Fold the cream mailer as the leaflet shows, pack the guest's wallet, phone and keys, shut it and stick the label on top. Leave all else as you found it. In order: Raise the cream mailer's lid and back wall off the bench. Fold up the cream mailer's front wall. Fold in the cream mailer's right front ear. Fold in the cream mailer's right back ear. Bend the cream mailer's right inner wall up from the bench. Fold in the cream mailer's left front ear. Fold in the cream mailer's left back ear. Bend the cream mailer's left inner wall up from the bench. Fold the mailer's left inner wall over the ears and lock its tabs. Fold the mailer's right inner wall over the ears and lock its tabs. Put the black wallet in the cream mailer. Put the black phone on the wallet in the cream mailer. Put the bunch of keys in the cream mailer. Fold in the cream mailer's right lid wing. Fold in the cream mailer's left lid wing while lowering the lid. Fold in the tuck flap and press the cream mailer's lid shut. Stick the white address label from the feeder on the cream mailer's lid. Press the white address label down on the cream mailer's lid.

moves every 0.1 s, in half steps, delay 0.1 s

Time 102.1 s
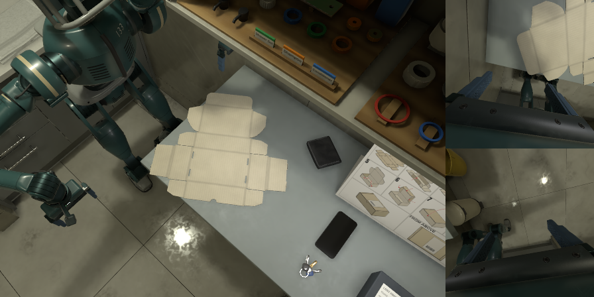C564 R383752318499600500434499425110e311705337 L504726446494600500436496423110e440638445

hold
R501500501
R507500504503502497500
R519502509505502491500
R533502514508504488500
R545502522512508484500
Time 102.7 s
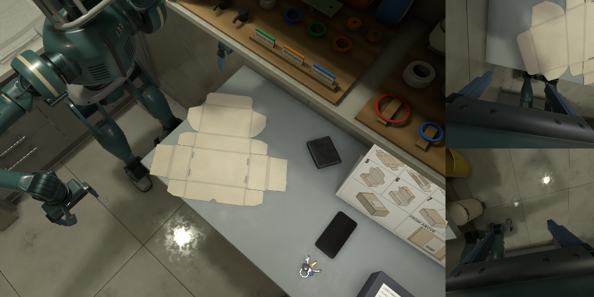C564 R384752319502600502433503426110e312705337 L504726446494600500436496423110e440638445

R556500527517510478500
R567494534521514474500
R580488540527516470500
R590482547531520469500e525512488
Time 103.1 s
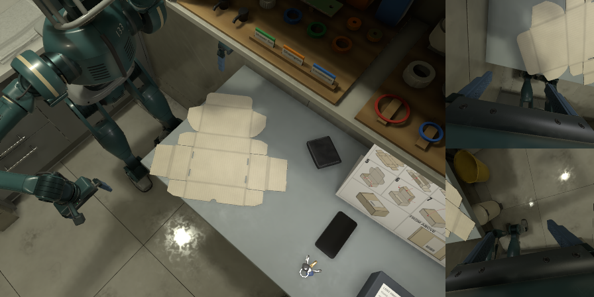C564 R397752325518597513429522433110e315708336 L504726446494600500436496423110e440638445

R597472551537524466500e524512489
R603458553544526464500e526516489
R606446556554528465500e531514487
R609430553561532466500
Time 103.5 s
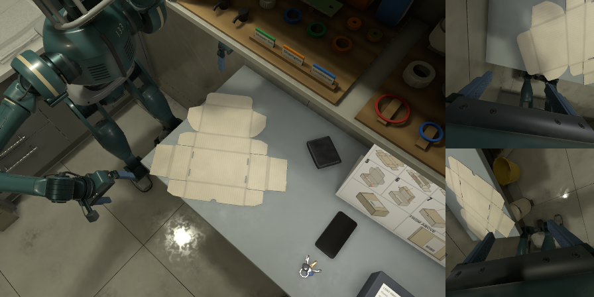C564 R418746336545583533430556456110e321711333 L504726446494600500436496423110e440638445

R608416547566534469500
R607406540575536471500e541520488
R603396526584536473500e542516490
R598390511592536479500e546520491
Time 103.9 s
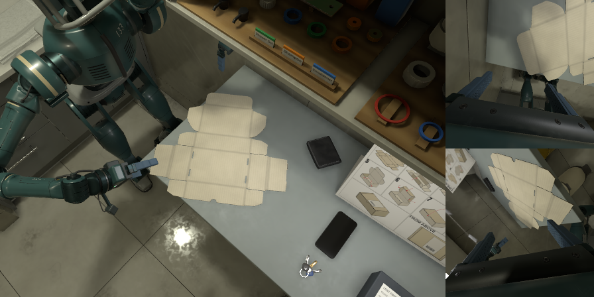C564 R442729346572547551441580509110e330716330 L504726446494600500436496423110e440638445

R592392494598536484500e551522492
R587398479604534489500e552520493
R583408462612532493500e558522496
R580428445616530500500e559518497
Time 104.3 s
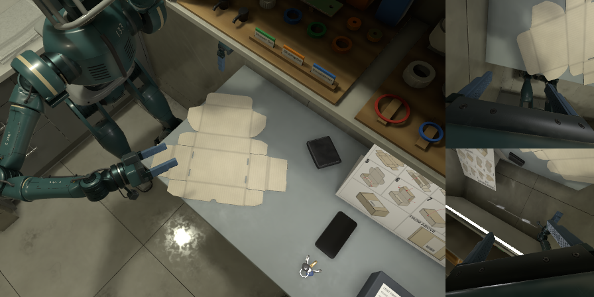C564 R462705346589500545462553576110e341720328 L504726446494600500436496423110e440638445

R575454436619528506500e559518500
R575480433622526508500
R572510436624524513500
R568540446621522518500e563516508
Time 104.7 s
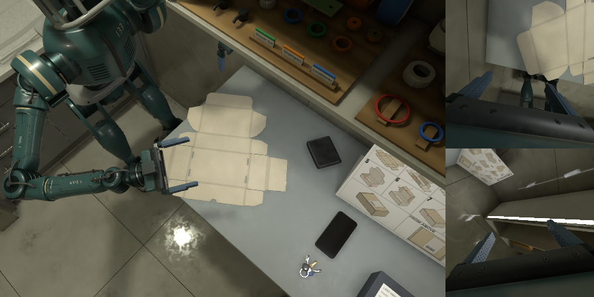C564 R479694333596476511482470594110e354724328 L504726446494600500436496423110e440638445

R565568459619522524500e563514511
R558590475613524530500
R549602485598526535500
R535606491578528542500
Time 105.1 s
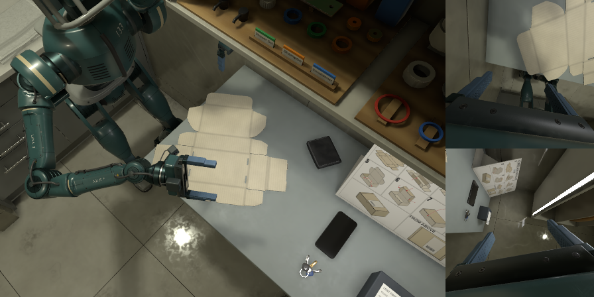C564 R494708323598499480506406535110e368726330 L504726446494600500436497423110e440638445

R518602492559528551500
R502592491541526556500e553476510
R487582494530520559500e552476512
R477572501523514561500
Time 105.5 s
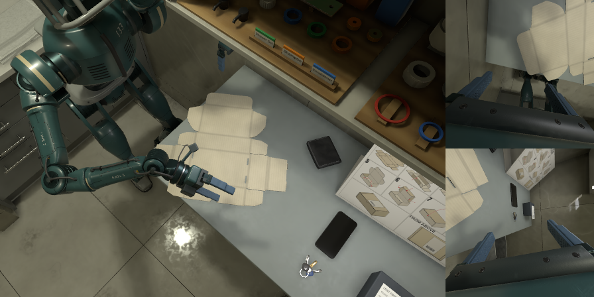C564 R498730321584545469542411484110e380723333 L504726446494600500436496423110e440638445

R468560509520508561500
R460552517517502561500
R457544520516498560500
R461534519515492554500
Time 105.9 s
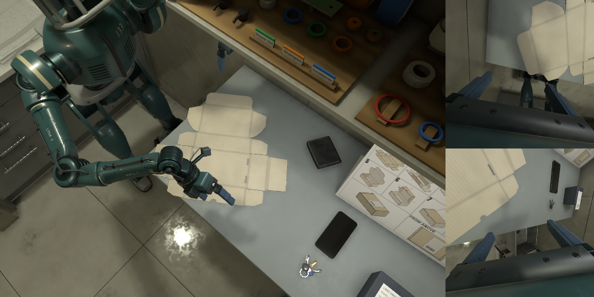C564 R492744323552582474575442468110e391716336 L504726446494600500436496423110e440638445

R467526516515490546500e541466521
R471518511512490538500e535466518
R475510510511490532500e531472520
R478504510510490528500
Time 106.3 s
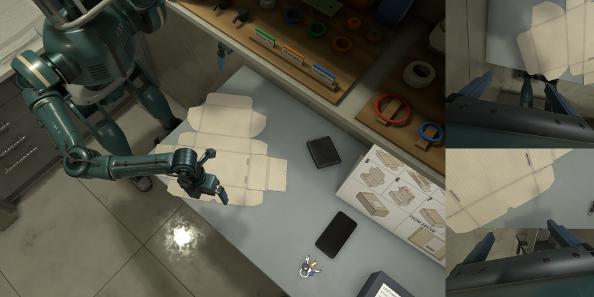C564 R484750326520597486592476469110e400709340 L504726446494600500436496423110e440638445

R479500508510490522500
R481498509509492519500
R485494511509492517500e521484516
R488494508509494514500e515480513
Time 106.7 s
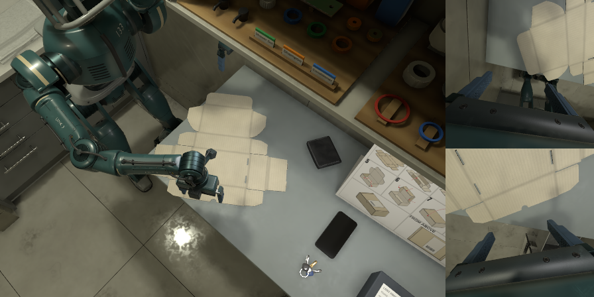C564 R479750328503600495597496475110e405706344 L504726446494600500436496423110e440638445

R489494506506496511500
R490494505505496507500
R495496506504496504500
hold
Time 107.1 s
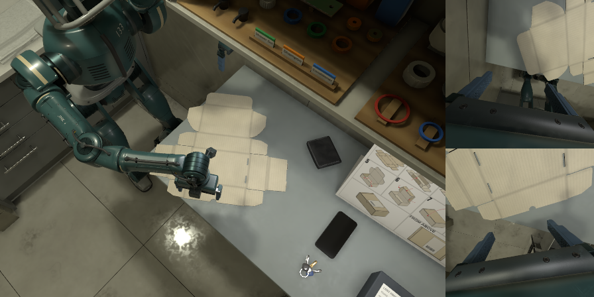C564 R477748330495600500598505479110e408703346 L504726446494600500436496423110e440638445

R500500500500500503500
hold
R500500500500500500500
hold
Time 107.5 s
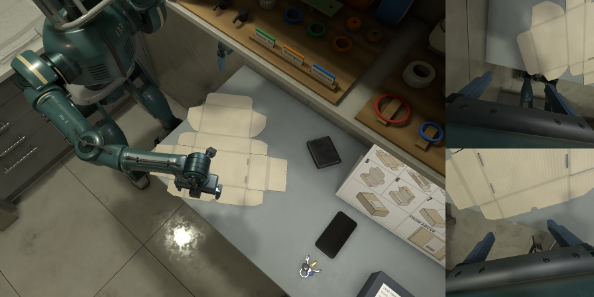C564 R477748330493600501598507479110e409702347 L504726446494600500436496423110e440638445

hold
B500499501
B500498502
B501496504
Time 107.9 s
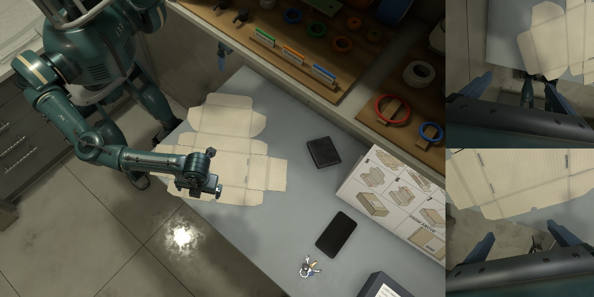C564 R477748330493600501598507480110e409703347 L504726446494600500436496423110e440638445

B501494506
B501493508
B501491509
B501490511
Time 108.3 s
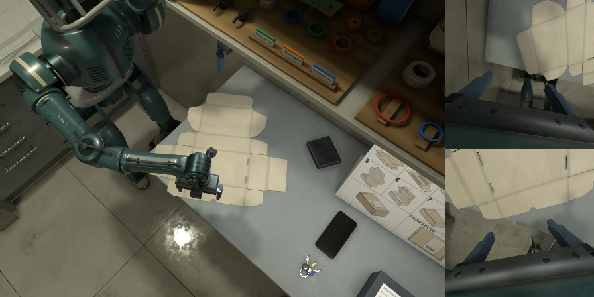C564 R477748330493600501598507481110e409703346 L503726446494600500437496422110e438638444

B501488512
B502486514
B502485516
B502484517
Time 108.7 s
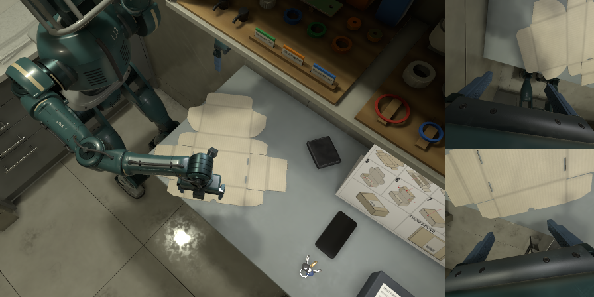C564 R479748329493600501599507485110e410703342 L500726447494600500440496420110e436638442

B502482519
B502480520
B503479522
B503478523
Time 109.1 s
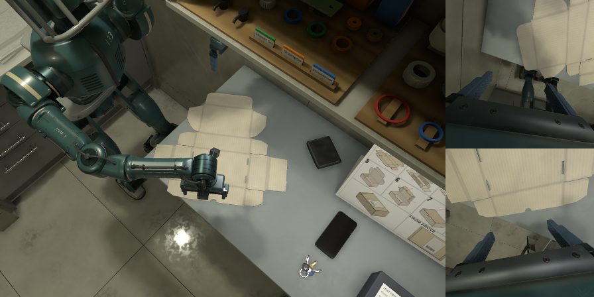C564 R482748328493600501599507491110e412703338 L496726447494600500445496417110e432638438

B503476525
B503475526
B504474527
B504473528
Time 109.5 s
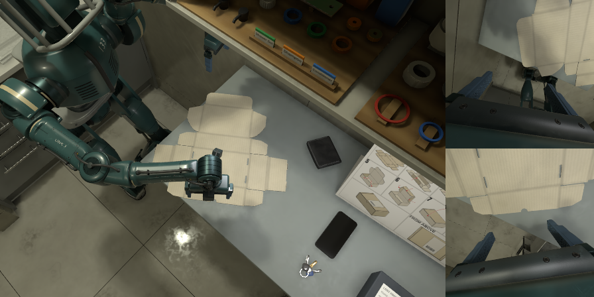C564 R485748327493600500600507498110e415703331 L490726447494600499451496413110e427638433

B504472530
B504470531
B504469532
B504468533
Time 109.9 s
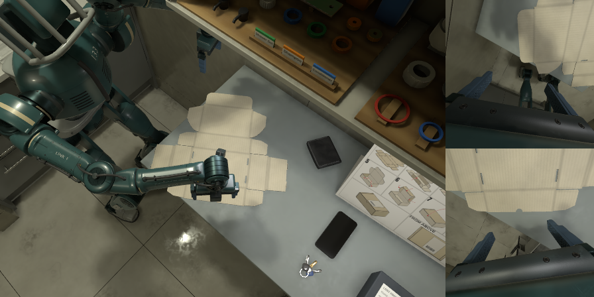C564 R490748326493600499599507507110e419703324 L484726446494600499459496409110e422638427

B505467535
B505467535
B505466536
B505465537
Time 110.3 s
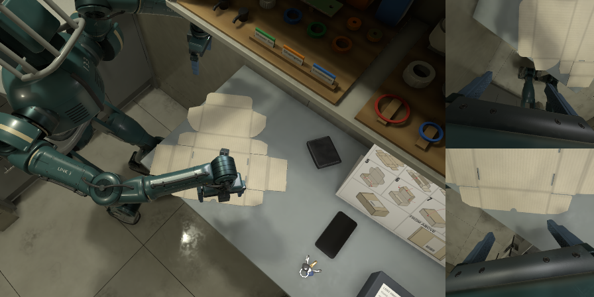C564 R495748326493600499598507518110e425703316 L477726444494600498469496405110e417638419

B505464538
B505463538
B506462539
B506462540
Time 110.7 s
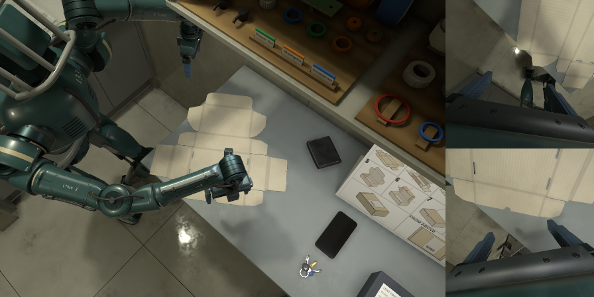C564 R500748326493600498595507529110e432703309 L468726442495600497481496402110e412638409

B506461541
B506461541
B506461541
B505461541
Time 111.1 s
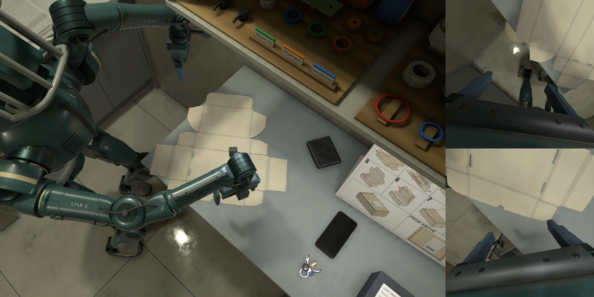C564 R506748327494600497591507541110e441703301 L460726438495600497493496400110e409638399

B505460541
B506460542
B506460542
B506460542
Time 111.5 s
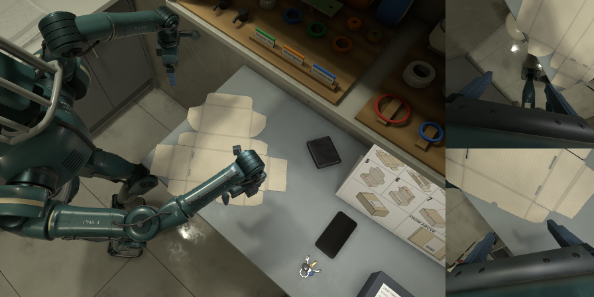C564 R512748329494600496585507552110e451703295 L452726433496600496506496400110e406638387

B506460542
B506460542
B506460542
B506460542
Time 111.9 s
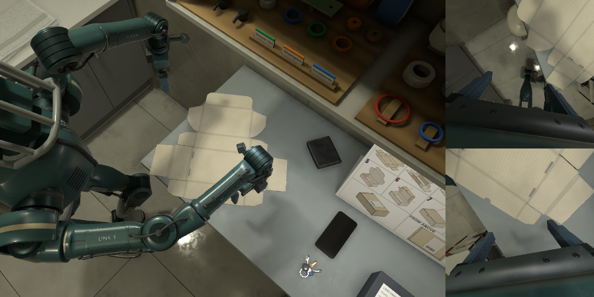C564 R518748332494600496578507563110e462703290 L445726427496600496519496402110e405638376

B506460541
B506461541
B506461541
B506461540
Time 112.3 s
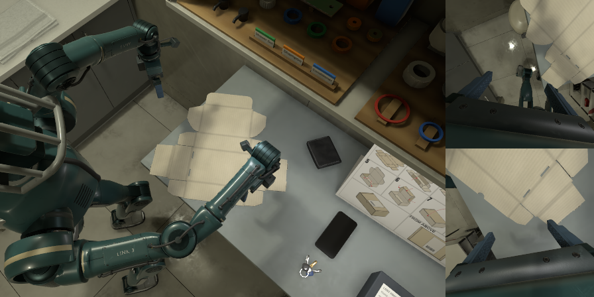C564 R523748335495600495569507572110e473703286 L439726420497600495531496405110e406638364

B505462539
B505463539
B505464539
B505464538
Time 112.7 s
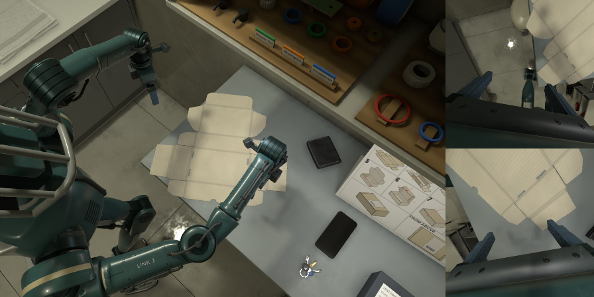C564 R528748338496600494560507580110e484703284 L434726412497600495543496410110e408638353

B505465537
B505465536
R500500500 B505466535
B505467534
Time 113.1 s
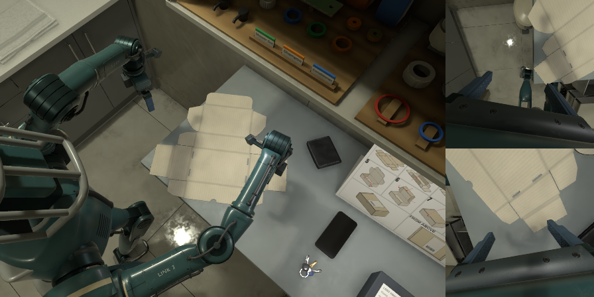C564 R532748342496600494550507586110e494703283 L430726405498600494553496415110e411638343

B505469533
B504470532
B504471530
B504472529
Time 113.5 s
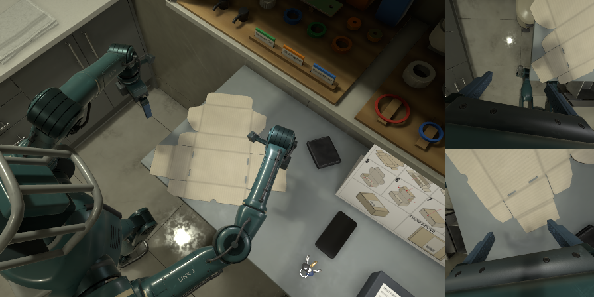C564 R535748346497600493541507591110e504703284 L427726398499600494561496421110e415638335

B504473528
B503474527
B503475526
B503476525
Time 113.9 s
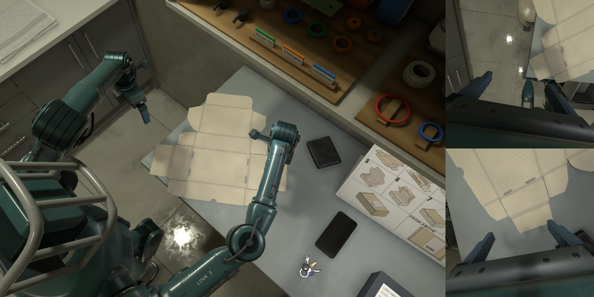C564 R538748350498600493533507594110e512703285 L426726392499600494568496427110e419638328

B503478523
B503480521
B502481520
B502482519
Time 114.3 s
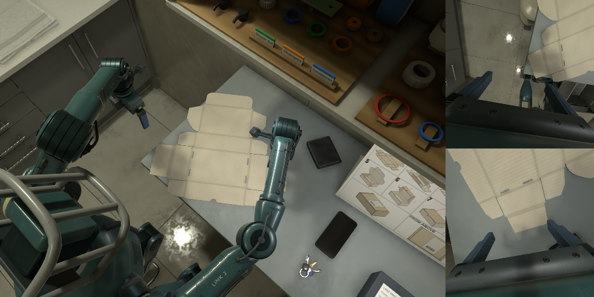C564 R539748353498600493526507596110e518703286 L424726387499600494573496432110e422638322

B502484517
B502485515
B502487514
B502488512
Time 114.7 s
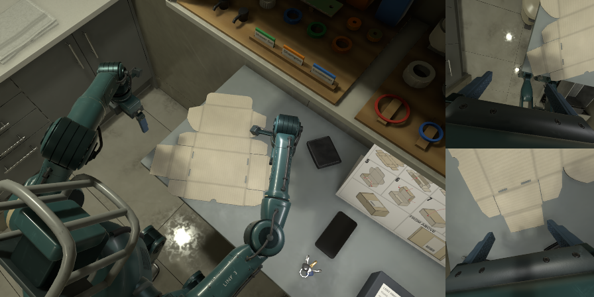C564 R540748355498600493521507598110e523703287 L424726383500600494577496436110e425638318

B501490511
B501491509
B501493507
B500495505
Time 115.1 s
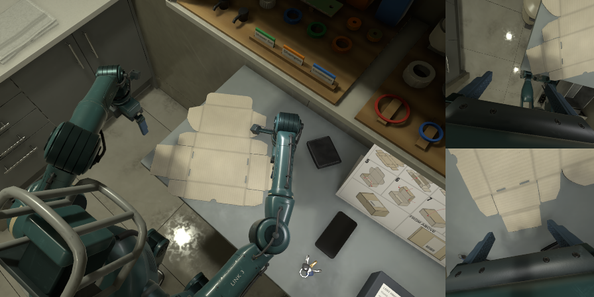C564 R541748357499600493517507598110e526703288 L424726381500600494579496438110e427638316

B500496504
hold
hold
hold
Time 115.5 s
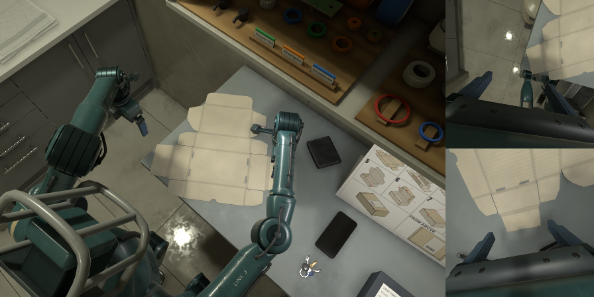C564 R541748357499600493516507598110e527703289 L424726380500600494579496439110e428638315

hold
hold
hold
L500502503
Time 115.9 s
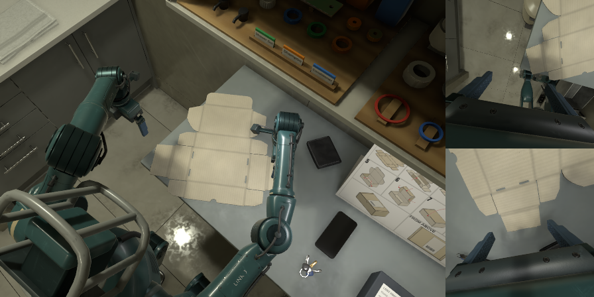C564 R541748357499600493516507598110e527703288 L424726380500600494579496439110e428638315

L498504509503498500500
L495508517504496501500
L493514526507496501500
L490520537510494501500
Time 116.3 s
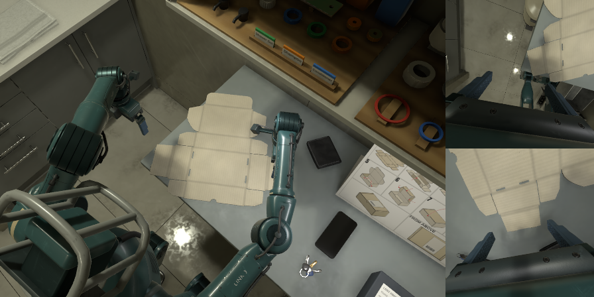C564 R541748357499600493516507598110e527703288 L423727382500600496580498440110e428639317

L487524547513490504500
L480530558516488504500
L475534566517488505500
L467538572520488508500
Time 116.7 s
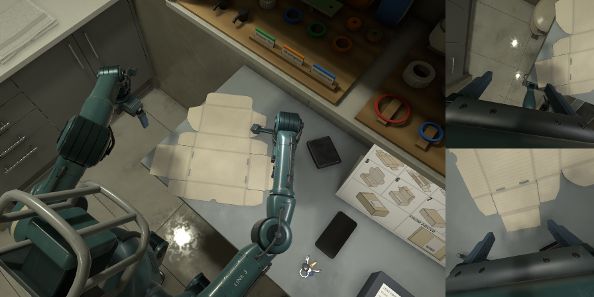C564 R541748357499600493516507598110e527703288 L420732392498600505584505446110e430642323

L457540580524484509500e507528552
L446542586527484511500e505534554
L433544591530482514500e508544559
L422544591532482518500e510552560
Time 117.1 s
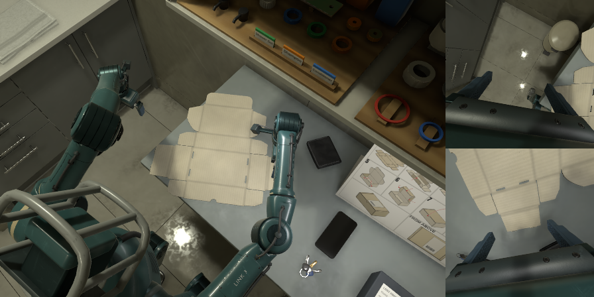C564 R541748357499600493516507598110e527703288 L411741409489597521589519458110e432649335

L411540592535482521500
L398536591539482525500
L385528587541484529500
L376518582541486535500
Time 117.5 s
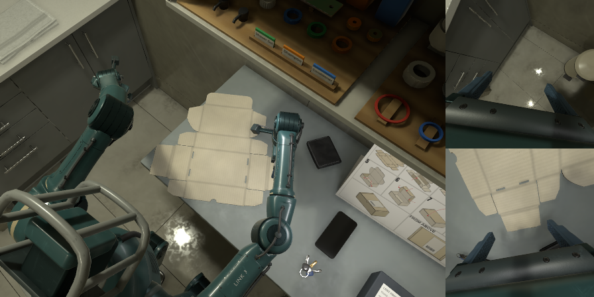C564 R541748357499600493516507598110e527703288 L391751429470586542588541478110e433662349

L369508575543488539500
L369494567544492543500
L368480559546496547500
L376466550546500550500
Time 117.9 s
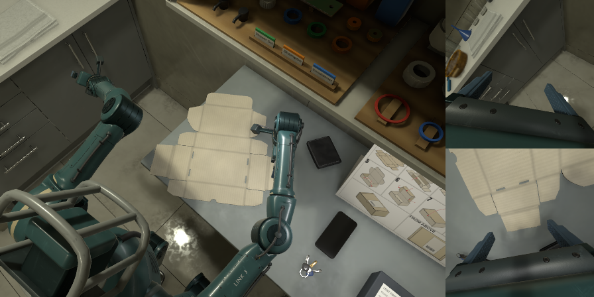C564 R541748357499600493516507598110e527703288 L363753446445557561573568503110e432682361

L391454539544506553500
L408442530542512557500
L427434523541518559500e460616517
L454432518540526560500
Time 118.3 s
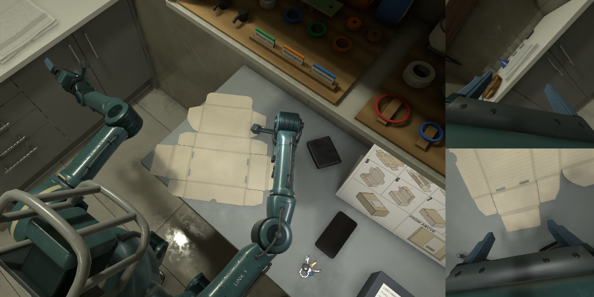C564 R541748357499600493516507598110e527702288 L338743455434509575542587527110e425704369

L494430519538536562500
L539436525535546559500
L575460528525556558500
L584496520515560557500
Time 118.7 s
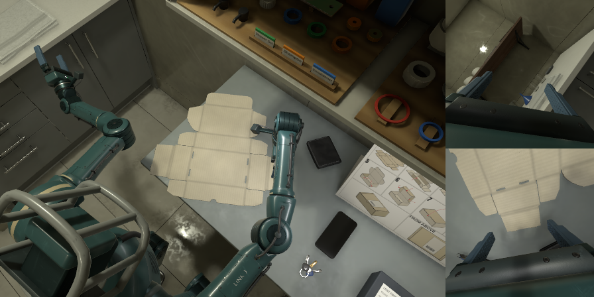C564 R541748357499600493516507598110e527703288 L336728460463461584511588546110e414727370

L558530504505552554500
L512550490495536547500e413572480
L481554480489524542500e410566474
L473554476486522539500e409554472
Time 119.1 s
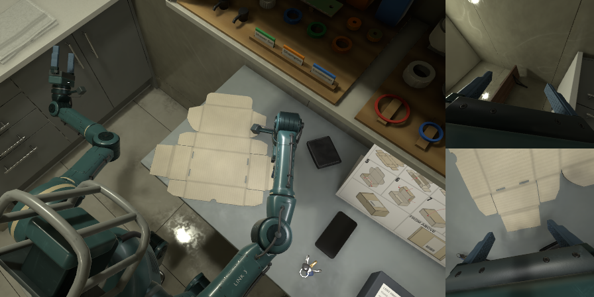C564 R541748357499600493516507598110e527703288 L348732462514453587493587549110e397744367

L475552474486522536500e411540470
L478552474485522535500e415532469
L479552473483522533500e419522470
L479550470482520529500e425516470
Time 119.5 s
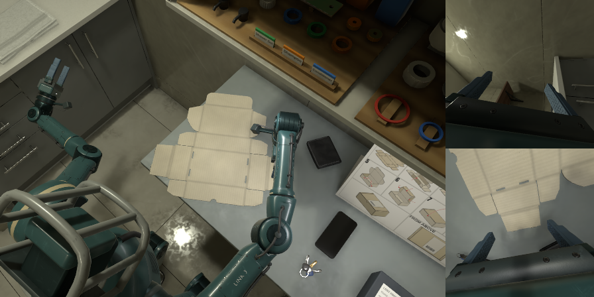C564 R541748357499600493516507598110e527703288 L342743457540470587476588542110e378753361

L479546470481518526500e432510471
L480544468480518525500e437504475
L480542468481518524500e442500477
L482538470484516521500e447496478
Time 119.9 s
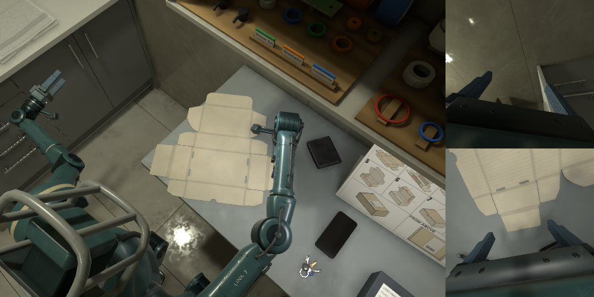C564 R541748357499600493516507598110e527703288 L338754450556492582463587534110e363756354

L482532473484514518500e455494481
L483528474484512515500e461492483
L486524477486510512500e468492485
L488520481491508510500e475492488
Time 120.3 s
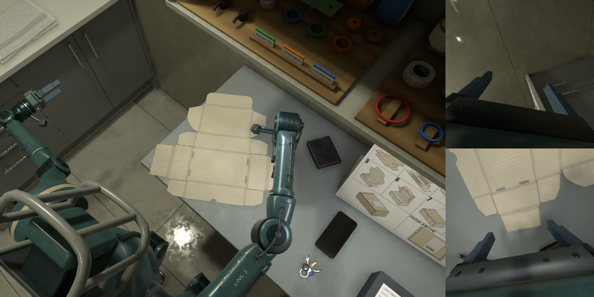C564 R541748357499600493516507598110e527703288 L334761444565511575454585527110e352755350

L491516483492506509500e481496491
L494510489493504505500
L495504493496502502500
L499502499499502501500
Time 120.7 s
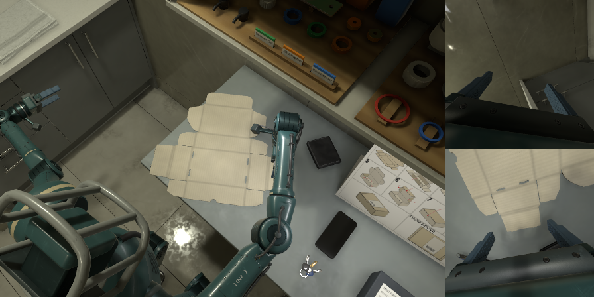C564 R541748357499600493516507598110e527703288 L332765440568520571450583524110e348753348

hold
L500500500
hold
hold
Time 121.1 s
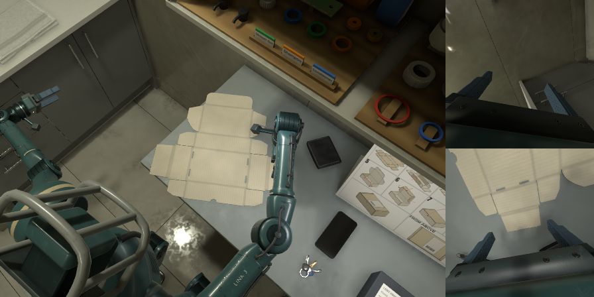C564 R541748357499600493516507598110e527703288 L332765440568521570450583524110e348753348

L501500501
L506498503501502501500
L513494506502504504500
L522490509505506507500
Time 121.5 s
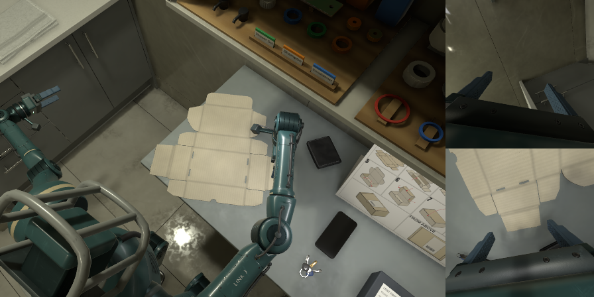C564 R541748357499600493516507598110e527703288 L332765440568521570450583525110e348753348

L530486511506510508500
L540482515508512510500
L548478519510514512500
L556476519512518516500e508494512
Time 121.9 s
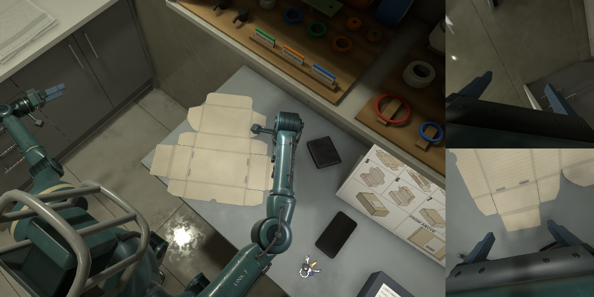C564 R541748357499600493516507598110e527703288 L339762443572522566447578532110e350752350

L563470520514520518500e506492514
L572464519516522518500e514490518
L579462518519526520500e517488520
L586460516521528522500e517486523
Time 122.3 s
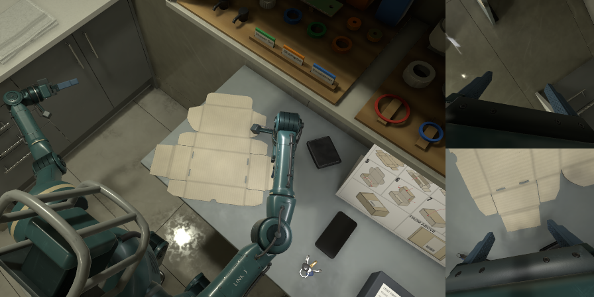C564 R541748357499600493516507598110e527703288 L353755447578526557443567548110e352751354

L591456513522530523500e519484523
L598452508525532523500e521484525
L603452502527534524500e521482525
L607454498528536526500e521480525
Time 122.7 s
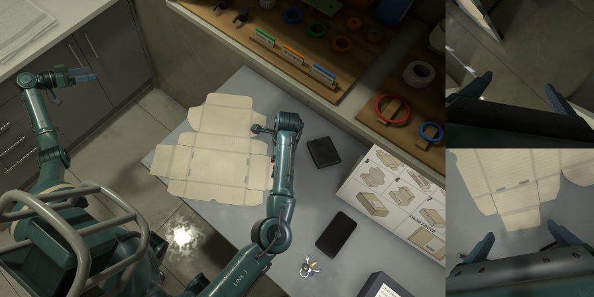C564 R541748357499600493516507598110e527703289 L373746450584531544446546570110e356747359

L610452492531536525500e522478526
L614454485534538525500e524478524
L614456476535542527500e522474526
L612460469534544528500e522472526
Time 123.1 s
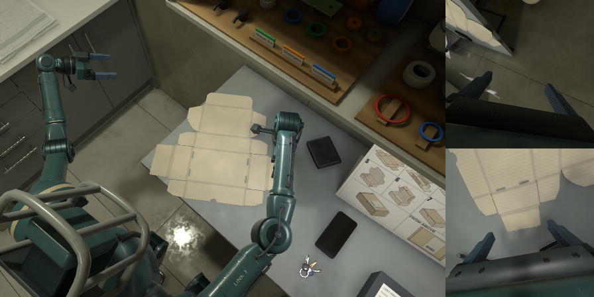C564 R541748357499600493516507598110e527702288 L398736448587541528462518591110e361743365

L609462464534544528500e524472522
L604468457535544527500e522472520
L600474450537546528500e519470520
L594482445537546528500e518470519
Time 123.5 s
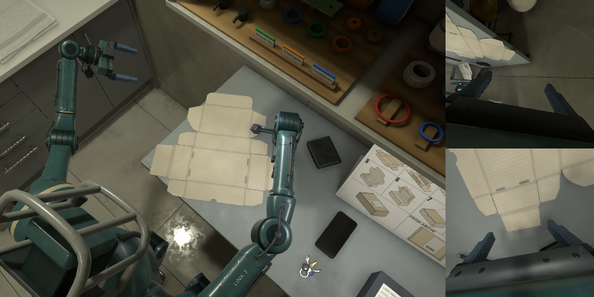C564 R541748357499600493516507598110e527702288 L422728440583555512494487599110e366736370

L585488442532546527500e516466518
L576496440532546527500e516466518
L567502439531546528500e516468515
L559508438530546527500e516468515
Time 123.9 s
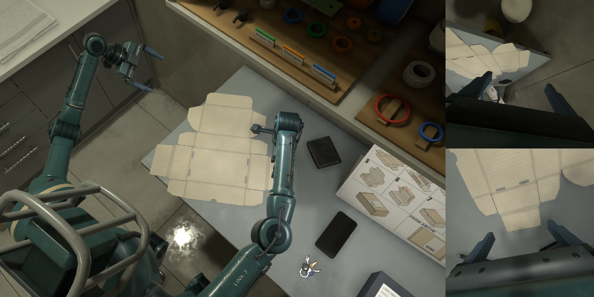C564 R541748357499600493516507598110e527702288 L441725428571570501533465588110e370729374

L548514438527546527500e513468512
L537520442524544527500e512468511
L529524445522542526500e509466511
L520528448520540526500e508468510
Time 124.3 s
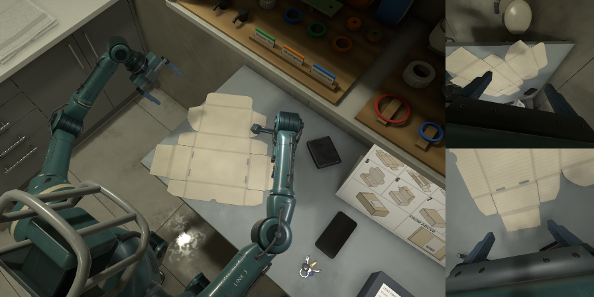C564 R541748357499600493516507598110e527702288 L452728414553584495568460561110e373722377

L512530454520538526500e509470508
L504532457517536526500e506474505
L498532460512534525500e506474505
L494530465511532524500e506472505
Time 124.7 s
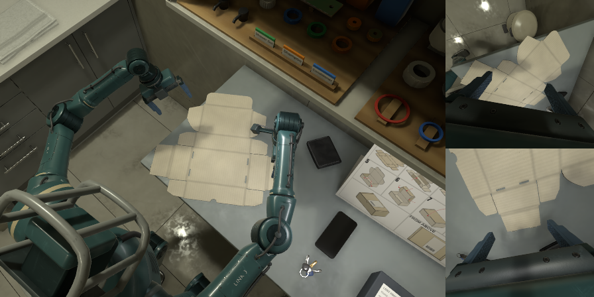C564 R541748357499600493516507598110e527702288 L456735403533594496590470532110e375715379

L490530469510530522500e502472504
L485528475508526521500e500476503
L482526478507524520500e503478503
L482524481505522518500e501486501
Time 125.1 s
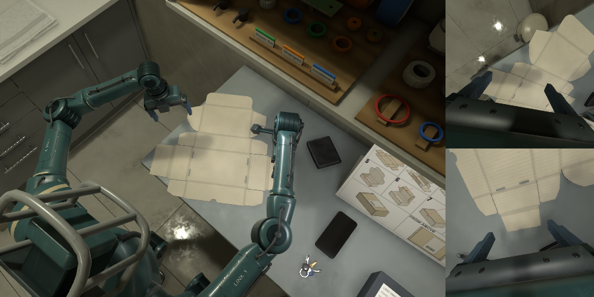C564 R541748357499600493516507598110e527702288 L453742397516599498598485509110e375709380

L482522484504518517500e501486501
L484518485503516514500e501482501
L485514489502514513500e497488500
L487512494500510508500e497492500
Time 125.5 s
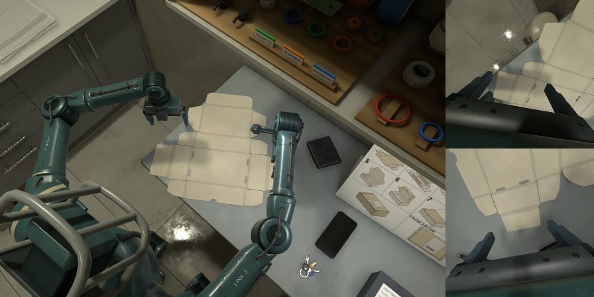C564 R541748357499600493516507598110e527703288 L449747393503600500600497493110e375706380

L490510493500508506500e500496500
L493506496500504506500e500496500
L497502497500502503500e500498500
L499502499e497498500
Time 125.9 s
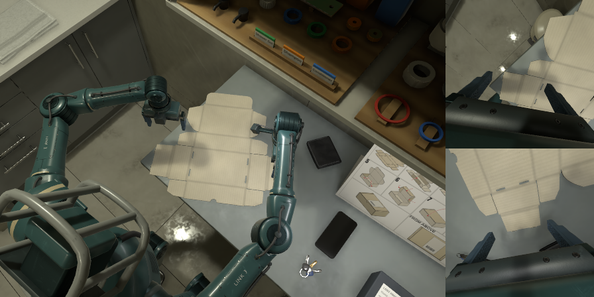C564 R541748357499600493516507598110e527702288 L447749391497600500599503487110e375704380

hold
hold
hold
R500510503 L501508501500500500486
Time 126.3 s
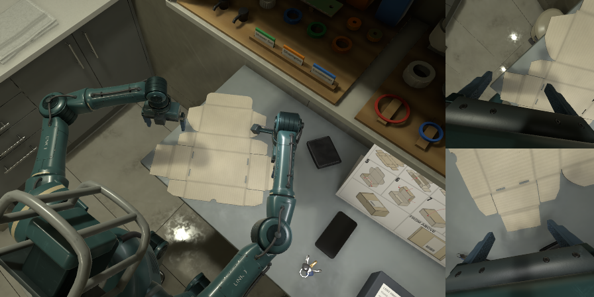C564 R541748357499600493516507598110e527703289 L447749391497600500599503487110e375704380

R499520507 L501518501500500500471
R498524509500498500500 L500524500
R498522509500498500497 L500524500500500500471
R499522507 L500522500
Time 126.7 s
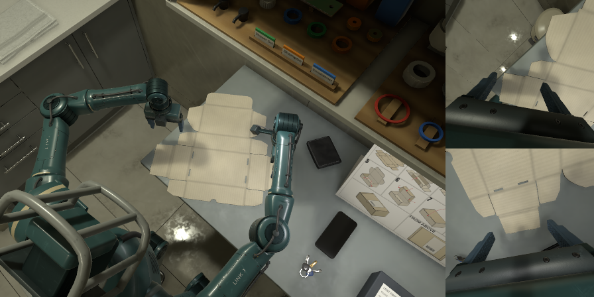C564 R541752358499600493515507599110e526704290 L447752391497600500599503487087e375705380

R499524507 L501522501501500501474
R499524507 L503524500
R499522507500498500500 L501522499500502500477
R499522507 L500522500
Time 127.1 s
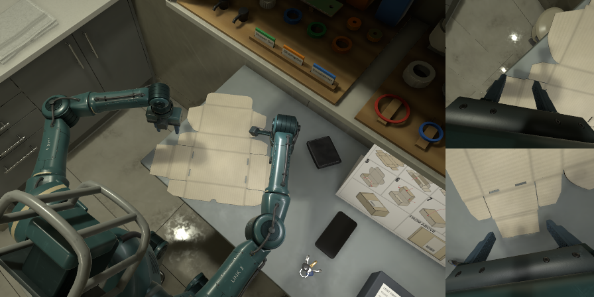C564 R541757360499600493515507599107e523706292 L447757391496600501599504487052e375707380

R499522507500498500497 L500522500500500500479
R498524509 L501522501
R499524507 L501522501500500500486
R499526507 L500526500
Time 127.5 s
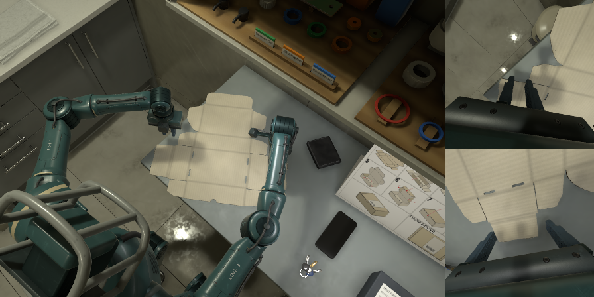C564 R540762362499600493514507599104e520708294 L447762391496600501599504486022e375709380

R500530506 L501530499
R500538503 L501538499
R500544500 L500544500
R500540500 L500540500
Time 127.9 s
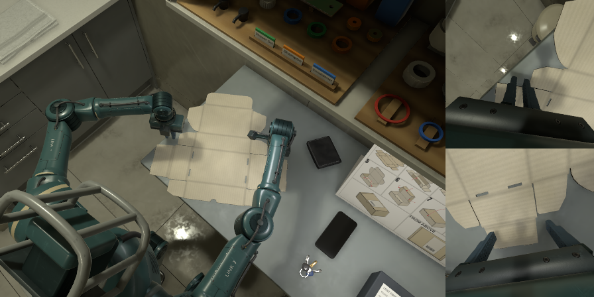C564 R540769363499600493514507599104e517711296 L447769391496600501599504486014e376712379

R500530500 L500530500
R500516500 L500516500
R500516500 L499516501
hold
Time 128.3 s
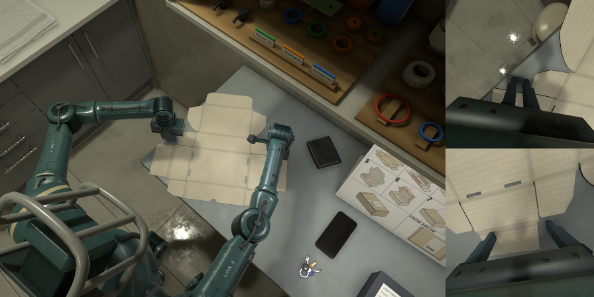C564 R540773363499600494514506599103e516713296 L448774391497600501599503486014e376714379

hold
R495510487 L504510490
R489504474497504500500 L510506480500504503500
R489502450496512502500e571516437 L520504478499512501500
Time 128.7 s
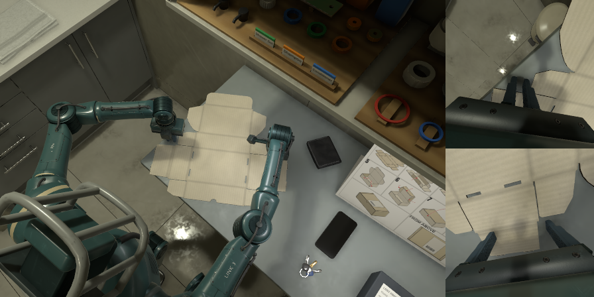C564 R540774363500600495514505599105e519714294 L448774391497600501599503487013e376714379

R494502429494518503500 L527504482499522501500
R499502421496524502500 L531504493499524501500
R499502421496526502500 L535504494497526500500
R498502422497526503500 L538504494499526499500
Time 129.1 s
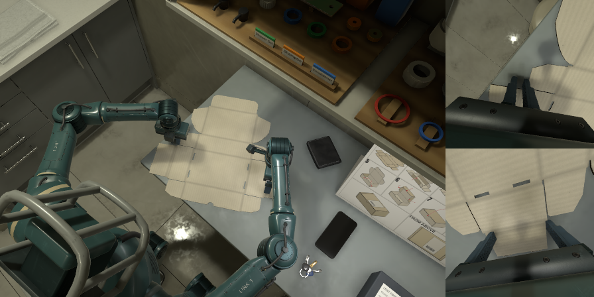C564 R538774350499600495526505596104e534718278 L452774389496600502597504474013e380715379

R495502422497526503500 L538504494500526500500
R492502423497524503500 L542504492500526500500e538496500
R489504425497524503500 L543504491499526499500e538494500
R488504427497526500500 L543504488499526499500
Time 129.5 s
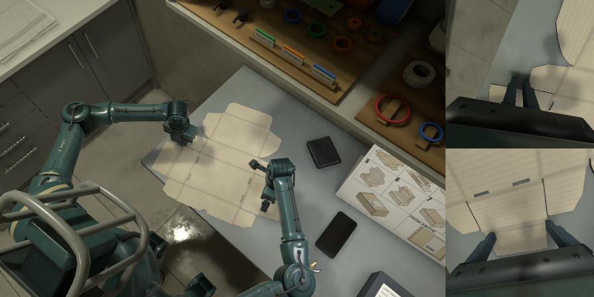C564 R537774333497600495544506590104e543721261 L459774388496600502590504456013e387714380

R488504427497526500500 L545504487500526500500
R485504427497526503500e517498434 L545504484501526499500
R483504430497524503500 L542504481501526499500
R479504443496516502500 L519504476500516500500
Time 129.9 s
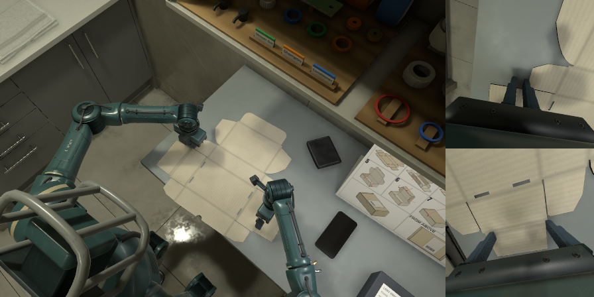C564 R534774317497600496560505580104e548722246 L468774385497600503580504440013e395714379

R477504457 L497504470500508500500
R483504477497502503500 L490504478
R492504490
hold
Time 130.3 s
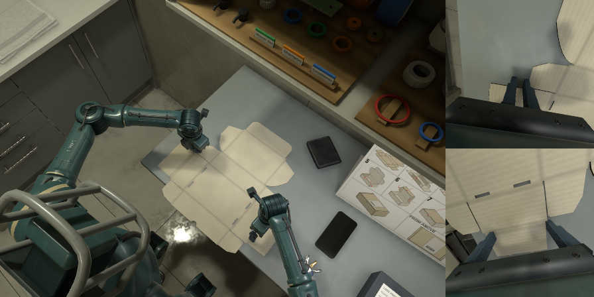C564 R530773308496600496566505575104e549722238 L470774381498600504575504434014e396714379

hold
R506484505496498502500 L497486506499498501500
R514468518 L500468508500498500513
R522464544499500501500 L511466485505498494500
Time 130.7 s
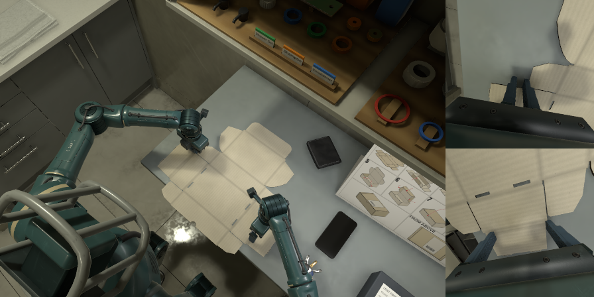C564 R530772308496600495566507575104e549722238 L470773381497600503575504434014e396714379

R529474567501506501500 L516478453512500487527
R532486581500508500500 L522490434516500482500
R532496586500508500500 L523498427519500482524
R532500586501508499500 L523502427518500484500e520502496
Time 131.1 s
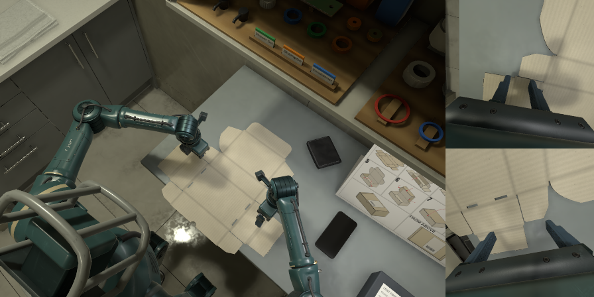C564 R536767321495600494568508573104e547720250 L473768373506599511576503435042e396713379

R532502586501510499500 L523502427516500482522
R532500589501510499500 L523502424518500481500
R532502586501508499500 L522504425519500482521
R531502579501508499500 L520502434516500485500
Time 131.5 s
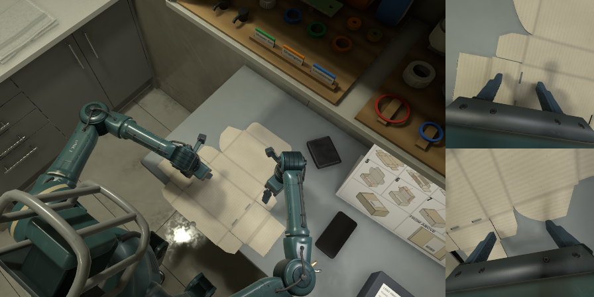C564 R543767340494600495573508568104e541718269 L478768356519595525576501435073e401714378

R527502571501508499500 L518502441513502485508
R519510553 L513510455512502487500
R510524531501502499500 L507522471511500491500
R506534514 L505528486510500492500e511516494
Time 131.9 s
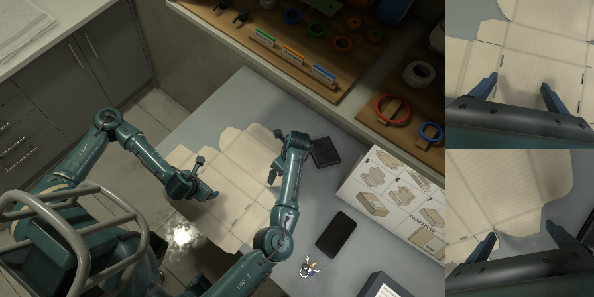C564 R549768355493600495576508564104e528713287 L482769343530589535576500435090e410718375

R502538504 L501530496507500493500e504512496
R491528498 L499524501504500496500
R481514491 L499524501501500501500
R472514486499500501500
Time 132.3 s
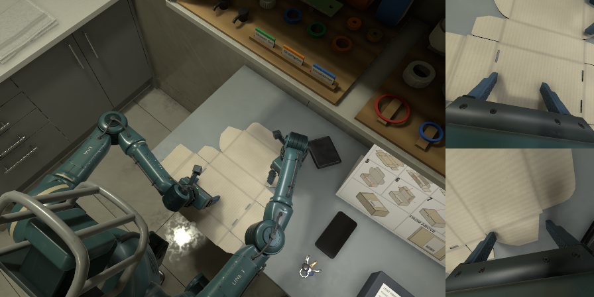C564 R549773356495600496577506563105e525715289 L483772341536584541576500435090e412720373

R469512483 L499526501
R477504484e516502485
R483490489
R483478495499498510500
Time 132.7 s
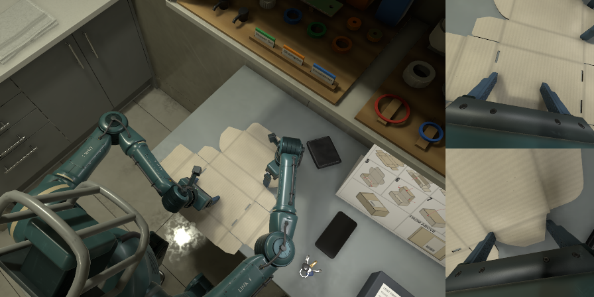C564 R546774354498600498578503563106e531717282 L482772341536584541575500434089e412720373

R484472496503496514500
R484476496512496519500
R484484496519496523500
R484494496522494526500
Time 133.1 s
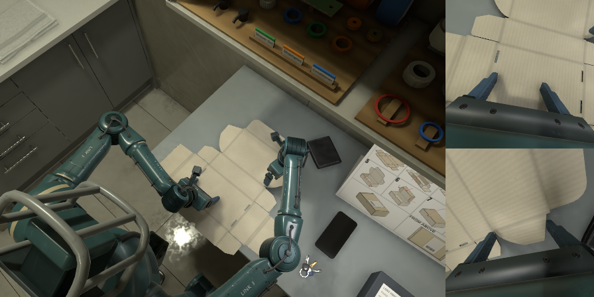C564 R546768353492600504578504562106e535716278 L482772341536584541575500434089e412720373

R484498496524494527500
R486498498525496529500
R486498498524496527500
R486498498521498525500
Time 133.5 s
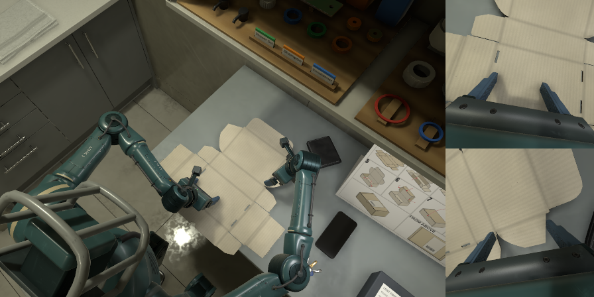C564 R545767353476594523577504564106e540721268 L482772341536584541575500434089e412720373

R484498499519504523500
R480496504513512515500
R479494508505522510500
R479494511500528506500
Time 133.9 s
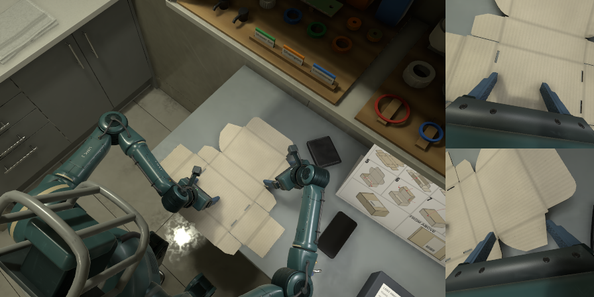C564 R544765353467585540581504559105e542727260 L482772341536584541575500434089e412720373

R482494514499528504500
R485496511499518504500
R487500505499506504500
hold
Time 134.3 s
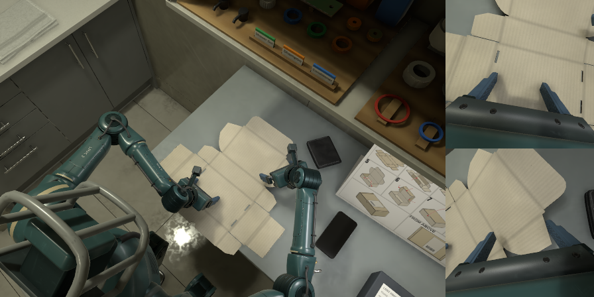C564 R543763355475585547591504541105e543728257 L482772341536584541575500434089e412720373

hold
R488482495e507488495 L497528506
R485460487499498504500 L496530504
R479442478497496506500
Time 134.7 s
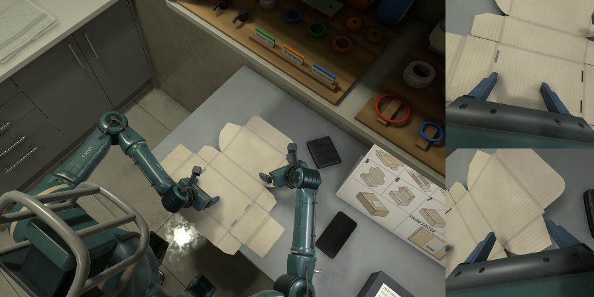C564 R542762355475585547591505541105e543727257 L482772341536584541575500434089e412720373

R475434471495496509500
R469430466495494509500
R464430459496494510487
R458432448495494512500
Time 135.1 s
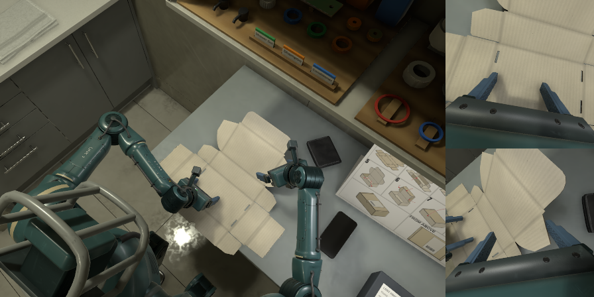C564 R538748349471584545590509542104e546722254 L482772341537583542575500434089e412720373

R450436439492490509479 L496530504497498503500
R447450430486480503500e512472478 L494530503503498500500
R447462425480472498483 L494530503507498495500
R447480419480470490500 L494530503508498494500
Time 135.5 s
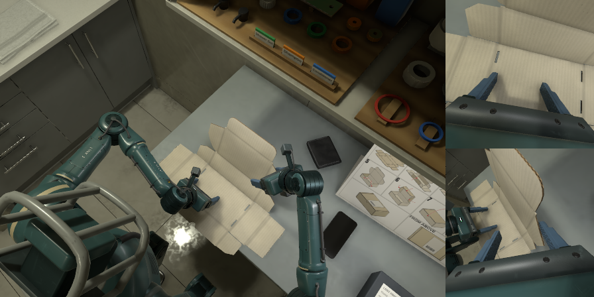C564 R528734336464585538586515549080e549717248 L482772341538582544575500434089e412720373

R447496419484470482493 L494528503508498494500
R445510418488470478500 L493530505508498494500
R442522418490472478500 L494528503507498495500
R443534423494480483500 L494530503503498500500
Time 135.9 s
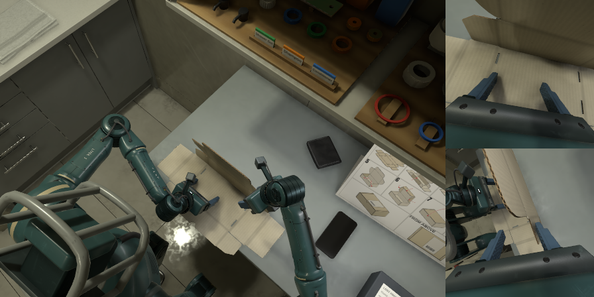C564 R516732318469593519575512565064e550714244 L482772341545573551575500434089e413722372

R444544433498490490500 L496530504497498503500
R455542448
R470532467 L494530503
R497506497
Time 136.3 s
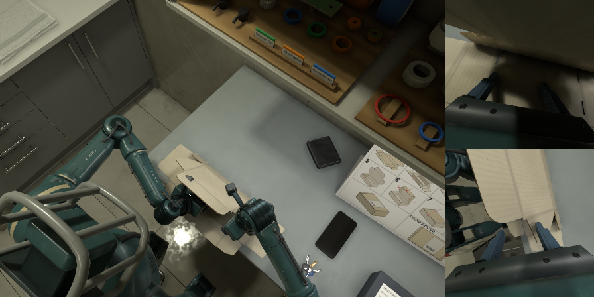C564 R504740303476596515570506572064e550717235 L482772341547569554576500435090e414723372

R522480526
R545464552
R557458568e499476548
R564460572e498468550
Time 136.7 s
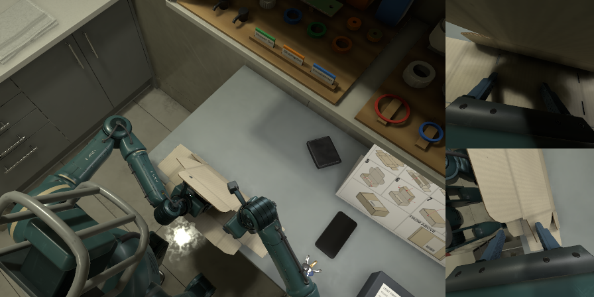C564 R507737307476596515570507572064e550716238 L482772341547569555576500435090e414723372

R561462567501498499504e499460540
R542462541498498493500e499456531
R512466511497496486509e499452518
R471496482495494476500e503450503 L494532503491500510500
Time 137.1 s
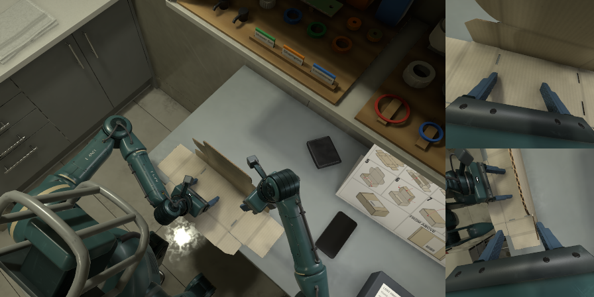C564 R519728319477596513569506572068e550707247 L482772341547569554576500435090e414723372

R437534459493494469504e499468501 L496534504482500516500
R432566459497498470500e502500504 L495536506469500528500
R440588467505502477504 L496538507458500537500
R446596473509504481500 L495540506454500542500
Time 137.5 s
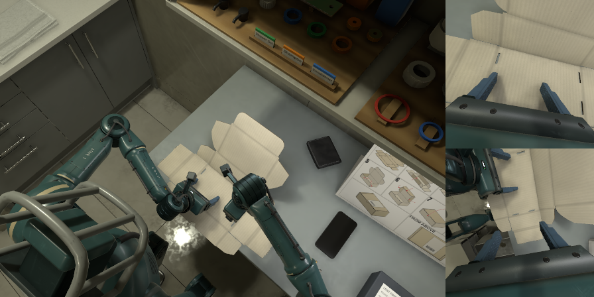C564 R508733312497599510566495575080e550701249 L482772341541578547576500435090e413721373

R446596476508504483500 L495540506452500543500e496498502
R448592477508502483500 L495540506454500542500e506502497
R451586477509502484504 L493538505459500539500
R461568481508502488500 L494536503469500531500
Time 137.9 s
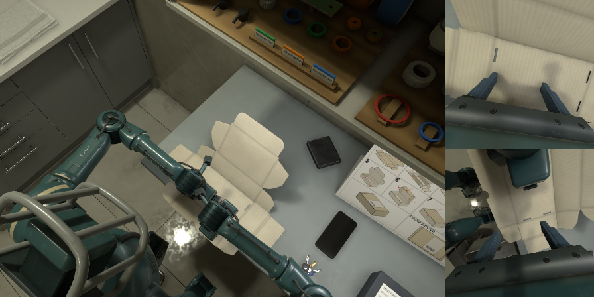C564 R496754306512598517566480572084e549710252 L483773341516597518576500435090e412718374

R474546487504502493500 L494534503478500521500
R488524495501502496500 L493532502489500512500
hold
hold
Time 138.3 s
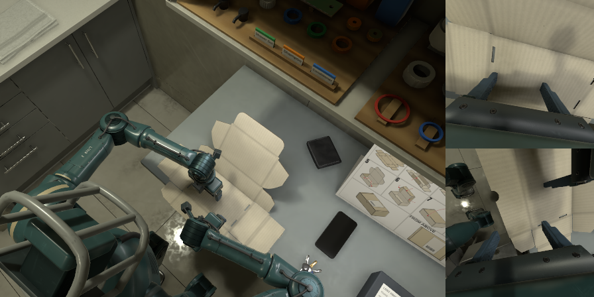C564 R490764302519596521566472570088e546717258 L483773341501600501576500435090e414719373

hold
hold
hold
R503502506
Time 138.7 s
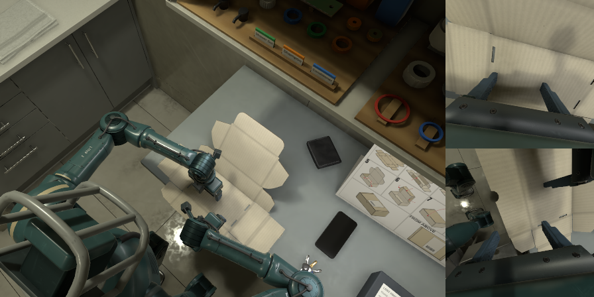C564 R490764302519596521566472570088e546717258 L483773341501600501576500435090e414719373

R503504506
hold
hold
hold
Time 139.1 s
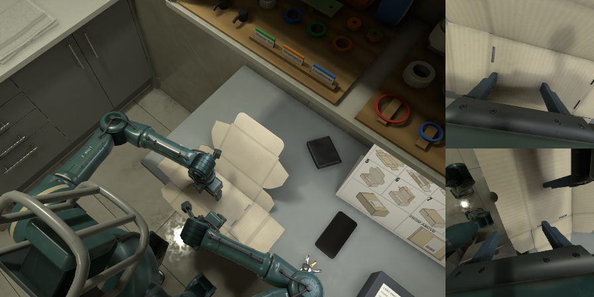C564 R490765303519596521566472570088e546717258 L483773341501600501576500435090e414719373

R504522504501500499500 L494532503
R509542505503500497500
R513544509503500497500 L494534503
R516536515503500497500
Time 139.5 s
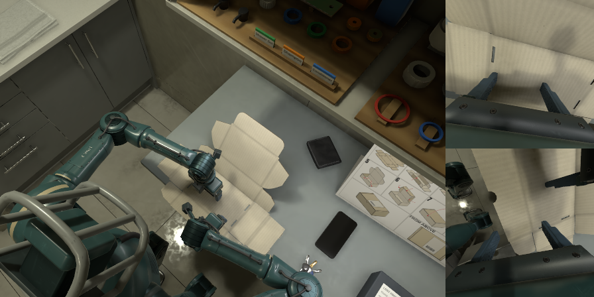C564 R490769303520596522565471570088e546719257 L483773341501600501576500435090e414719373

R519512520
R519488523
R518466522
R521450527
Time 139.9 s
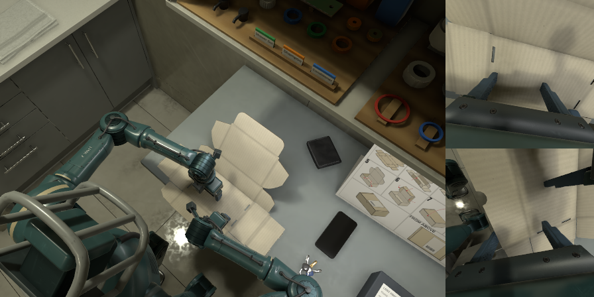C564 R493772306521595522565470570089e546720255 L483773341501600501576500435090e414719373

R527440536506502497500
R536440546507502495500
R547460556e504468501
R551482560501502501500e501476501
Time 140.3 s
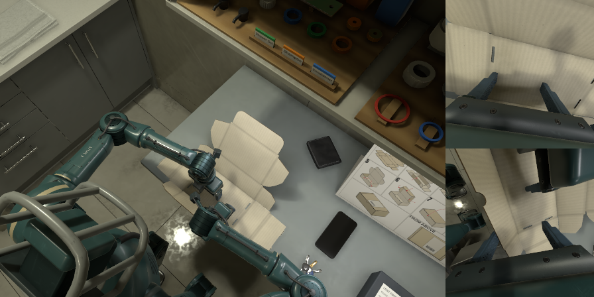C564 R498761311522595523564468570089e547713256 L483773342501600501577500436089e414719373

R551504557495502506500e501492501
R548522552491502510500
R537530539486500512500
R524528524488500510490
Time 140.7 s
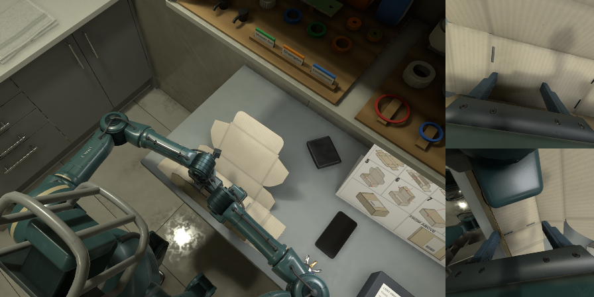C564 R507760323517597519566475571089e547711257 L483773342501600501577500436089e414719373

R501506501499500507500
R483484480510502504480
R471478463511502502500
R463476455507500504482
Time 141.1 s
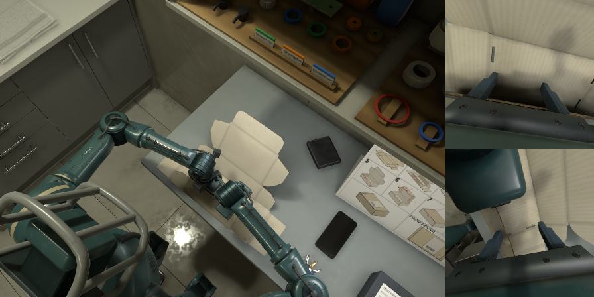C564 R508762322510598516568481571070e548712255 L483773342501600501577500436089e414719373

R465474449502500507500
R475472447498502509483
R488476451494514513500
R498480455489530517488
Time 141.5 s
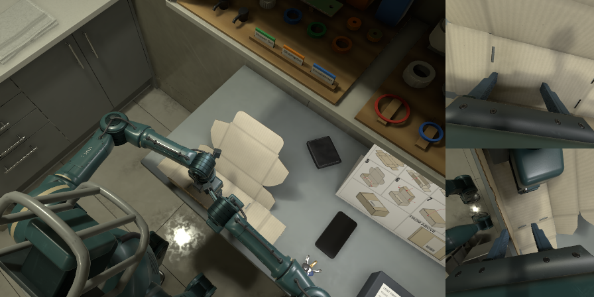C564 R500756311506598519569482570043e550711249 L483773342501600501577500436089e414719373

R507490460485550519500
R511498464484568521491e503498470
R511502467481578521500e504496469
R513502468481578521491
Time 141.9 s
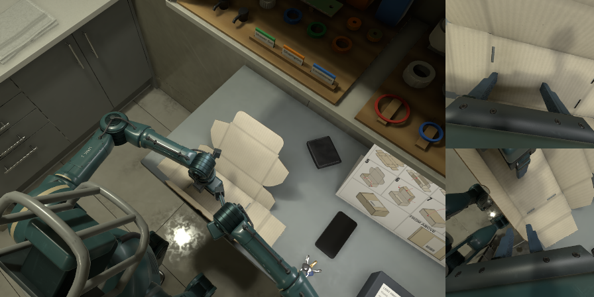C564 R501753302498600510591498541023e551710242 L483773342501600501577500436089e414719373

R511502470481578521500
R511502470482578519493
R513502471482576519500
R511502473482574519495
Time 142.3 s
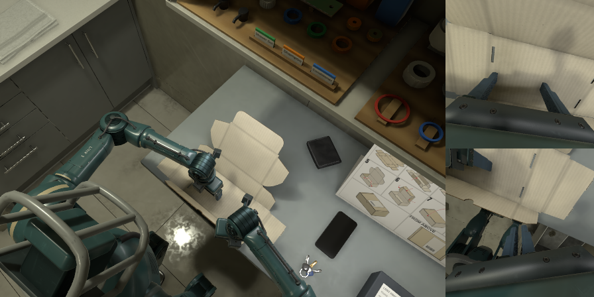C564 R503753295486599501597514482005e551710233 L483773342501600501577500436089e414719373

R509500478485562516500
R508500485489546512500
R505502494495524506500
R503502500
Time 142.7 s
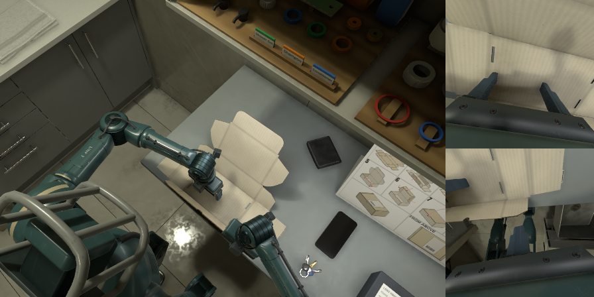C564 R505753289474597500576520438000e551710223 L483773342501600501577500436089e414719373

hold
R500502503500500500500
hold
hold
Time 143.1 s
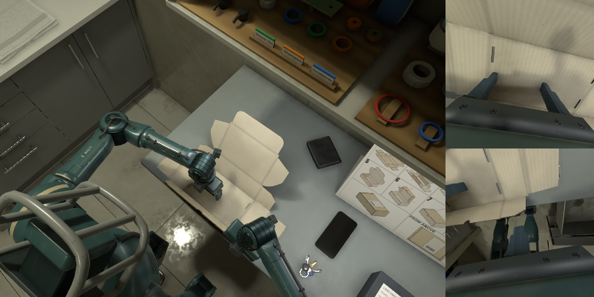C564 R505753289474596501574521436000e551710222 L483773342501600501577500436089e414719373

R501526501503498497500
R501554501510496492500
R507570507514500488500e496514478
R515570519515504487500
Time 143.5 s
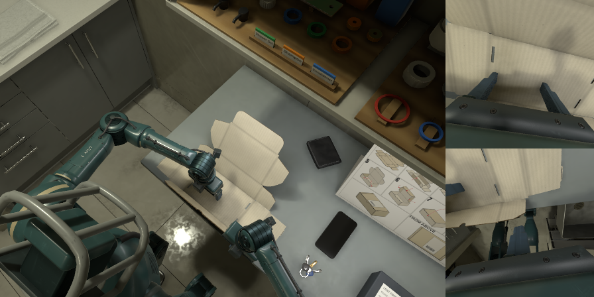C564 R505758289476597504575521437000e551712221 L483773342501600501577500436089e414719373

R530544541512504490500
R541510559508502494500
R533488571506500500500
R514482577503500503500
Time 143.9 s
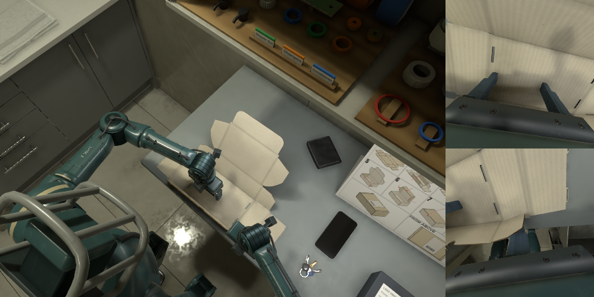C564 R510767296484598513575521438000e550714222 L483773342501600501577500436089e414719373

R487482577505500507500
R464492570506500508500
R444506549509500508500
R435516530507500507500e495514536
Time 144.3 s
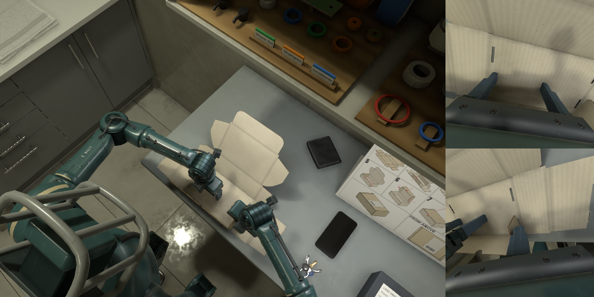C564 R508764312480597516575526439000e550717236 L483773342501600501577500436089e414719373

R440520513503500506500
R459518503
R501508501
R541496502501500501500
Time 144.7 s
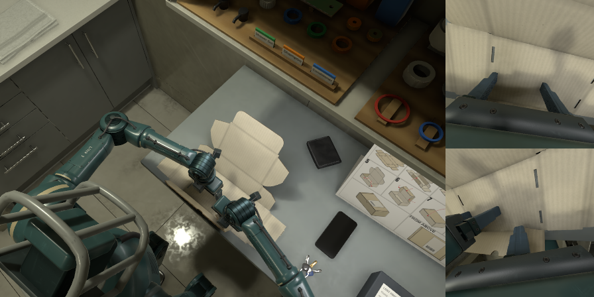C564 R496767316476595519573531439000e549720243 L483773342501600501577500436089e414719373

R570488488503500503500
R585488472503500506500
R594496480509500511500
R598502500515500516500
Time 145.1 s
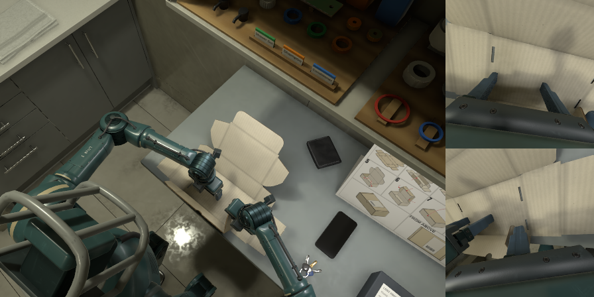C564 R509765313474594521573533440000e550718232 L483773342501600501577500436089e414719373

R600506515517500520500
R599506522517500520500
R592510533514500518500
R584514547513500515500e500512535
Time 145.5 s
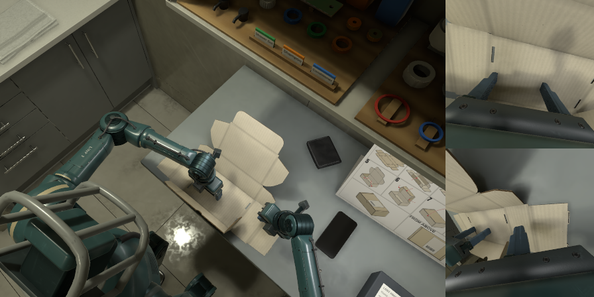C564 R530766314461586532567550445000e550718223 L483773342501600501577500436089e414719373

R564518564510500512500
R540518569506500508500
R494512546504500504500
R452500514
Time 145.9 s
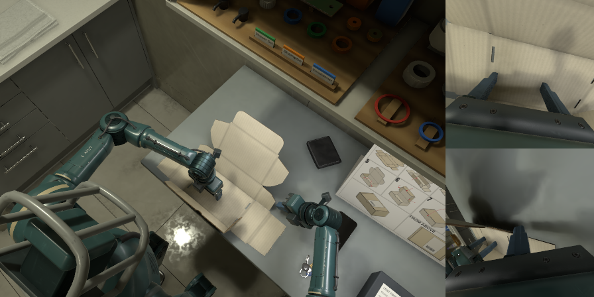C564 R544769326453579538561561449000e549722234 L483773342501600501577500436089e414719373

R438486482497500494500
R438476468492500490500
R437474475489504479500
R436476493487506469500
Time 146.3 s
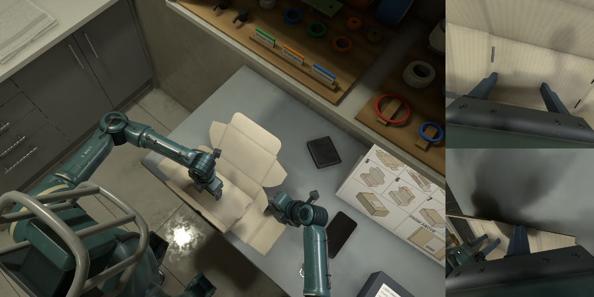C564 R532766324456581538563558449000e550721230 L483773342501600501577500436089e414719373

R436486517488508465500
R441498535491508468500
R451512550496506475500e494496578
R465522560499504483500e489502574
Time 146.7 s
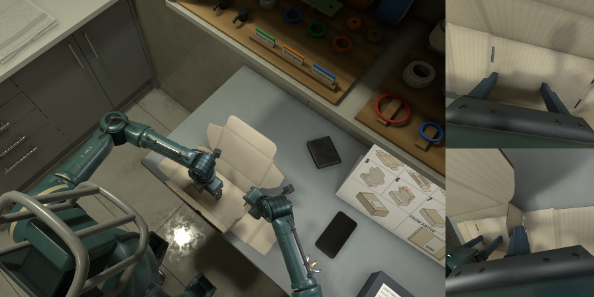C564 R519763327480592533572537441000e550717238 L483773342501600501577500436089e414719373

R481528556e487508559
R493524540
R500508503500500500500
R507490466497500500500
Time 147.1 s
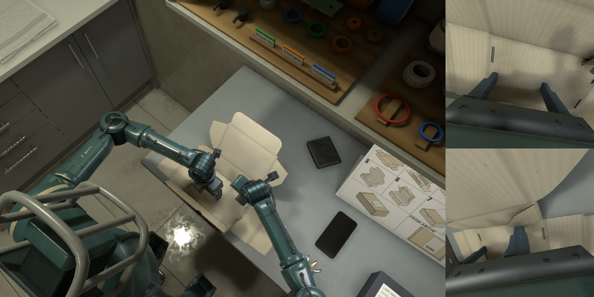C564 R513767337487594533573531440000e548718251 L483773342501600501577500436089e414719373

R528480442489498501500
R548482433480496501511
R548490441480494501500
R539498451484494499524
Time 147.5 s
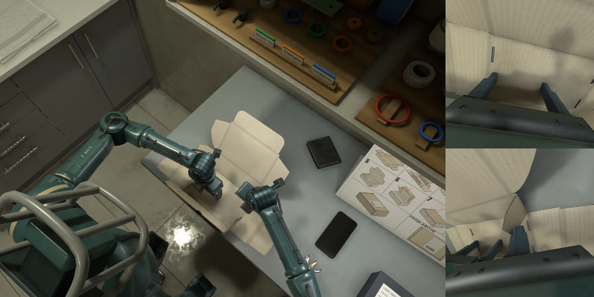C564 R519764326487596525574526438000e550715243 L483773342501600501577500436089e414719373

R531502458487496499500
R526502459489496498520
R525504461490496496500
R524506459490496496517
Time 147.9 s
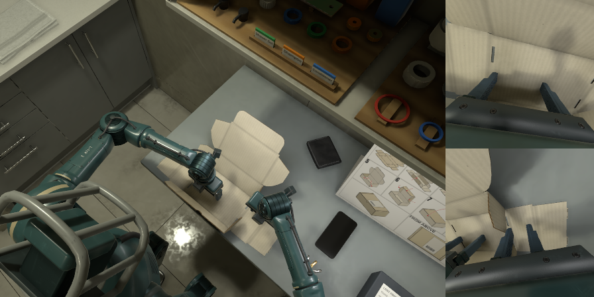C564 R526763316487598515577519439033e551713236 L483773342501600501577500436089e414719373

R524508462491498498500
R524512462493498496517
R524520462493498496500
R524526462494500495511e499494472
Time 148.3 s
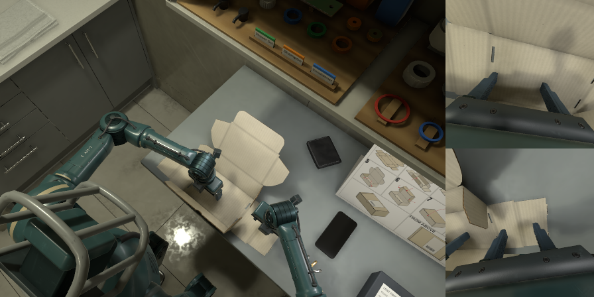C564 R530764307490599509578514440059e551712229 L483773342501600501577500436089e414719373

R522528466494500495500
R517526475496500496500
R509518487
R506508497
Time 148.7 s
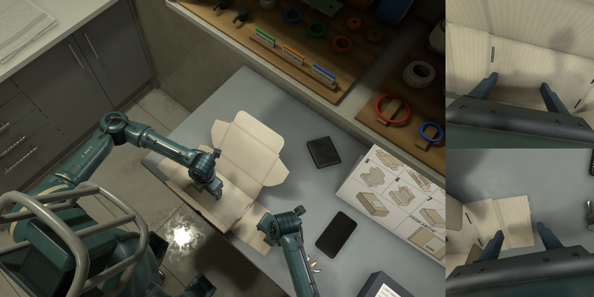C564 R535770299494600505579508439070e551712223 L483773342501600501577500436089e414719373

hold
hold
R499516501 L493532502
R497528500 L493530502
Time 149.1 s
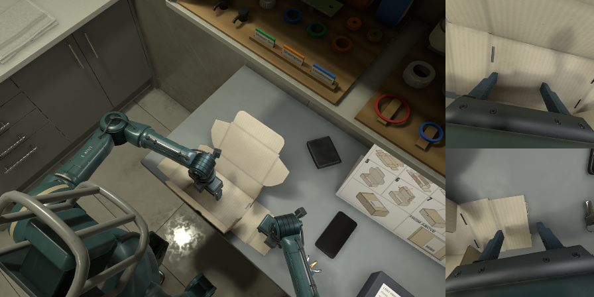C564 R535770299494600505579508439070e551712223 L483773342501600501577500436089e414719373

R492526506
R486516512
R478516518
R471514523
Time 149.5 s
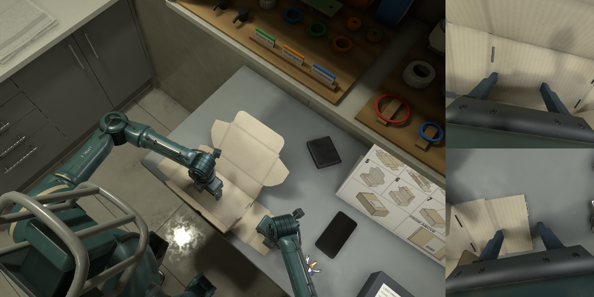C564 R535774299496600504579506439071e551713224 L483773342501600501577500436089e414719373

R475504518
R484492512
R492478509
R491464510 L493528502
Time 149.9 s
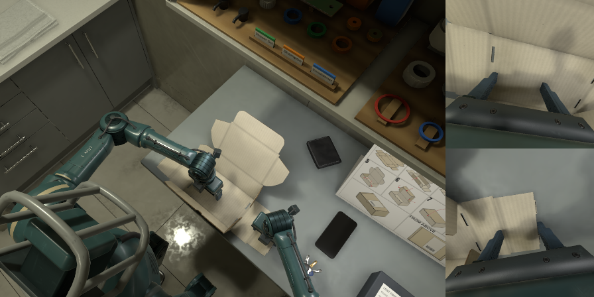C564 R532773301496600503579506439071e551714227 L483773342501600501577500436089e414719373

R484454515508498510500
R474446522512498514500
R465450530514498518500
R456458536515498519500
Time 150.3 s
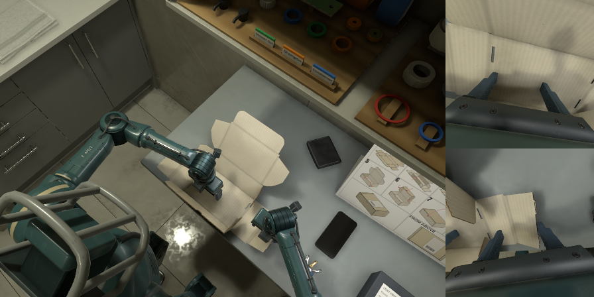C564 R529763303491599508578512439071e551711227 L483773342501600501577500436089e414719373

R447470544511498515500e501494531
R443482548505498510500
R448490542
R463490531503500503500
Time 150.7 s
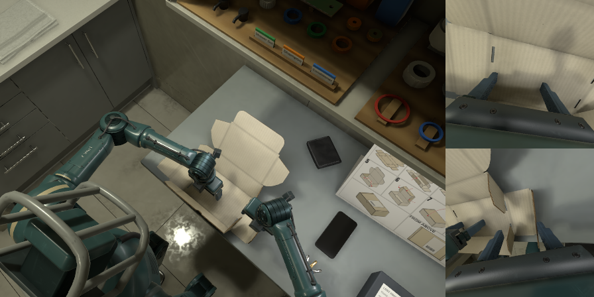C564 R520756311482597514577522441070e552710233 L483773342501600501577500436089e414719373

R492494509
R521498486
R544498467
R556494456500500500494
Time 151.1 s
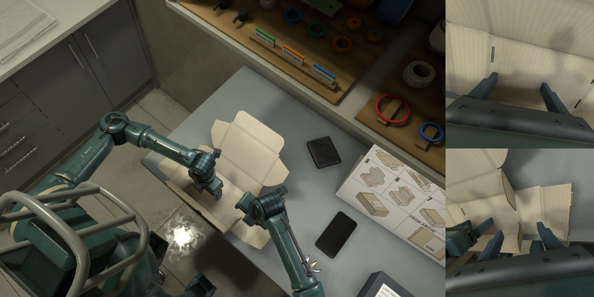C564 R517754313481597515577524441070e551710235 L483773342501600501577500436089e414719373

R555482458497500497500
R548470465494500495492
R537466474494500495500
R525472482494500495500
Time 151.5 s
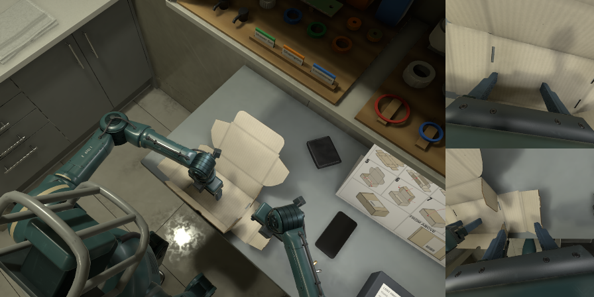C564 R528750303483598513577521440056e551708224 L483773342501600501577500436089e414719373

R514486491496500496500
hold
hold
hold
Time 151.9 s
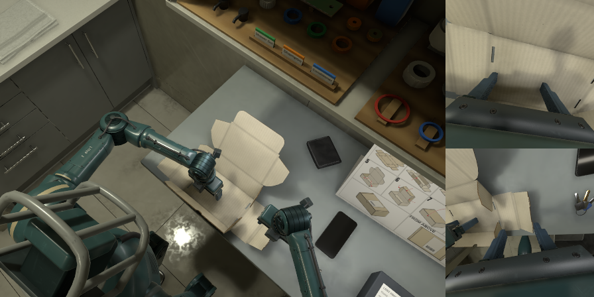C564 R532746301486598511578518440056e551706223 L483773342501600501577500436089e414719373

hold
hold
hold
hold
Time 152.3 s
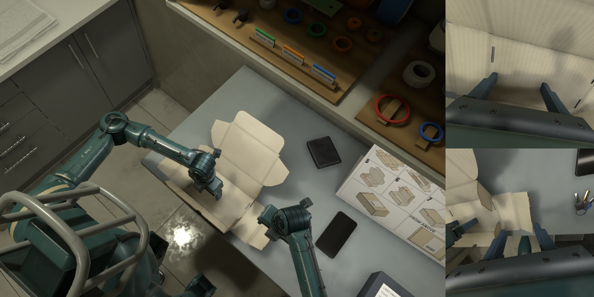C564 R532746301486598511578518440056e551706223 L483773342501600501577500436089e414719373

R491502510497500497497 L492504500500502503497
R480502519497502494500 L492476500500502503490
R469502526494504492496e503490541 L496432499499500501500
R460502532492504490495 L494400497499500501487
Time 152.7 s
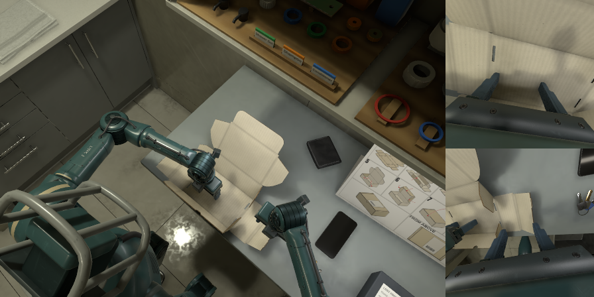C564 R529746303488599509578515439053e552706226 L482771342500600501576501435079e414718373

R447504546492504490500 L474410498496500499500
R435510560492502490500 L451434504491500498482
R425512567494500492500 L429460506489500498500
R421516569494500495500 L418478507487500496480
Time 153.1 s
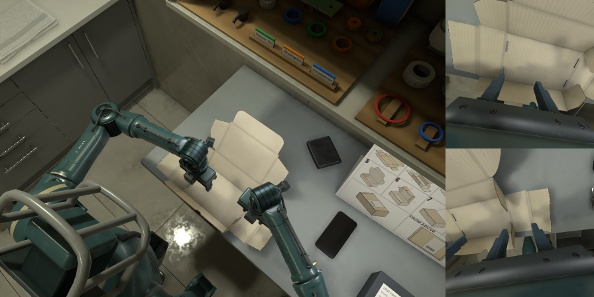C564 R518747313496600504577506437048e551705244 L476753342501600497577498436058e410710376

R432528560494500495500 L417492502484500496500e409502517
R448544545e473514565 L422498497483500498479
R473566524500500497500e485520532 L430502488483502498500
R492578509 L438508482483502498483
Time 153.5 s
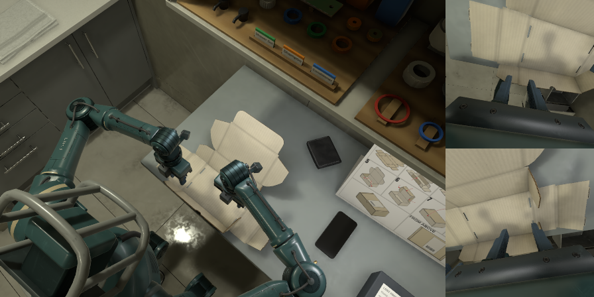C564 R504753326500600500577500437048e545707264 L458749342504599486577488437029e390710380

R500578503 L445510483484502499500
R500568500 L455508487486502501494
R500552500 L473508491
R500536500 L487508496497500500494
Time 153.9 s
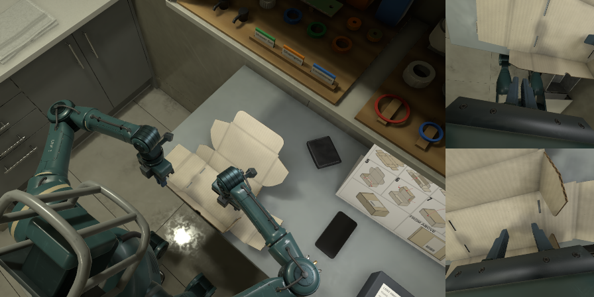C564 R503770327500600500577500437048e543714265 L446751339505597475575480437006e375713379

R501528499 L494506500
R500526500 L494510500
R501528499 L499530501506500497500
L504552504510498492500
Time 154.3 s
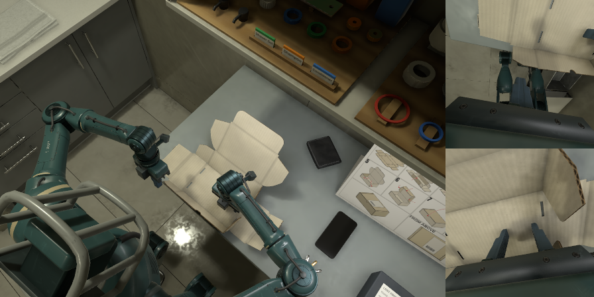C564 R503774327501600500577500437048e543716265 L444752338505596474575479438000e373714379

L510568509512496490500
L519570518515494487500
L534544537512496490500
L551510554508498494500
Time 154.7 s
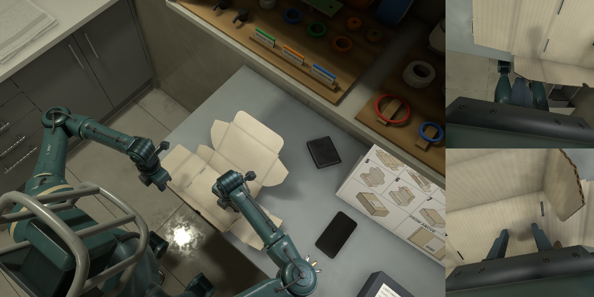C564 R503774327501600500577499437048e543716265 L446766339513598483575479438000e370719377

L565486551504498496500
L572482531498500496500e558494507
L579482499494500495500e564494507
L577490475494500492500e564504501
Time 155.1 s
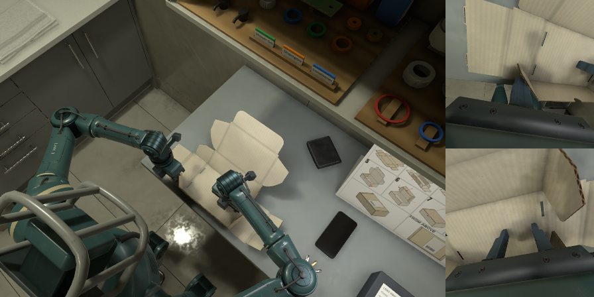C564 R503774327501600500577499437048e543716265 L458765348517598486575478438000e378720378

L560504455494500492500
L543516441494500492500
L526522445495500493500
L511520461497500497500
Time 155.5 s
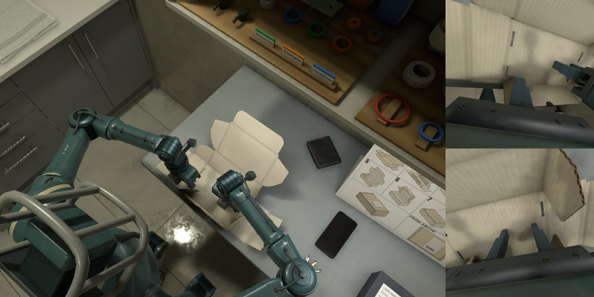C564 R503774327501600500577499437048e543716265 L471765339523596482574471439000e390722378

L501506501
L495494541
L475486566497500497500
L457486577494500495500
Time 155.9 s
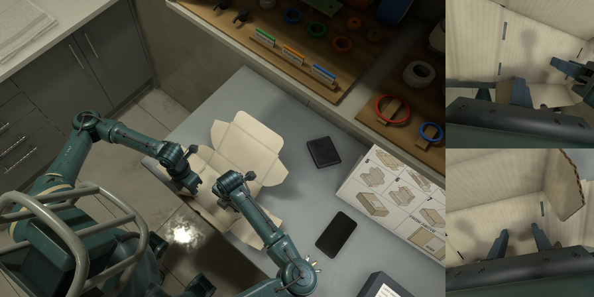C564 R503774327501600500577499437048e543716265 L472766338524595481573469439000e390723377

L464494587490500491500
L483504596487500485500
L498508601485500481500
L503510600483500480500
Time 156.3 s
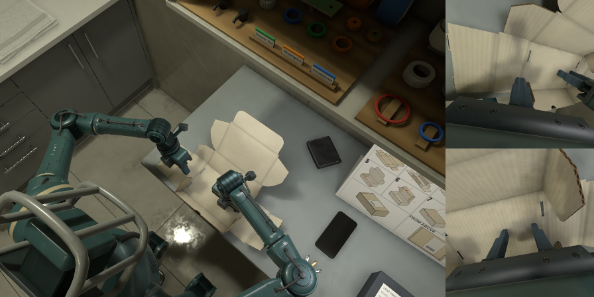C564 R503774327501600500577500437048e543716265 L465764357531591474570460441000e374722377

L516512598484500482500
L533514592487500485500e526510502
L550518576490500488500e553510505
L559518554492500490500
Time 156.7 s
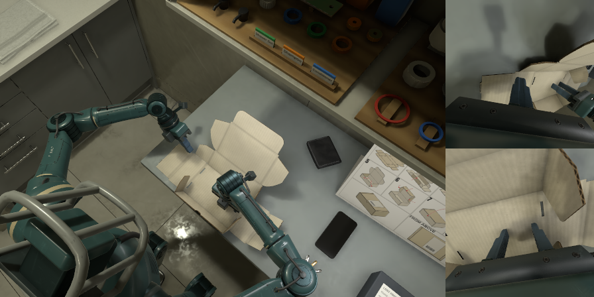C564 R503774327501600500577499437048e543716265 L468767378543582464564443448000e373724376

L547512505497500494500
L525500458
L497486435504500504500
L480476433509500508500
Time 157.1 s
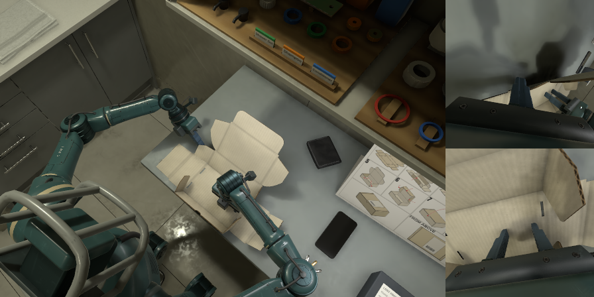C564 R503774327501600500577499437048e543716265 L477768380548579461561439450000e381727376

L487474434518496513500
L504476436526494519500
L527484441532492518500
L547496448533492514500
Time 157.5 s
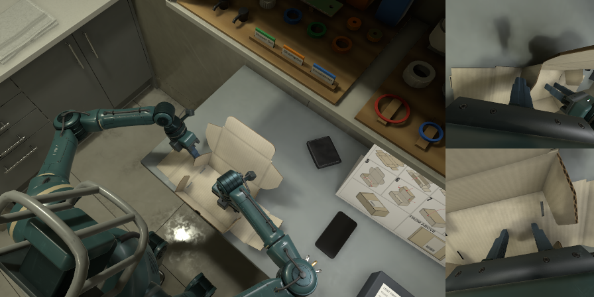C564 R503774327501600500577499437048e543716265 L474763366540588473567452444000e378722377

L561512463524494509500
L566522479516496504500e579500493
L558528493509498502500e558500493
L541526499
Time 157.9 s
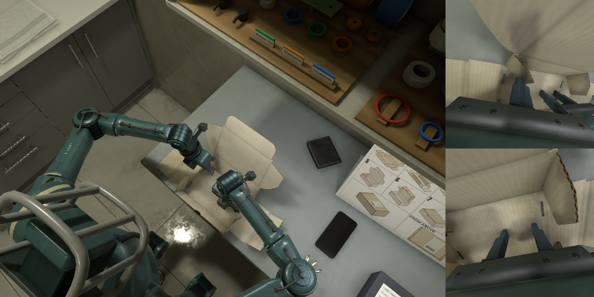C564 R503774327501600500577499437048e543716265 L486764357535594493573469439000e395721378

L503508500
L466488502499500501500
L437480519496502510500
L427480533494504519511
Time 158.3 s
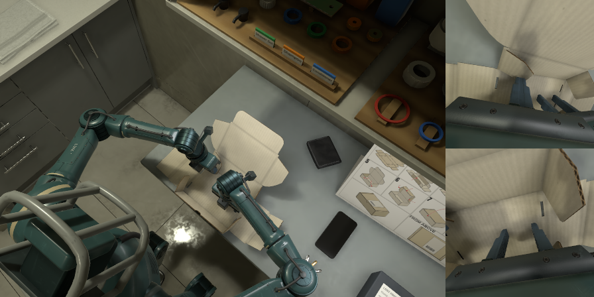C564 R503774327501600500577499437048e543716265 L487765356534594495574470439000e397720377

L432488536495506520500
L443498530498506517523
L451502521499504513500
L455504516501504511518
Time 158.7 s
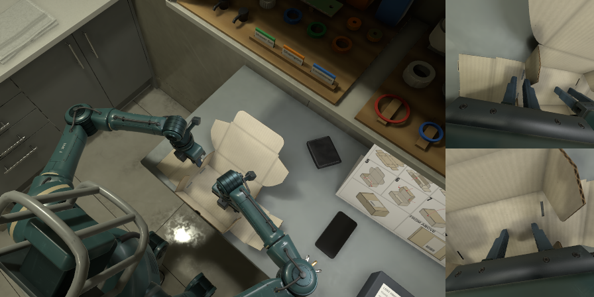C564 R503774327501600500577499437048e543716265 L473762363521597491575478437018e387717379

L457504515501504511500
L457506515501504511517
L458508516502502510500
L457514518503502508517
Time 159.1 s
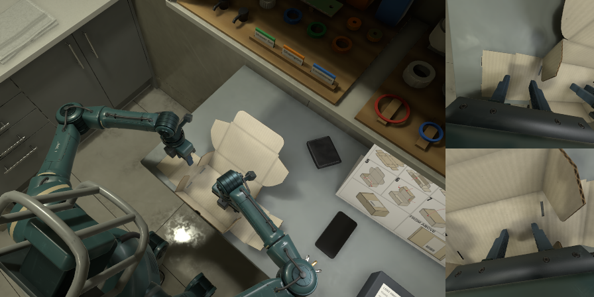C564 R503774327501600500577499437048e543716265 L462763366513599491574484435045e381716379

L457520518503502508500
L458524516505500507512e467494497
L465528514503500506500
L474526511502500504500
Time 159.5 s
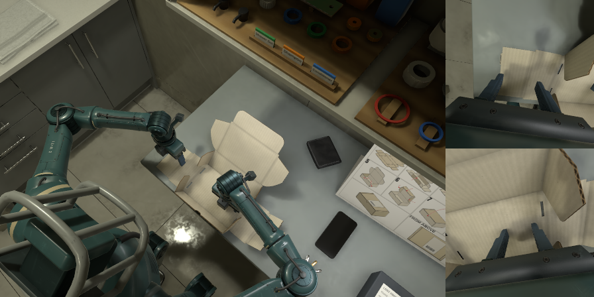C564 R503774327501600500577499437048e543716265 L453766369508600494574490434070e374715379

L486518506
L496508504
hold
hold
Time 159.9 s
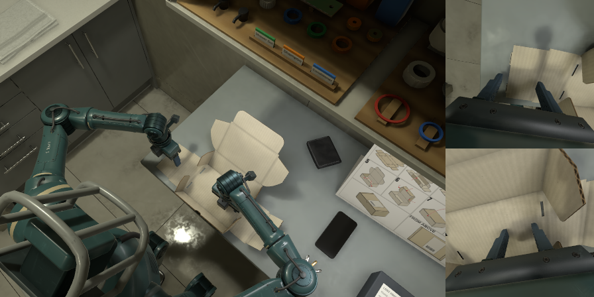C564 R503774327501600500577499437048e543716265 L449770370506600495574492434070e371716378

hold
hold
L503502503
L504504504
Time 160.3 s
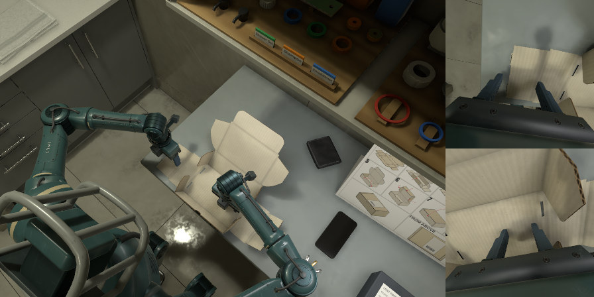C564 R503774327501600500577499437048e543716265 L449770370506600495574492434070e371716378

hold
hold
hold
L501514501
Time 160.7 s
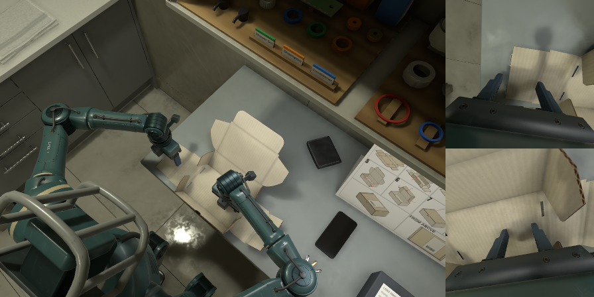C564 R503774327501600500577499437048e543716265 L449770371506600495574492434070e371716378

L503528500
L508526497
R500526497 L515516489500502500500
L523516483
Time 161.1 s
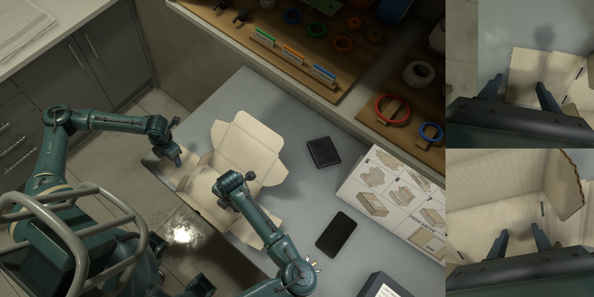C564 R503774327501600500577499437048e543716265 L449773370505600496575493434071e372717378

L527512479
L523504483
L515492489
L514478491
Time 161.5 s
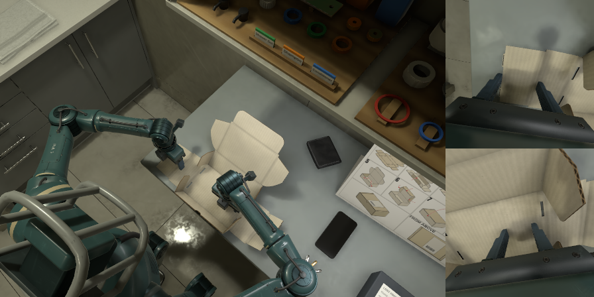C564 R503774327501600500577499437048e543716265 L451773369503600497575496434072e376718378

L516464488
L522452482492502490500
L530446476487502485500
L540452468482502481500
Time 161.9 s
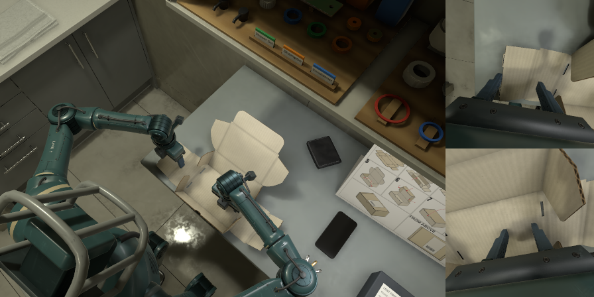C564 R503774327501600500577499437048e543716265 L453766368506600495575493434072e376715379

L546460461482502481500
L555474455487502485500
L556486453e545496504
L550490459496502496500
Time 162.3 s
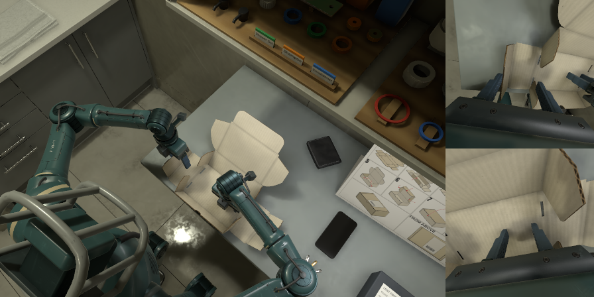C564 R503774327501600500577499437048e543716265 L461756361516598486573479435070e379714379

L538490470
L511494494
L481500518
L459500536
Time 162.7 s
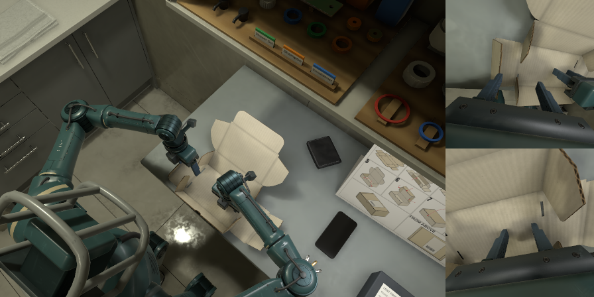C564 R503774327501600500577500437048e543716265 L468754355517597485572477435070e387713380

L450494543500500500493
L450480546500500503500
L457470542503500506488
L466468531506500508500
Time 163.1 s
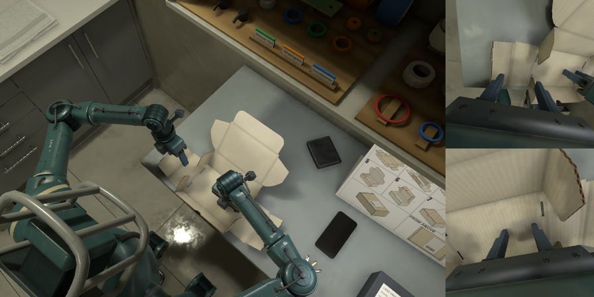C564 R503774327501600500577499437048e543716265 L458752363517597485572477435063e375712379

L477472522506500508500
L489484512
hold
hold
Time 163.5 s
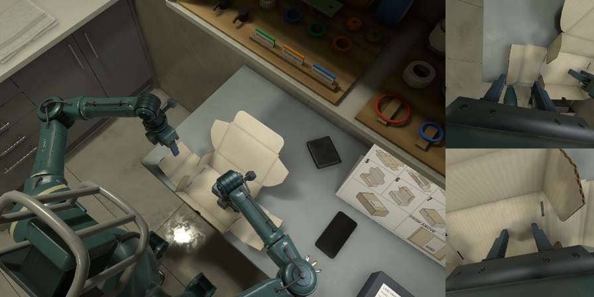C564 R503774327501600500577499437048e543716265 L452746368513598488573482434056e372708379

L503502503
R500522497 L502504504500500500489
R500500497 L496512510499498499500
R501470499 L491520516496498496478
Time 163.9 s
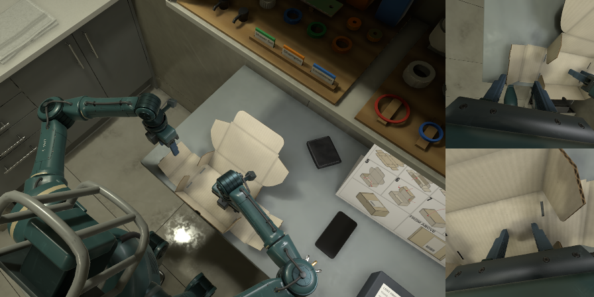C564 R503774327501600500577499437048e543716265 L452746368513598489573483434055e372709379

R500428500 L488522519495498493500
R500404500501496501509 L487522518494498492484
R507420495500476500500e508458494 L485526519494496492500
R517448491500452500516e509464487 L485530522493496493488
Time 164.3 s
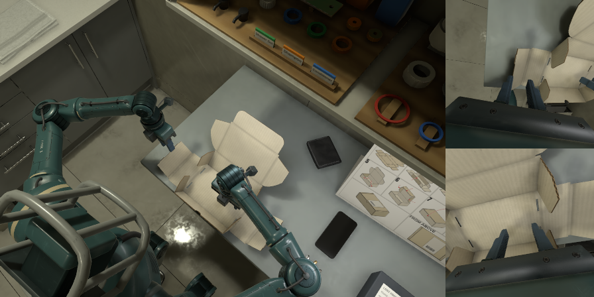C564 R503761327500600500578500438054e544710265 L450750372518597485573477436024e366711378

R521466486500434500500 L483538522491498489500
R521474486500426500515 L481550524487498485500
R522484488500422500500 L482558519487500485500
R525492490500422500514 L492562512491500486500
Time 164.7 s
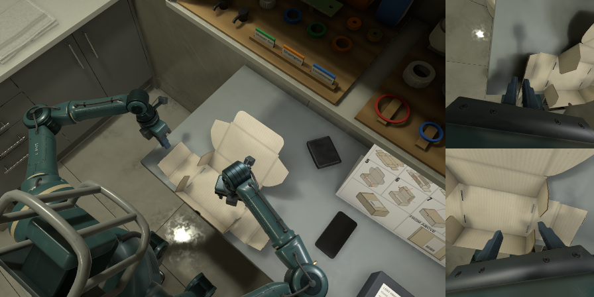C564 R507751324500600500598500478078e546705261 L446759377526594478572466440012e358714375

R527500492499422501500 L501556501494500492500
R525506496497422503513 L507544495497500497503e501508499
R527510497497422503500 L505526494
R527510497497426503508 L501508499500500500496
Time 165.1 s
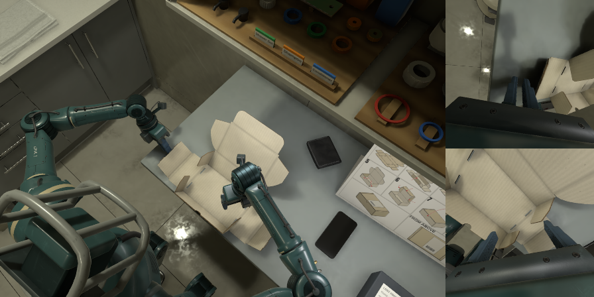C564 R512751323498600499593502537101e547705258 L445770378532591473570458442014e356718373

R520512496500440503500
R513514498500456503500
R506520497500476500500
R498524493500492500500
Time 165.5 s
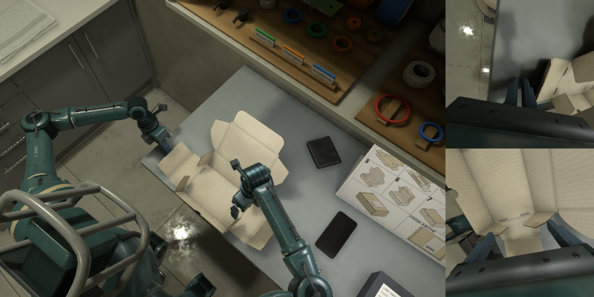C564 R517753322496600496567505574109e548707256 L446771378532591473570458442009e356718373

R489516485e502502491
R482506478501500499500e505496486
R481508477
R483510480501500499491
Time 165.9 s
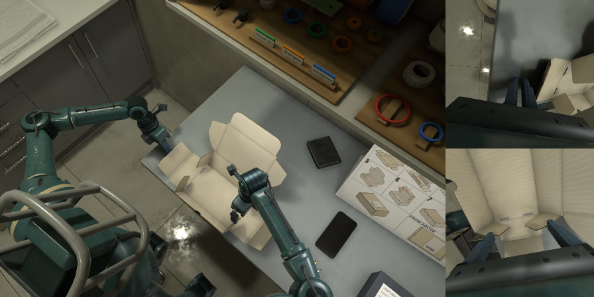C564 R515756319497600497564504577109e548707254 L446771378532591473570458442009e356718373

R490512488
R495512493497502500483
R499512499496502502500
R500512500499500501489
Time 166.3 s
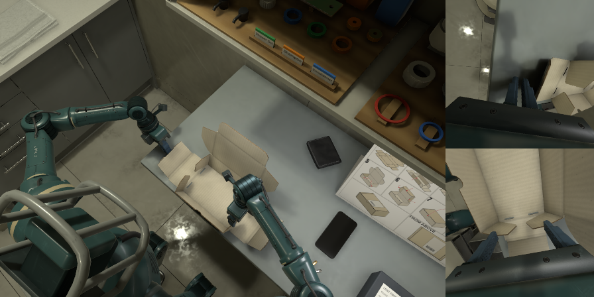C564 R513757316499600498564502577092e549708252 L446771378532591473570458442009e356718373

R500514503499500501500
R501514501499500501490
R501516501
R503516503500500500490
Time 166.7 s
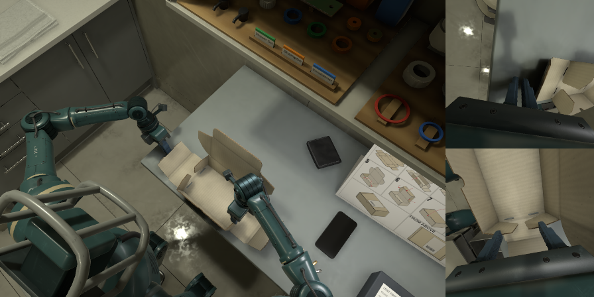C564 R513758317498600498564503577072e549708253 L446771377532591473570458442009e356718373

R503518503501500499500
R503518503501502499490
R501522501501502499500
R501520501503500497500
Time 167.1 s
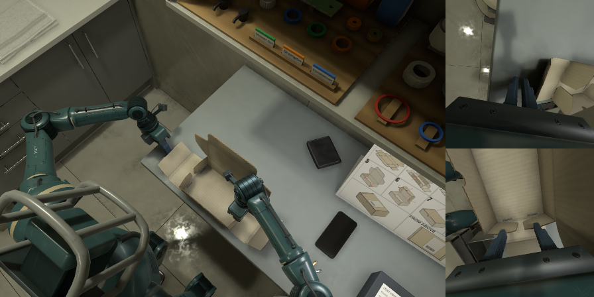C564 R513759317499600499564502577052e549709252 L445771377532591473570458442009e356718373

R501520501
R500520500
hold
hold
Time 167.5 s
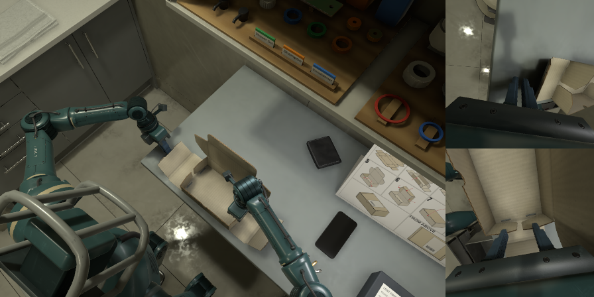C564 R514759318500600501564499577051e549709252 L445771377532591473570458442009e356718373

L523490483491500489509
L542476468482500478522
L545456465479500475500
L541440467479500475525
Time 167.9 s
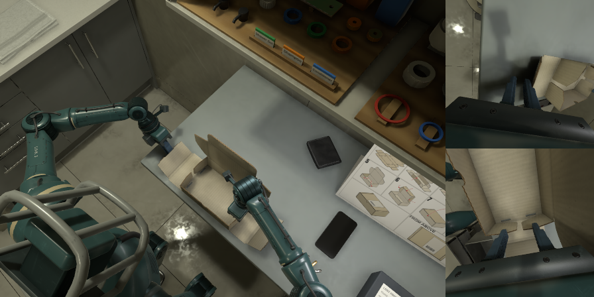C564 R514759318501600501564499577051e549709252 L450769374539586467566449445021e356719373

L544448464481500477500
L549466461482500478520
L555482458483500480500
L559490456486500482510
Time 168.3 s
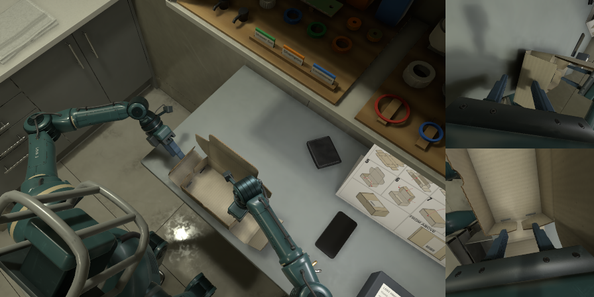C564 R514759318501600501564499577051e549709252 L459758366553572456555431454054e357720373

L560498455492498488500e534516507
L557502458501496496494e537506510
L544508470517490505500
L530514484533484514490
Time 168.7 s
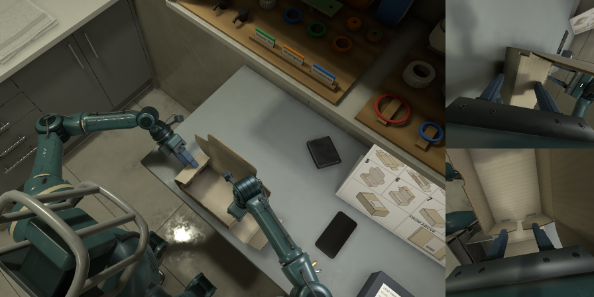C564 R514759318501600501564499577051e549709252 L472757356560565453549424458063e364724375

L518516495542480516500
L513516501545482516496
L509518502546484518500
L506518505547486516492
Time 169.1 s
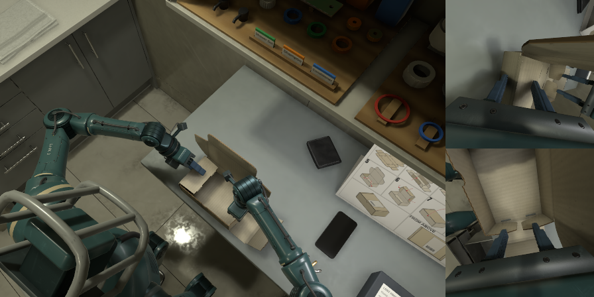C564 R514759318501600501564499577051e549709252 L476759353557580482563444446049e372720377

L505520507549486515495
L505522507547488513495
L503524508549490512494
L501524511549492509488
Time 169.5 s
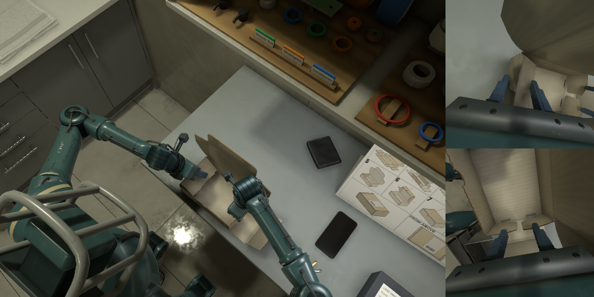C564 R514759318500600501564499577051e549709252 L477763354547586518573473438043e385719379

L501524511543496506500e552506493
L501520511536498505490
L498512511521498503500
L498508511506500503490
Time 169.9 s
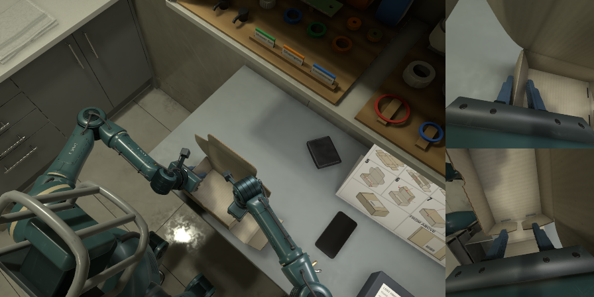C564 R514759318501600502564499577051e549709252 L477767356542577547577498436026e396720377

L496506513
L498504511499500501490
L496500510
L498498509500498500493
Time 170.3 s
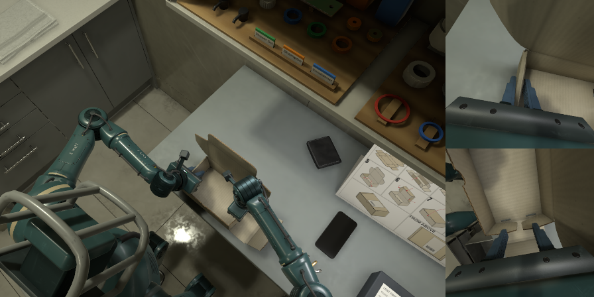C564 R514759318500600501564499577051e549709252 L476767357542576549576500435014e395720378

L496498510501498501493
L498498509501498501494
L498498509501498501495
L498500509500498500495
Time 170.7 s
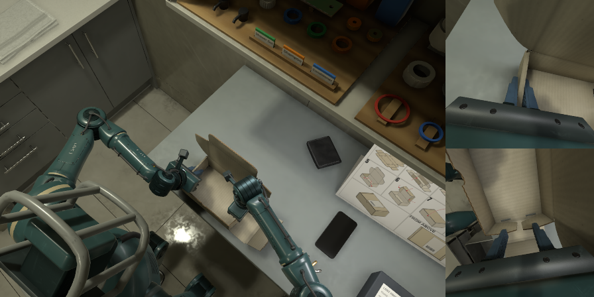C564 R514759318500600501564499577051e549709252 L475767357542576549576500435010e395720378

L498500509500498500495
L499500507
hold
hold
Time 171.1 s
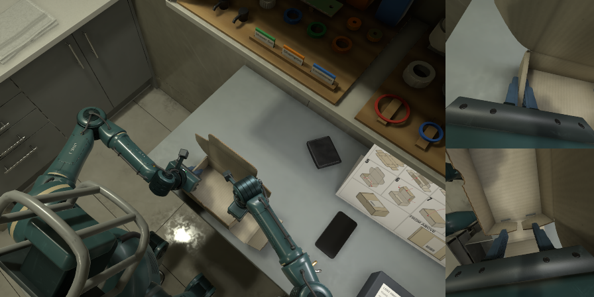C564 R514759318500600501564499577051e549709252 L475767357541576550576501435008e395720378

hold
hold
hold
L500508506499498499505
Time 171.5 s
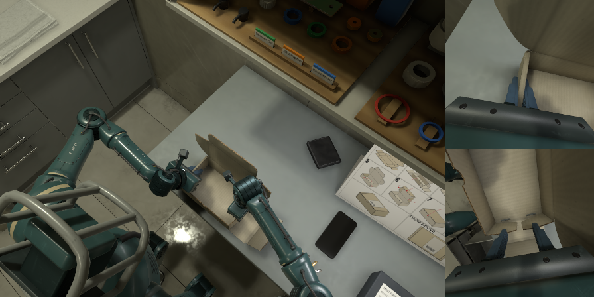C564 R514759318500600501564499577051e549709252 L475767357541576550576501435008e395720378

L500516506
L500522506
L500530506
L500536506
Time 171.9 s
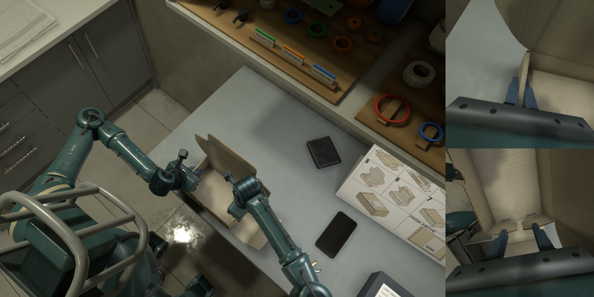C564 R514759318500600502564498577051e549709252 L475767357542576550576500436009e394721378

L500544506
L500550506
R500516497 L499552504495498506505
R500498497496502502500 L499552504
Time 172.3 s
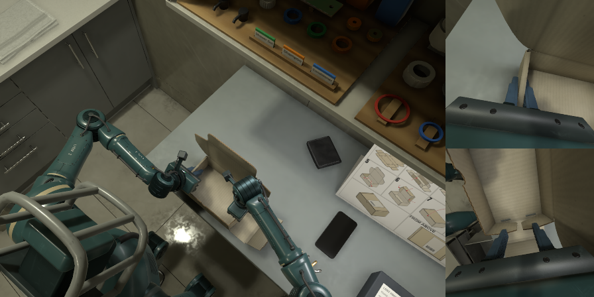C564 R514759318501600502564498577051e549709252 L475768358544574551576500435009e394722377

R504478496496506502495
R515466487500530503500
R531468474502554507500 L500540506
R541476467502568510495 L500532506
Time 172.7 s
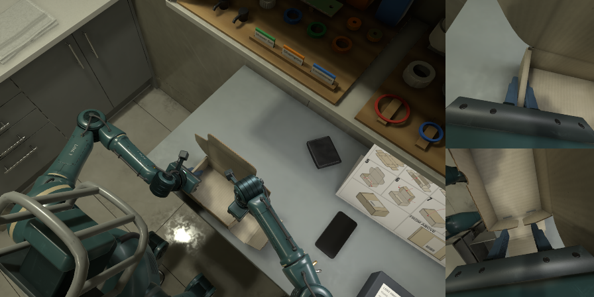C564 R515754316500600501571500570047e549707250 L475770357542576550576500436009e394722377

R542482465503572511500e511490434 L500524506e500502500
R542494468502572513495e507496433 L500516506
R543506471499570516500e503502440 L500510506
R541514473498570520495e500504441 L500508506
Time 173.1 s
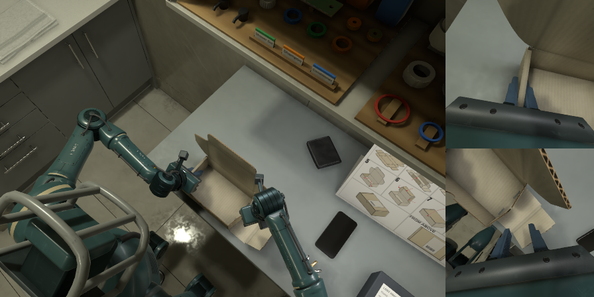C564 R523750308493600505597505525037e552706236 L475770357542576550576500436009e394721378

R543516471500570521500e497504435
R544516472501568520495
R543520474499568518500
R544528472501564523495
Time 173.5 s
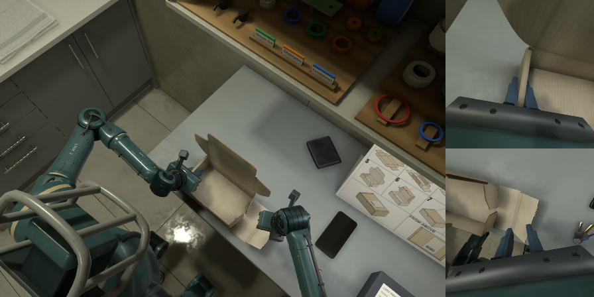C564 R532753302483598512594520472027e551707222 L475770358542576550577500436009e394721378

R547538472504556525500
R539554478508534521495
R523566486512512516500
R506562497509502511495
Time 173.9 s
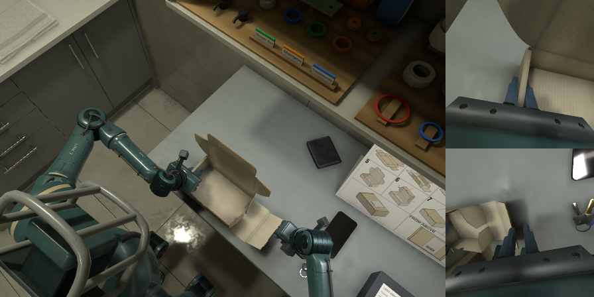C564 R541762296473593523571536439017e548709209 L475770358541576550577500436009e394721378

R495550506504500504500
R493530507
hold
hold
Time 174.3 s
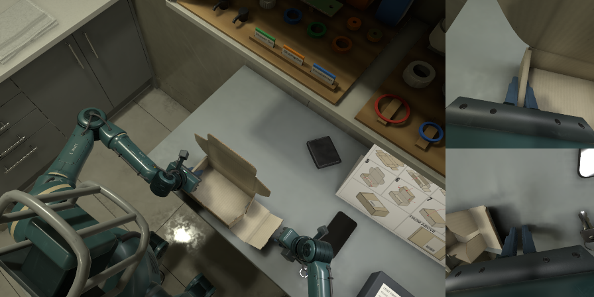C564 R541772296468591528568542440012e548712208 L475770358541576550577500436009e394721378

hold
R501500501500500500503
R497500503501500501500
R482498519506498508500
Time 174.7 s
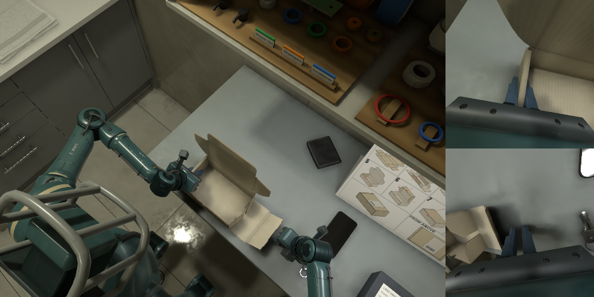C564 R541772296469591528568542440013e548712208 L475770358541576550577500436009e394721378

R465490536512498514512
R458468540515498519500
R457448539519498523516e503492506
R459446536519498523500e502496504
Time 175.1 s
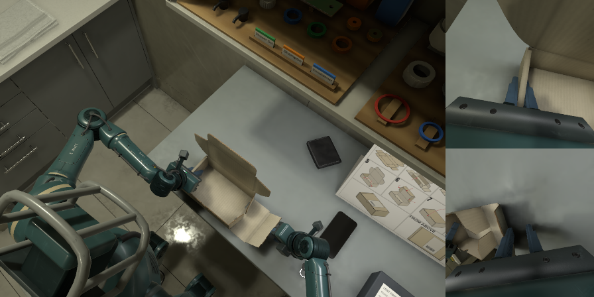C564 R535769302460585534565553445026e548713210 L475770358541576550577500436009e394721378

R459452536518500522517e500504503
R455466537518500522500e500510508
R454478542518500519515e502512515
R447492546513500515500
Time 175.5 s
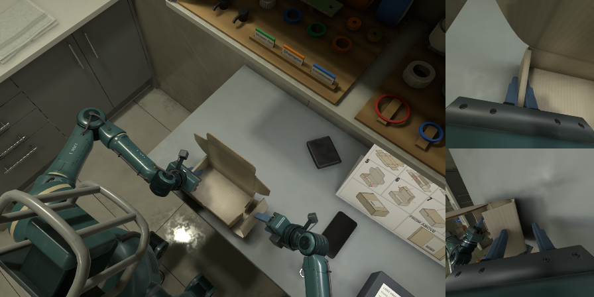C564 R526758310447571545555570454052e548714211 L475770358542576549577500436009e394721378

R443500551509502511500
R450506546504506498500
R461508537499510483493
R476508527494514468500
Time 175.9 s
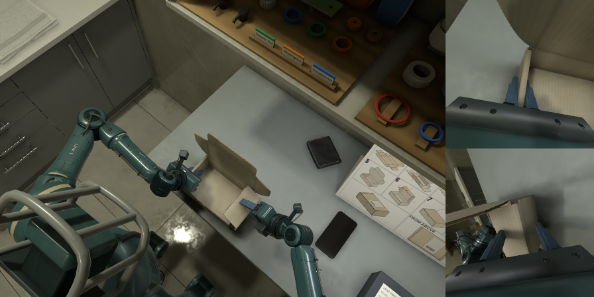C564 R514758320443564551549576458063e549717218 L475770358541576550577500436009e394721378

R488512519491518459488
R495516512491518457500
R498518509491516457496
R499520507491514454494
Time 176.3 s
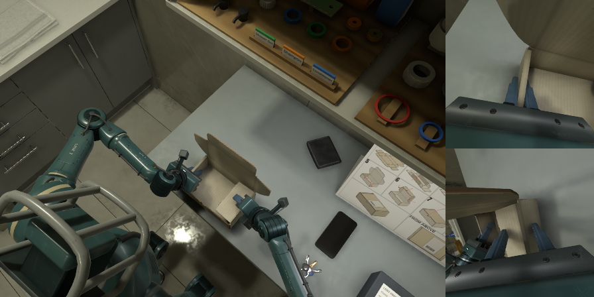C564 R511760324471580553563558448051e551713225 L475770358541576550577500436009e394721378

R499522507492512455492
R500526506495510455500
R500530506496508453494e495508565
R503534506498508455496e490512567
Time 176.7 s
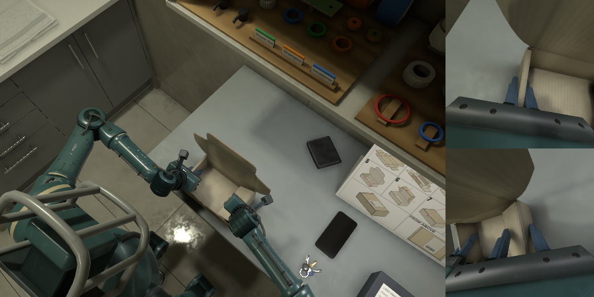C564 R512762325506586550573530439040e551713236 L475770358540576550577501437009e394721378

R503532506499506456490e486518566
R507530504500502465494
R506522503502500474489
R506516500501500487500
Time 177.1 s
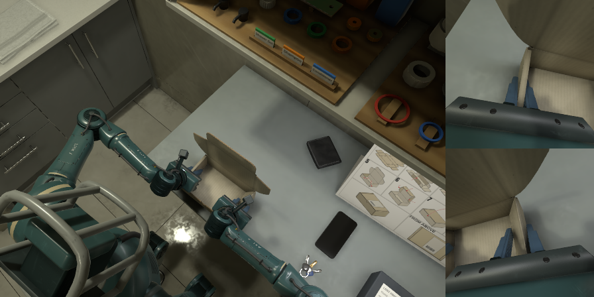C564 R513767325537579549576504436029e549715249 L475770358540576550578501437009e394721378

R508508497500500497486
R508508497
R507506498497502500490
R507504498
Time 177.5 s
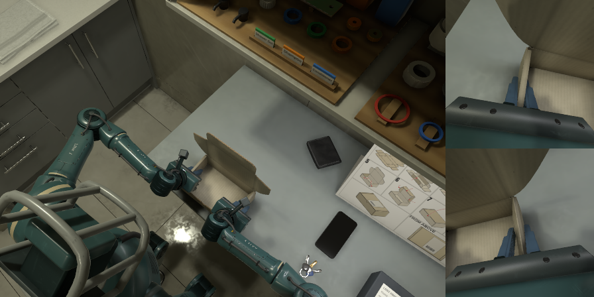C564 R514767325541576550577501436019e548716250 L475770358540577550578501437009e394721378

R506502500499502499492
R507500498499502499492
R506500500499502499494
R506500500499502499494
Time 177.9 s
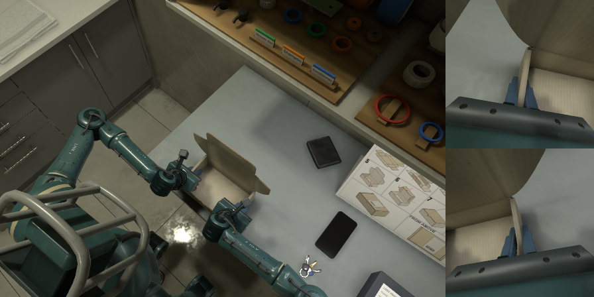C564 R515767324541576550577501436012e549715249 L475770358540577550577501437009e394721378

R504500501499502499495
R504500501499502499495
hold
hold
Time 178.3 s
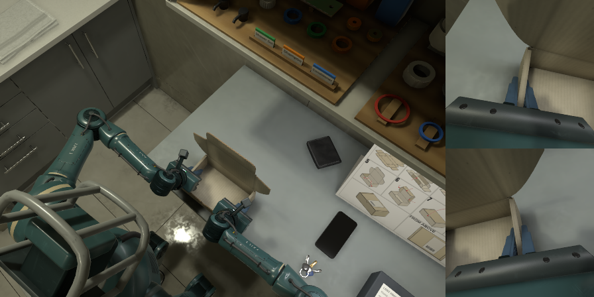C564 R515767324541576550577500436009e549715249 L475770358541577550577500437009e394721378

R503502503
hold
hold
hold
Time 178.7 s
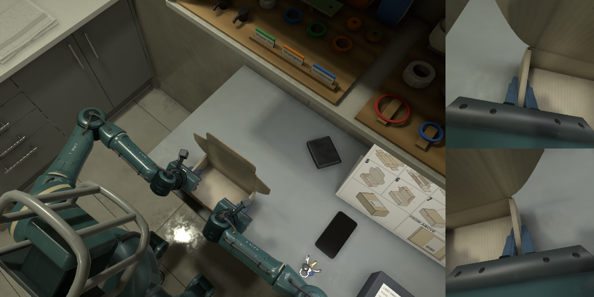C564 R515767324541576550577500436008e549715249 L475770358541577550577500437009e394721378

R503510503499502501505
R503518503
R501524501
R501534501
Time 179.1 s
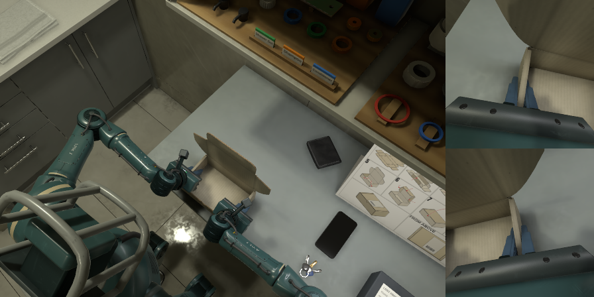C564 R515768324541576550577500436009e549716248 L475770358540577550578501437009e394721378

R501542501
R501548501
R500550500494502503505
R500554500
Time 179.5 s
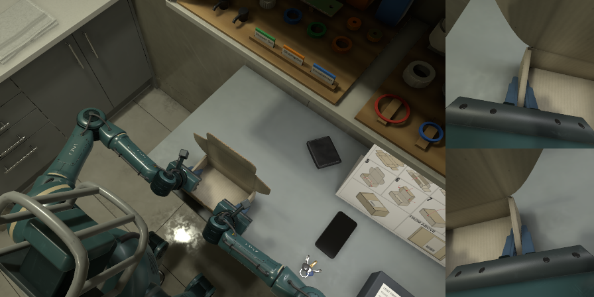C564 R516768324542575551577500436009e549717248 L475770358540577550578501437009e394721378

hold
hold
R501544501
hold
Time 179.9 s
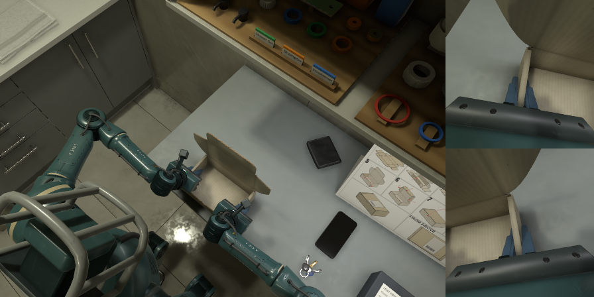C564 R515770324541576550577500436009e548717248 L475770358540577550578501437009e394721378

R501536501e497510506
R501528501
R501520501
R501512501
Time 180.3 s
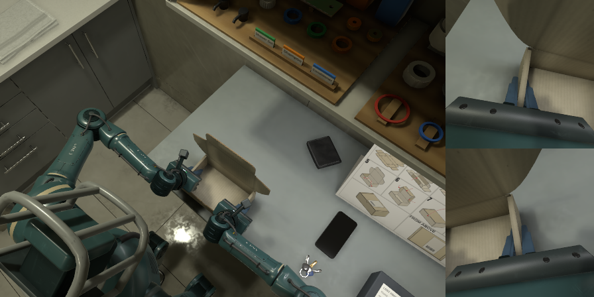C564 R515770324541576550577500436009e549716249 L475770358540577550578501437009e394721378

hold
hold
R501506501499502501510 L503504497500504500510
R501500501499502501515 L503498497500504500515
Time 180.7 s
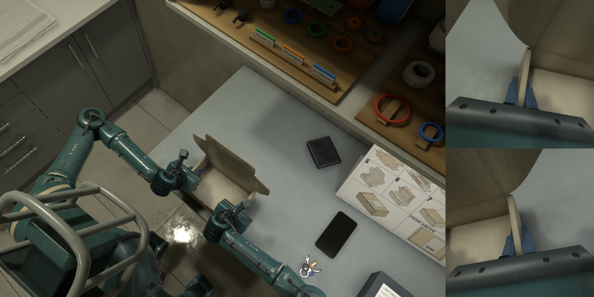C564 R515770324541576550577500436009e549717249 L475770358540577550578501437009e394721378

R500490497 L498488496
R495478490497502500505 L494478492500500500505
R483458477494502503500 L485458484494500503500
R477442466490500508509 L476442476490500508500
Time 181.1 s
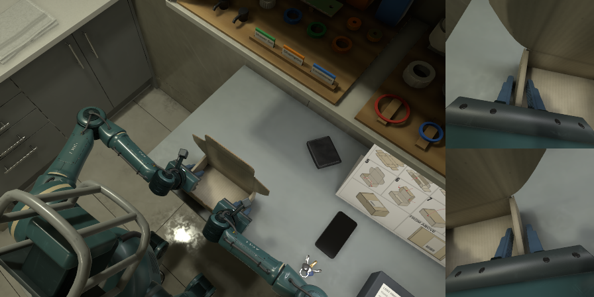C564 R515767323541577549577500436028e549715249 L474767357541577550577501436028e394720378

R490438464488496508500e510458480 L469426475490500508500
R511446464486494509514e513456455 L467416480490500508500
R538462470488490508500e514466429 L466404496
R560476476489486503517e510474417 L468396511499500501503
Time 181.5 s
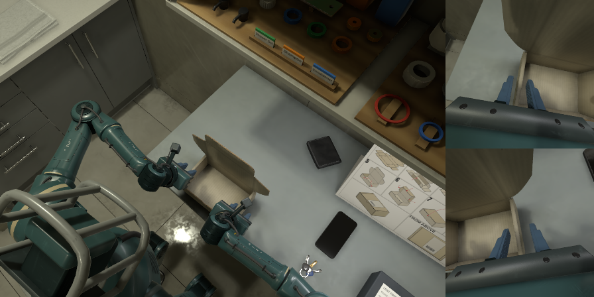C564 R513754316535583543578500438045e551707244 L468751352537582544577500436028e393712379

R570484480490484502500e505482418 L471396517e469440507
R570484480492484503517e498486419 L471402517e460424502
R570484480492484503500 L477422514e467434497
R570484480490484502517 L485448511e479462497
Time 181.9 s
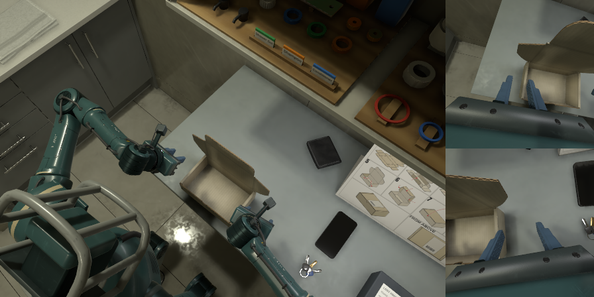C564 R527750311527587540585498447071e552703226 L461728355536583543576500436031e386697380

R570484480490484502500 L495476506499500501500
R570484480490484502516 L499494501
R570484480490484502500 L500500500
R567484480492484503513
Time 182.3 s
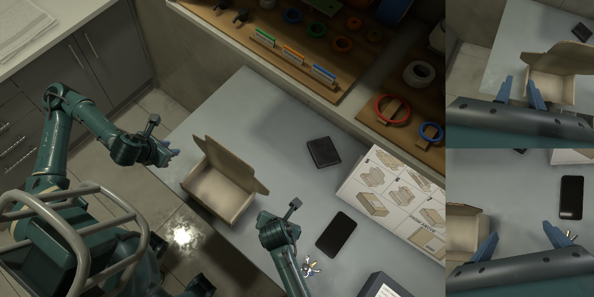C564 R542746306521591537591496459097e550701214 L459721356536583543576500435031e383692380

R559486480493486502500
R546490485494488500500
R527494492
hold
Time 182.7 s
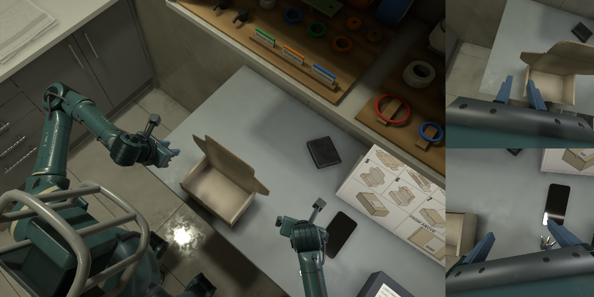C564 R555743302515593534595496469110e549700210 L459721356536583543576500436031e383692380

hold
hold
hold
hold
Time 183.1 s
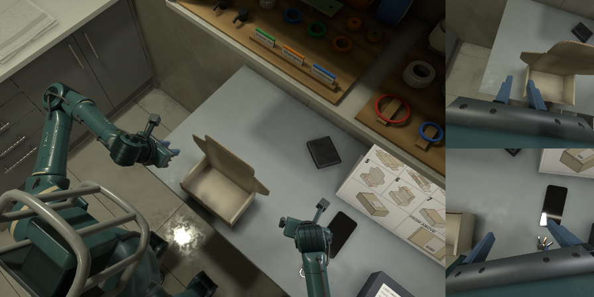C564 R556743302515593533595496469110e549700209 L459721356536583543576500436031e383692380

R499500499 L499500499
hold
hold
hold
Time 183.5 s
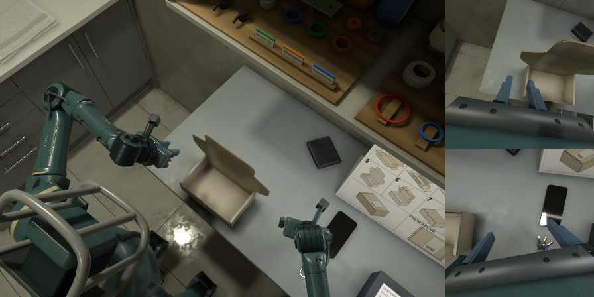C564 R556743301515593533595496469110e549700209 L459721356536583543576500436031e383692380

B504500505
B515500519
B530499536
B542499549
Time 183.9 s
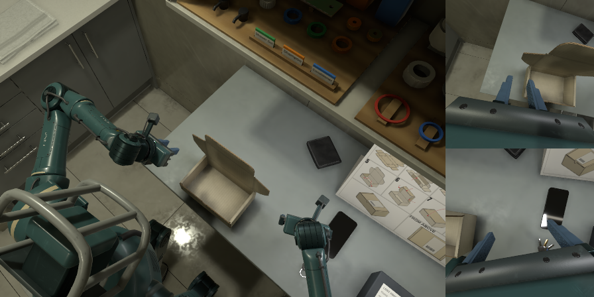C564 R556742306514593534596496472110e551700214 L458721359535583544578500437031e382692381

L502502504 B546500554
B542500550
R499498499 B531500538
B515500520
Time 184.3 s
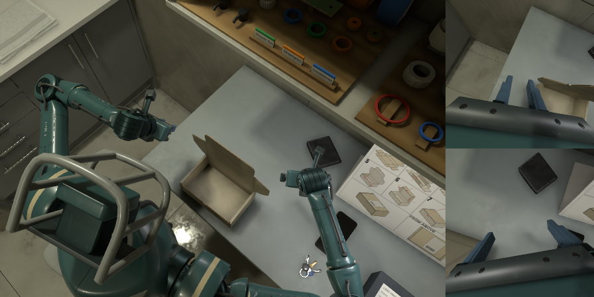C564 R558743342509593535599496487110e568700250 L454721379528583548587500450031e375692388

R500498497500500500500
hold
hold
hold
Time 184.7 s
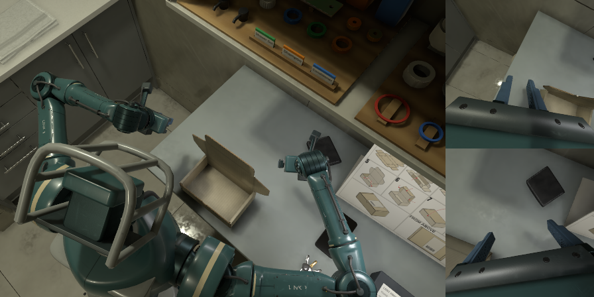C564 R558743349508593535599496490110e570700258 L451721382526583550588500453031e373692390

R500500500
hold
hold
R518510516497494500500
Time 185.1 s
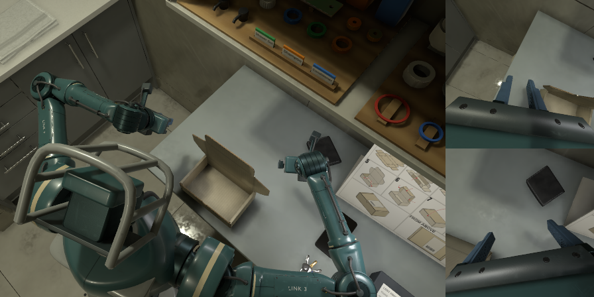C564 R558743349508593535599496490110e570700258 L452721382526583549588500453031e373692389

R537520534492486500500
R555530553486480501500
R568538568483474501500
R574542570483472501500
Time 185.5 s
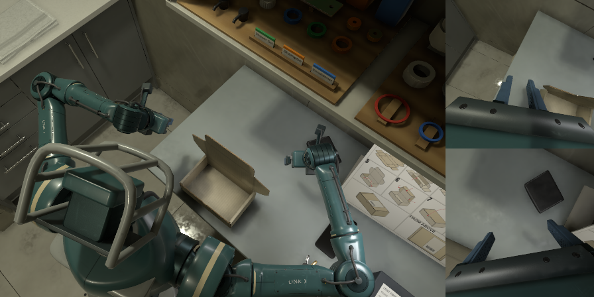C564 R565746356504595530600496500110e571701266 L452721382526583550588500453031e373692390

R574540567485472502500
R567538561486476501500
R558540553487480499500
R544542540490484499500
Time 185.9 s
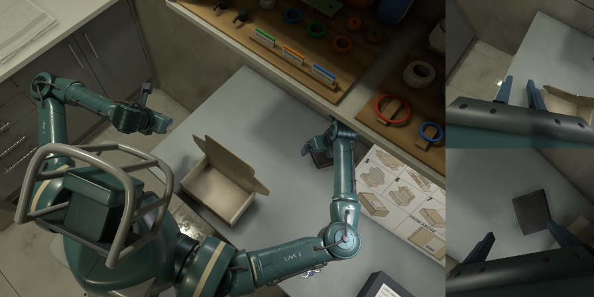C564 R581755371497598518598499521110e567704288 L452721382526583550588500453031e373692390

R524548522496490499500
R509544508e491510513
Re499502501
R500504500
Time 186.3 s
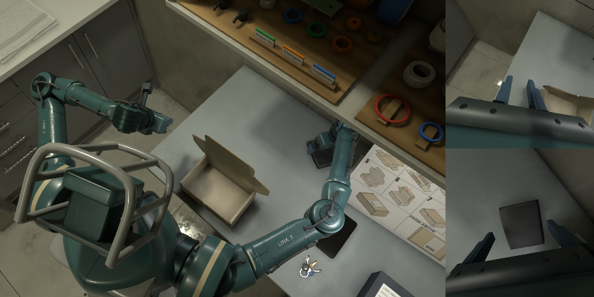C564 R587765376495599513596501529110e561707300 L452721382526583549588500453031e373692390

hold
hold
hold
hold
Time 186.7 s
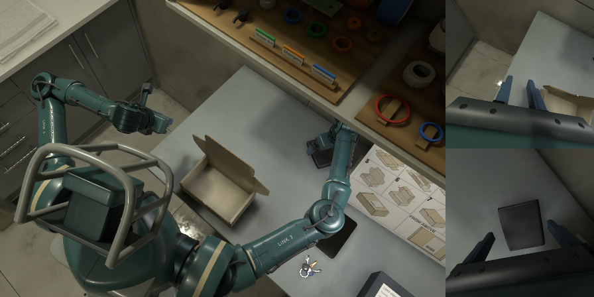C564 R587766376496599514596500528110e562707300 L452721382526583549588500453031e373692390

hold
hold
R504514498
R508528497500502500500
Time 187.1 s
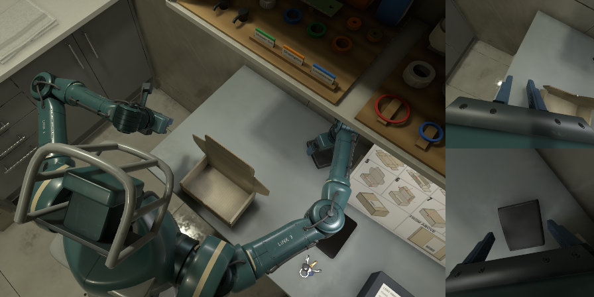C564 R587766376496599514596500528110e562707300 L452721382526583549588500453031e373692390

R507532498
R501528501
R500518500
hold
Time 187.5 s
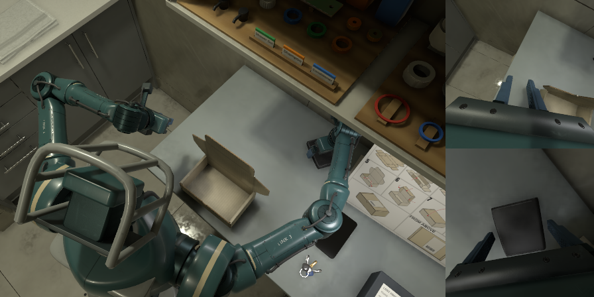C564 R588772376496599513596500528110e561710300 L452721382526583549588500453031e373692390

hold
R500500500500500500470
hold
hold
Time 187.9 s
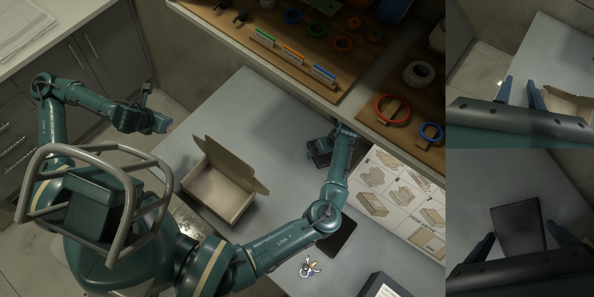C564 R588773376496599514596500528105e561710300 L452721382526583549588500453031e373692390

hold
hold
hold
R500496500
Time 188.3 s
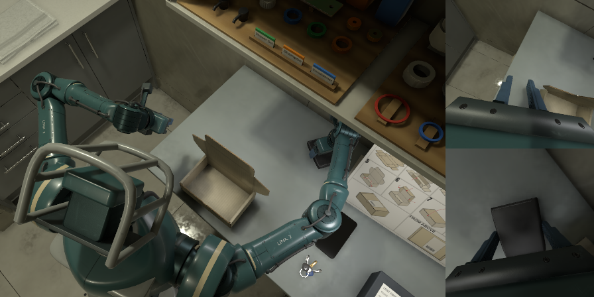C564 R588773376496599514596500528087e561710300 L452721382526583549588500453031e373692390

R500480500
R500458500500500500490
R500438500
R500428500
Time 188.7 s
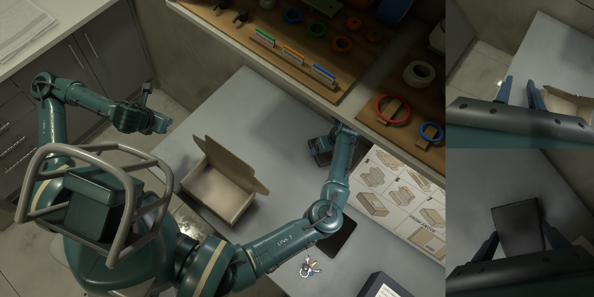C564 R588768376496599513596500528087e561708300 L452721382526583549588500453031e373692390

R500436500
R500452500
R500476500
R499492501
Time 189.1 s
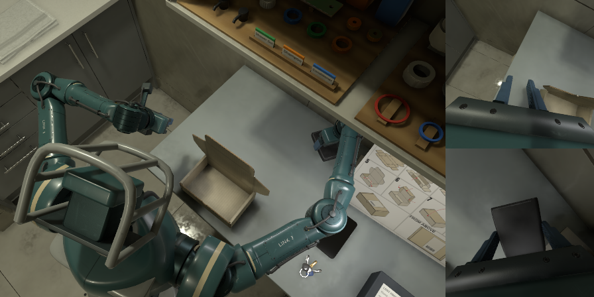C564 R589755376496599513596500528086e562703300 L452721382526583549588500453031e373692390

hold
hold
R487494488500504500500e513494474 L491514516
R470488473500508500500e523492454 L482530535
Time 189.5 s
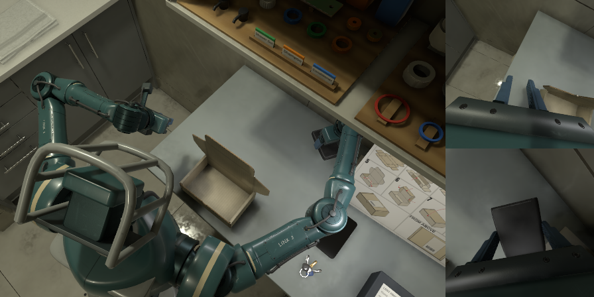C564 R588754376496599513596500528086e562702300 L452721382526583549588500453031e373692390

R451480456500514500500e530492435 L473546556
R438476443500518500500e529492424 L465560571
R429474435499518501500e523492421 L463566577
R426470433499520501500e517488431 L462564574
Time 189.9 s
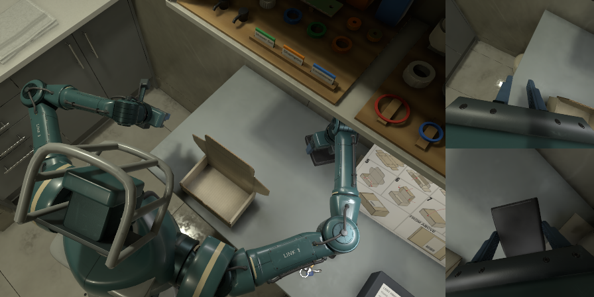C564 R579750367498599514598499518086e567701286 L446731394526583549588500453031e361699386

R429472435499520501500e511488437 L470550559
R433474439500518503500 L479532541
R448480453500514503500 L490516520
R466486469499510501500
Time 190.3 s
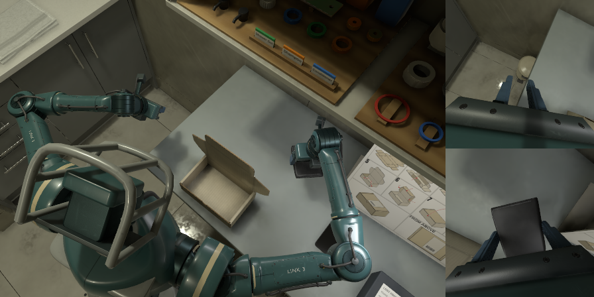C564 R563744353500599515600499504086e570699272 L440742407526583549588500453031e351705381

R484494485
R494498495
hold
hold
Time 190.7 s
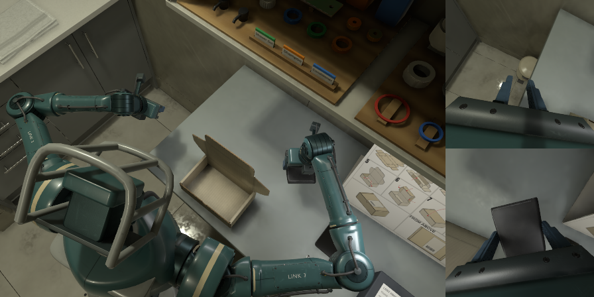C564 R558743349500599514600500499086e570698268 L439743408526583549588500453031e350705381

hold
hold
hold
L501498499
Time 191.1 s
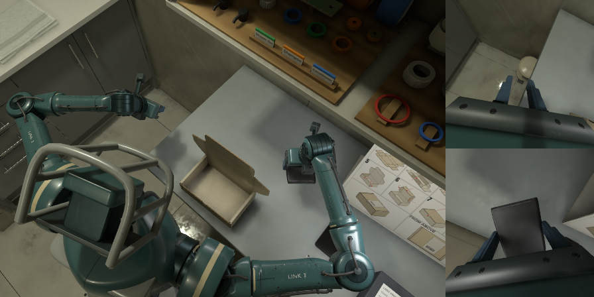C564 R558743349500599514600500499086e570698268 L439743408526583550588500453031e350705381

hold
hold
hold
B498501496
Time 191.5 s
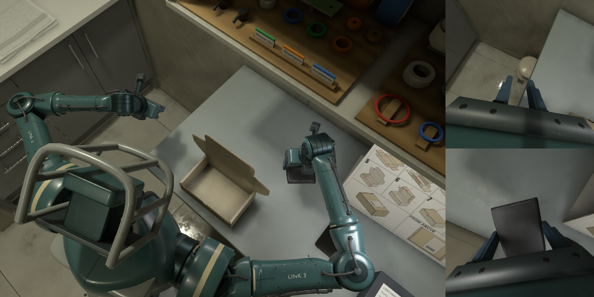C564 R558743349500599514600500499086e570698268 L439742407526583550588500453031e351705381

B492504485
B484508469
B476513453
B470516442
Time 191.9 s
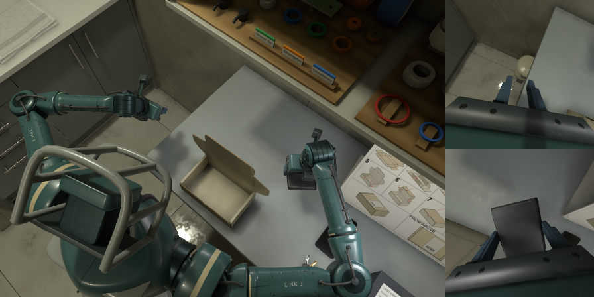C564 R558743341501599514600500494086e567698260 L443743405528583548586500449031e352705383

B467518435
B466519432
B467519434
B470517441
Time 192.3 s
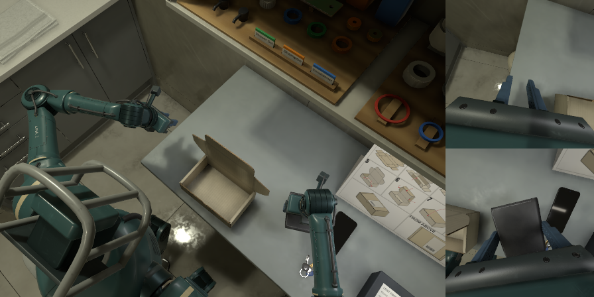C564 R555743307503599514597500475086e547698226 L453742393537583542575500433031e361705388

B476514451
B483510464
B490505480
hold
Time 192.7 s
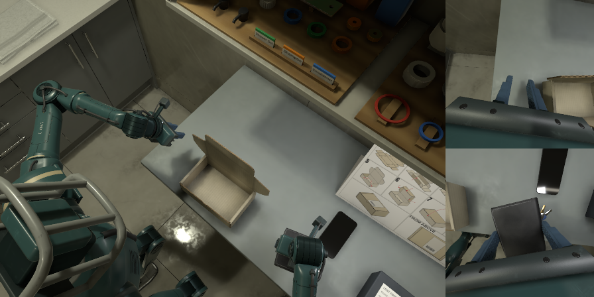C564 R547742282506599513592500461086e527698203 L460742382543583536563500423031e368705392

hold
hold
hold
R500498500
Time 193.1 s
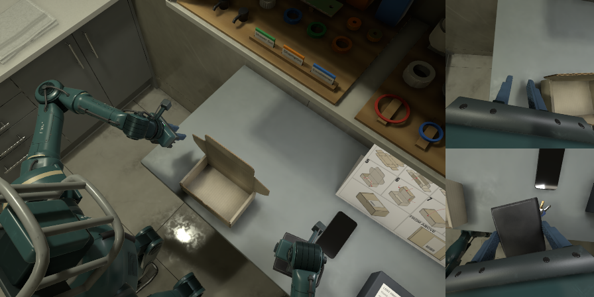C564 R546743280506599513592500460086e526698202 L461743381543583535563500422031e368705392

hold
hold
hold
R484500515500502500500
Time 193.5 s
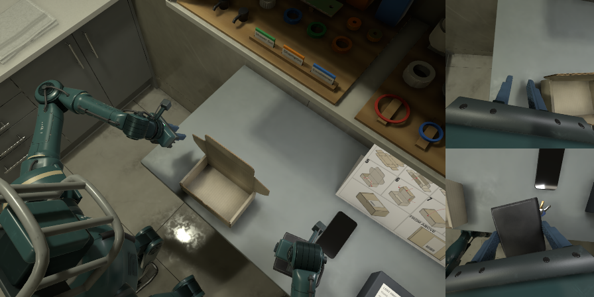C564 R546743280506599513592500460086e526698202 L460742381543583535563500422031e368705392

R465504533500504500500
R444506552500508500500
R428506567500510500500
R420506576500510500500
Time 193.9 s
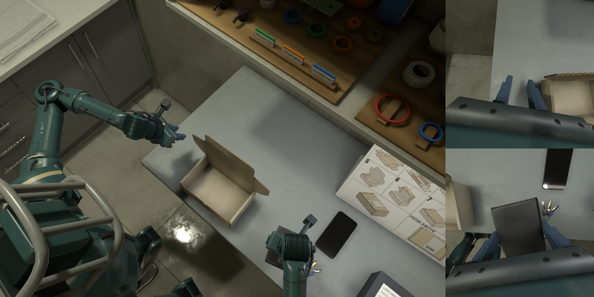C564 R539743287506599513590500457086e528698207 L460742381543583535563500422031e368705392

R417508579501510501500e512492579
R416508578500510503500e507490590
R416508578500512500500e503494592
R416508578500512500500e495494601
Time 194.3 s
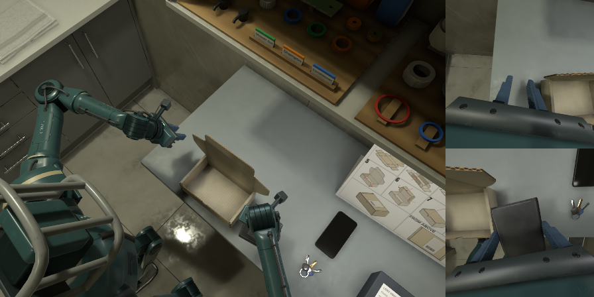C564 R521745304507599512586500450086e530697225 L460742381543583535563500422031e368705392

R416506578501512501500
R417506579501510501500
R417508579500510500500
R420510576500510500500
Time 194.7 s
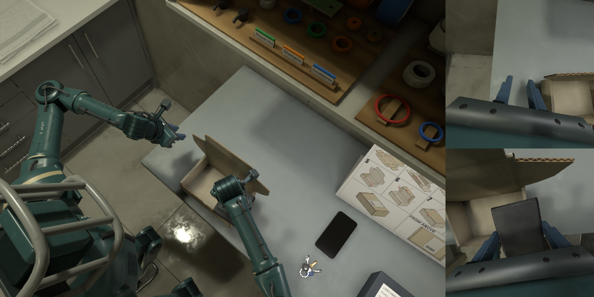C564 R503747321508599511582500442086e528696247 L460742381543583535563500422031e368705392

R430514568501510501500
R461524549
R491532527e487512526
R506522511e496502507
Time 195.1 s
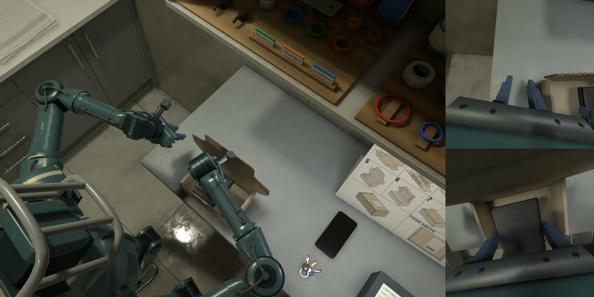C564 R489750336509599510578500437086e521698265 L460742381543583535563500422031e368705392

hold
hold
hold
R500500500500502500500
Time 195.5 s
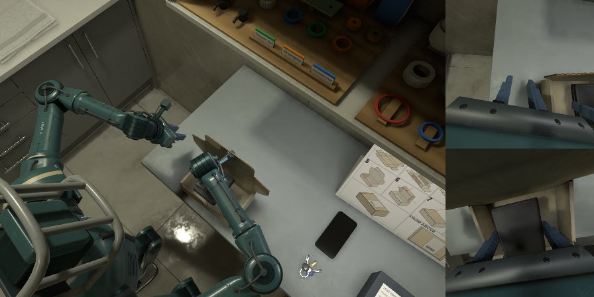C564 R490753337508599511578500437086e520698266 L460742381543583535563500422031e368705392

R500500500
R506510503
R513528506
R515550508
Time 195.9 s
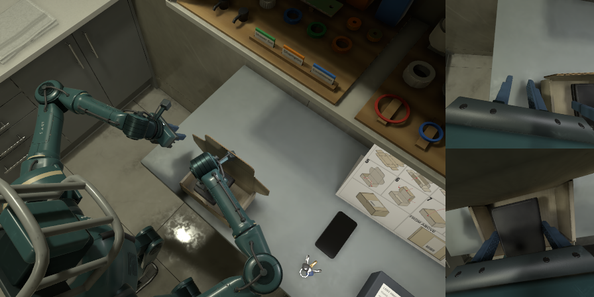C564 R490754338509599511577500436086e520699266 L460742381544583535563500422031e368705392

R507566504
R503562503
R503548503
R505532507
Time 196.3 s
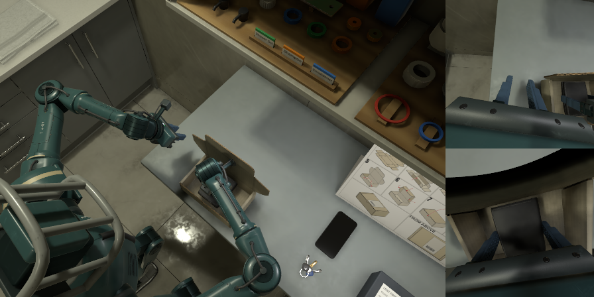C564 R492767339508599510577500436086e520706266 L460742381543583535563500422031e368705392

R506522508
R506512508501500499517
R504504504
hold
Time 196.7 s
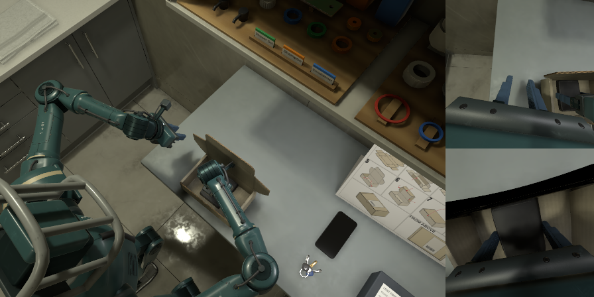C564 R493772340509599511577500436092e519709267 L460742381543583535563500422031e368705392

hold
hold
hold
R497474497
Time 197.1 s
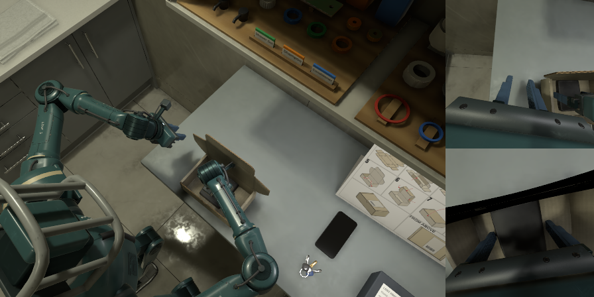C564 R494772340509599511577500436103e519709267 L460742381543583535563500422031e368705392

R495444493
R491416486e508452491
R493406475e509442484
R529422456501500499500e522456455
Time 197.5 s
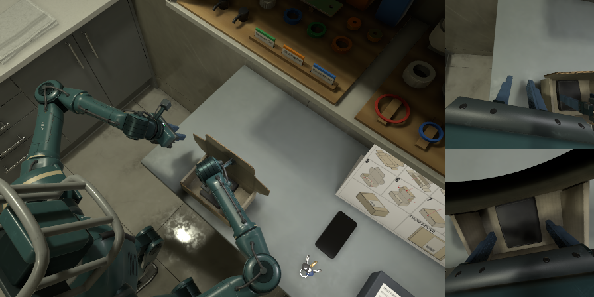C564 R493761339509599511577500436103e520703266 L460742381544583535563500422031e368705392

R572450439503500497497
R599476430504500496500
R609488431505502494500
R610494433505502494500
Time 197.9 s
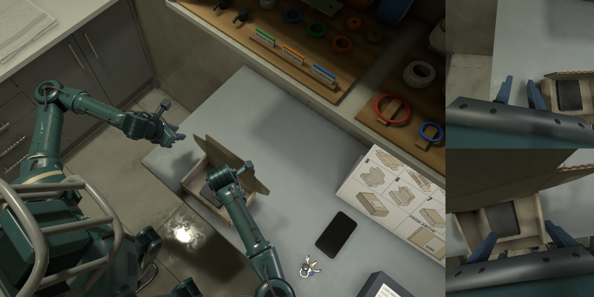C564 R505749327511598514577500436100e527697250 L460742381544583535563500422031e368705392

R610496433505502494500e514502402
R615498437505502494500e507502406
R618500442505500494497e500502419
R621508453505500494500
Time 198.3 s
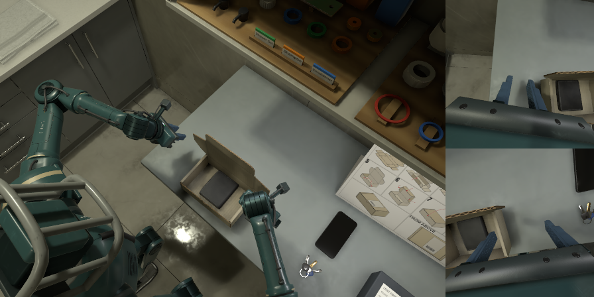C564 R530747312516597518576500435100e530698228 L460742381544583535563500422031e368705392

R623514466508502494500
R626520477508502494500
R627526486507502493500
R627530494505502494500
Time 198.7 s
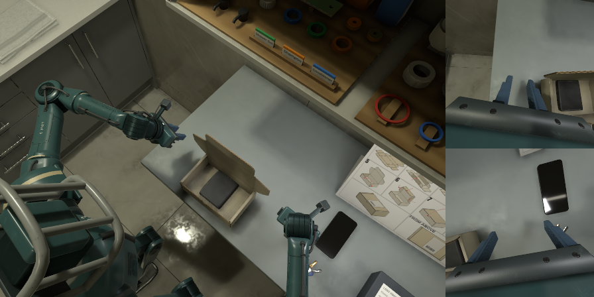C564 R557750304519595523576501435097e530701218 L460742381544583535563500422031e368705392

R623534498505502494500
R609538502505500494500e502512542
R588544502505500494500e502518545
R554548503e499522531
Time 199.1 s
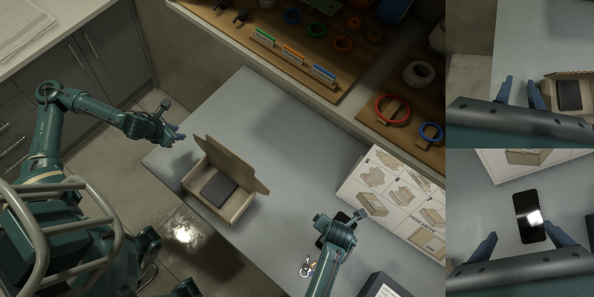C564 R583758302522594527575501434097e530705225 L460742381543583535563500422031e368705392

R517552502
R502532504
hold
hold
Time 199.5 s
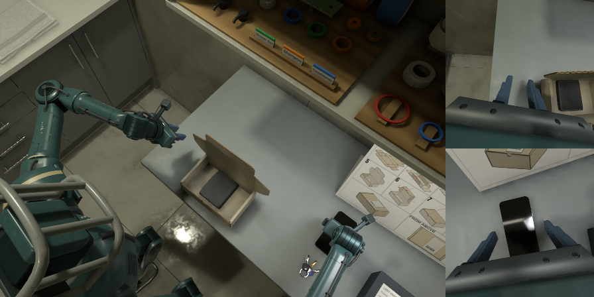C564 R590767302524593528575500434097e530709229 L460743381543583535563500422031e368705392

hold
hold
hold
hold
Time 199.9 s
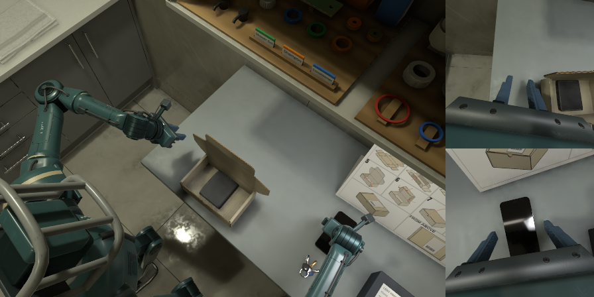C564 R590767302524593528575500434097e530709229 L460742381543583535563500422031e368705392

hold
R500500503
hold
R500500500
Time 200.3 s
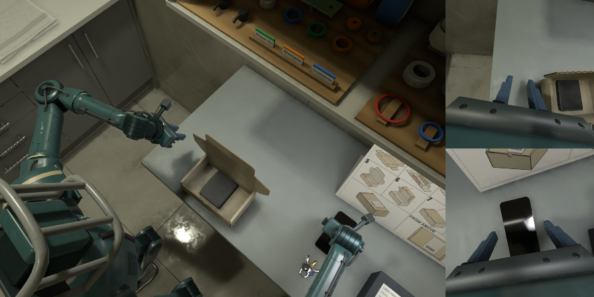C564 R590767303524593528575500434097e530709230 L460742381543583535563500422031e368705392

hold
R499506499
R496518502500502500500
R496528502
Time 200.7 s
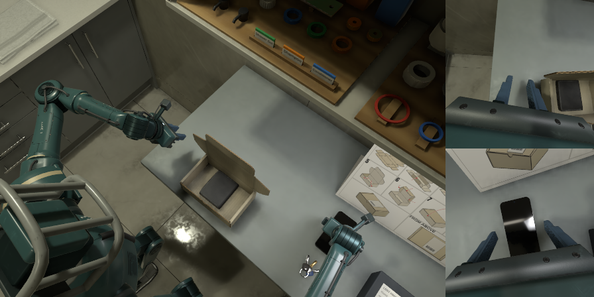C564 R590768303524593528575500434097e530709230 L460742381544583535563500422031e368705392

R497528500
R500520500
hold
R500502500
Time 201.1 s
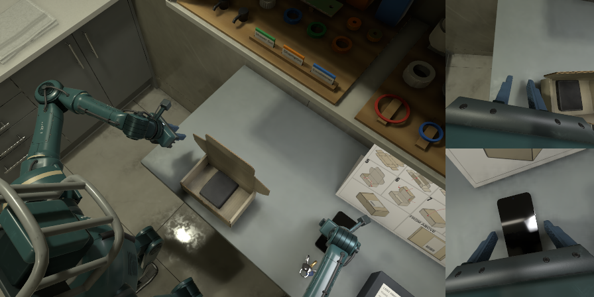C564 R590773303525593528575500434097e530711230 L460742381543583535563500422031e368705392

R500500500500500500462
hold
hold
hold
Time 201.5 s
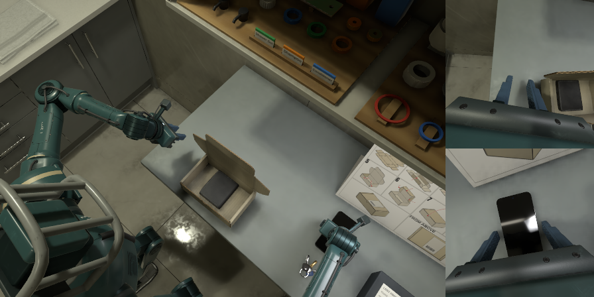C564 R590773303525593528575500434084e530712230 L460742381543583535563500422031e368705392

hold
hold
R500496500
R500478500
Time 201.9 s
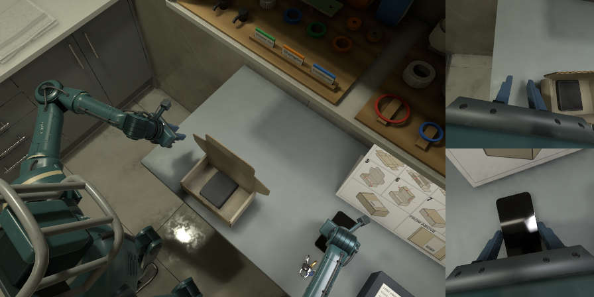C564 R590773303525593528575500434072e530712230 L460742381543583535563500422031e368705392

R500454500
R500432500
R500422500
R500430500
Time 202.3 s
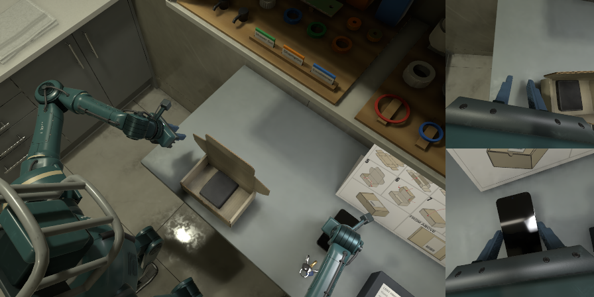C564 R590765303525593528575500434072e530708229 L460742381543583535563500422031e368705392

R500448500
R500472500
hold
hold
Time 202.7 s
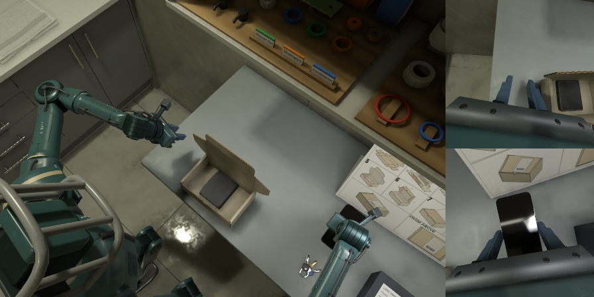C564 R590753303525593528575500433072e530704229 L460742381543583535563500422031e368705392

R479482500494490503500
R455464496485478508500e500472497 Le499500501
R427444493478466512500e499458501
R406434490475458515500
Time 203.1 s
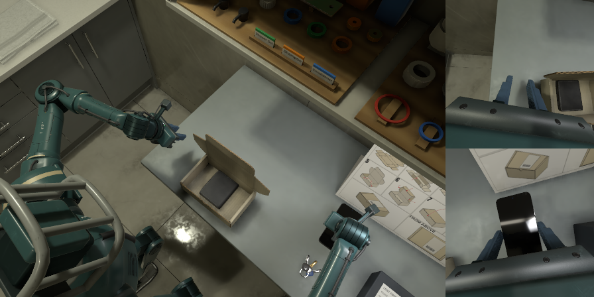C564 R585750302520595525580499440072e531701228 L460742381543583535563500422031e368705392

R389440485477452514500
R380456480482450511500
R374478478490450505500
R373494482496452502500
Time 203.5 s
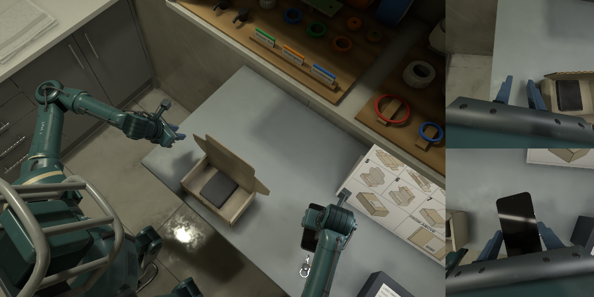C564 R562738299505599513596499470072e530695225 L460742381544583535563500422031e368705392

R372504495500450503500e497500465
R373508514504448504500
R379514541509446505500
R385520563512446508500
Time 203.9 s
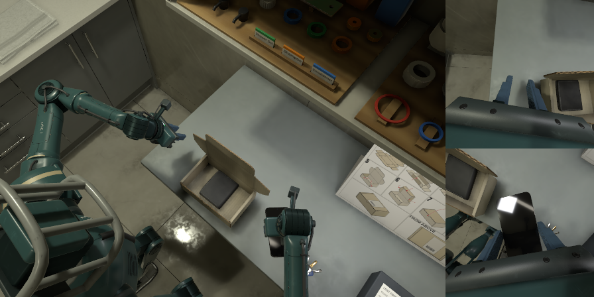C564 R535738298499599513600500508072e530695218 L460742381544583535563500422031e368705392

R395520580515450508500
R402520587515452508500e501514576
R405522589515452508500e497516581
R407522591516452509500e491522584
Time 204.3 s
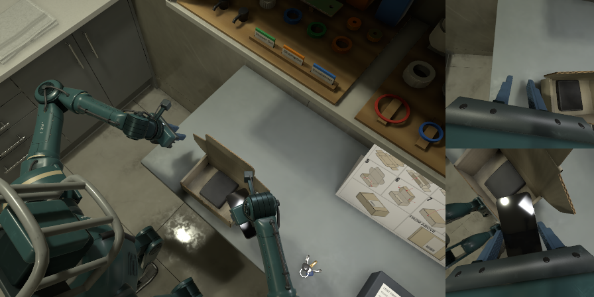C564 R511742315487597520589503546072e530699231 L460742381543583535563500422031e368705392

R409522588516454509500e486524584
R417522582515458508500
R452532559510474504500
R487538535506490503500
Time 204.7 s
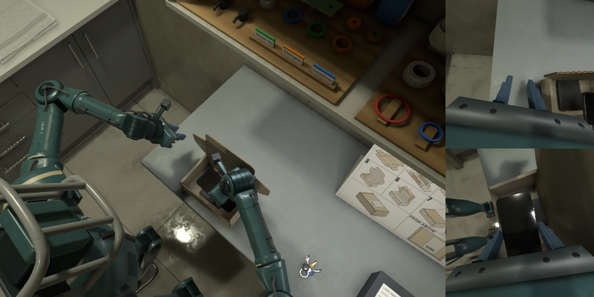C564 R492747334473594523567501574072e527704250 L460742381543583535563500422031e368705392

R502524515
R502508504500500500500
hold
hold
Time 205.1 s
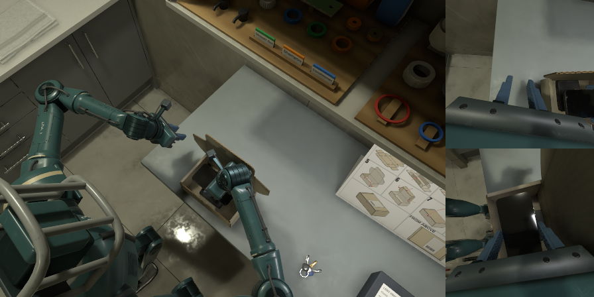C564 R490753338471593524564500577072e526707254 L460742381543583535563500422031e368705392

hold
hold
R504522504
R508546510
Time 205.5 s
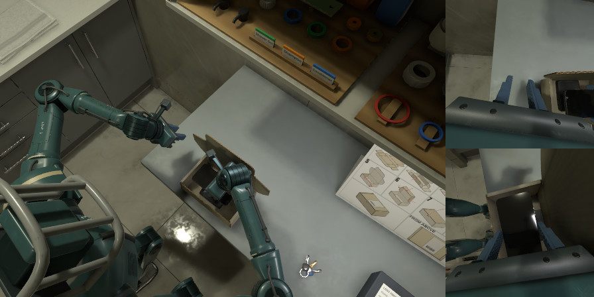C564 R490753338471593524564500577072e526707254 L460742381543583535563500422031e368705392

R505556507
R501552501
R500542500
R500530500501500499512
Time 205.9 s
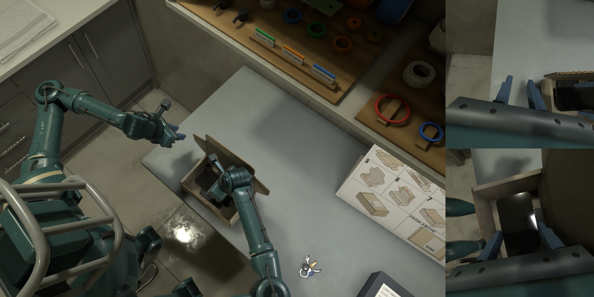C564 R491764339471593524564500577072e525713254 L460742381543583535563500422031e368705392

R500516500e500498500
Re501492499
hold
hold
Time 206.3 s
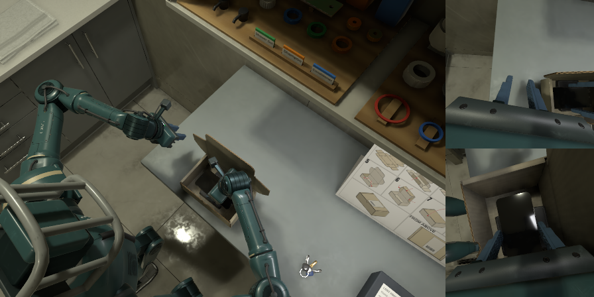C564 R491768339471593524564500577078e525714254 L460742381544583535563500422031e368705392

hold
hold
hold
R500474500
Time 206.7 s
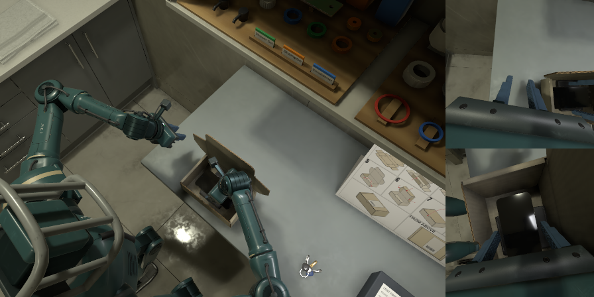C564 R491768339471593524564500577084e525714254 L460742381543583535563500422031e368705392

R500444497499502501500
R496420483499506501500
R501412466497512500497
R538436440492532500500
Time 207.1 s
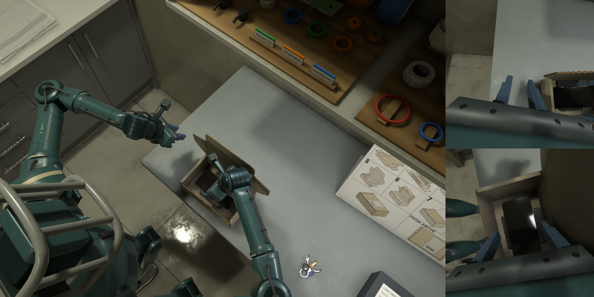C564 R491757338471593524565500576084e526709253 L460742381543583535563500422031e368705392

R574470419487554502500e523470410
R591490409486564501500
R593494409486566501500
R595498413486566501500
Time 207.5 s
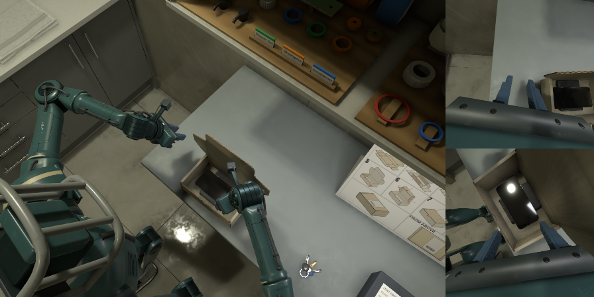C564 R504748322481595526588505548081e530702235 L460742381544583535563500422031e368705392

R597504415486564501497
R597512418483564501500e494494429
R597518420483564501500e492494441
R601522424486566501500e491498451
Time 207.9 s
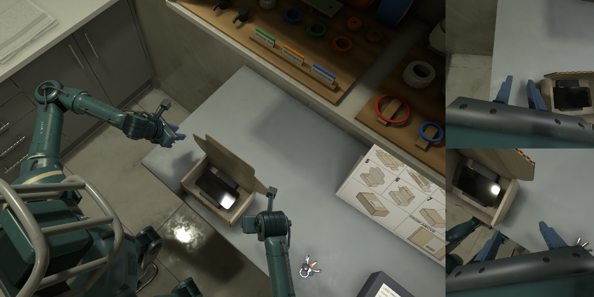C564 R525749303492597522600508499078e530701217 L460742381544583535563500422031e368705392

R603530426486566501500e491502462
R603534431484564499500
R602536433484564499497
R592540438487558499500
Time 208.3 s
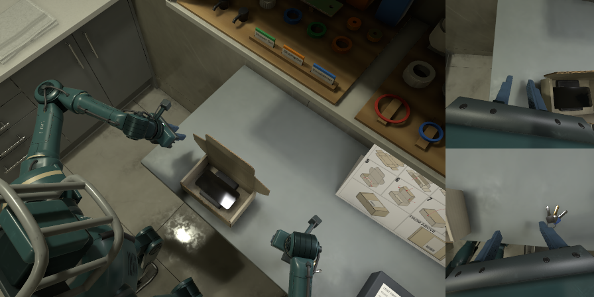C564 R547755287501599512586505450078e528702208 L460742381544583535563500422031e368705392

R578546447490550499500
R547550470493530499500
R517550491
R501532499
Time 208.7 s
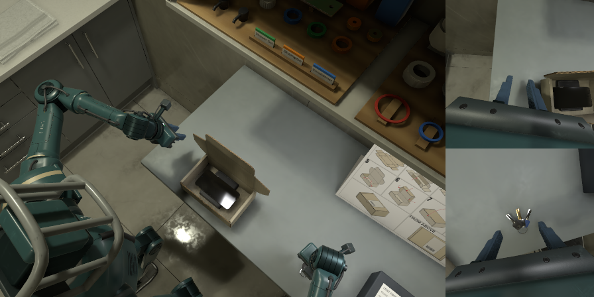C564 R564764275504600503563500422075e528705207 L460742381543583535563500422031e368705392

R499510501500500500500
hold
hold
R496512499500502500500
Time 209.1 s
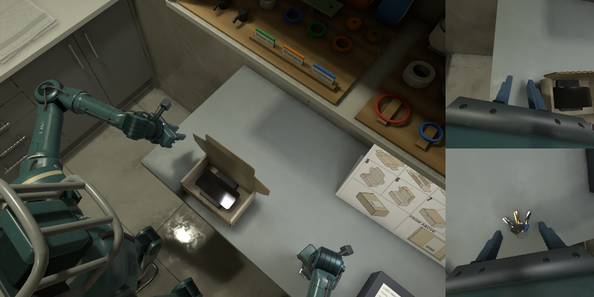C564 R564769275504600503562500422075e528706208 L460742381544583535563500422031e368705392

R491526498500506500500e498504496
R494532497e498500496
R497528500e499506499
R500516500e499508499
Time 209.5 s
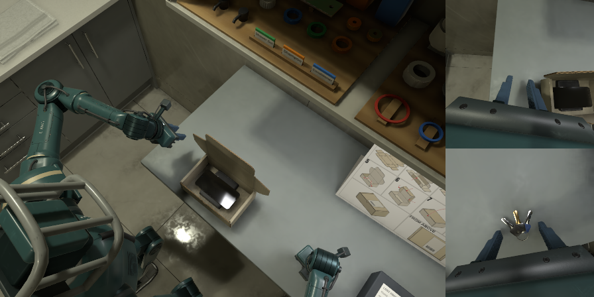C564 R563773275504600503560500420075e528707208 L460742381543583535563500422031e368705392

Re500502500
R500506500
R500506500501500501460
R500506500501500501460
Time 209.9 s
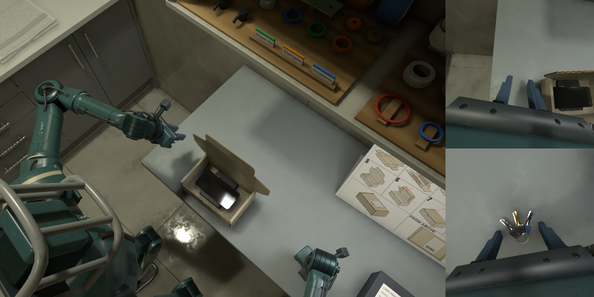C564 R563774275504600503560499420075e528707208 L460743381544583535563500422031e368705392

R499506501501500501460
R496506504501500501460
R497506503501500501460
R499506501500500500490
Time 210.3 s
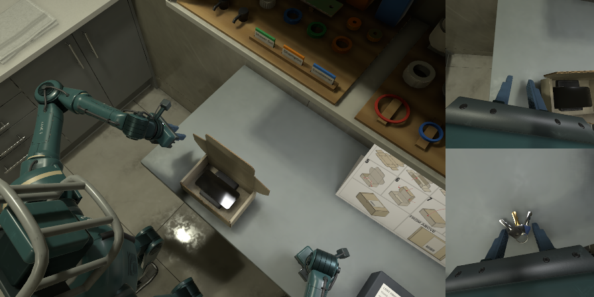C564 R563774275504600503560500420050e528707208 L460742381544583535563500422031e368705392

R499494501500500500490
R500472500501498501490
R501442499501500501490
R500422500500500500490
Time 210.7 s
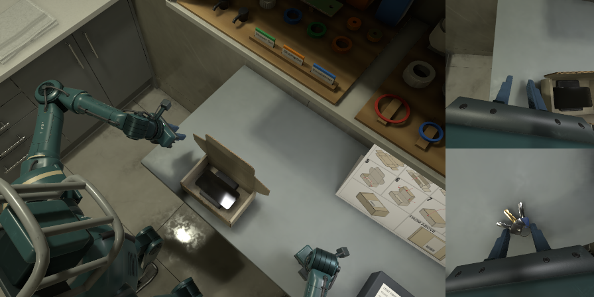C564 R563772275504600503560500420043e528706207 L460743381543583535563500422031e368705392

R499424501500500500490
R499438501
R500460500
R500482500
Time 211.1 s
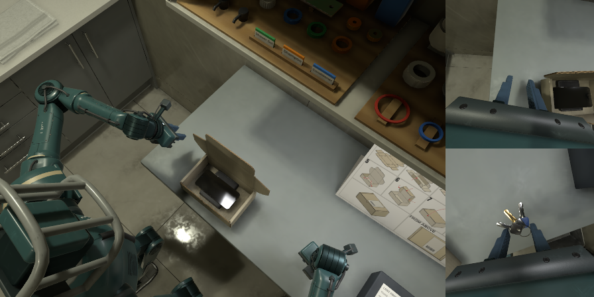C564 R563757275504600503560500420043e528702207 L460742381544583535563500422031e368705392

hold
R500500500
hold
R489500509
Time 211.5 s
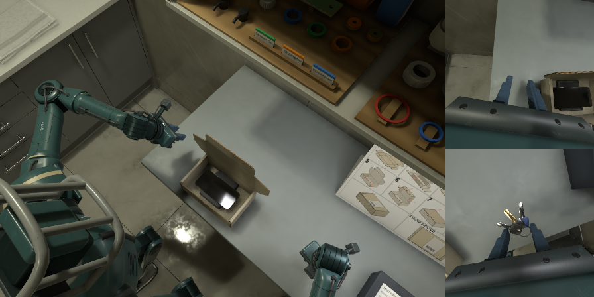C564 R563754275504600503560500420043e528701207 L460742381543583535563500422031e368705392

R470498524e502492510
R444496544500498500500
R418492563
R403492574
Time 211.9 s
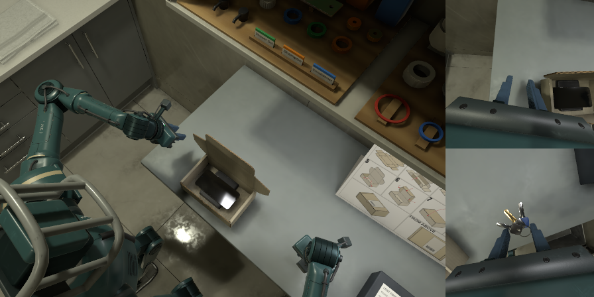C564 R556754280504600503560500420043e528700209 L460742381543583535563500422031e368705392

R399492578500498500500
R399492578e509490568 Le500502500
R399492578e505486578
R398492580501498501500e501490582
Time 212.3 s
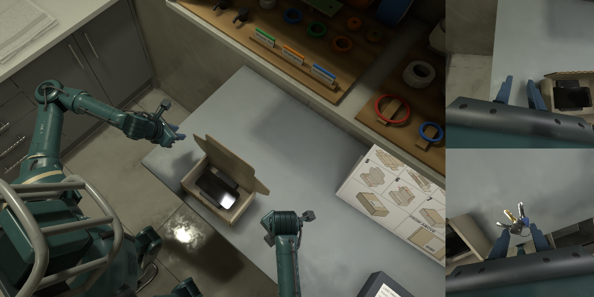C564 R534752297505600503561499421043e530700221 L460742381543583535563500422031e368705392

R398492580
R398490580
R397492577499498501500
R397492577
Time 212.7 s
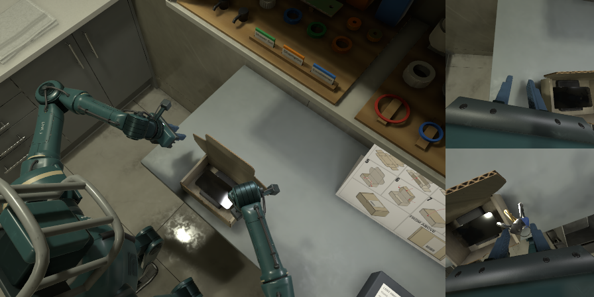C564 R512750315505600503562500421043e529698241 L460742381543583535563500422031e368705392

R400492577501498501500e465490598
R424510569e465494579
R464542554
R495562536
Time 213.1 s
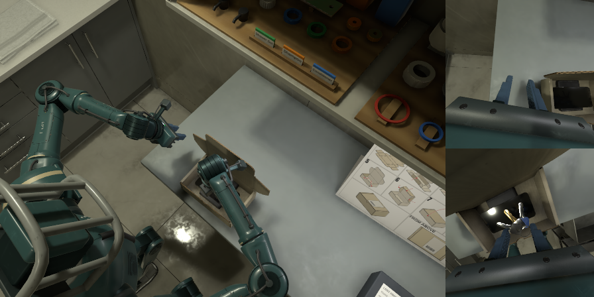C564 R492750331504600503563500422043e522697263 L460742381543583535563500422031e368705392

R504564517
R503554506
R503540500
R501524499500500500519
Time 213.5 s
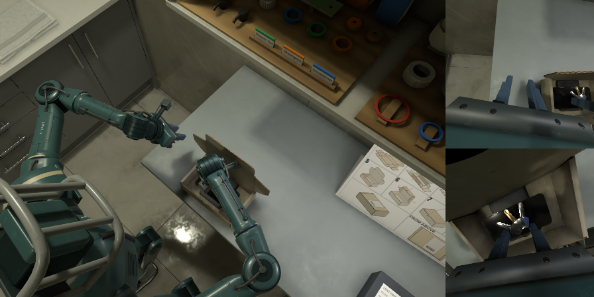C564 R491763336504600503563500422043e520704267 L460742381543583535563500422031e368705392

hold
hold
R500500500
hold
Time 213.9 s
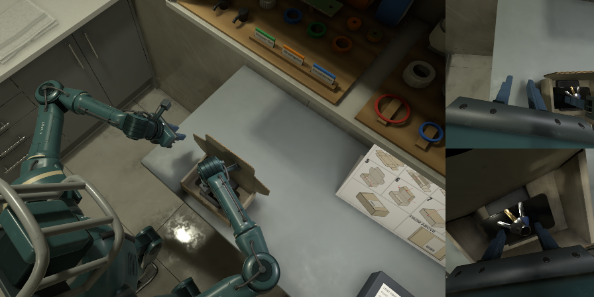C564 R491766336504600503563500422062e520705267 L460742381544583535563500422031e368705392

hold
hold
hold
R500478500 L502506477497496503500
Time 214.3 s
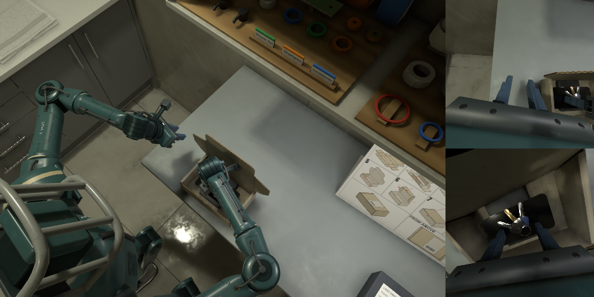C564 R491766336504600503563500422062e520705267 L460742381543583535563500422031e368705392

R500452497 L503512452495492509503
R499430489501498499500 L506520425491488513500
R505422477506494497505 L508526405488484516503e598502500
R544440467518482492500 L508528396487482518500e613504489
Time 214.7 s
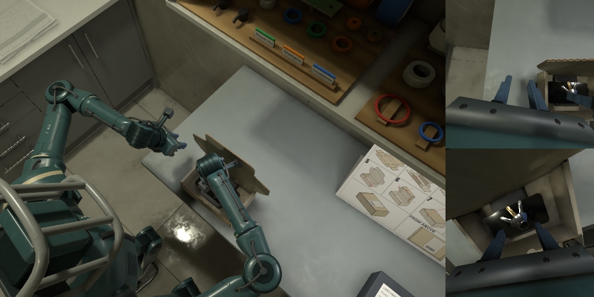C564 R491757335504600504563500423062e520701266 L461745371537587534567501426034e378706392

R586464462531470487509 L508526399488482516500e608508482
R607478462535466486500 L507522418491486513500e585510480
R609480464535464486505 L504514445493490510500e561498483
R606482464536464484500e516518366 L500508473e528494493
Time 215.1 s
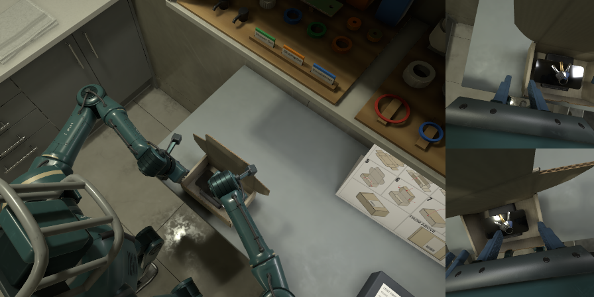C564 R506747327509596525577509437072e529697245 L463750350522593530575503434035e401708389

R607480462536464484504 L501500493499498501500e506496500
R607476462536464484500
R606480461535464483505 L500502500
R604480460535464483500
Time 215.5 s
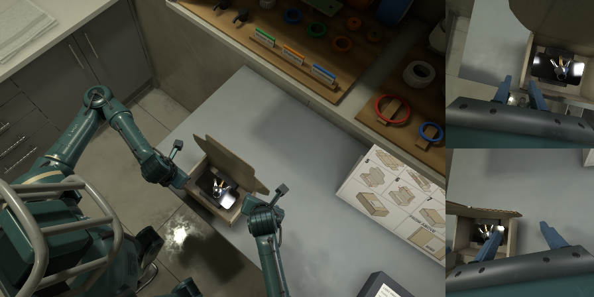C564 R529742319509585553592513464081e530702216 L463751347519594529577504437035e405707388

R600478464536464484503
R586476483536464484500
R566476508535466483500
R534480531526472486500
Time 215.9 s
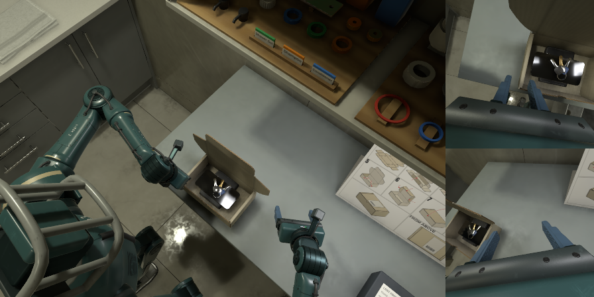C564 R551737312500567575599508493089e526707202 L463751347519594529577504437035e404707388

R509484541519480491500e507514528
R498492528e505502518
R499498510503498497500
hold
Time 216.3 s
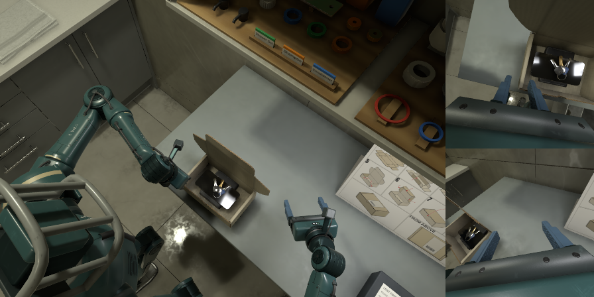C564 R555734319492555583600501509089e527711206 L463751347519594529577504437035e404707388

hold
hold
hold
hold
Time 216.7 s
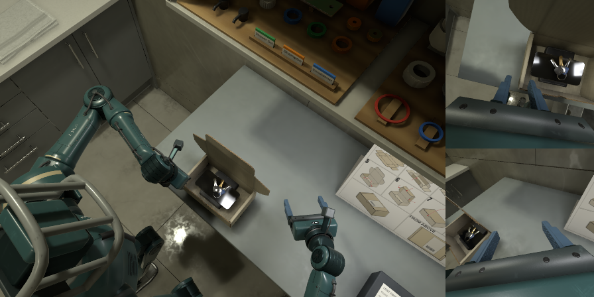C564 R555734319492555583600500509089e527710207 L463751347519594529577504437035e404707388

L501500501
hold
hold
hold
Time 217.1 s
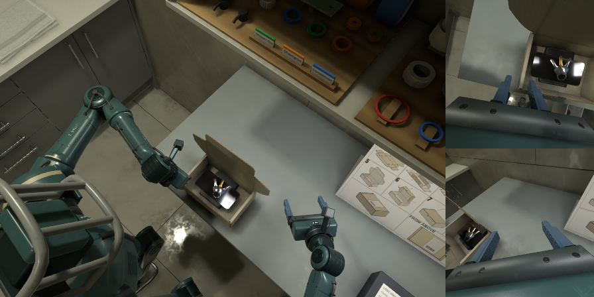C564 R555734319492555583600500509089e527710207 L463751347519594529577504436035e404707388

R495502520503500500500 L504522504500500500496
R491502540506500497500 L510542509500500500486
R481504548504500496500 L512548511
R475506542503500497500 L510538507500500500487
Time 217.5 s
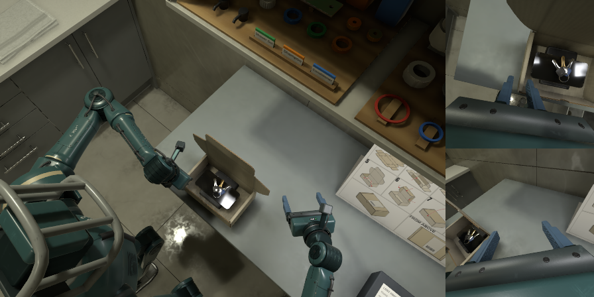C564 R554734323493553585600499510089e528711209 L464756348519594529577504437022e404709388

R469504531503500497500 L506522503
R464506519 L501510501500500500495
R453504501501494499500
R444504487503486497497
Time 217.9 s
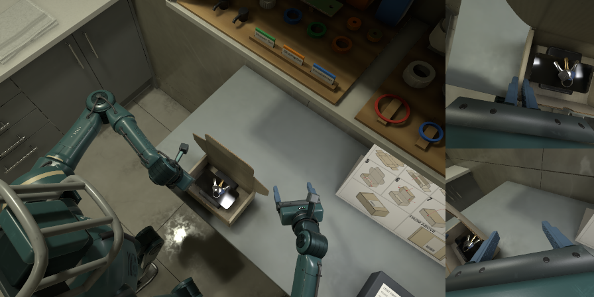C564 R547735330494552585599496510089e528712213 L466761349520594529577504436009e404712388

R439504487504480496500e495502479 L499508501499500501497
R429504498504474496492
R428502513500466497500
R436502526499460499486
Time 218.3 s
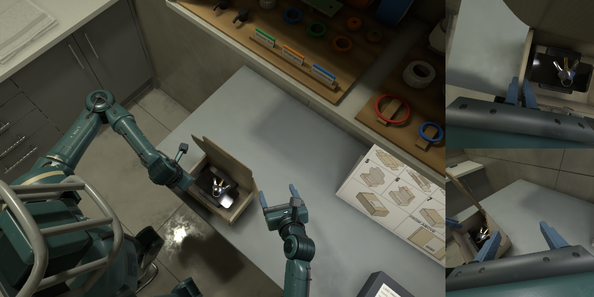C564 R534736328484550585597493523078e527713209 L466761349520594529577503437009e404712388

R444502535496456502500
R454502536493456502482
R461500534494458500500
R466500528497462500483
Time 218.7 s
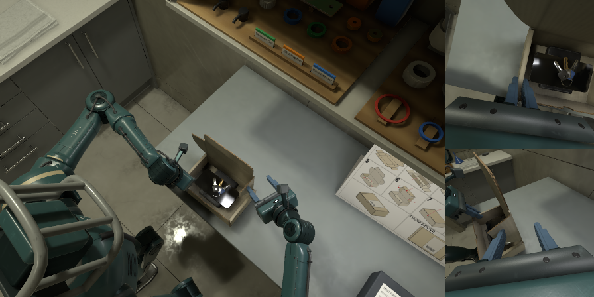C564 R522736334458553574585494552055e529716221 L466761349520594529577503437009e404712388

R474498520497468500500e500496557
R482500514497472500483e498494547
R485500511499476499500e498494541
R485500511500478500490
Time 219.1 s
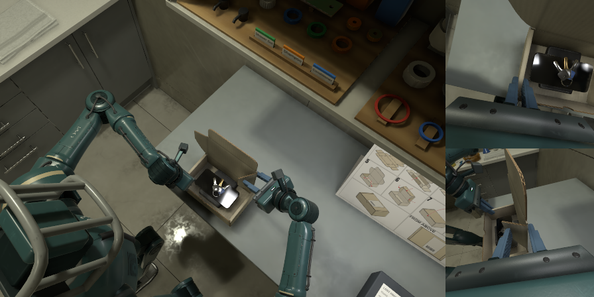C564 R517736338441554560569496572029e529716234 L466761349520594529577503437009e404712388

R490500508500484500488
R497500503500492500490
R504500501500498500493
R506500500500500500495
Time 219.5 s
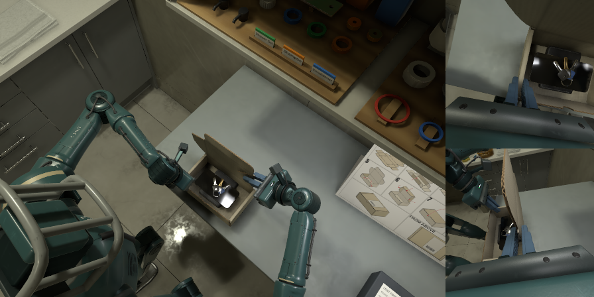C564 R515736339434555552560496580009e528715240 L466761349520594529577503437009e404712388

hold
R504500498500500500500
hold
hold
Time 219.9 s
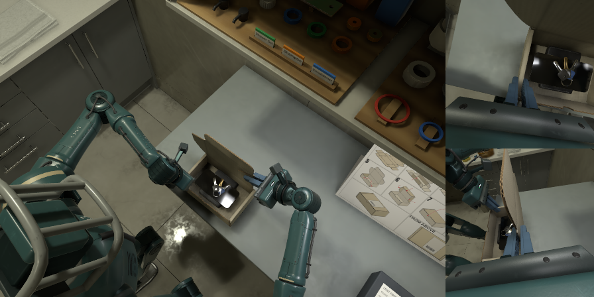C564 R515736339434555552560495580006e528715240 L466761349520594529577503437009e404712388

L500500500500500500500
hold
R504500498
L500500500
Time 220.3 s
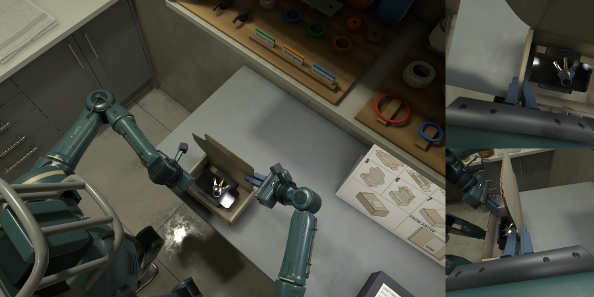C564 R515736339434555552559496580006e528715240 L466761349520594528577502437009e404712388

L500500500501500501510
hold
hold
L500500500500500500500
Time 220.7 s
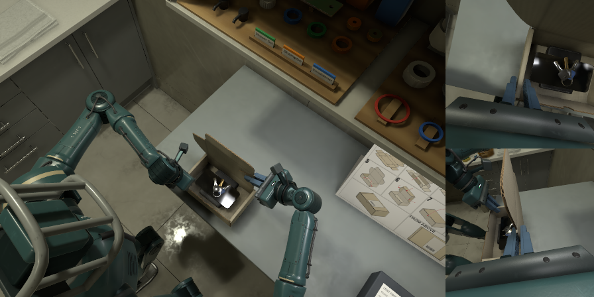C564 R516736339434555552560496580006e528715240 L466761349520594529577503437019e404712388

L500500500500500500510
L497492500
L494480500500500503515
L490466505499506501500
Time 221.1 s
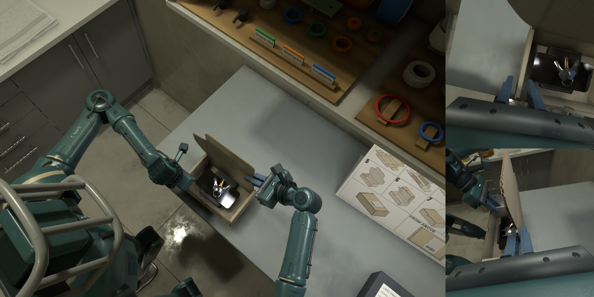C564 R516736339434555552560496580006e528715240 L466760349520594529577503437029e404712388

R503500500 L485450511497514500514
R501500501499500501500 L477450528494530500500
R501500501 L472460545490548502510
R501500501497500503500 L466466555490560502500
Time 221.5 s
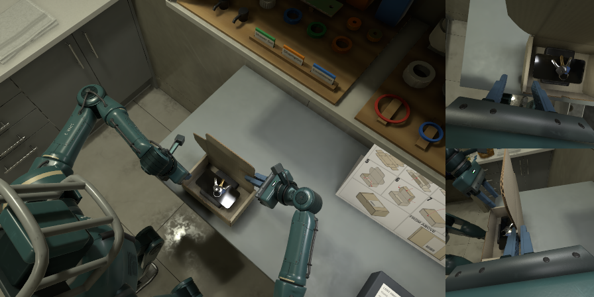C564 R516736339434555552560496580006e528715241 L462751352522594524569502427052e396707390

R503500503497500503500 L464466557490564502508
R501500501497500503500 L474468558492564500500
R501500501 L486472560491566498505
R501500501499500501500 L507480563494566492500
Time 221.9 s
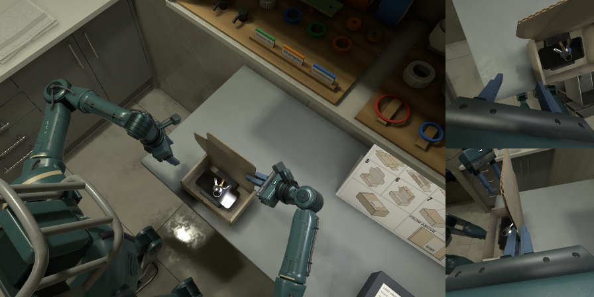C564 R516736339433554551560499580006e528715242 L456743364529596505529496404068e373705392

L531484566498564487503
R501500501499500501500 L551490568501562484500e517504502
L561492569501562482503e537504504
R500500500 L566494571500562479500
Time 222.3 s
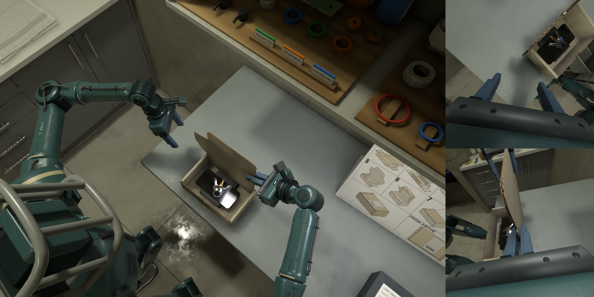C564 R517736339433554550560500580006e528715243 L461739379534593486480493402076e370705392

L567492566500560479500
L565496535502548483500
L561500493502530489500
L542504460503514494500
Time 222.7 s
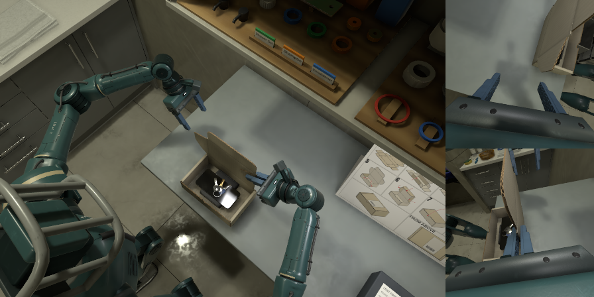C564 R517736339433554550560500580006e528715243 L476738392539587470441498419079e383708392

L519502444
R497500497504500496500 L500504438
R494500492510500492500 L493506437e485496502
R491502489516502488500 L494510438e490496502
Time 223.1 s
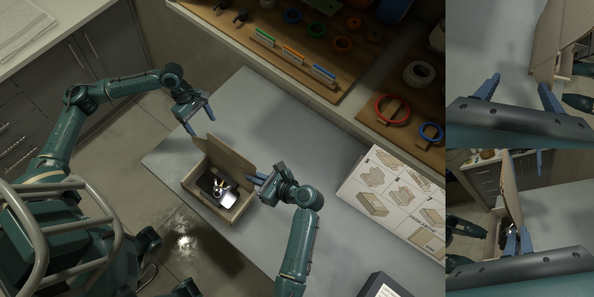C564 R516736339433555550559498581006e528715242 L481738381539587468436501423079e387709392

R488504486522502482500 L500512441e497504500
R485506484526502478500 L506514449e504510498
R484508482527502476500 L509516460
R484510482527502476500 L506518470
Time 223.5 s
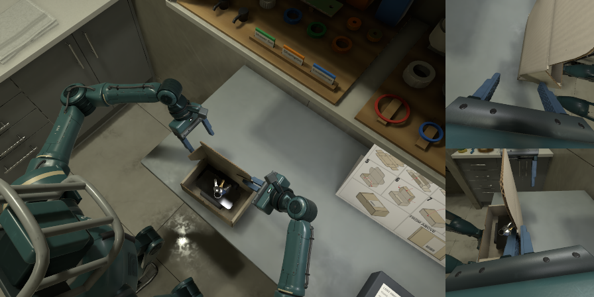C564 R514737336440554559558479579006e529718232 L480741369538587468436500423079e386709392

R484512482527502476500 L500520476
R485514484529502475500 L496522480
R485516484530502476500 L494522483
R485518484529500477500e489514452 L491522486
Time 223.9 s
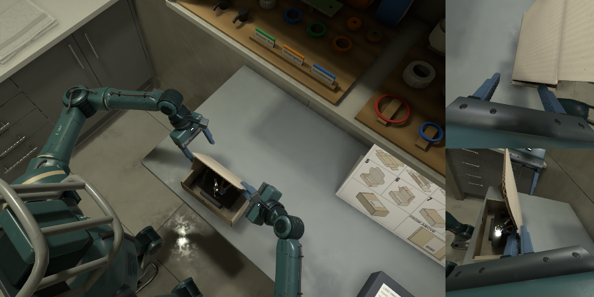C564 R510739331449550570552453571006e528722220 L480745363539587468436500423079e386711392

R487520485526500478500 L492524490
R487520485526500478500 L494526492
R488522486527500476500 L495526493
R490524488526500478500 L495526493
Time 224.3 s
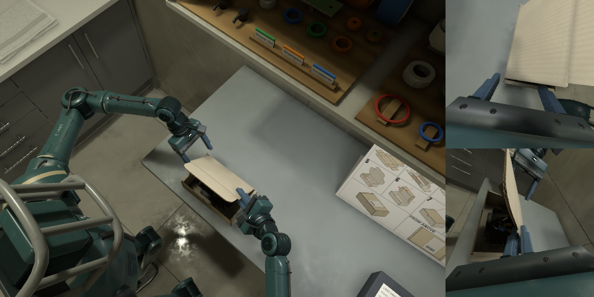C564 R507742328458542580542431559006e525725210 L478750361539587468436500423079e384714391

R491522489523500481500 L495524493
R495516493515500487500 L497516497
L500506500
hold
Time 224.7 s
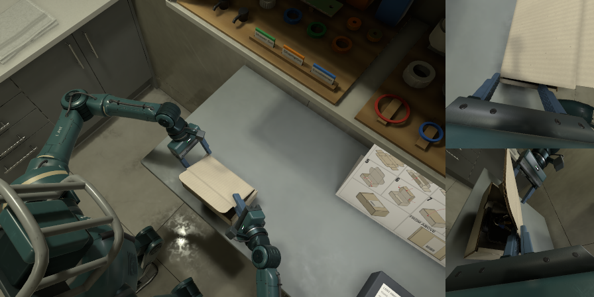C564 R505746326463534587531416546006e521730204 L477755360539587468436500423079e383716391

hold
L484486496506498503500
L463468493512496505500
L447454490517494508500
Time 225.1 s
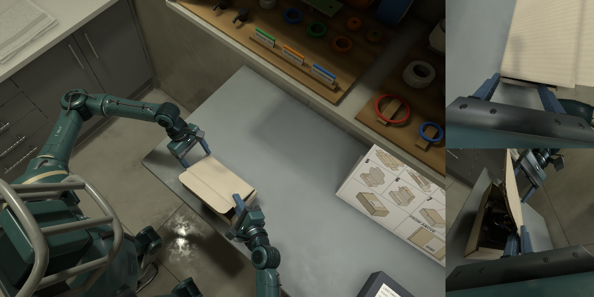C564 R505746326463534587531416545006e521730204 L476754359538587470436501423079e382715391

L443446486522494509503
L460438472526496510500
L484432461529496513500e559442500
L503430452532496515500
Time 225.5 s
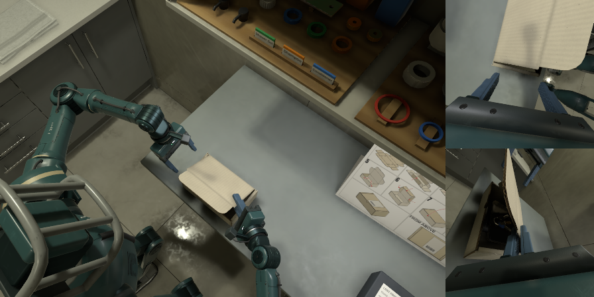C564 R505746326463534587531416546006e521730204 L465742356534593486439510421082e380707392

L516436447530496514500
L543458447523498513500
L570478450517498511500
L587492452515498508500
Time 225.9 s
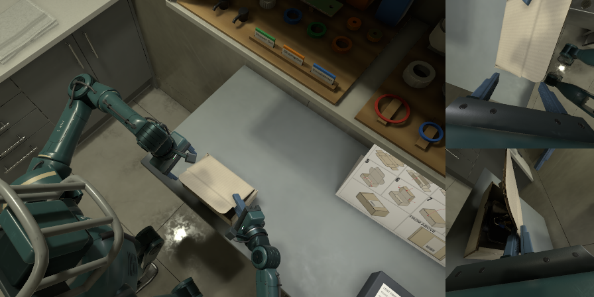C564 R505746326463534587530416546006e521730204 L469729345524597508440521423083e402694389

L587498455512500505500
L584502458509500505500
R499502499 L576508458509500505500
L541530461
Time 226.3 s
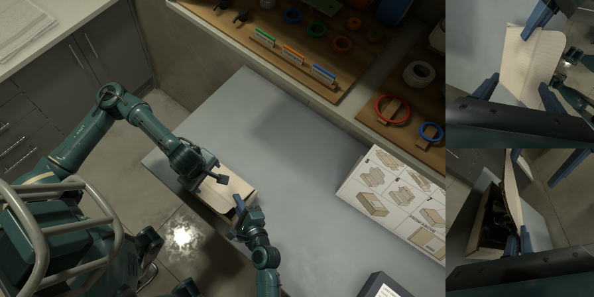C564 R505746326463534587530416546006e521730204 L488728334518597517439524425082e425689376

L506554470503502500500e516514488
L497570489e503526503
L506574505
L521566527
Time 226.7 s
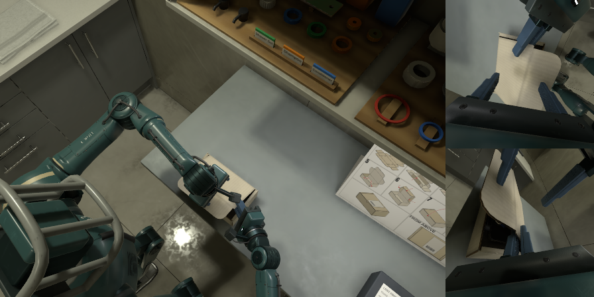C564 R505747325463534586530416546006e521730203 L492737328516597520438526426083e432691371

R497494503503500503500 L532550540
R496498502506500500500 L532534540
R494502497510500495500 L524526530
R494508495515500489500 L509522514
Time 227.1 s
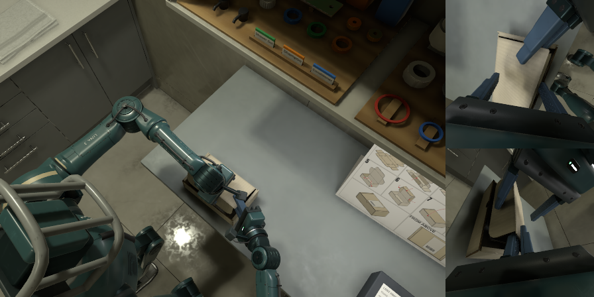C564 R505747325464533587529415545006e521730203 L497747334515597519438525426083e432697371

R491516492519498485500 L496522499
R491520492520498483500e479528484 L488518492
R491520492519498485500e480528487 L488512489
R494514495511498491500
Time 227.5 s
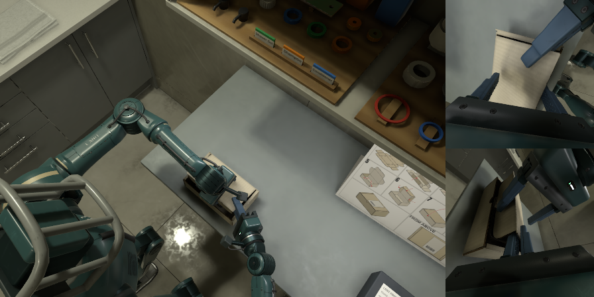C564 R504750324467525591520408532006e517735200 L497752333516597520438525426083e432700372

hold
hold
L490500496
L478502491500500497503
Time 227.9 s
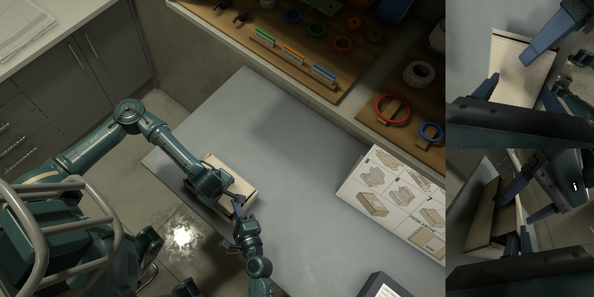C564 R504751324468521592517405527006e516737199 L496753332516597520438526426083e432700372

L474504490
R499504499499500499510 L475506486500502500504
R499504499500500500508 L481506488
R503500497 L490506493
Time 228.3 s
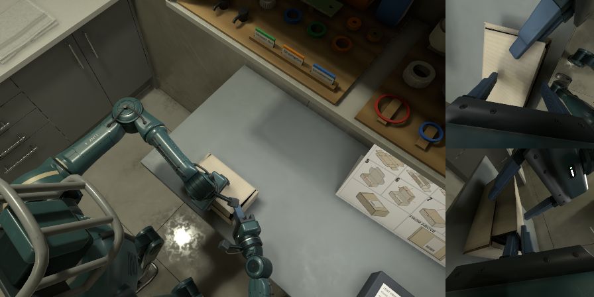C564 R504752324468522592516405528012e516737199 L491753330517596520438527426090e430701373

R515500487
R530500473 L499502499
R539500466
R542500465499500499500 L500502500
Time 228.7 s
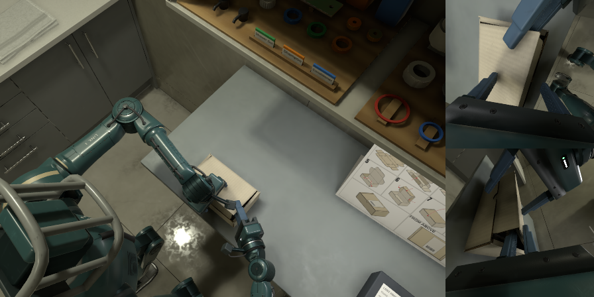C564 R507751321468521592517405527014e514738196 L490754329517596520438526427090e430701373

R541496467490500496503
R535490467478500494508 L501504499
R526478472463500488500 L499506499
R515472478451498482506 L497510497
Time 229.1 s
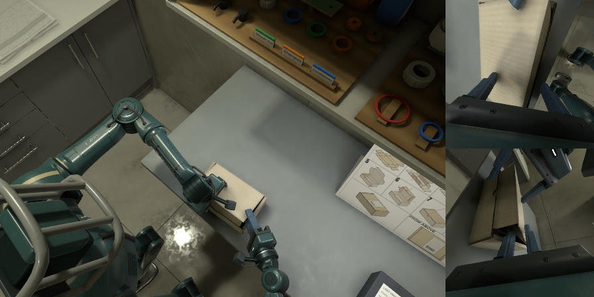C564 R515750313468529590514407535022e515732192 L490754329517596520438527426090e430701373

R513470480447500481500 L497512497
R513472477448502485500 L497514497
R512478481460504488500 L497516497
R509486490476502491500 L497518497
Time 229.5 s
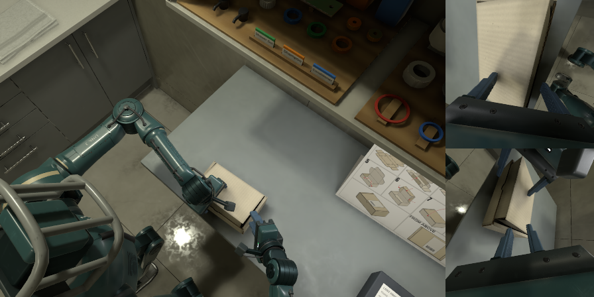C564 R519744308475565572503426567028e522719196 L490756328518596520438527427090e430702373

R503494494487500496500 L499520499
R501498499496500499503 L499522499
L500522500
L500520500
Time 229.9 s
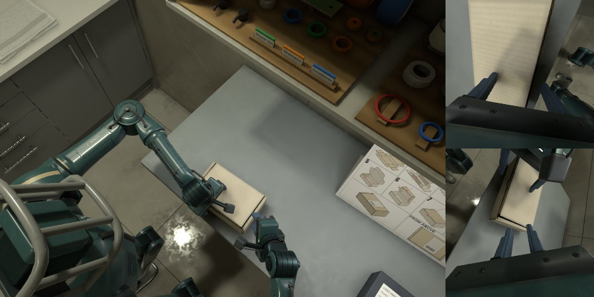C564 R520742306479574564501435576031e523717199 L489759328518596520438527427090e430704373

hold
hold
hold
hold
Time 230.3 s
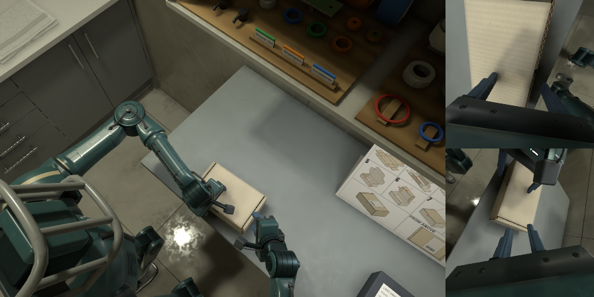C564 R520742306479574564501434576031e523717199 L489761328518596521438528427090e430705373

R518502484500504500500 L500486500
R539504466500512497497 L497464503497498503500e499476504
R562506443501520496500 L489444512496488502500e486464512
R579506428501526496500e469470434 L477442525494474500496
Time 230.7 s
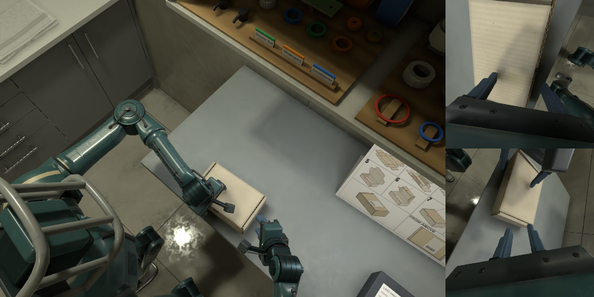C564 R524743303482574565504435576028e522716195 L489757328517596520438526426090e430702373

R588506421500528494500e464462432 L462462541492458500500
R592508416500528494500 L452482553490446499497
R591510415500528494500 L446492556490442499500
R592508414498530493500 L446492556490440499497
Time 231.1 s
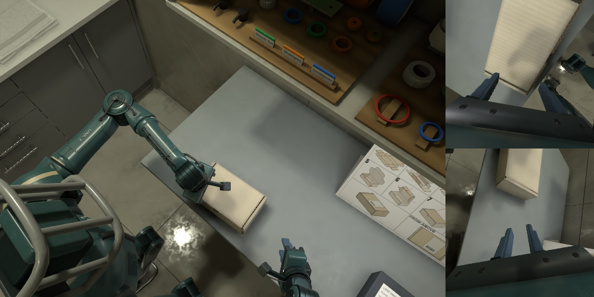C564 R543744286498574567516434573028e514709181 L482749336512598519463522410083e422698379

R592508414498530493500 L449492556490440499500
R591508415501530493497 L449492556490442499497
R591508415501530493500 L449492556490442499500
R592508414500528494500 L447490555489442501500
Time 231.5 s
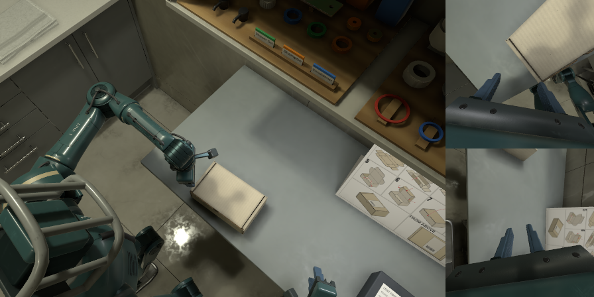C564 R563746267517573566529433568025e508703172 L470747349505599515507514401077e408700387

R591508415500528494500 L447490555489442501500
R591508412498530493500 L449492556490440499495
R588506415498530493500 L449492556490440499500
R581506423500528494500 L452492553490444499500e424496509
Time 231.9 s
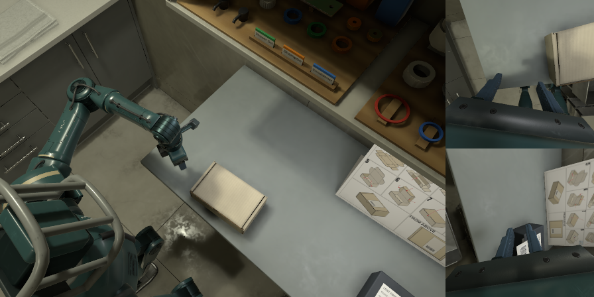C564 R583747248534572560540431560025e505701170 L458744361501600507550506414072e392701391

R564506439501520496500 L458492546490452499500
R542506457500514497500 L468494535493462499500
R523502478500508497500 L482498519497478500500
L495500506500494500497
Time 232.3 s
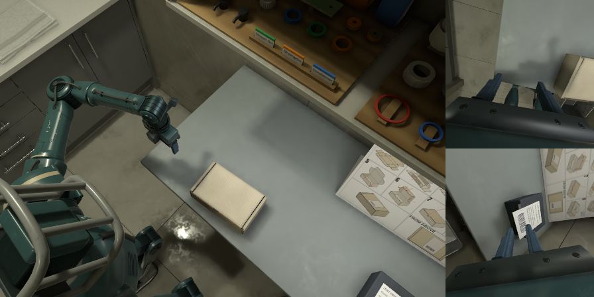C564 R597748234546571554547429553025e506702171 L449743371500600500578500438072e378701393

L500500500501500501497
hold
hold
hold
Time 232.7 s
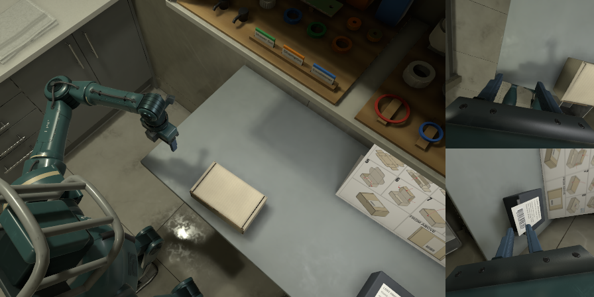C564 R598748233547570553547429553025e506702171 L448743372500600500580500440069e378701393

R503518506500500500497
R505534513
R511536518
R514526521
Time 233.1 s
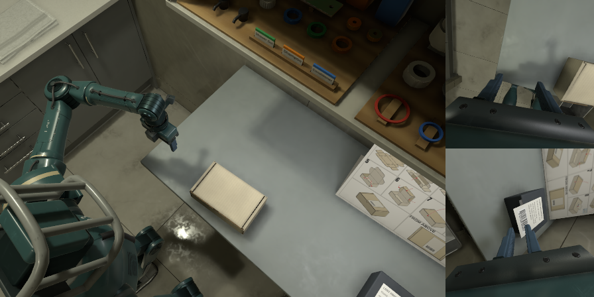C564 R599752234547571553547429553022e507703172 L448743372500600501580500440069e378701393

R515514522
R515502519500500500492
R509496511
R501494501500500500494
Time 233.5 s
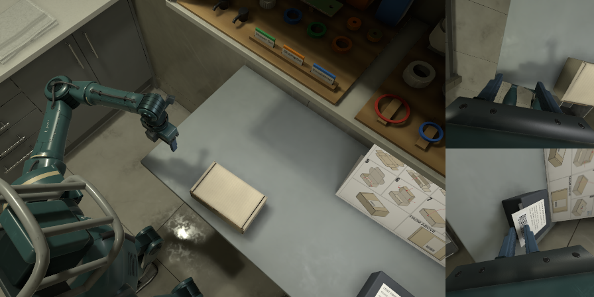C564 R602756239547571553547429553015e511708176 L448743372500600501580500440069e378701393

R499498499
R497500497
R496500496500500500495
R496498496
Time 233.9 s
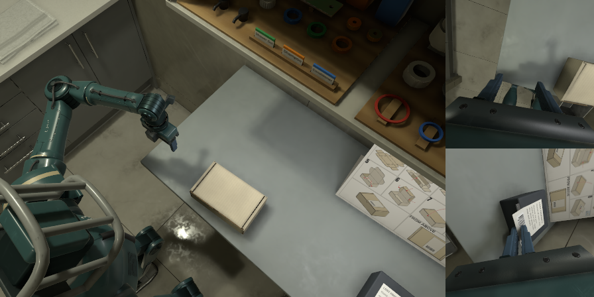C564 R602755239547570553546429553008e511707176 L448743372500600501580500440069e378701393

hold
R495512493
R499504499
R501492501
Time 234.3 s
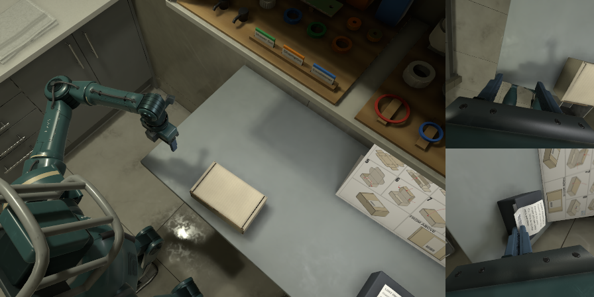C564 R603753239548568555545427551003e510707175 L448743372500600501580500440069e378701393

R504482504
R507474507
R512456514e513500515
R514450518499500501500e515500519
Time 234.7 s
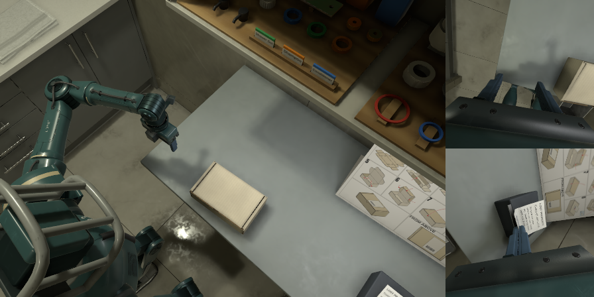C564 R604749240547570553546429553000e512708177 L448743372500600501580501440069e378701393

R518446522e520502526
R519446523e524500530
R515446519
R510454512
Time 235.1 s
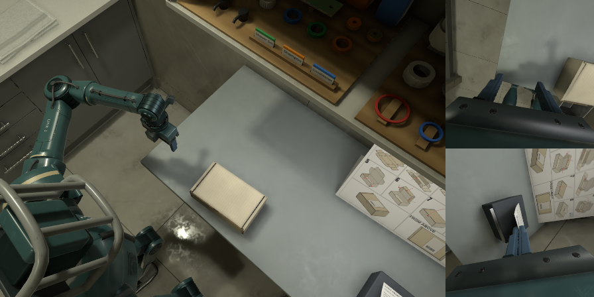C564 R608737245547571553547429553000e516708182 L448743372500600501580501440069e378701393

R506474505
hold
R500500500
hold
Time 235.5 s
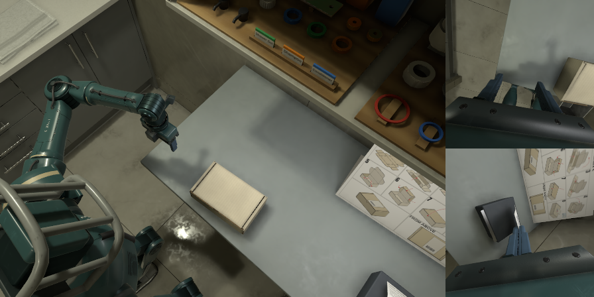C564 R609731246547571553547429553000e518707185 L448743372500600501580500440069e378701393

R496500504
R480500517
R458500532500498500500
R433500550
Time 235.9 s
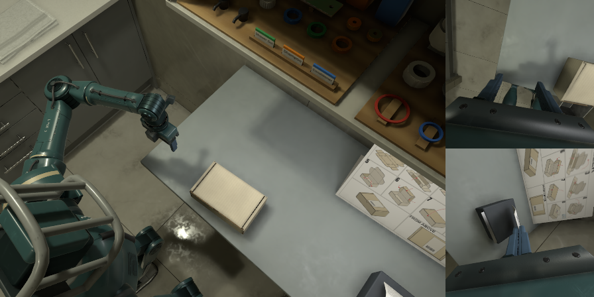C564 R607731248547571553547429553000e517707184 L448743372500600501580501440069e378701393

R417500565500498500500
R408500571
R407500572501498501500
R408500571501496501500
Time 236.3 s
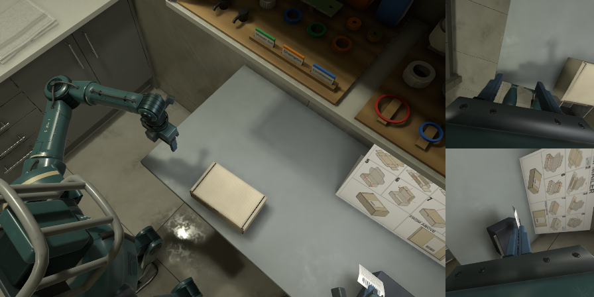C564 R590731261547571553546429554000e513706179 L448743372500600501580501440069e378701393

R408500571
R407500572
R406500571499498501500
R406500571
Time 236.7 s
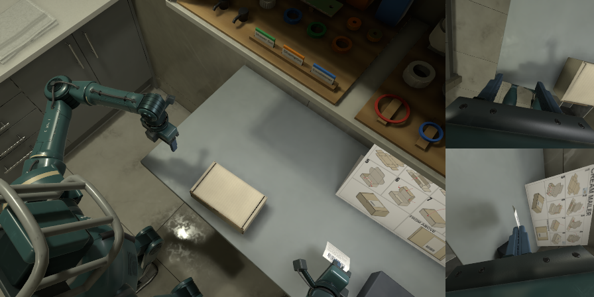C564 R570731277546570554545429554000e514706180 L448743372500600501580501440069e378701393

R407502572500498500500e529512545
R407502572500496500500
R408500571
R407502569500498503500
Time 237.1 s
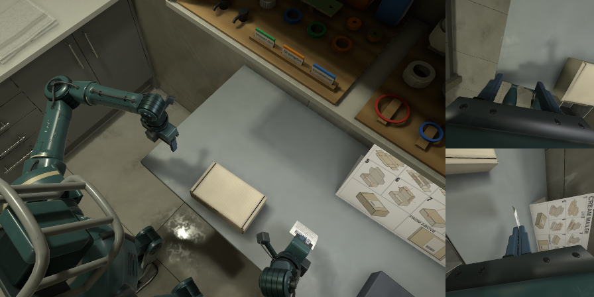C564 R549731292545570555544429555000e520709190 L448743372500600501580501440069e378701393

R407500572
R407500572500496500500
R407502569
R407502569
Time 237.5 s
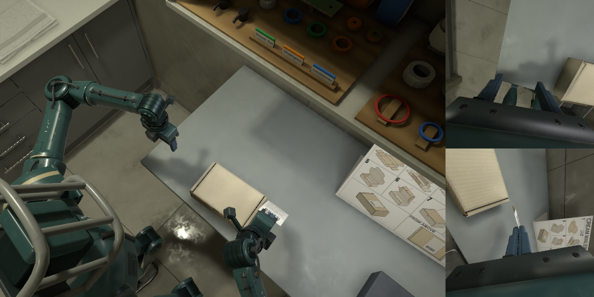C564 R529731308544571556543429556000e528714210 L448743372500600501580501440069e378701393

R407502569499498501500
R417512562
R432526551500498500500
R457540523
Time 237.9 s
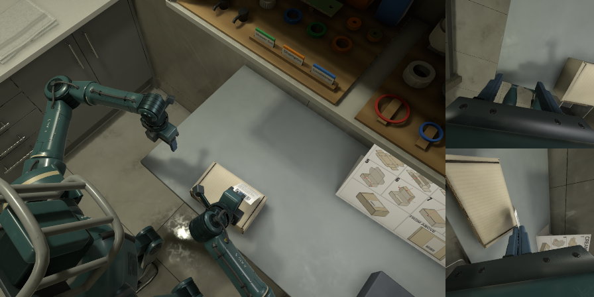C564 R509732323543571556543430556000e529717236 L448743372500600501580501440069e378701393

R480550498
R488552484
R486546479
R486538482
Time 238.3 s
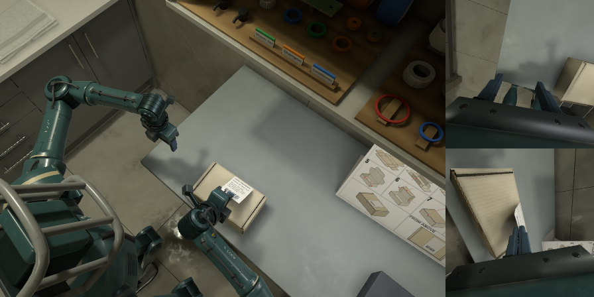C564 R502742324543571556543429557000e527723240 L448743372500600501580501440069e378701393

R491536486
R492534490
R495528493500500500508e498508490
R497516497
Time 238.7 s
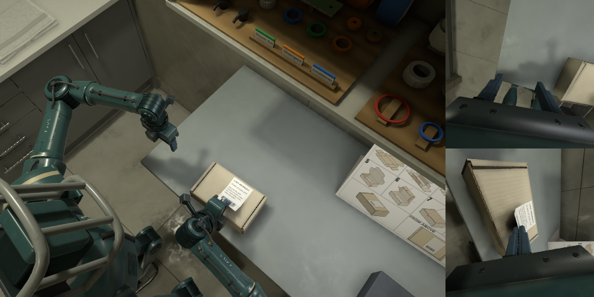C564 R500750321542571557542429556000e526727236 L448743372500600501580500440069e378701393

R501504501500500500510
R500500500
R497498494
R491496486
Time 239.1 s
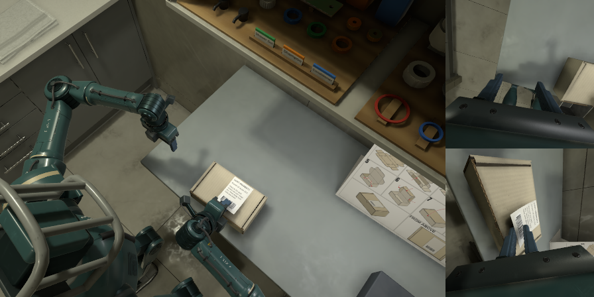C564 R500752321542571557543429556015e526728236 L448743372500600501580500440069e378701393

R486494482499500501506
R490488488486500509500
R497480497475500518504
R502478504473500521500
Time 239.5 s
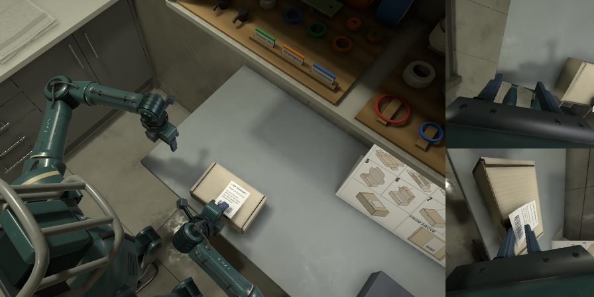C564 R498751318540574554544433559021e526726236 L448743372500600501580501440069e378701393

R503480506475500518500
R503486503485500511500
hold
hold
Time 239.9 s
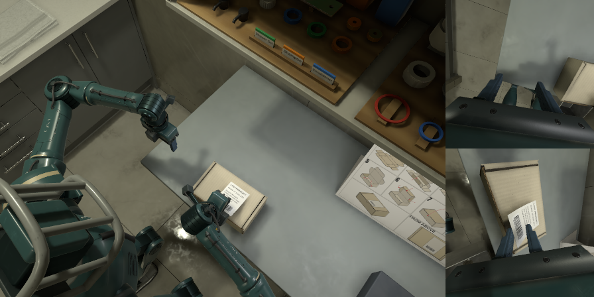C564 R498747319530587540552450569025e527722242 L448743372500600501580500440069e378701393

hold
R500502500500500500475
hold
R500500500
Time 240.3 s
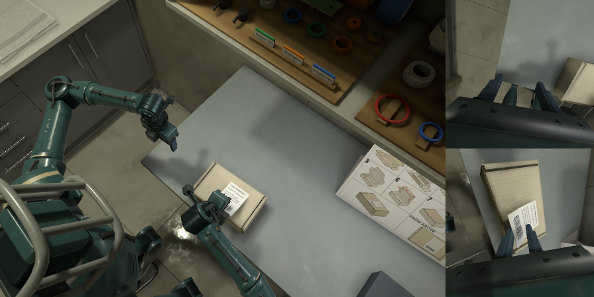C564 R498747319530587540552450569025e527722242 L448743372500600501580500440069e378701393

hold
hold
hold
R502492504506500497500 L510502495500510500495
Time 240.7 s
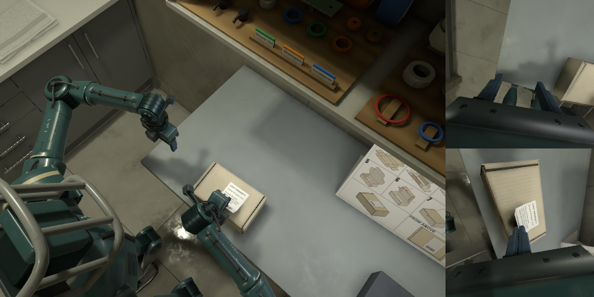C564 R498747319530587540552450569000e527722242 L448743372500600501580500440069e378701393

R508480510514500491500 L528504487500526500500
R513470515518500486500 L543506480500542500490
R515466519519500485500 L551508474500550500500
R515464522518500486500 L554508473500554500492
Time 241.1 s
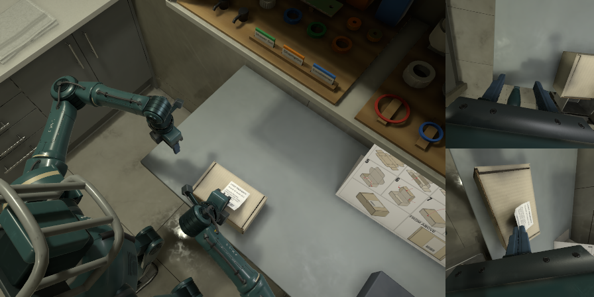C564 R500743321535581547549442565000e527721242 L454744369500600501568500426057e384701392

R517462523516500488500 L555508475500554500500
R517464520514500491500 L557508473500554500492
R514470518 L555508472501554499500
R508480512 L554508473501554499492e554498485
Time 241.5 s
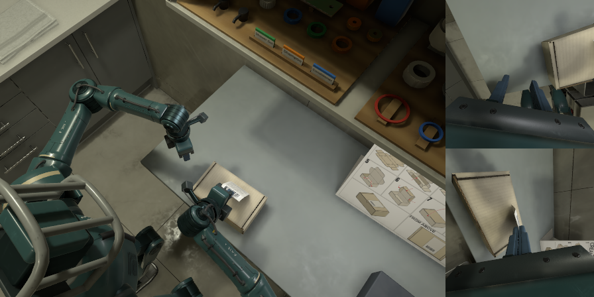C564 R503735325542571556543430557000e527718242 L466745364500600500532501405041e397702390

R503492506 L554508473501554499500e556494480
R501508501 L557508473500556500493
R500524497 L557508473500556500500
R497536494 L554508473501554499492
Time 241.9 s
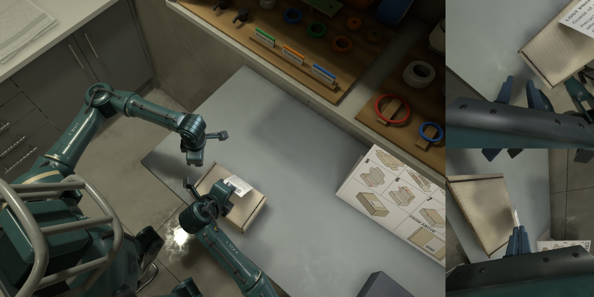C564 R504733327542571556543429557000e527717243 L478747358500600501490501400026e410702386

R491542489 L554508473501554499500
R489542485 L551508474500550500494
R486542482 L546506477500544500500
R488538484 L533504484501532499500
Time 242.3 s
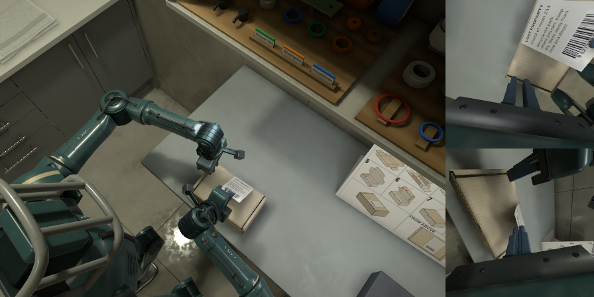C564 R503741325542571556543430557000e527722240 L490749352501600501452501412012e421703380

R489536485 L514502494501514499500
R492532488
R492530490 L499500501500500500500
R494522495
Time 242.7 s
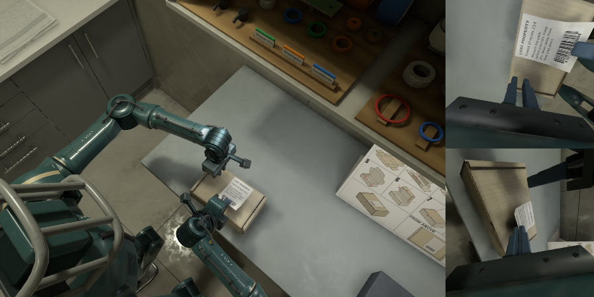C564 R500749321542571557543429557000e526726237 L494750350501600502440502420012e425703377

R497512497
hold
hold
L515504487
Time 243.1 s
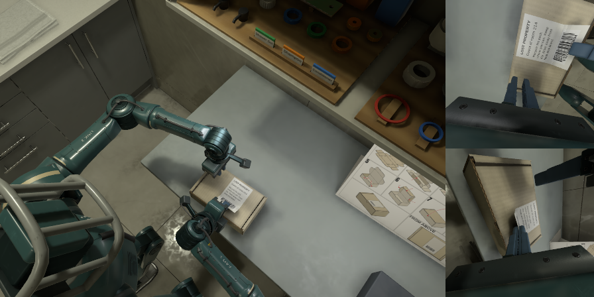C564 R500752321542571557543429556000e525728236 L494750350501600501440502420012e425703377

L533508473
R499500499 L542512465
L546512464e543496461
R497500497 L548512462
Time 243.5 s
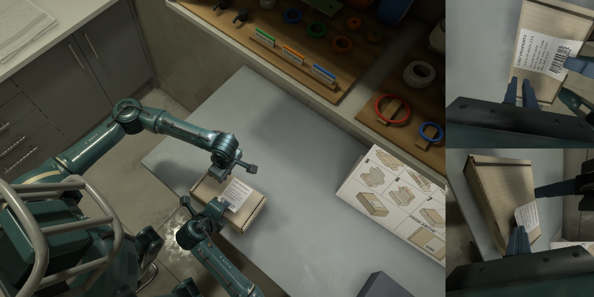C564 R500752321542571557543429556000e525728236 L500751345501600501440502420012e431703373

L545510463
L531518474
L516524488
L507526495
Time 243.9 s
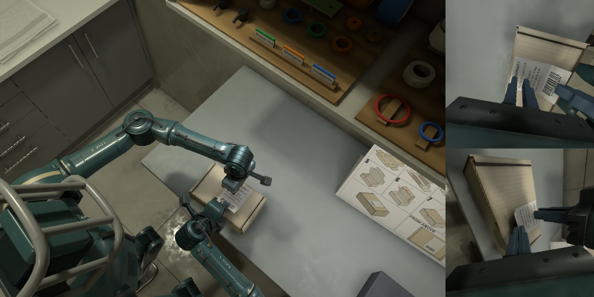C564 R499752320542571557543429556000e525728236 L509754338501600502440502420012e439704364

R500498500500500500510 L503524497
R501498501500500500509 L500516500
R503496503500500500511 L500518500
R504496504
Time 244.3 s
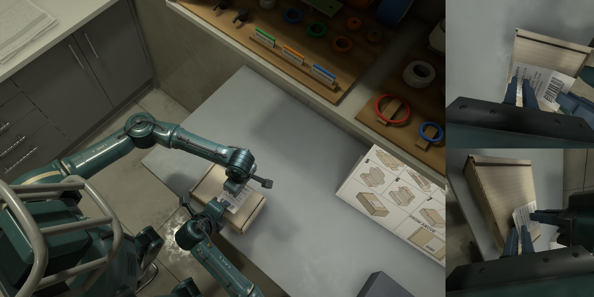C564 R499752321542571556543429556010e525728236 L510757337502600502440502420012e440705363

R504496504
hold
R500500500
R492502488492500506500e502490504
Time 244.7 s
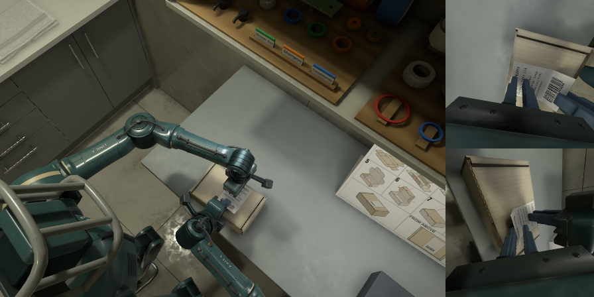C564 R500751321542571557543429556014e526728236 L510757337502600501440502420012e440705363

R483502474482500514506e503486506
R484500467477500517500e506484503 L500516500
R494498462477500517511 L500512497500500500510
R523490456481500515500 L498504496
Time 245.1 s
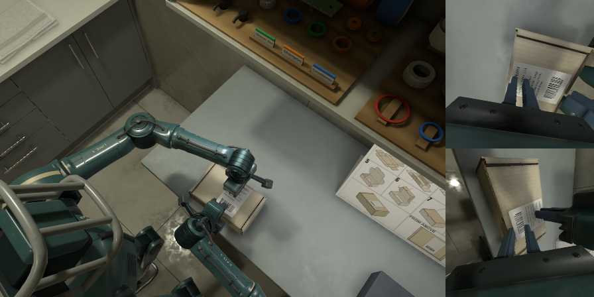C564 R497752316536580548548439564020e526725237 L510757337502600502440502420012e440705363

R550484448482500514514 L494496492500500500516
R564480442482500514500 L494486492
R568478440482500514516 L494478495500500500506
R575476444482500514500 L494482495
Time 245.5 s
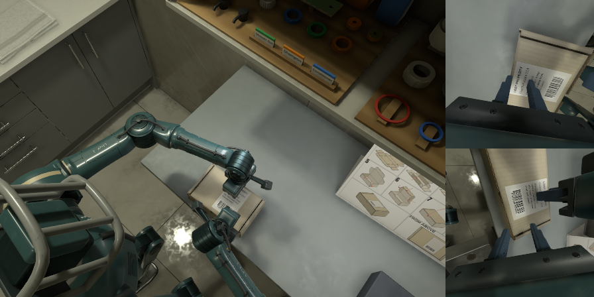C564 R506749305527589536554455571043e528720225 L510756336501600502440502420032e439705363

R581476449482500514518 L495490493500500500504
R584476455484500512500 L497496494
R587474458485500511518 L497500494500500500504
R587474458485500511500 L494500495
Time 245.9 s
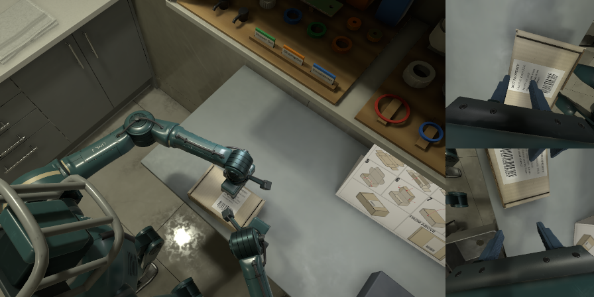C564 R523743294518596524557470576070e528714212 L509753335501600502440502420041e439703364

R583476459485500511511 L494500495
R568480467488500508500 L496500496
R551486476492500506500 L497502497
R528492487
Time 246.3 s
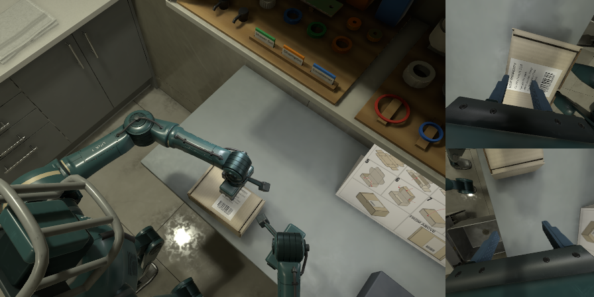C564 R541738285510599513559484579090e528710209 L507753334502600502440502420045e439704364

L500500500500500500503
R500500500499500499500
hold
hold
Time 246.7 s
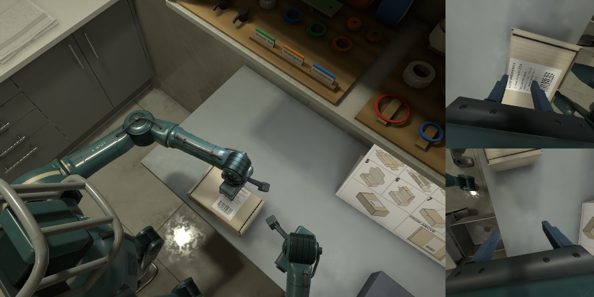C564 R544737283508599511560486579090e528710209 L507753333502600502440502420048e439704364

hold
L492504488500502500500
L486508477
L489516482500502500500
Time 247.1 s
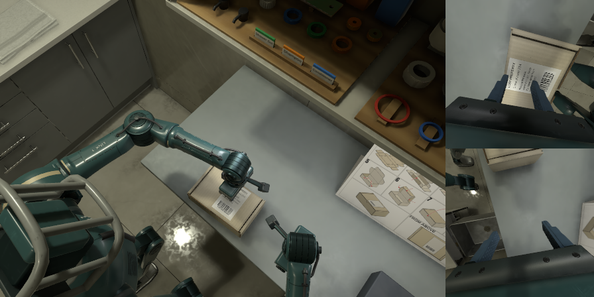C564 R544737283508599511559486579090e528710209 L507753332502600502439502420048e439704364

L495524493
L499526499
L499524499
L499518499e499500501
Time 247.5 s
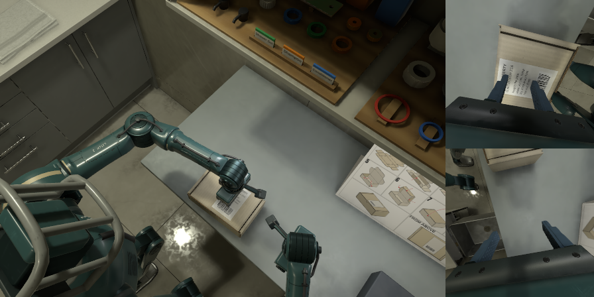C564 R544737283508599511559486579090e528710209 L505757330502600502439502421047e438706364

L499514499e499496501
L497496497e499496501
L494480492
L488482484
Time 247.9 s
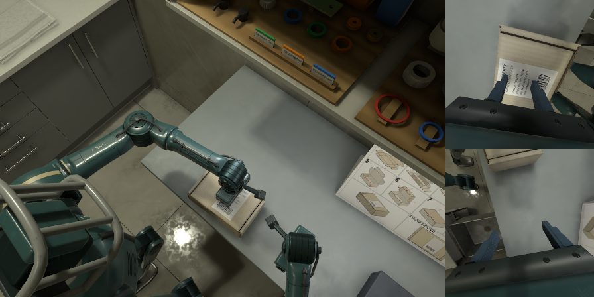C564 R544737283508599511559486579090e528710209 L505757330502600502439503421048e438705365

L482502478
L489522485
L497528494
L499520499
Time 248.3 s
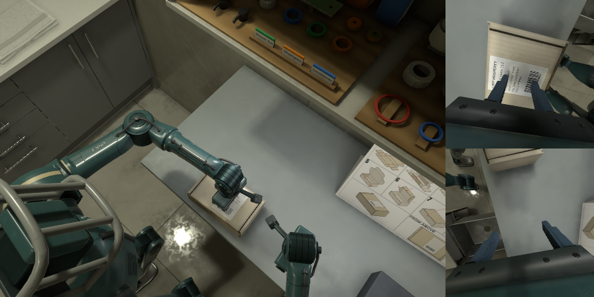C564 R544737283508599511559486579090e528710209 L502757326502600502439502421048e438706365

L499514499
L497496497
L494478492
L488482484
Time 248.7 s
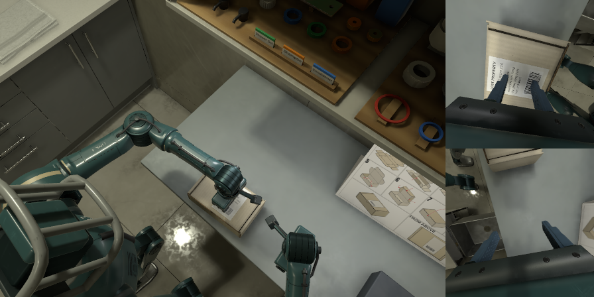C564 R544737283508599511559486579090e528710209 L502757326502600502439503421048e438706365

L483502477
L488522486
L496528496
L500520500
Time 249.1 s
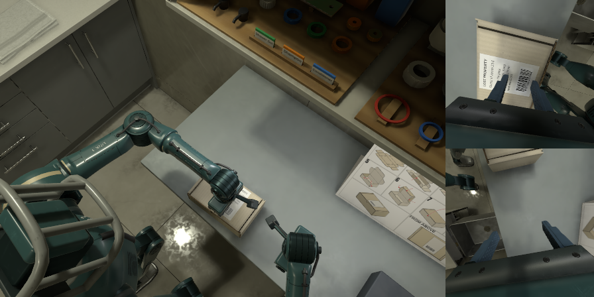C564 R544737283508599511560486579090e528710209 L499757322502600502439502421048e438706365

hold
hold
L500490500
L496464502499500501505
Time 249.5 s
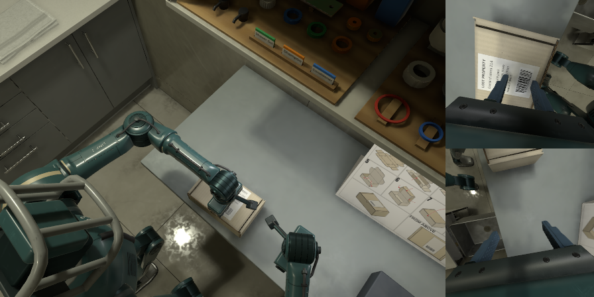C564 R544737283508599511559486579090e528710209 L499758322502600502439503421048e438707365

L479440514e485466519
L455436529499500501516e468466535
L429450549e439474558
Re500496497 L409468561500500500513e418488569
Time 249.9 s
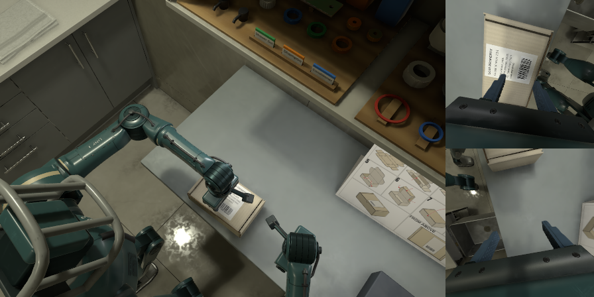C564 R544737283508599511560486579090e528710209 L494747326502600502439502421062e434701369

L398476567
L397476569500500500512
L400478566
L405478562500500503507
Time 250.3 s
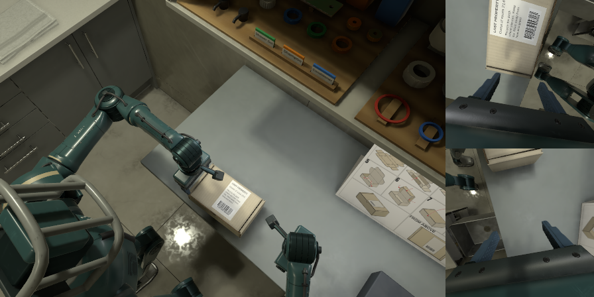C564 R544737283508599511559486579090e528709209 L473741340503600502439503421083e414700384

L424482550
L448488536
L473494518
hold
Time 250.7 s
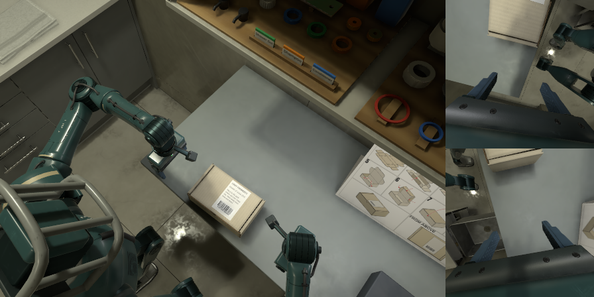C564 R544737283508599511559486579090e528709209 L457737350502600502439502421090e395699391

L499500501
hold
hold
hold
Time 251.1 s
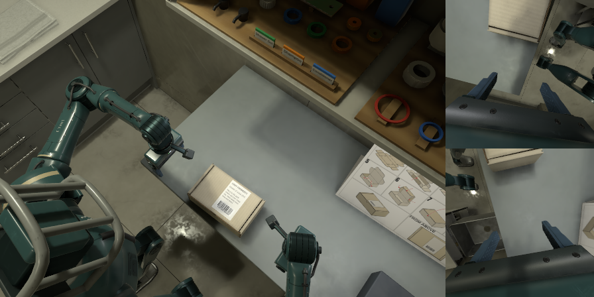C564 R544737283508599511560486579090e528709209 L455737351502600502439502421090e394699391

hold
hold
hold
hold
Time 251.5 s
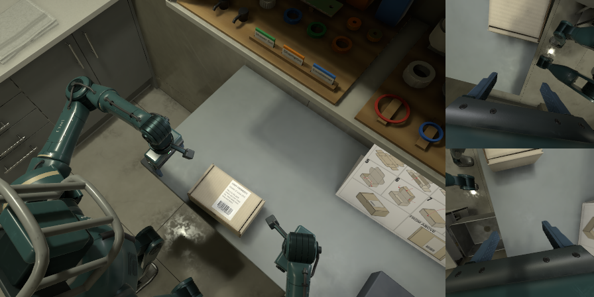C564 R544737283508599511559486579090e528709209 L455737351501600502439502421090e394699391

hold
hold
hold
hold
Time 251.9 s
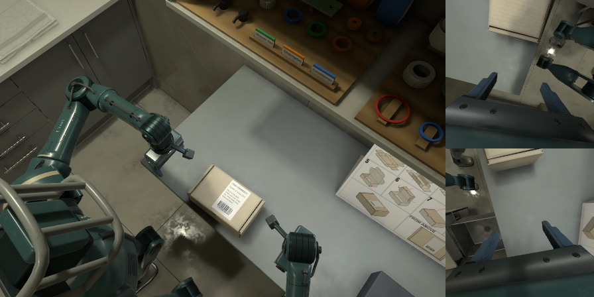C564 R544737283508599511559486579090e528709209 L455737351501600502439502421090e394699391

hold
hold
hold
hold
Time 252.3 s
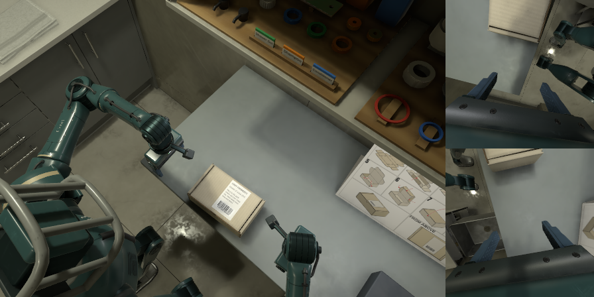C564 R544737283508599511559486579090e528709209 L455737351501600502439502421090e394699391

done
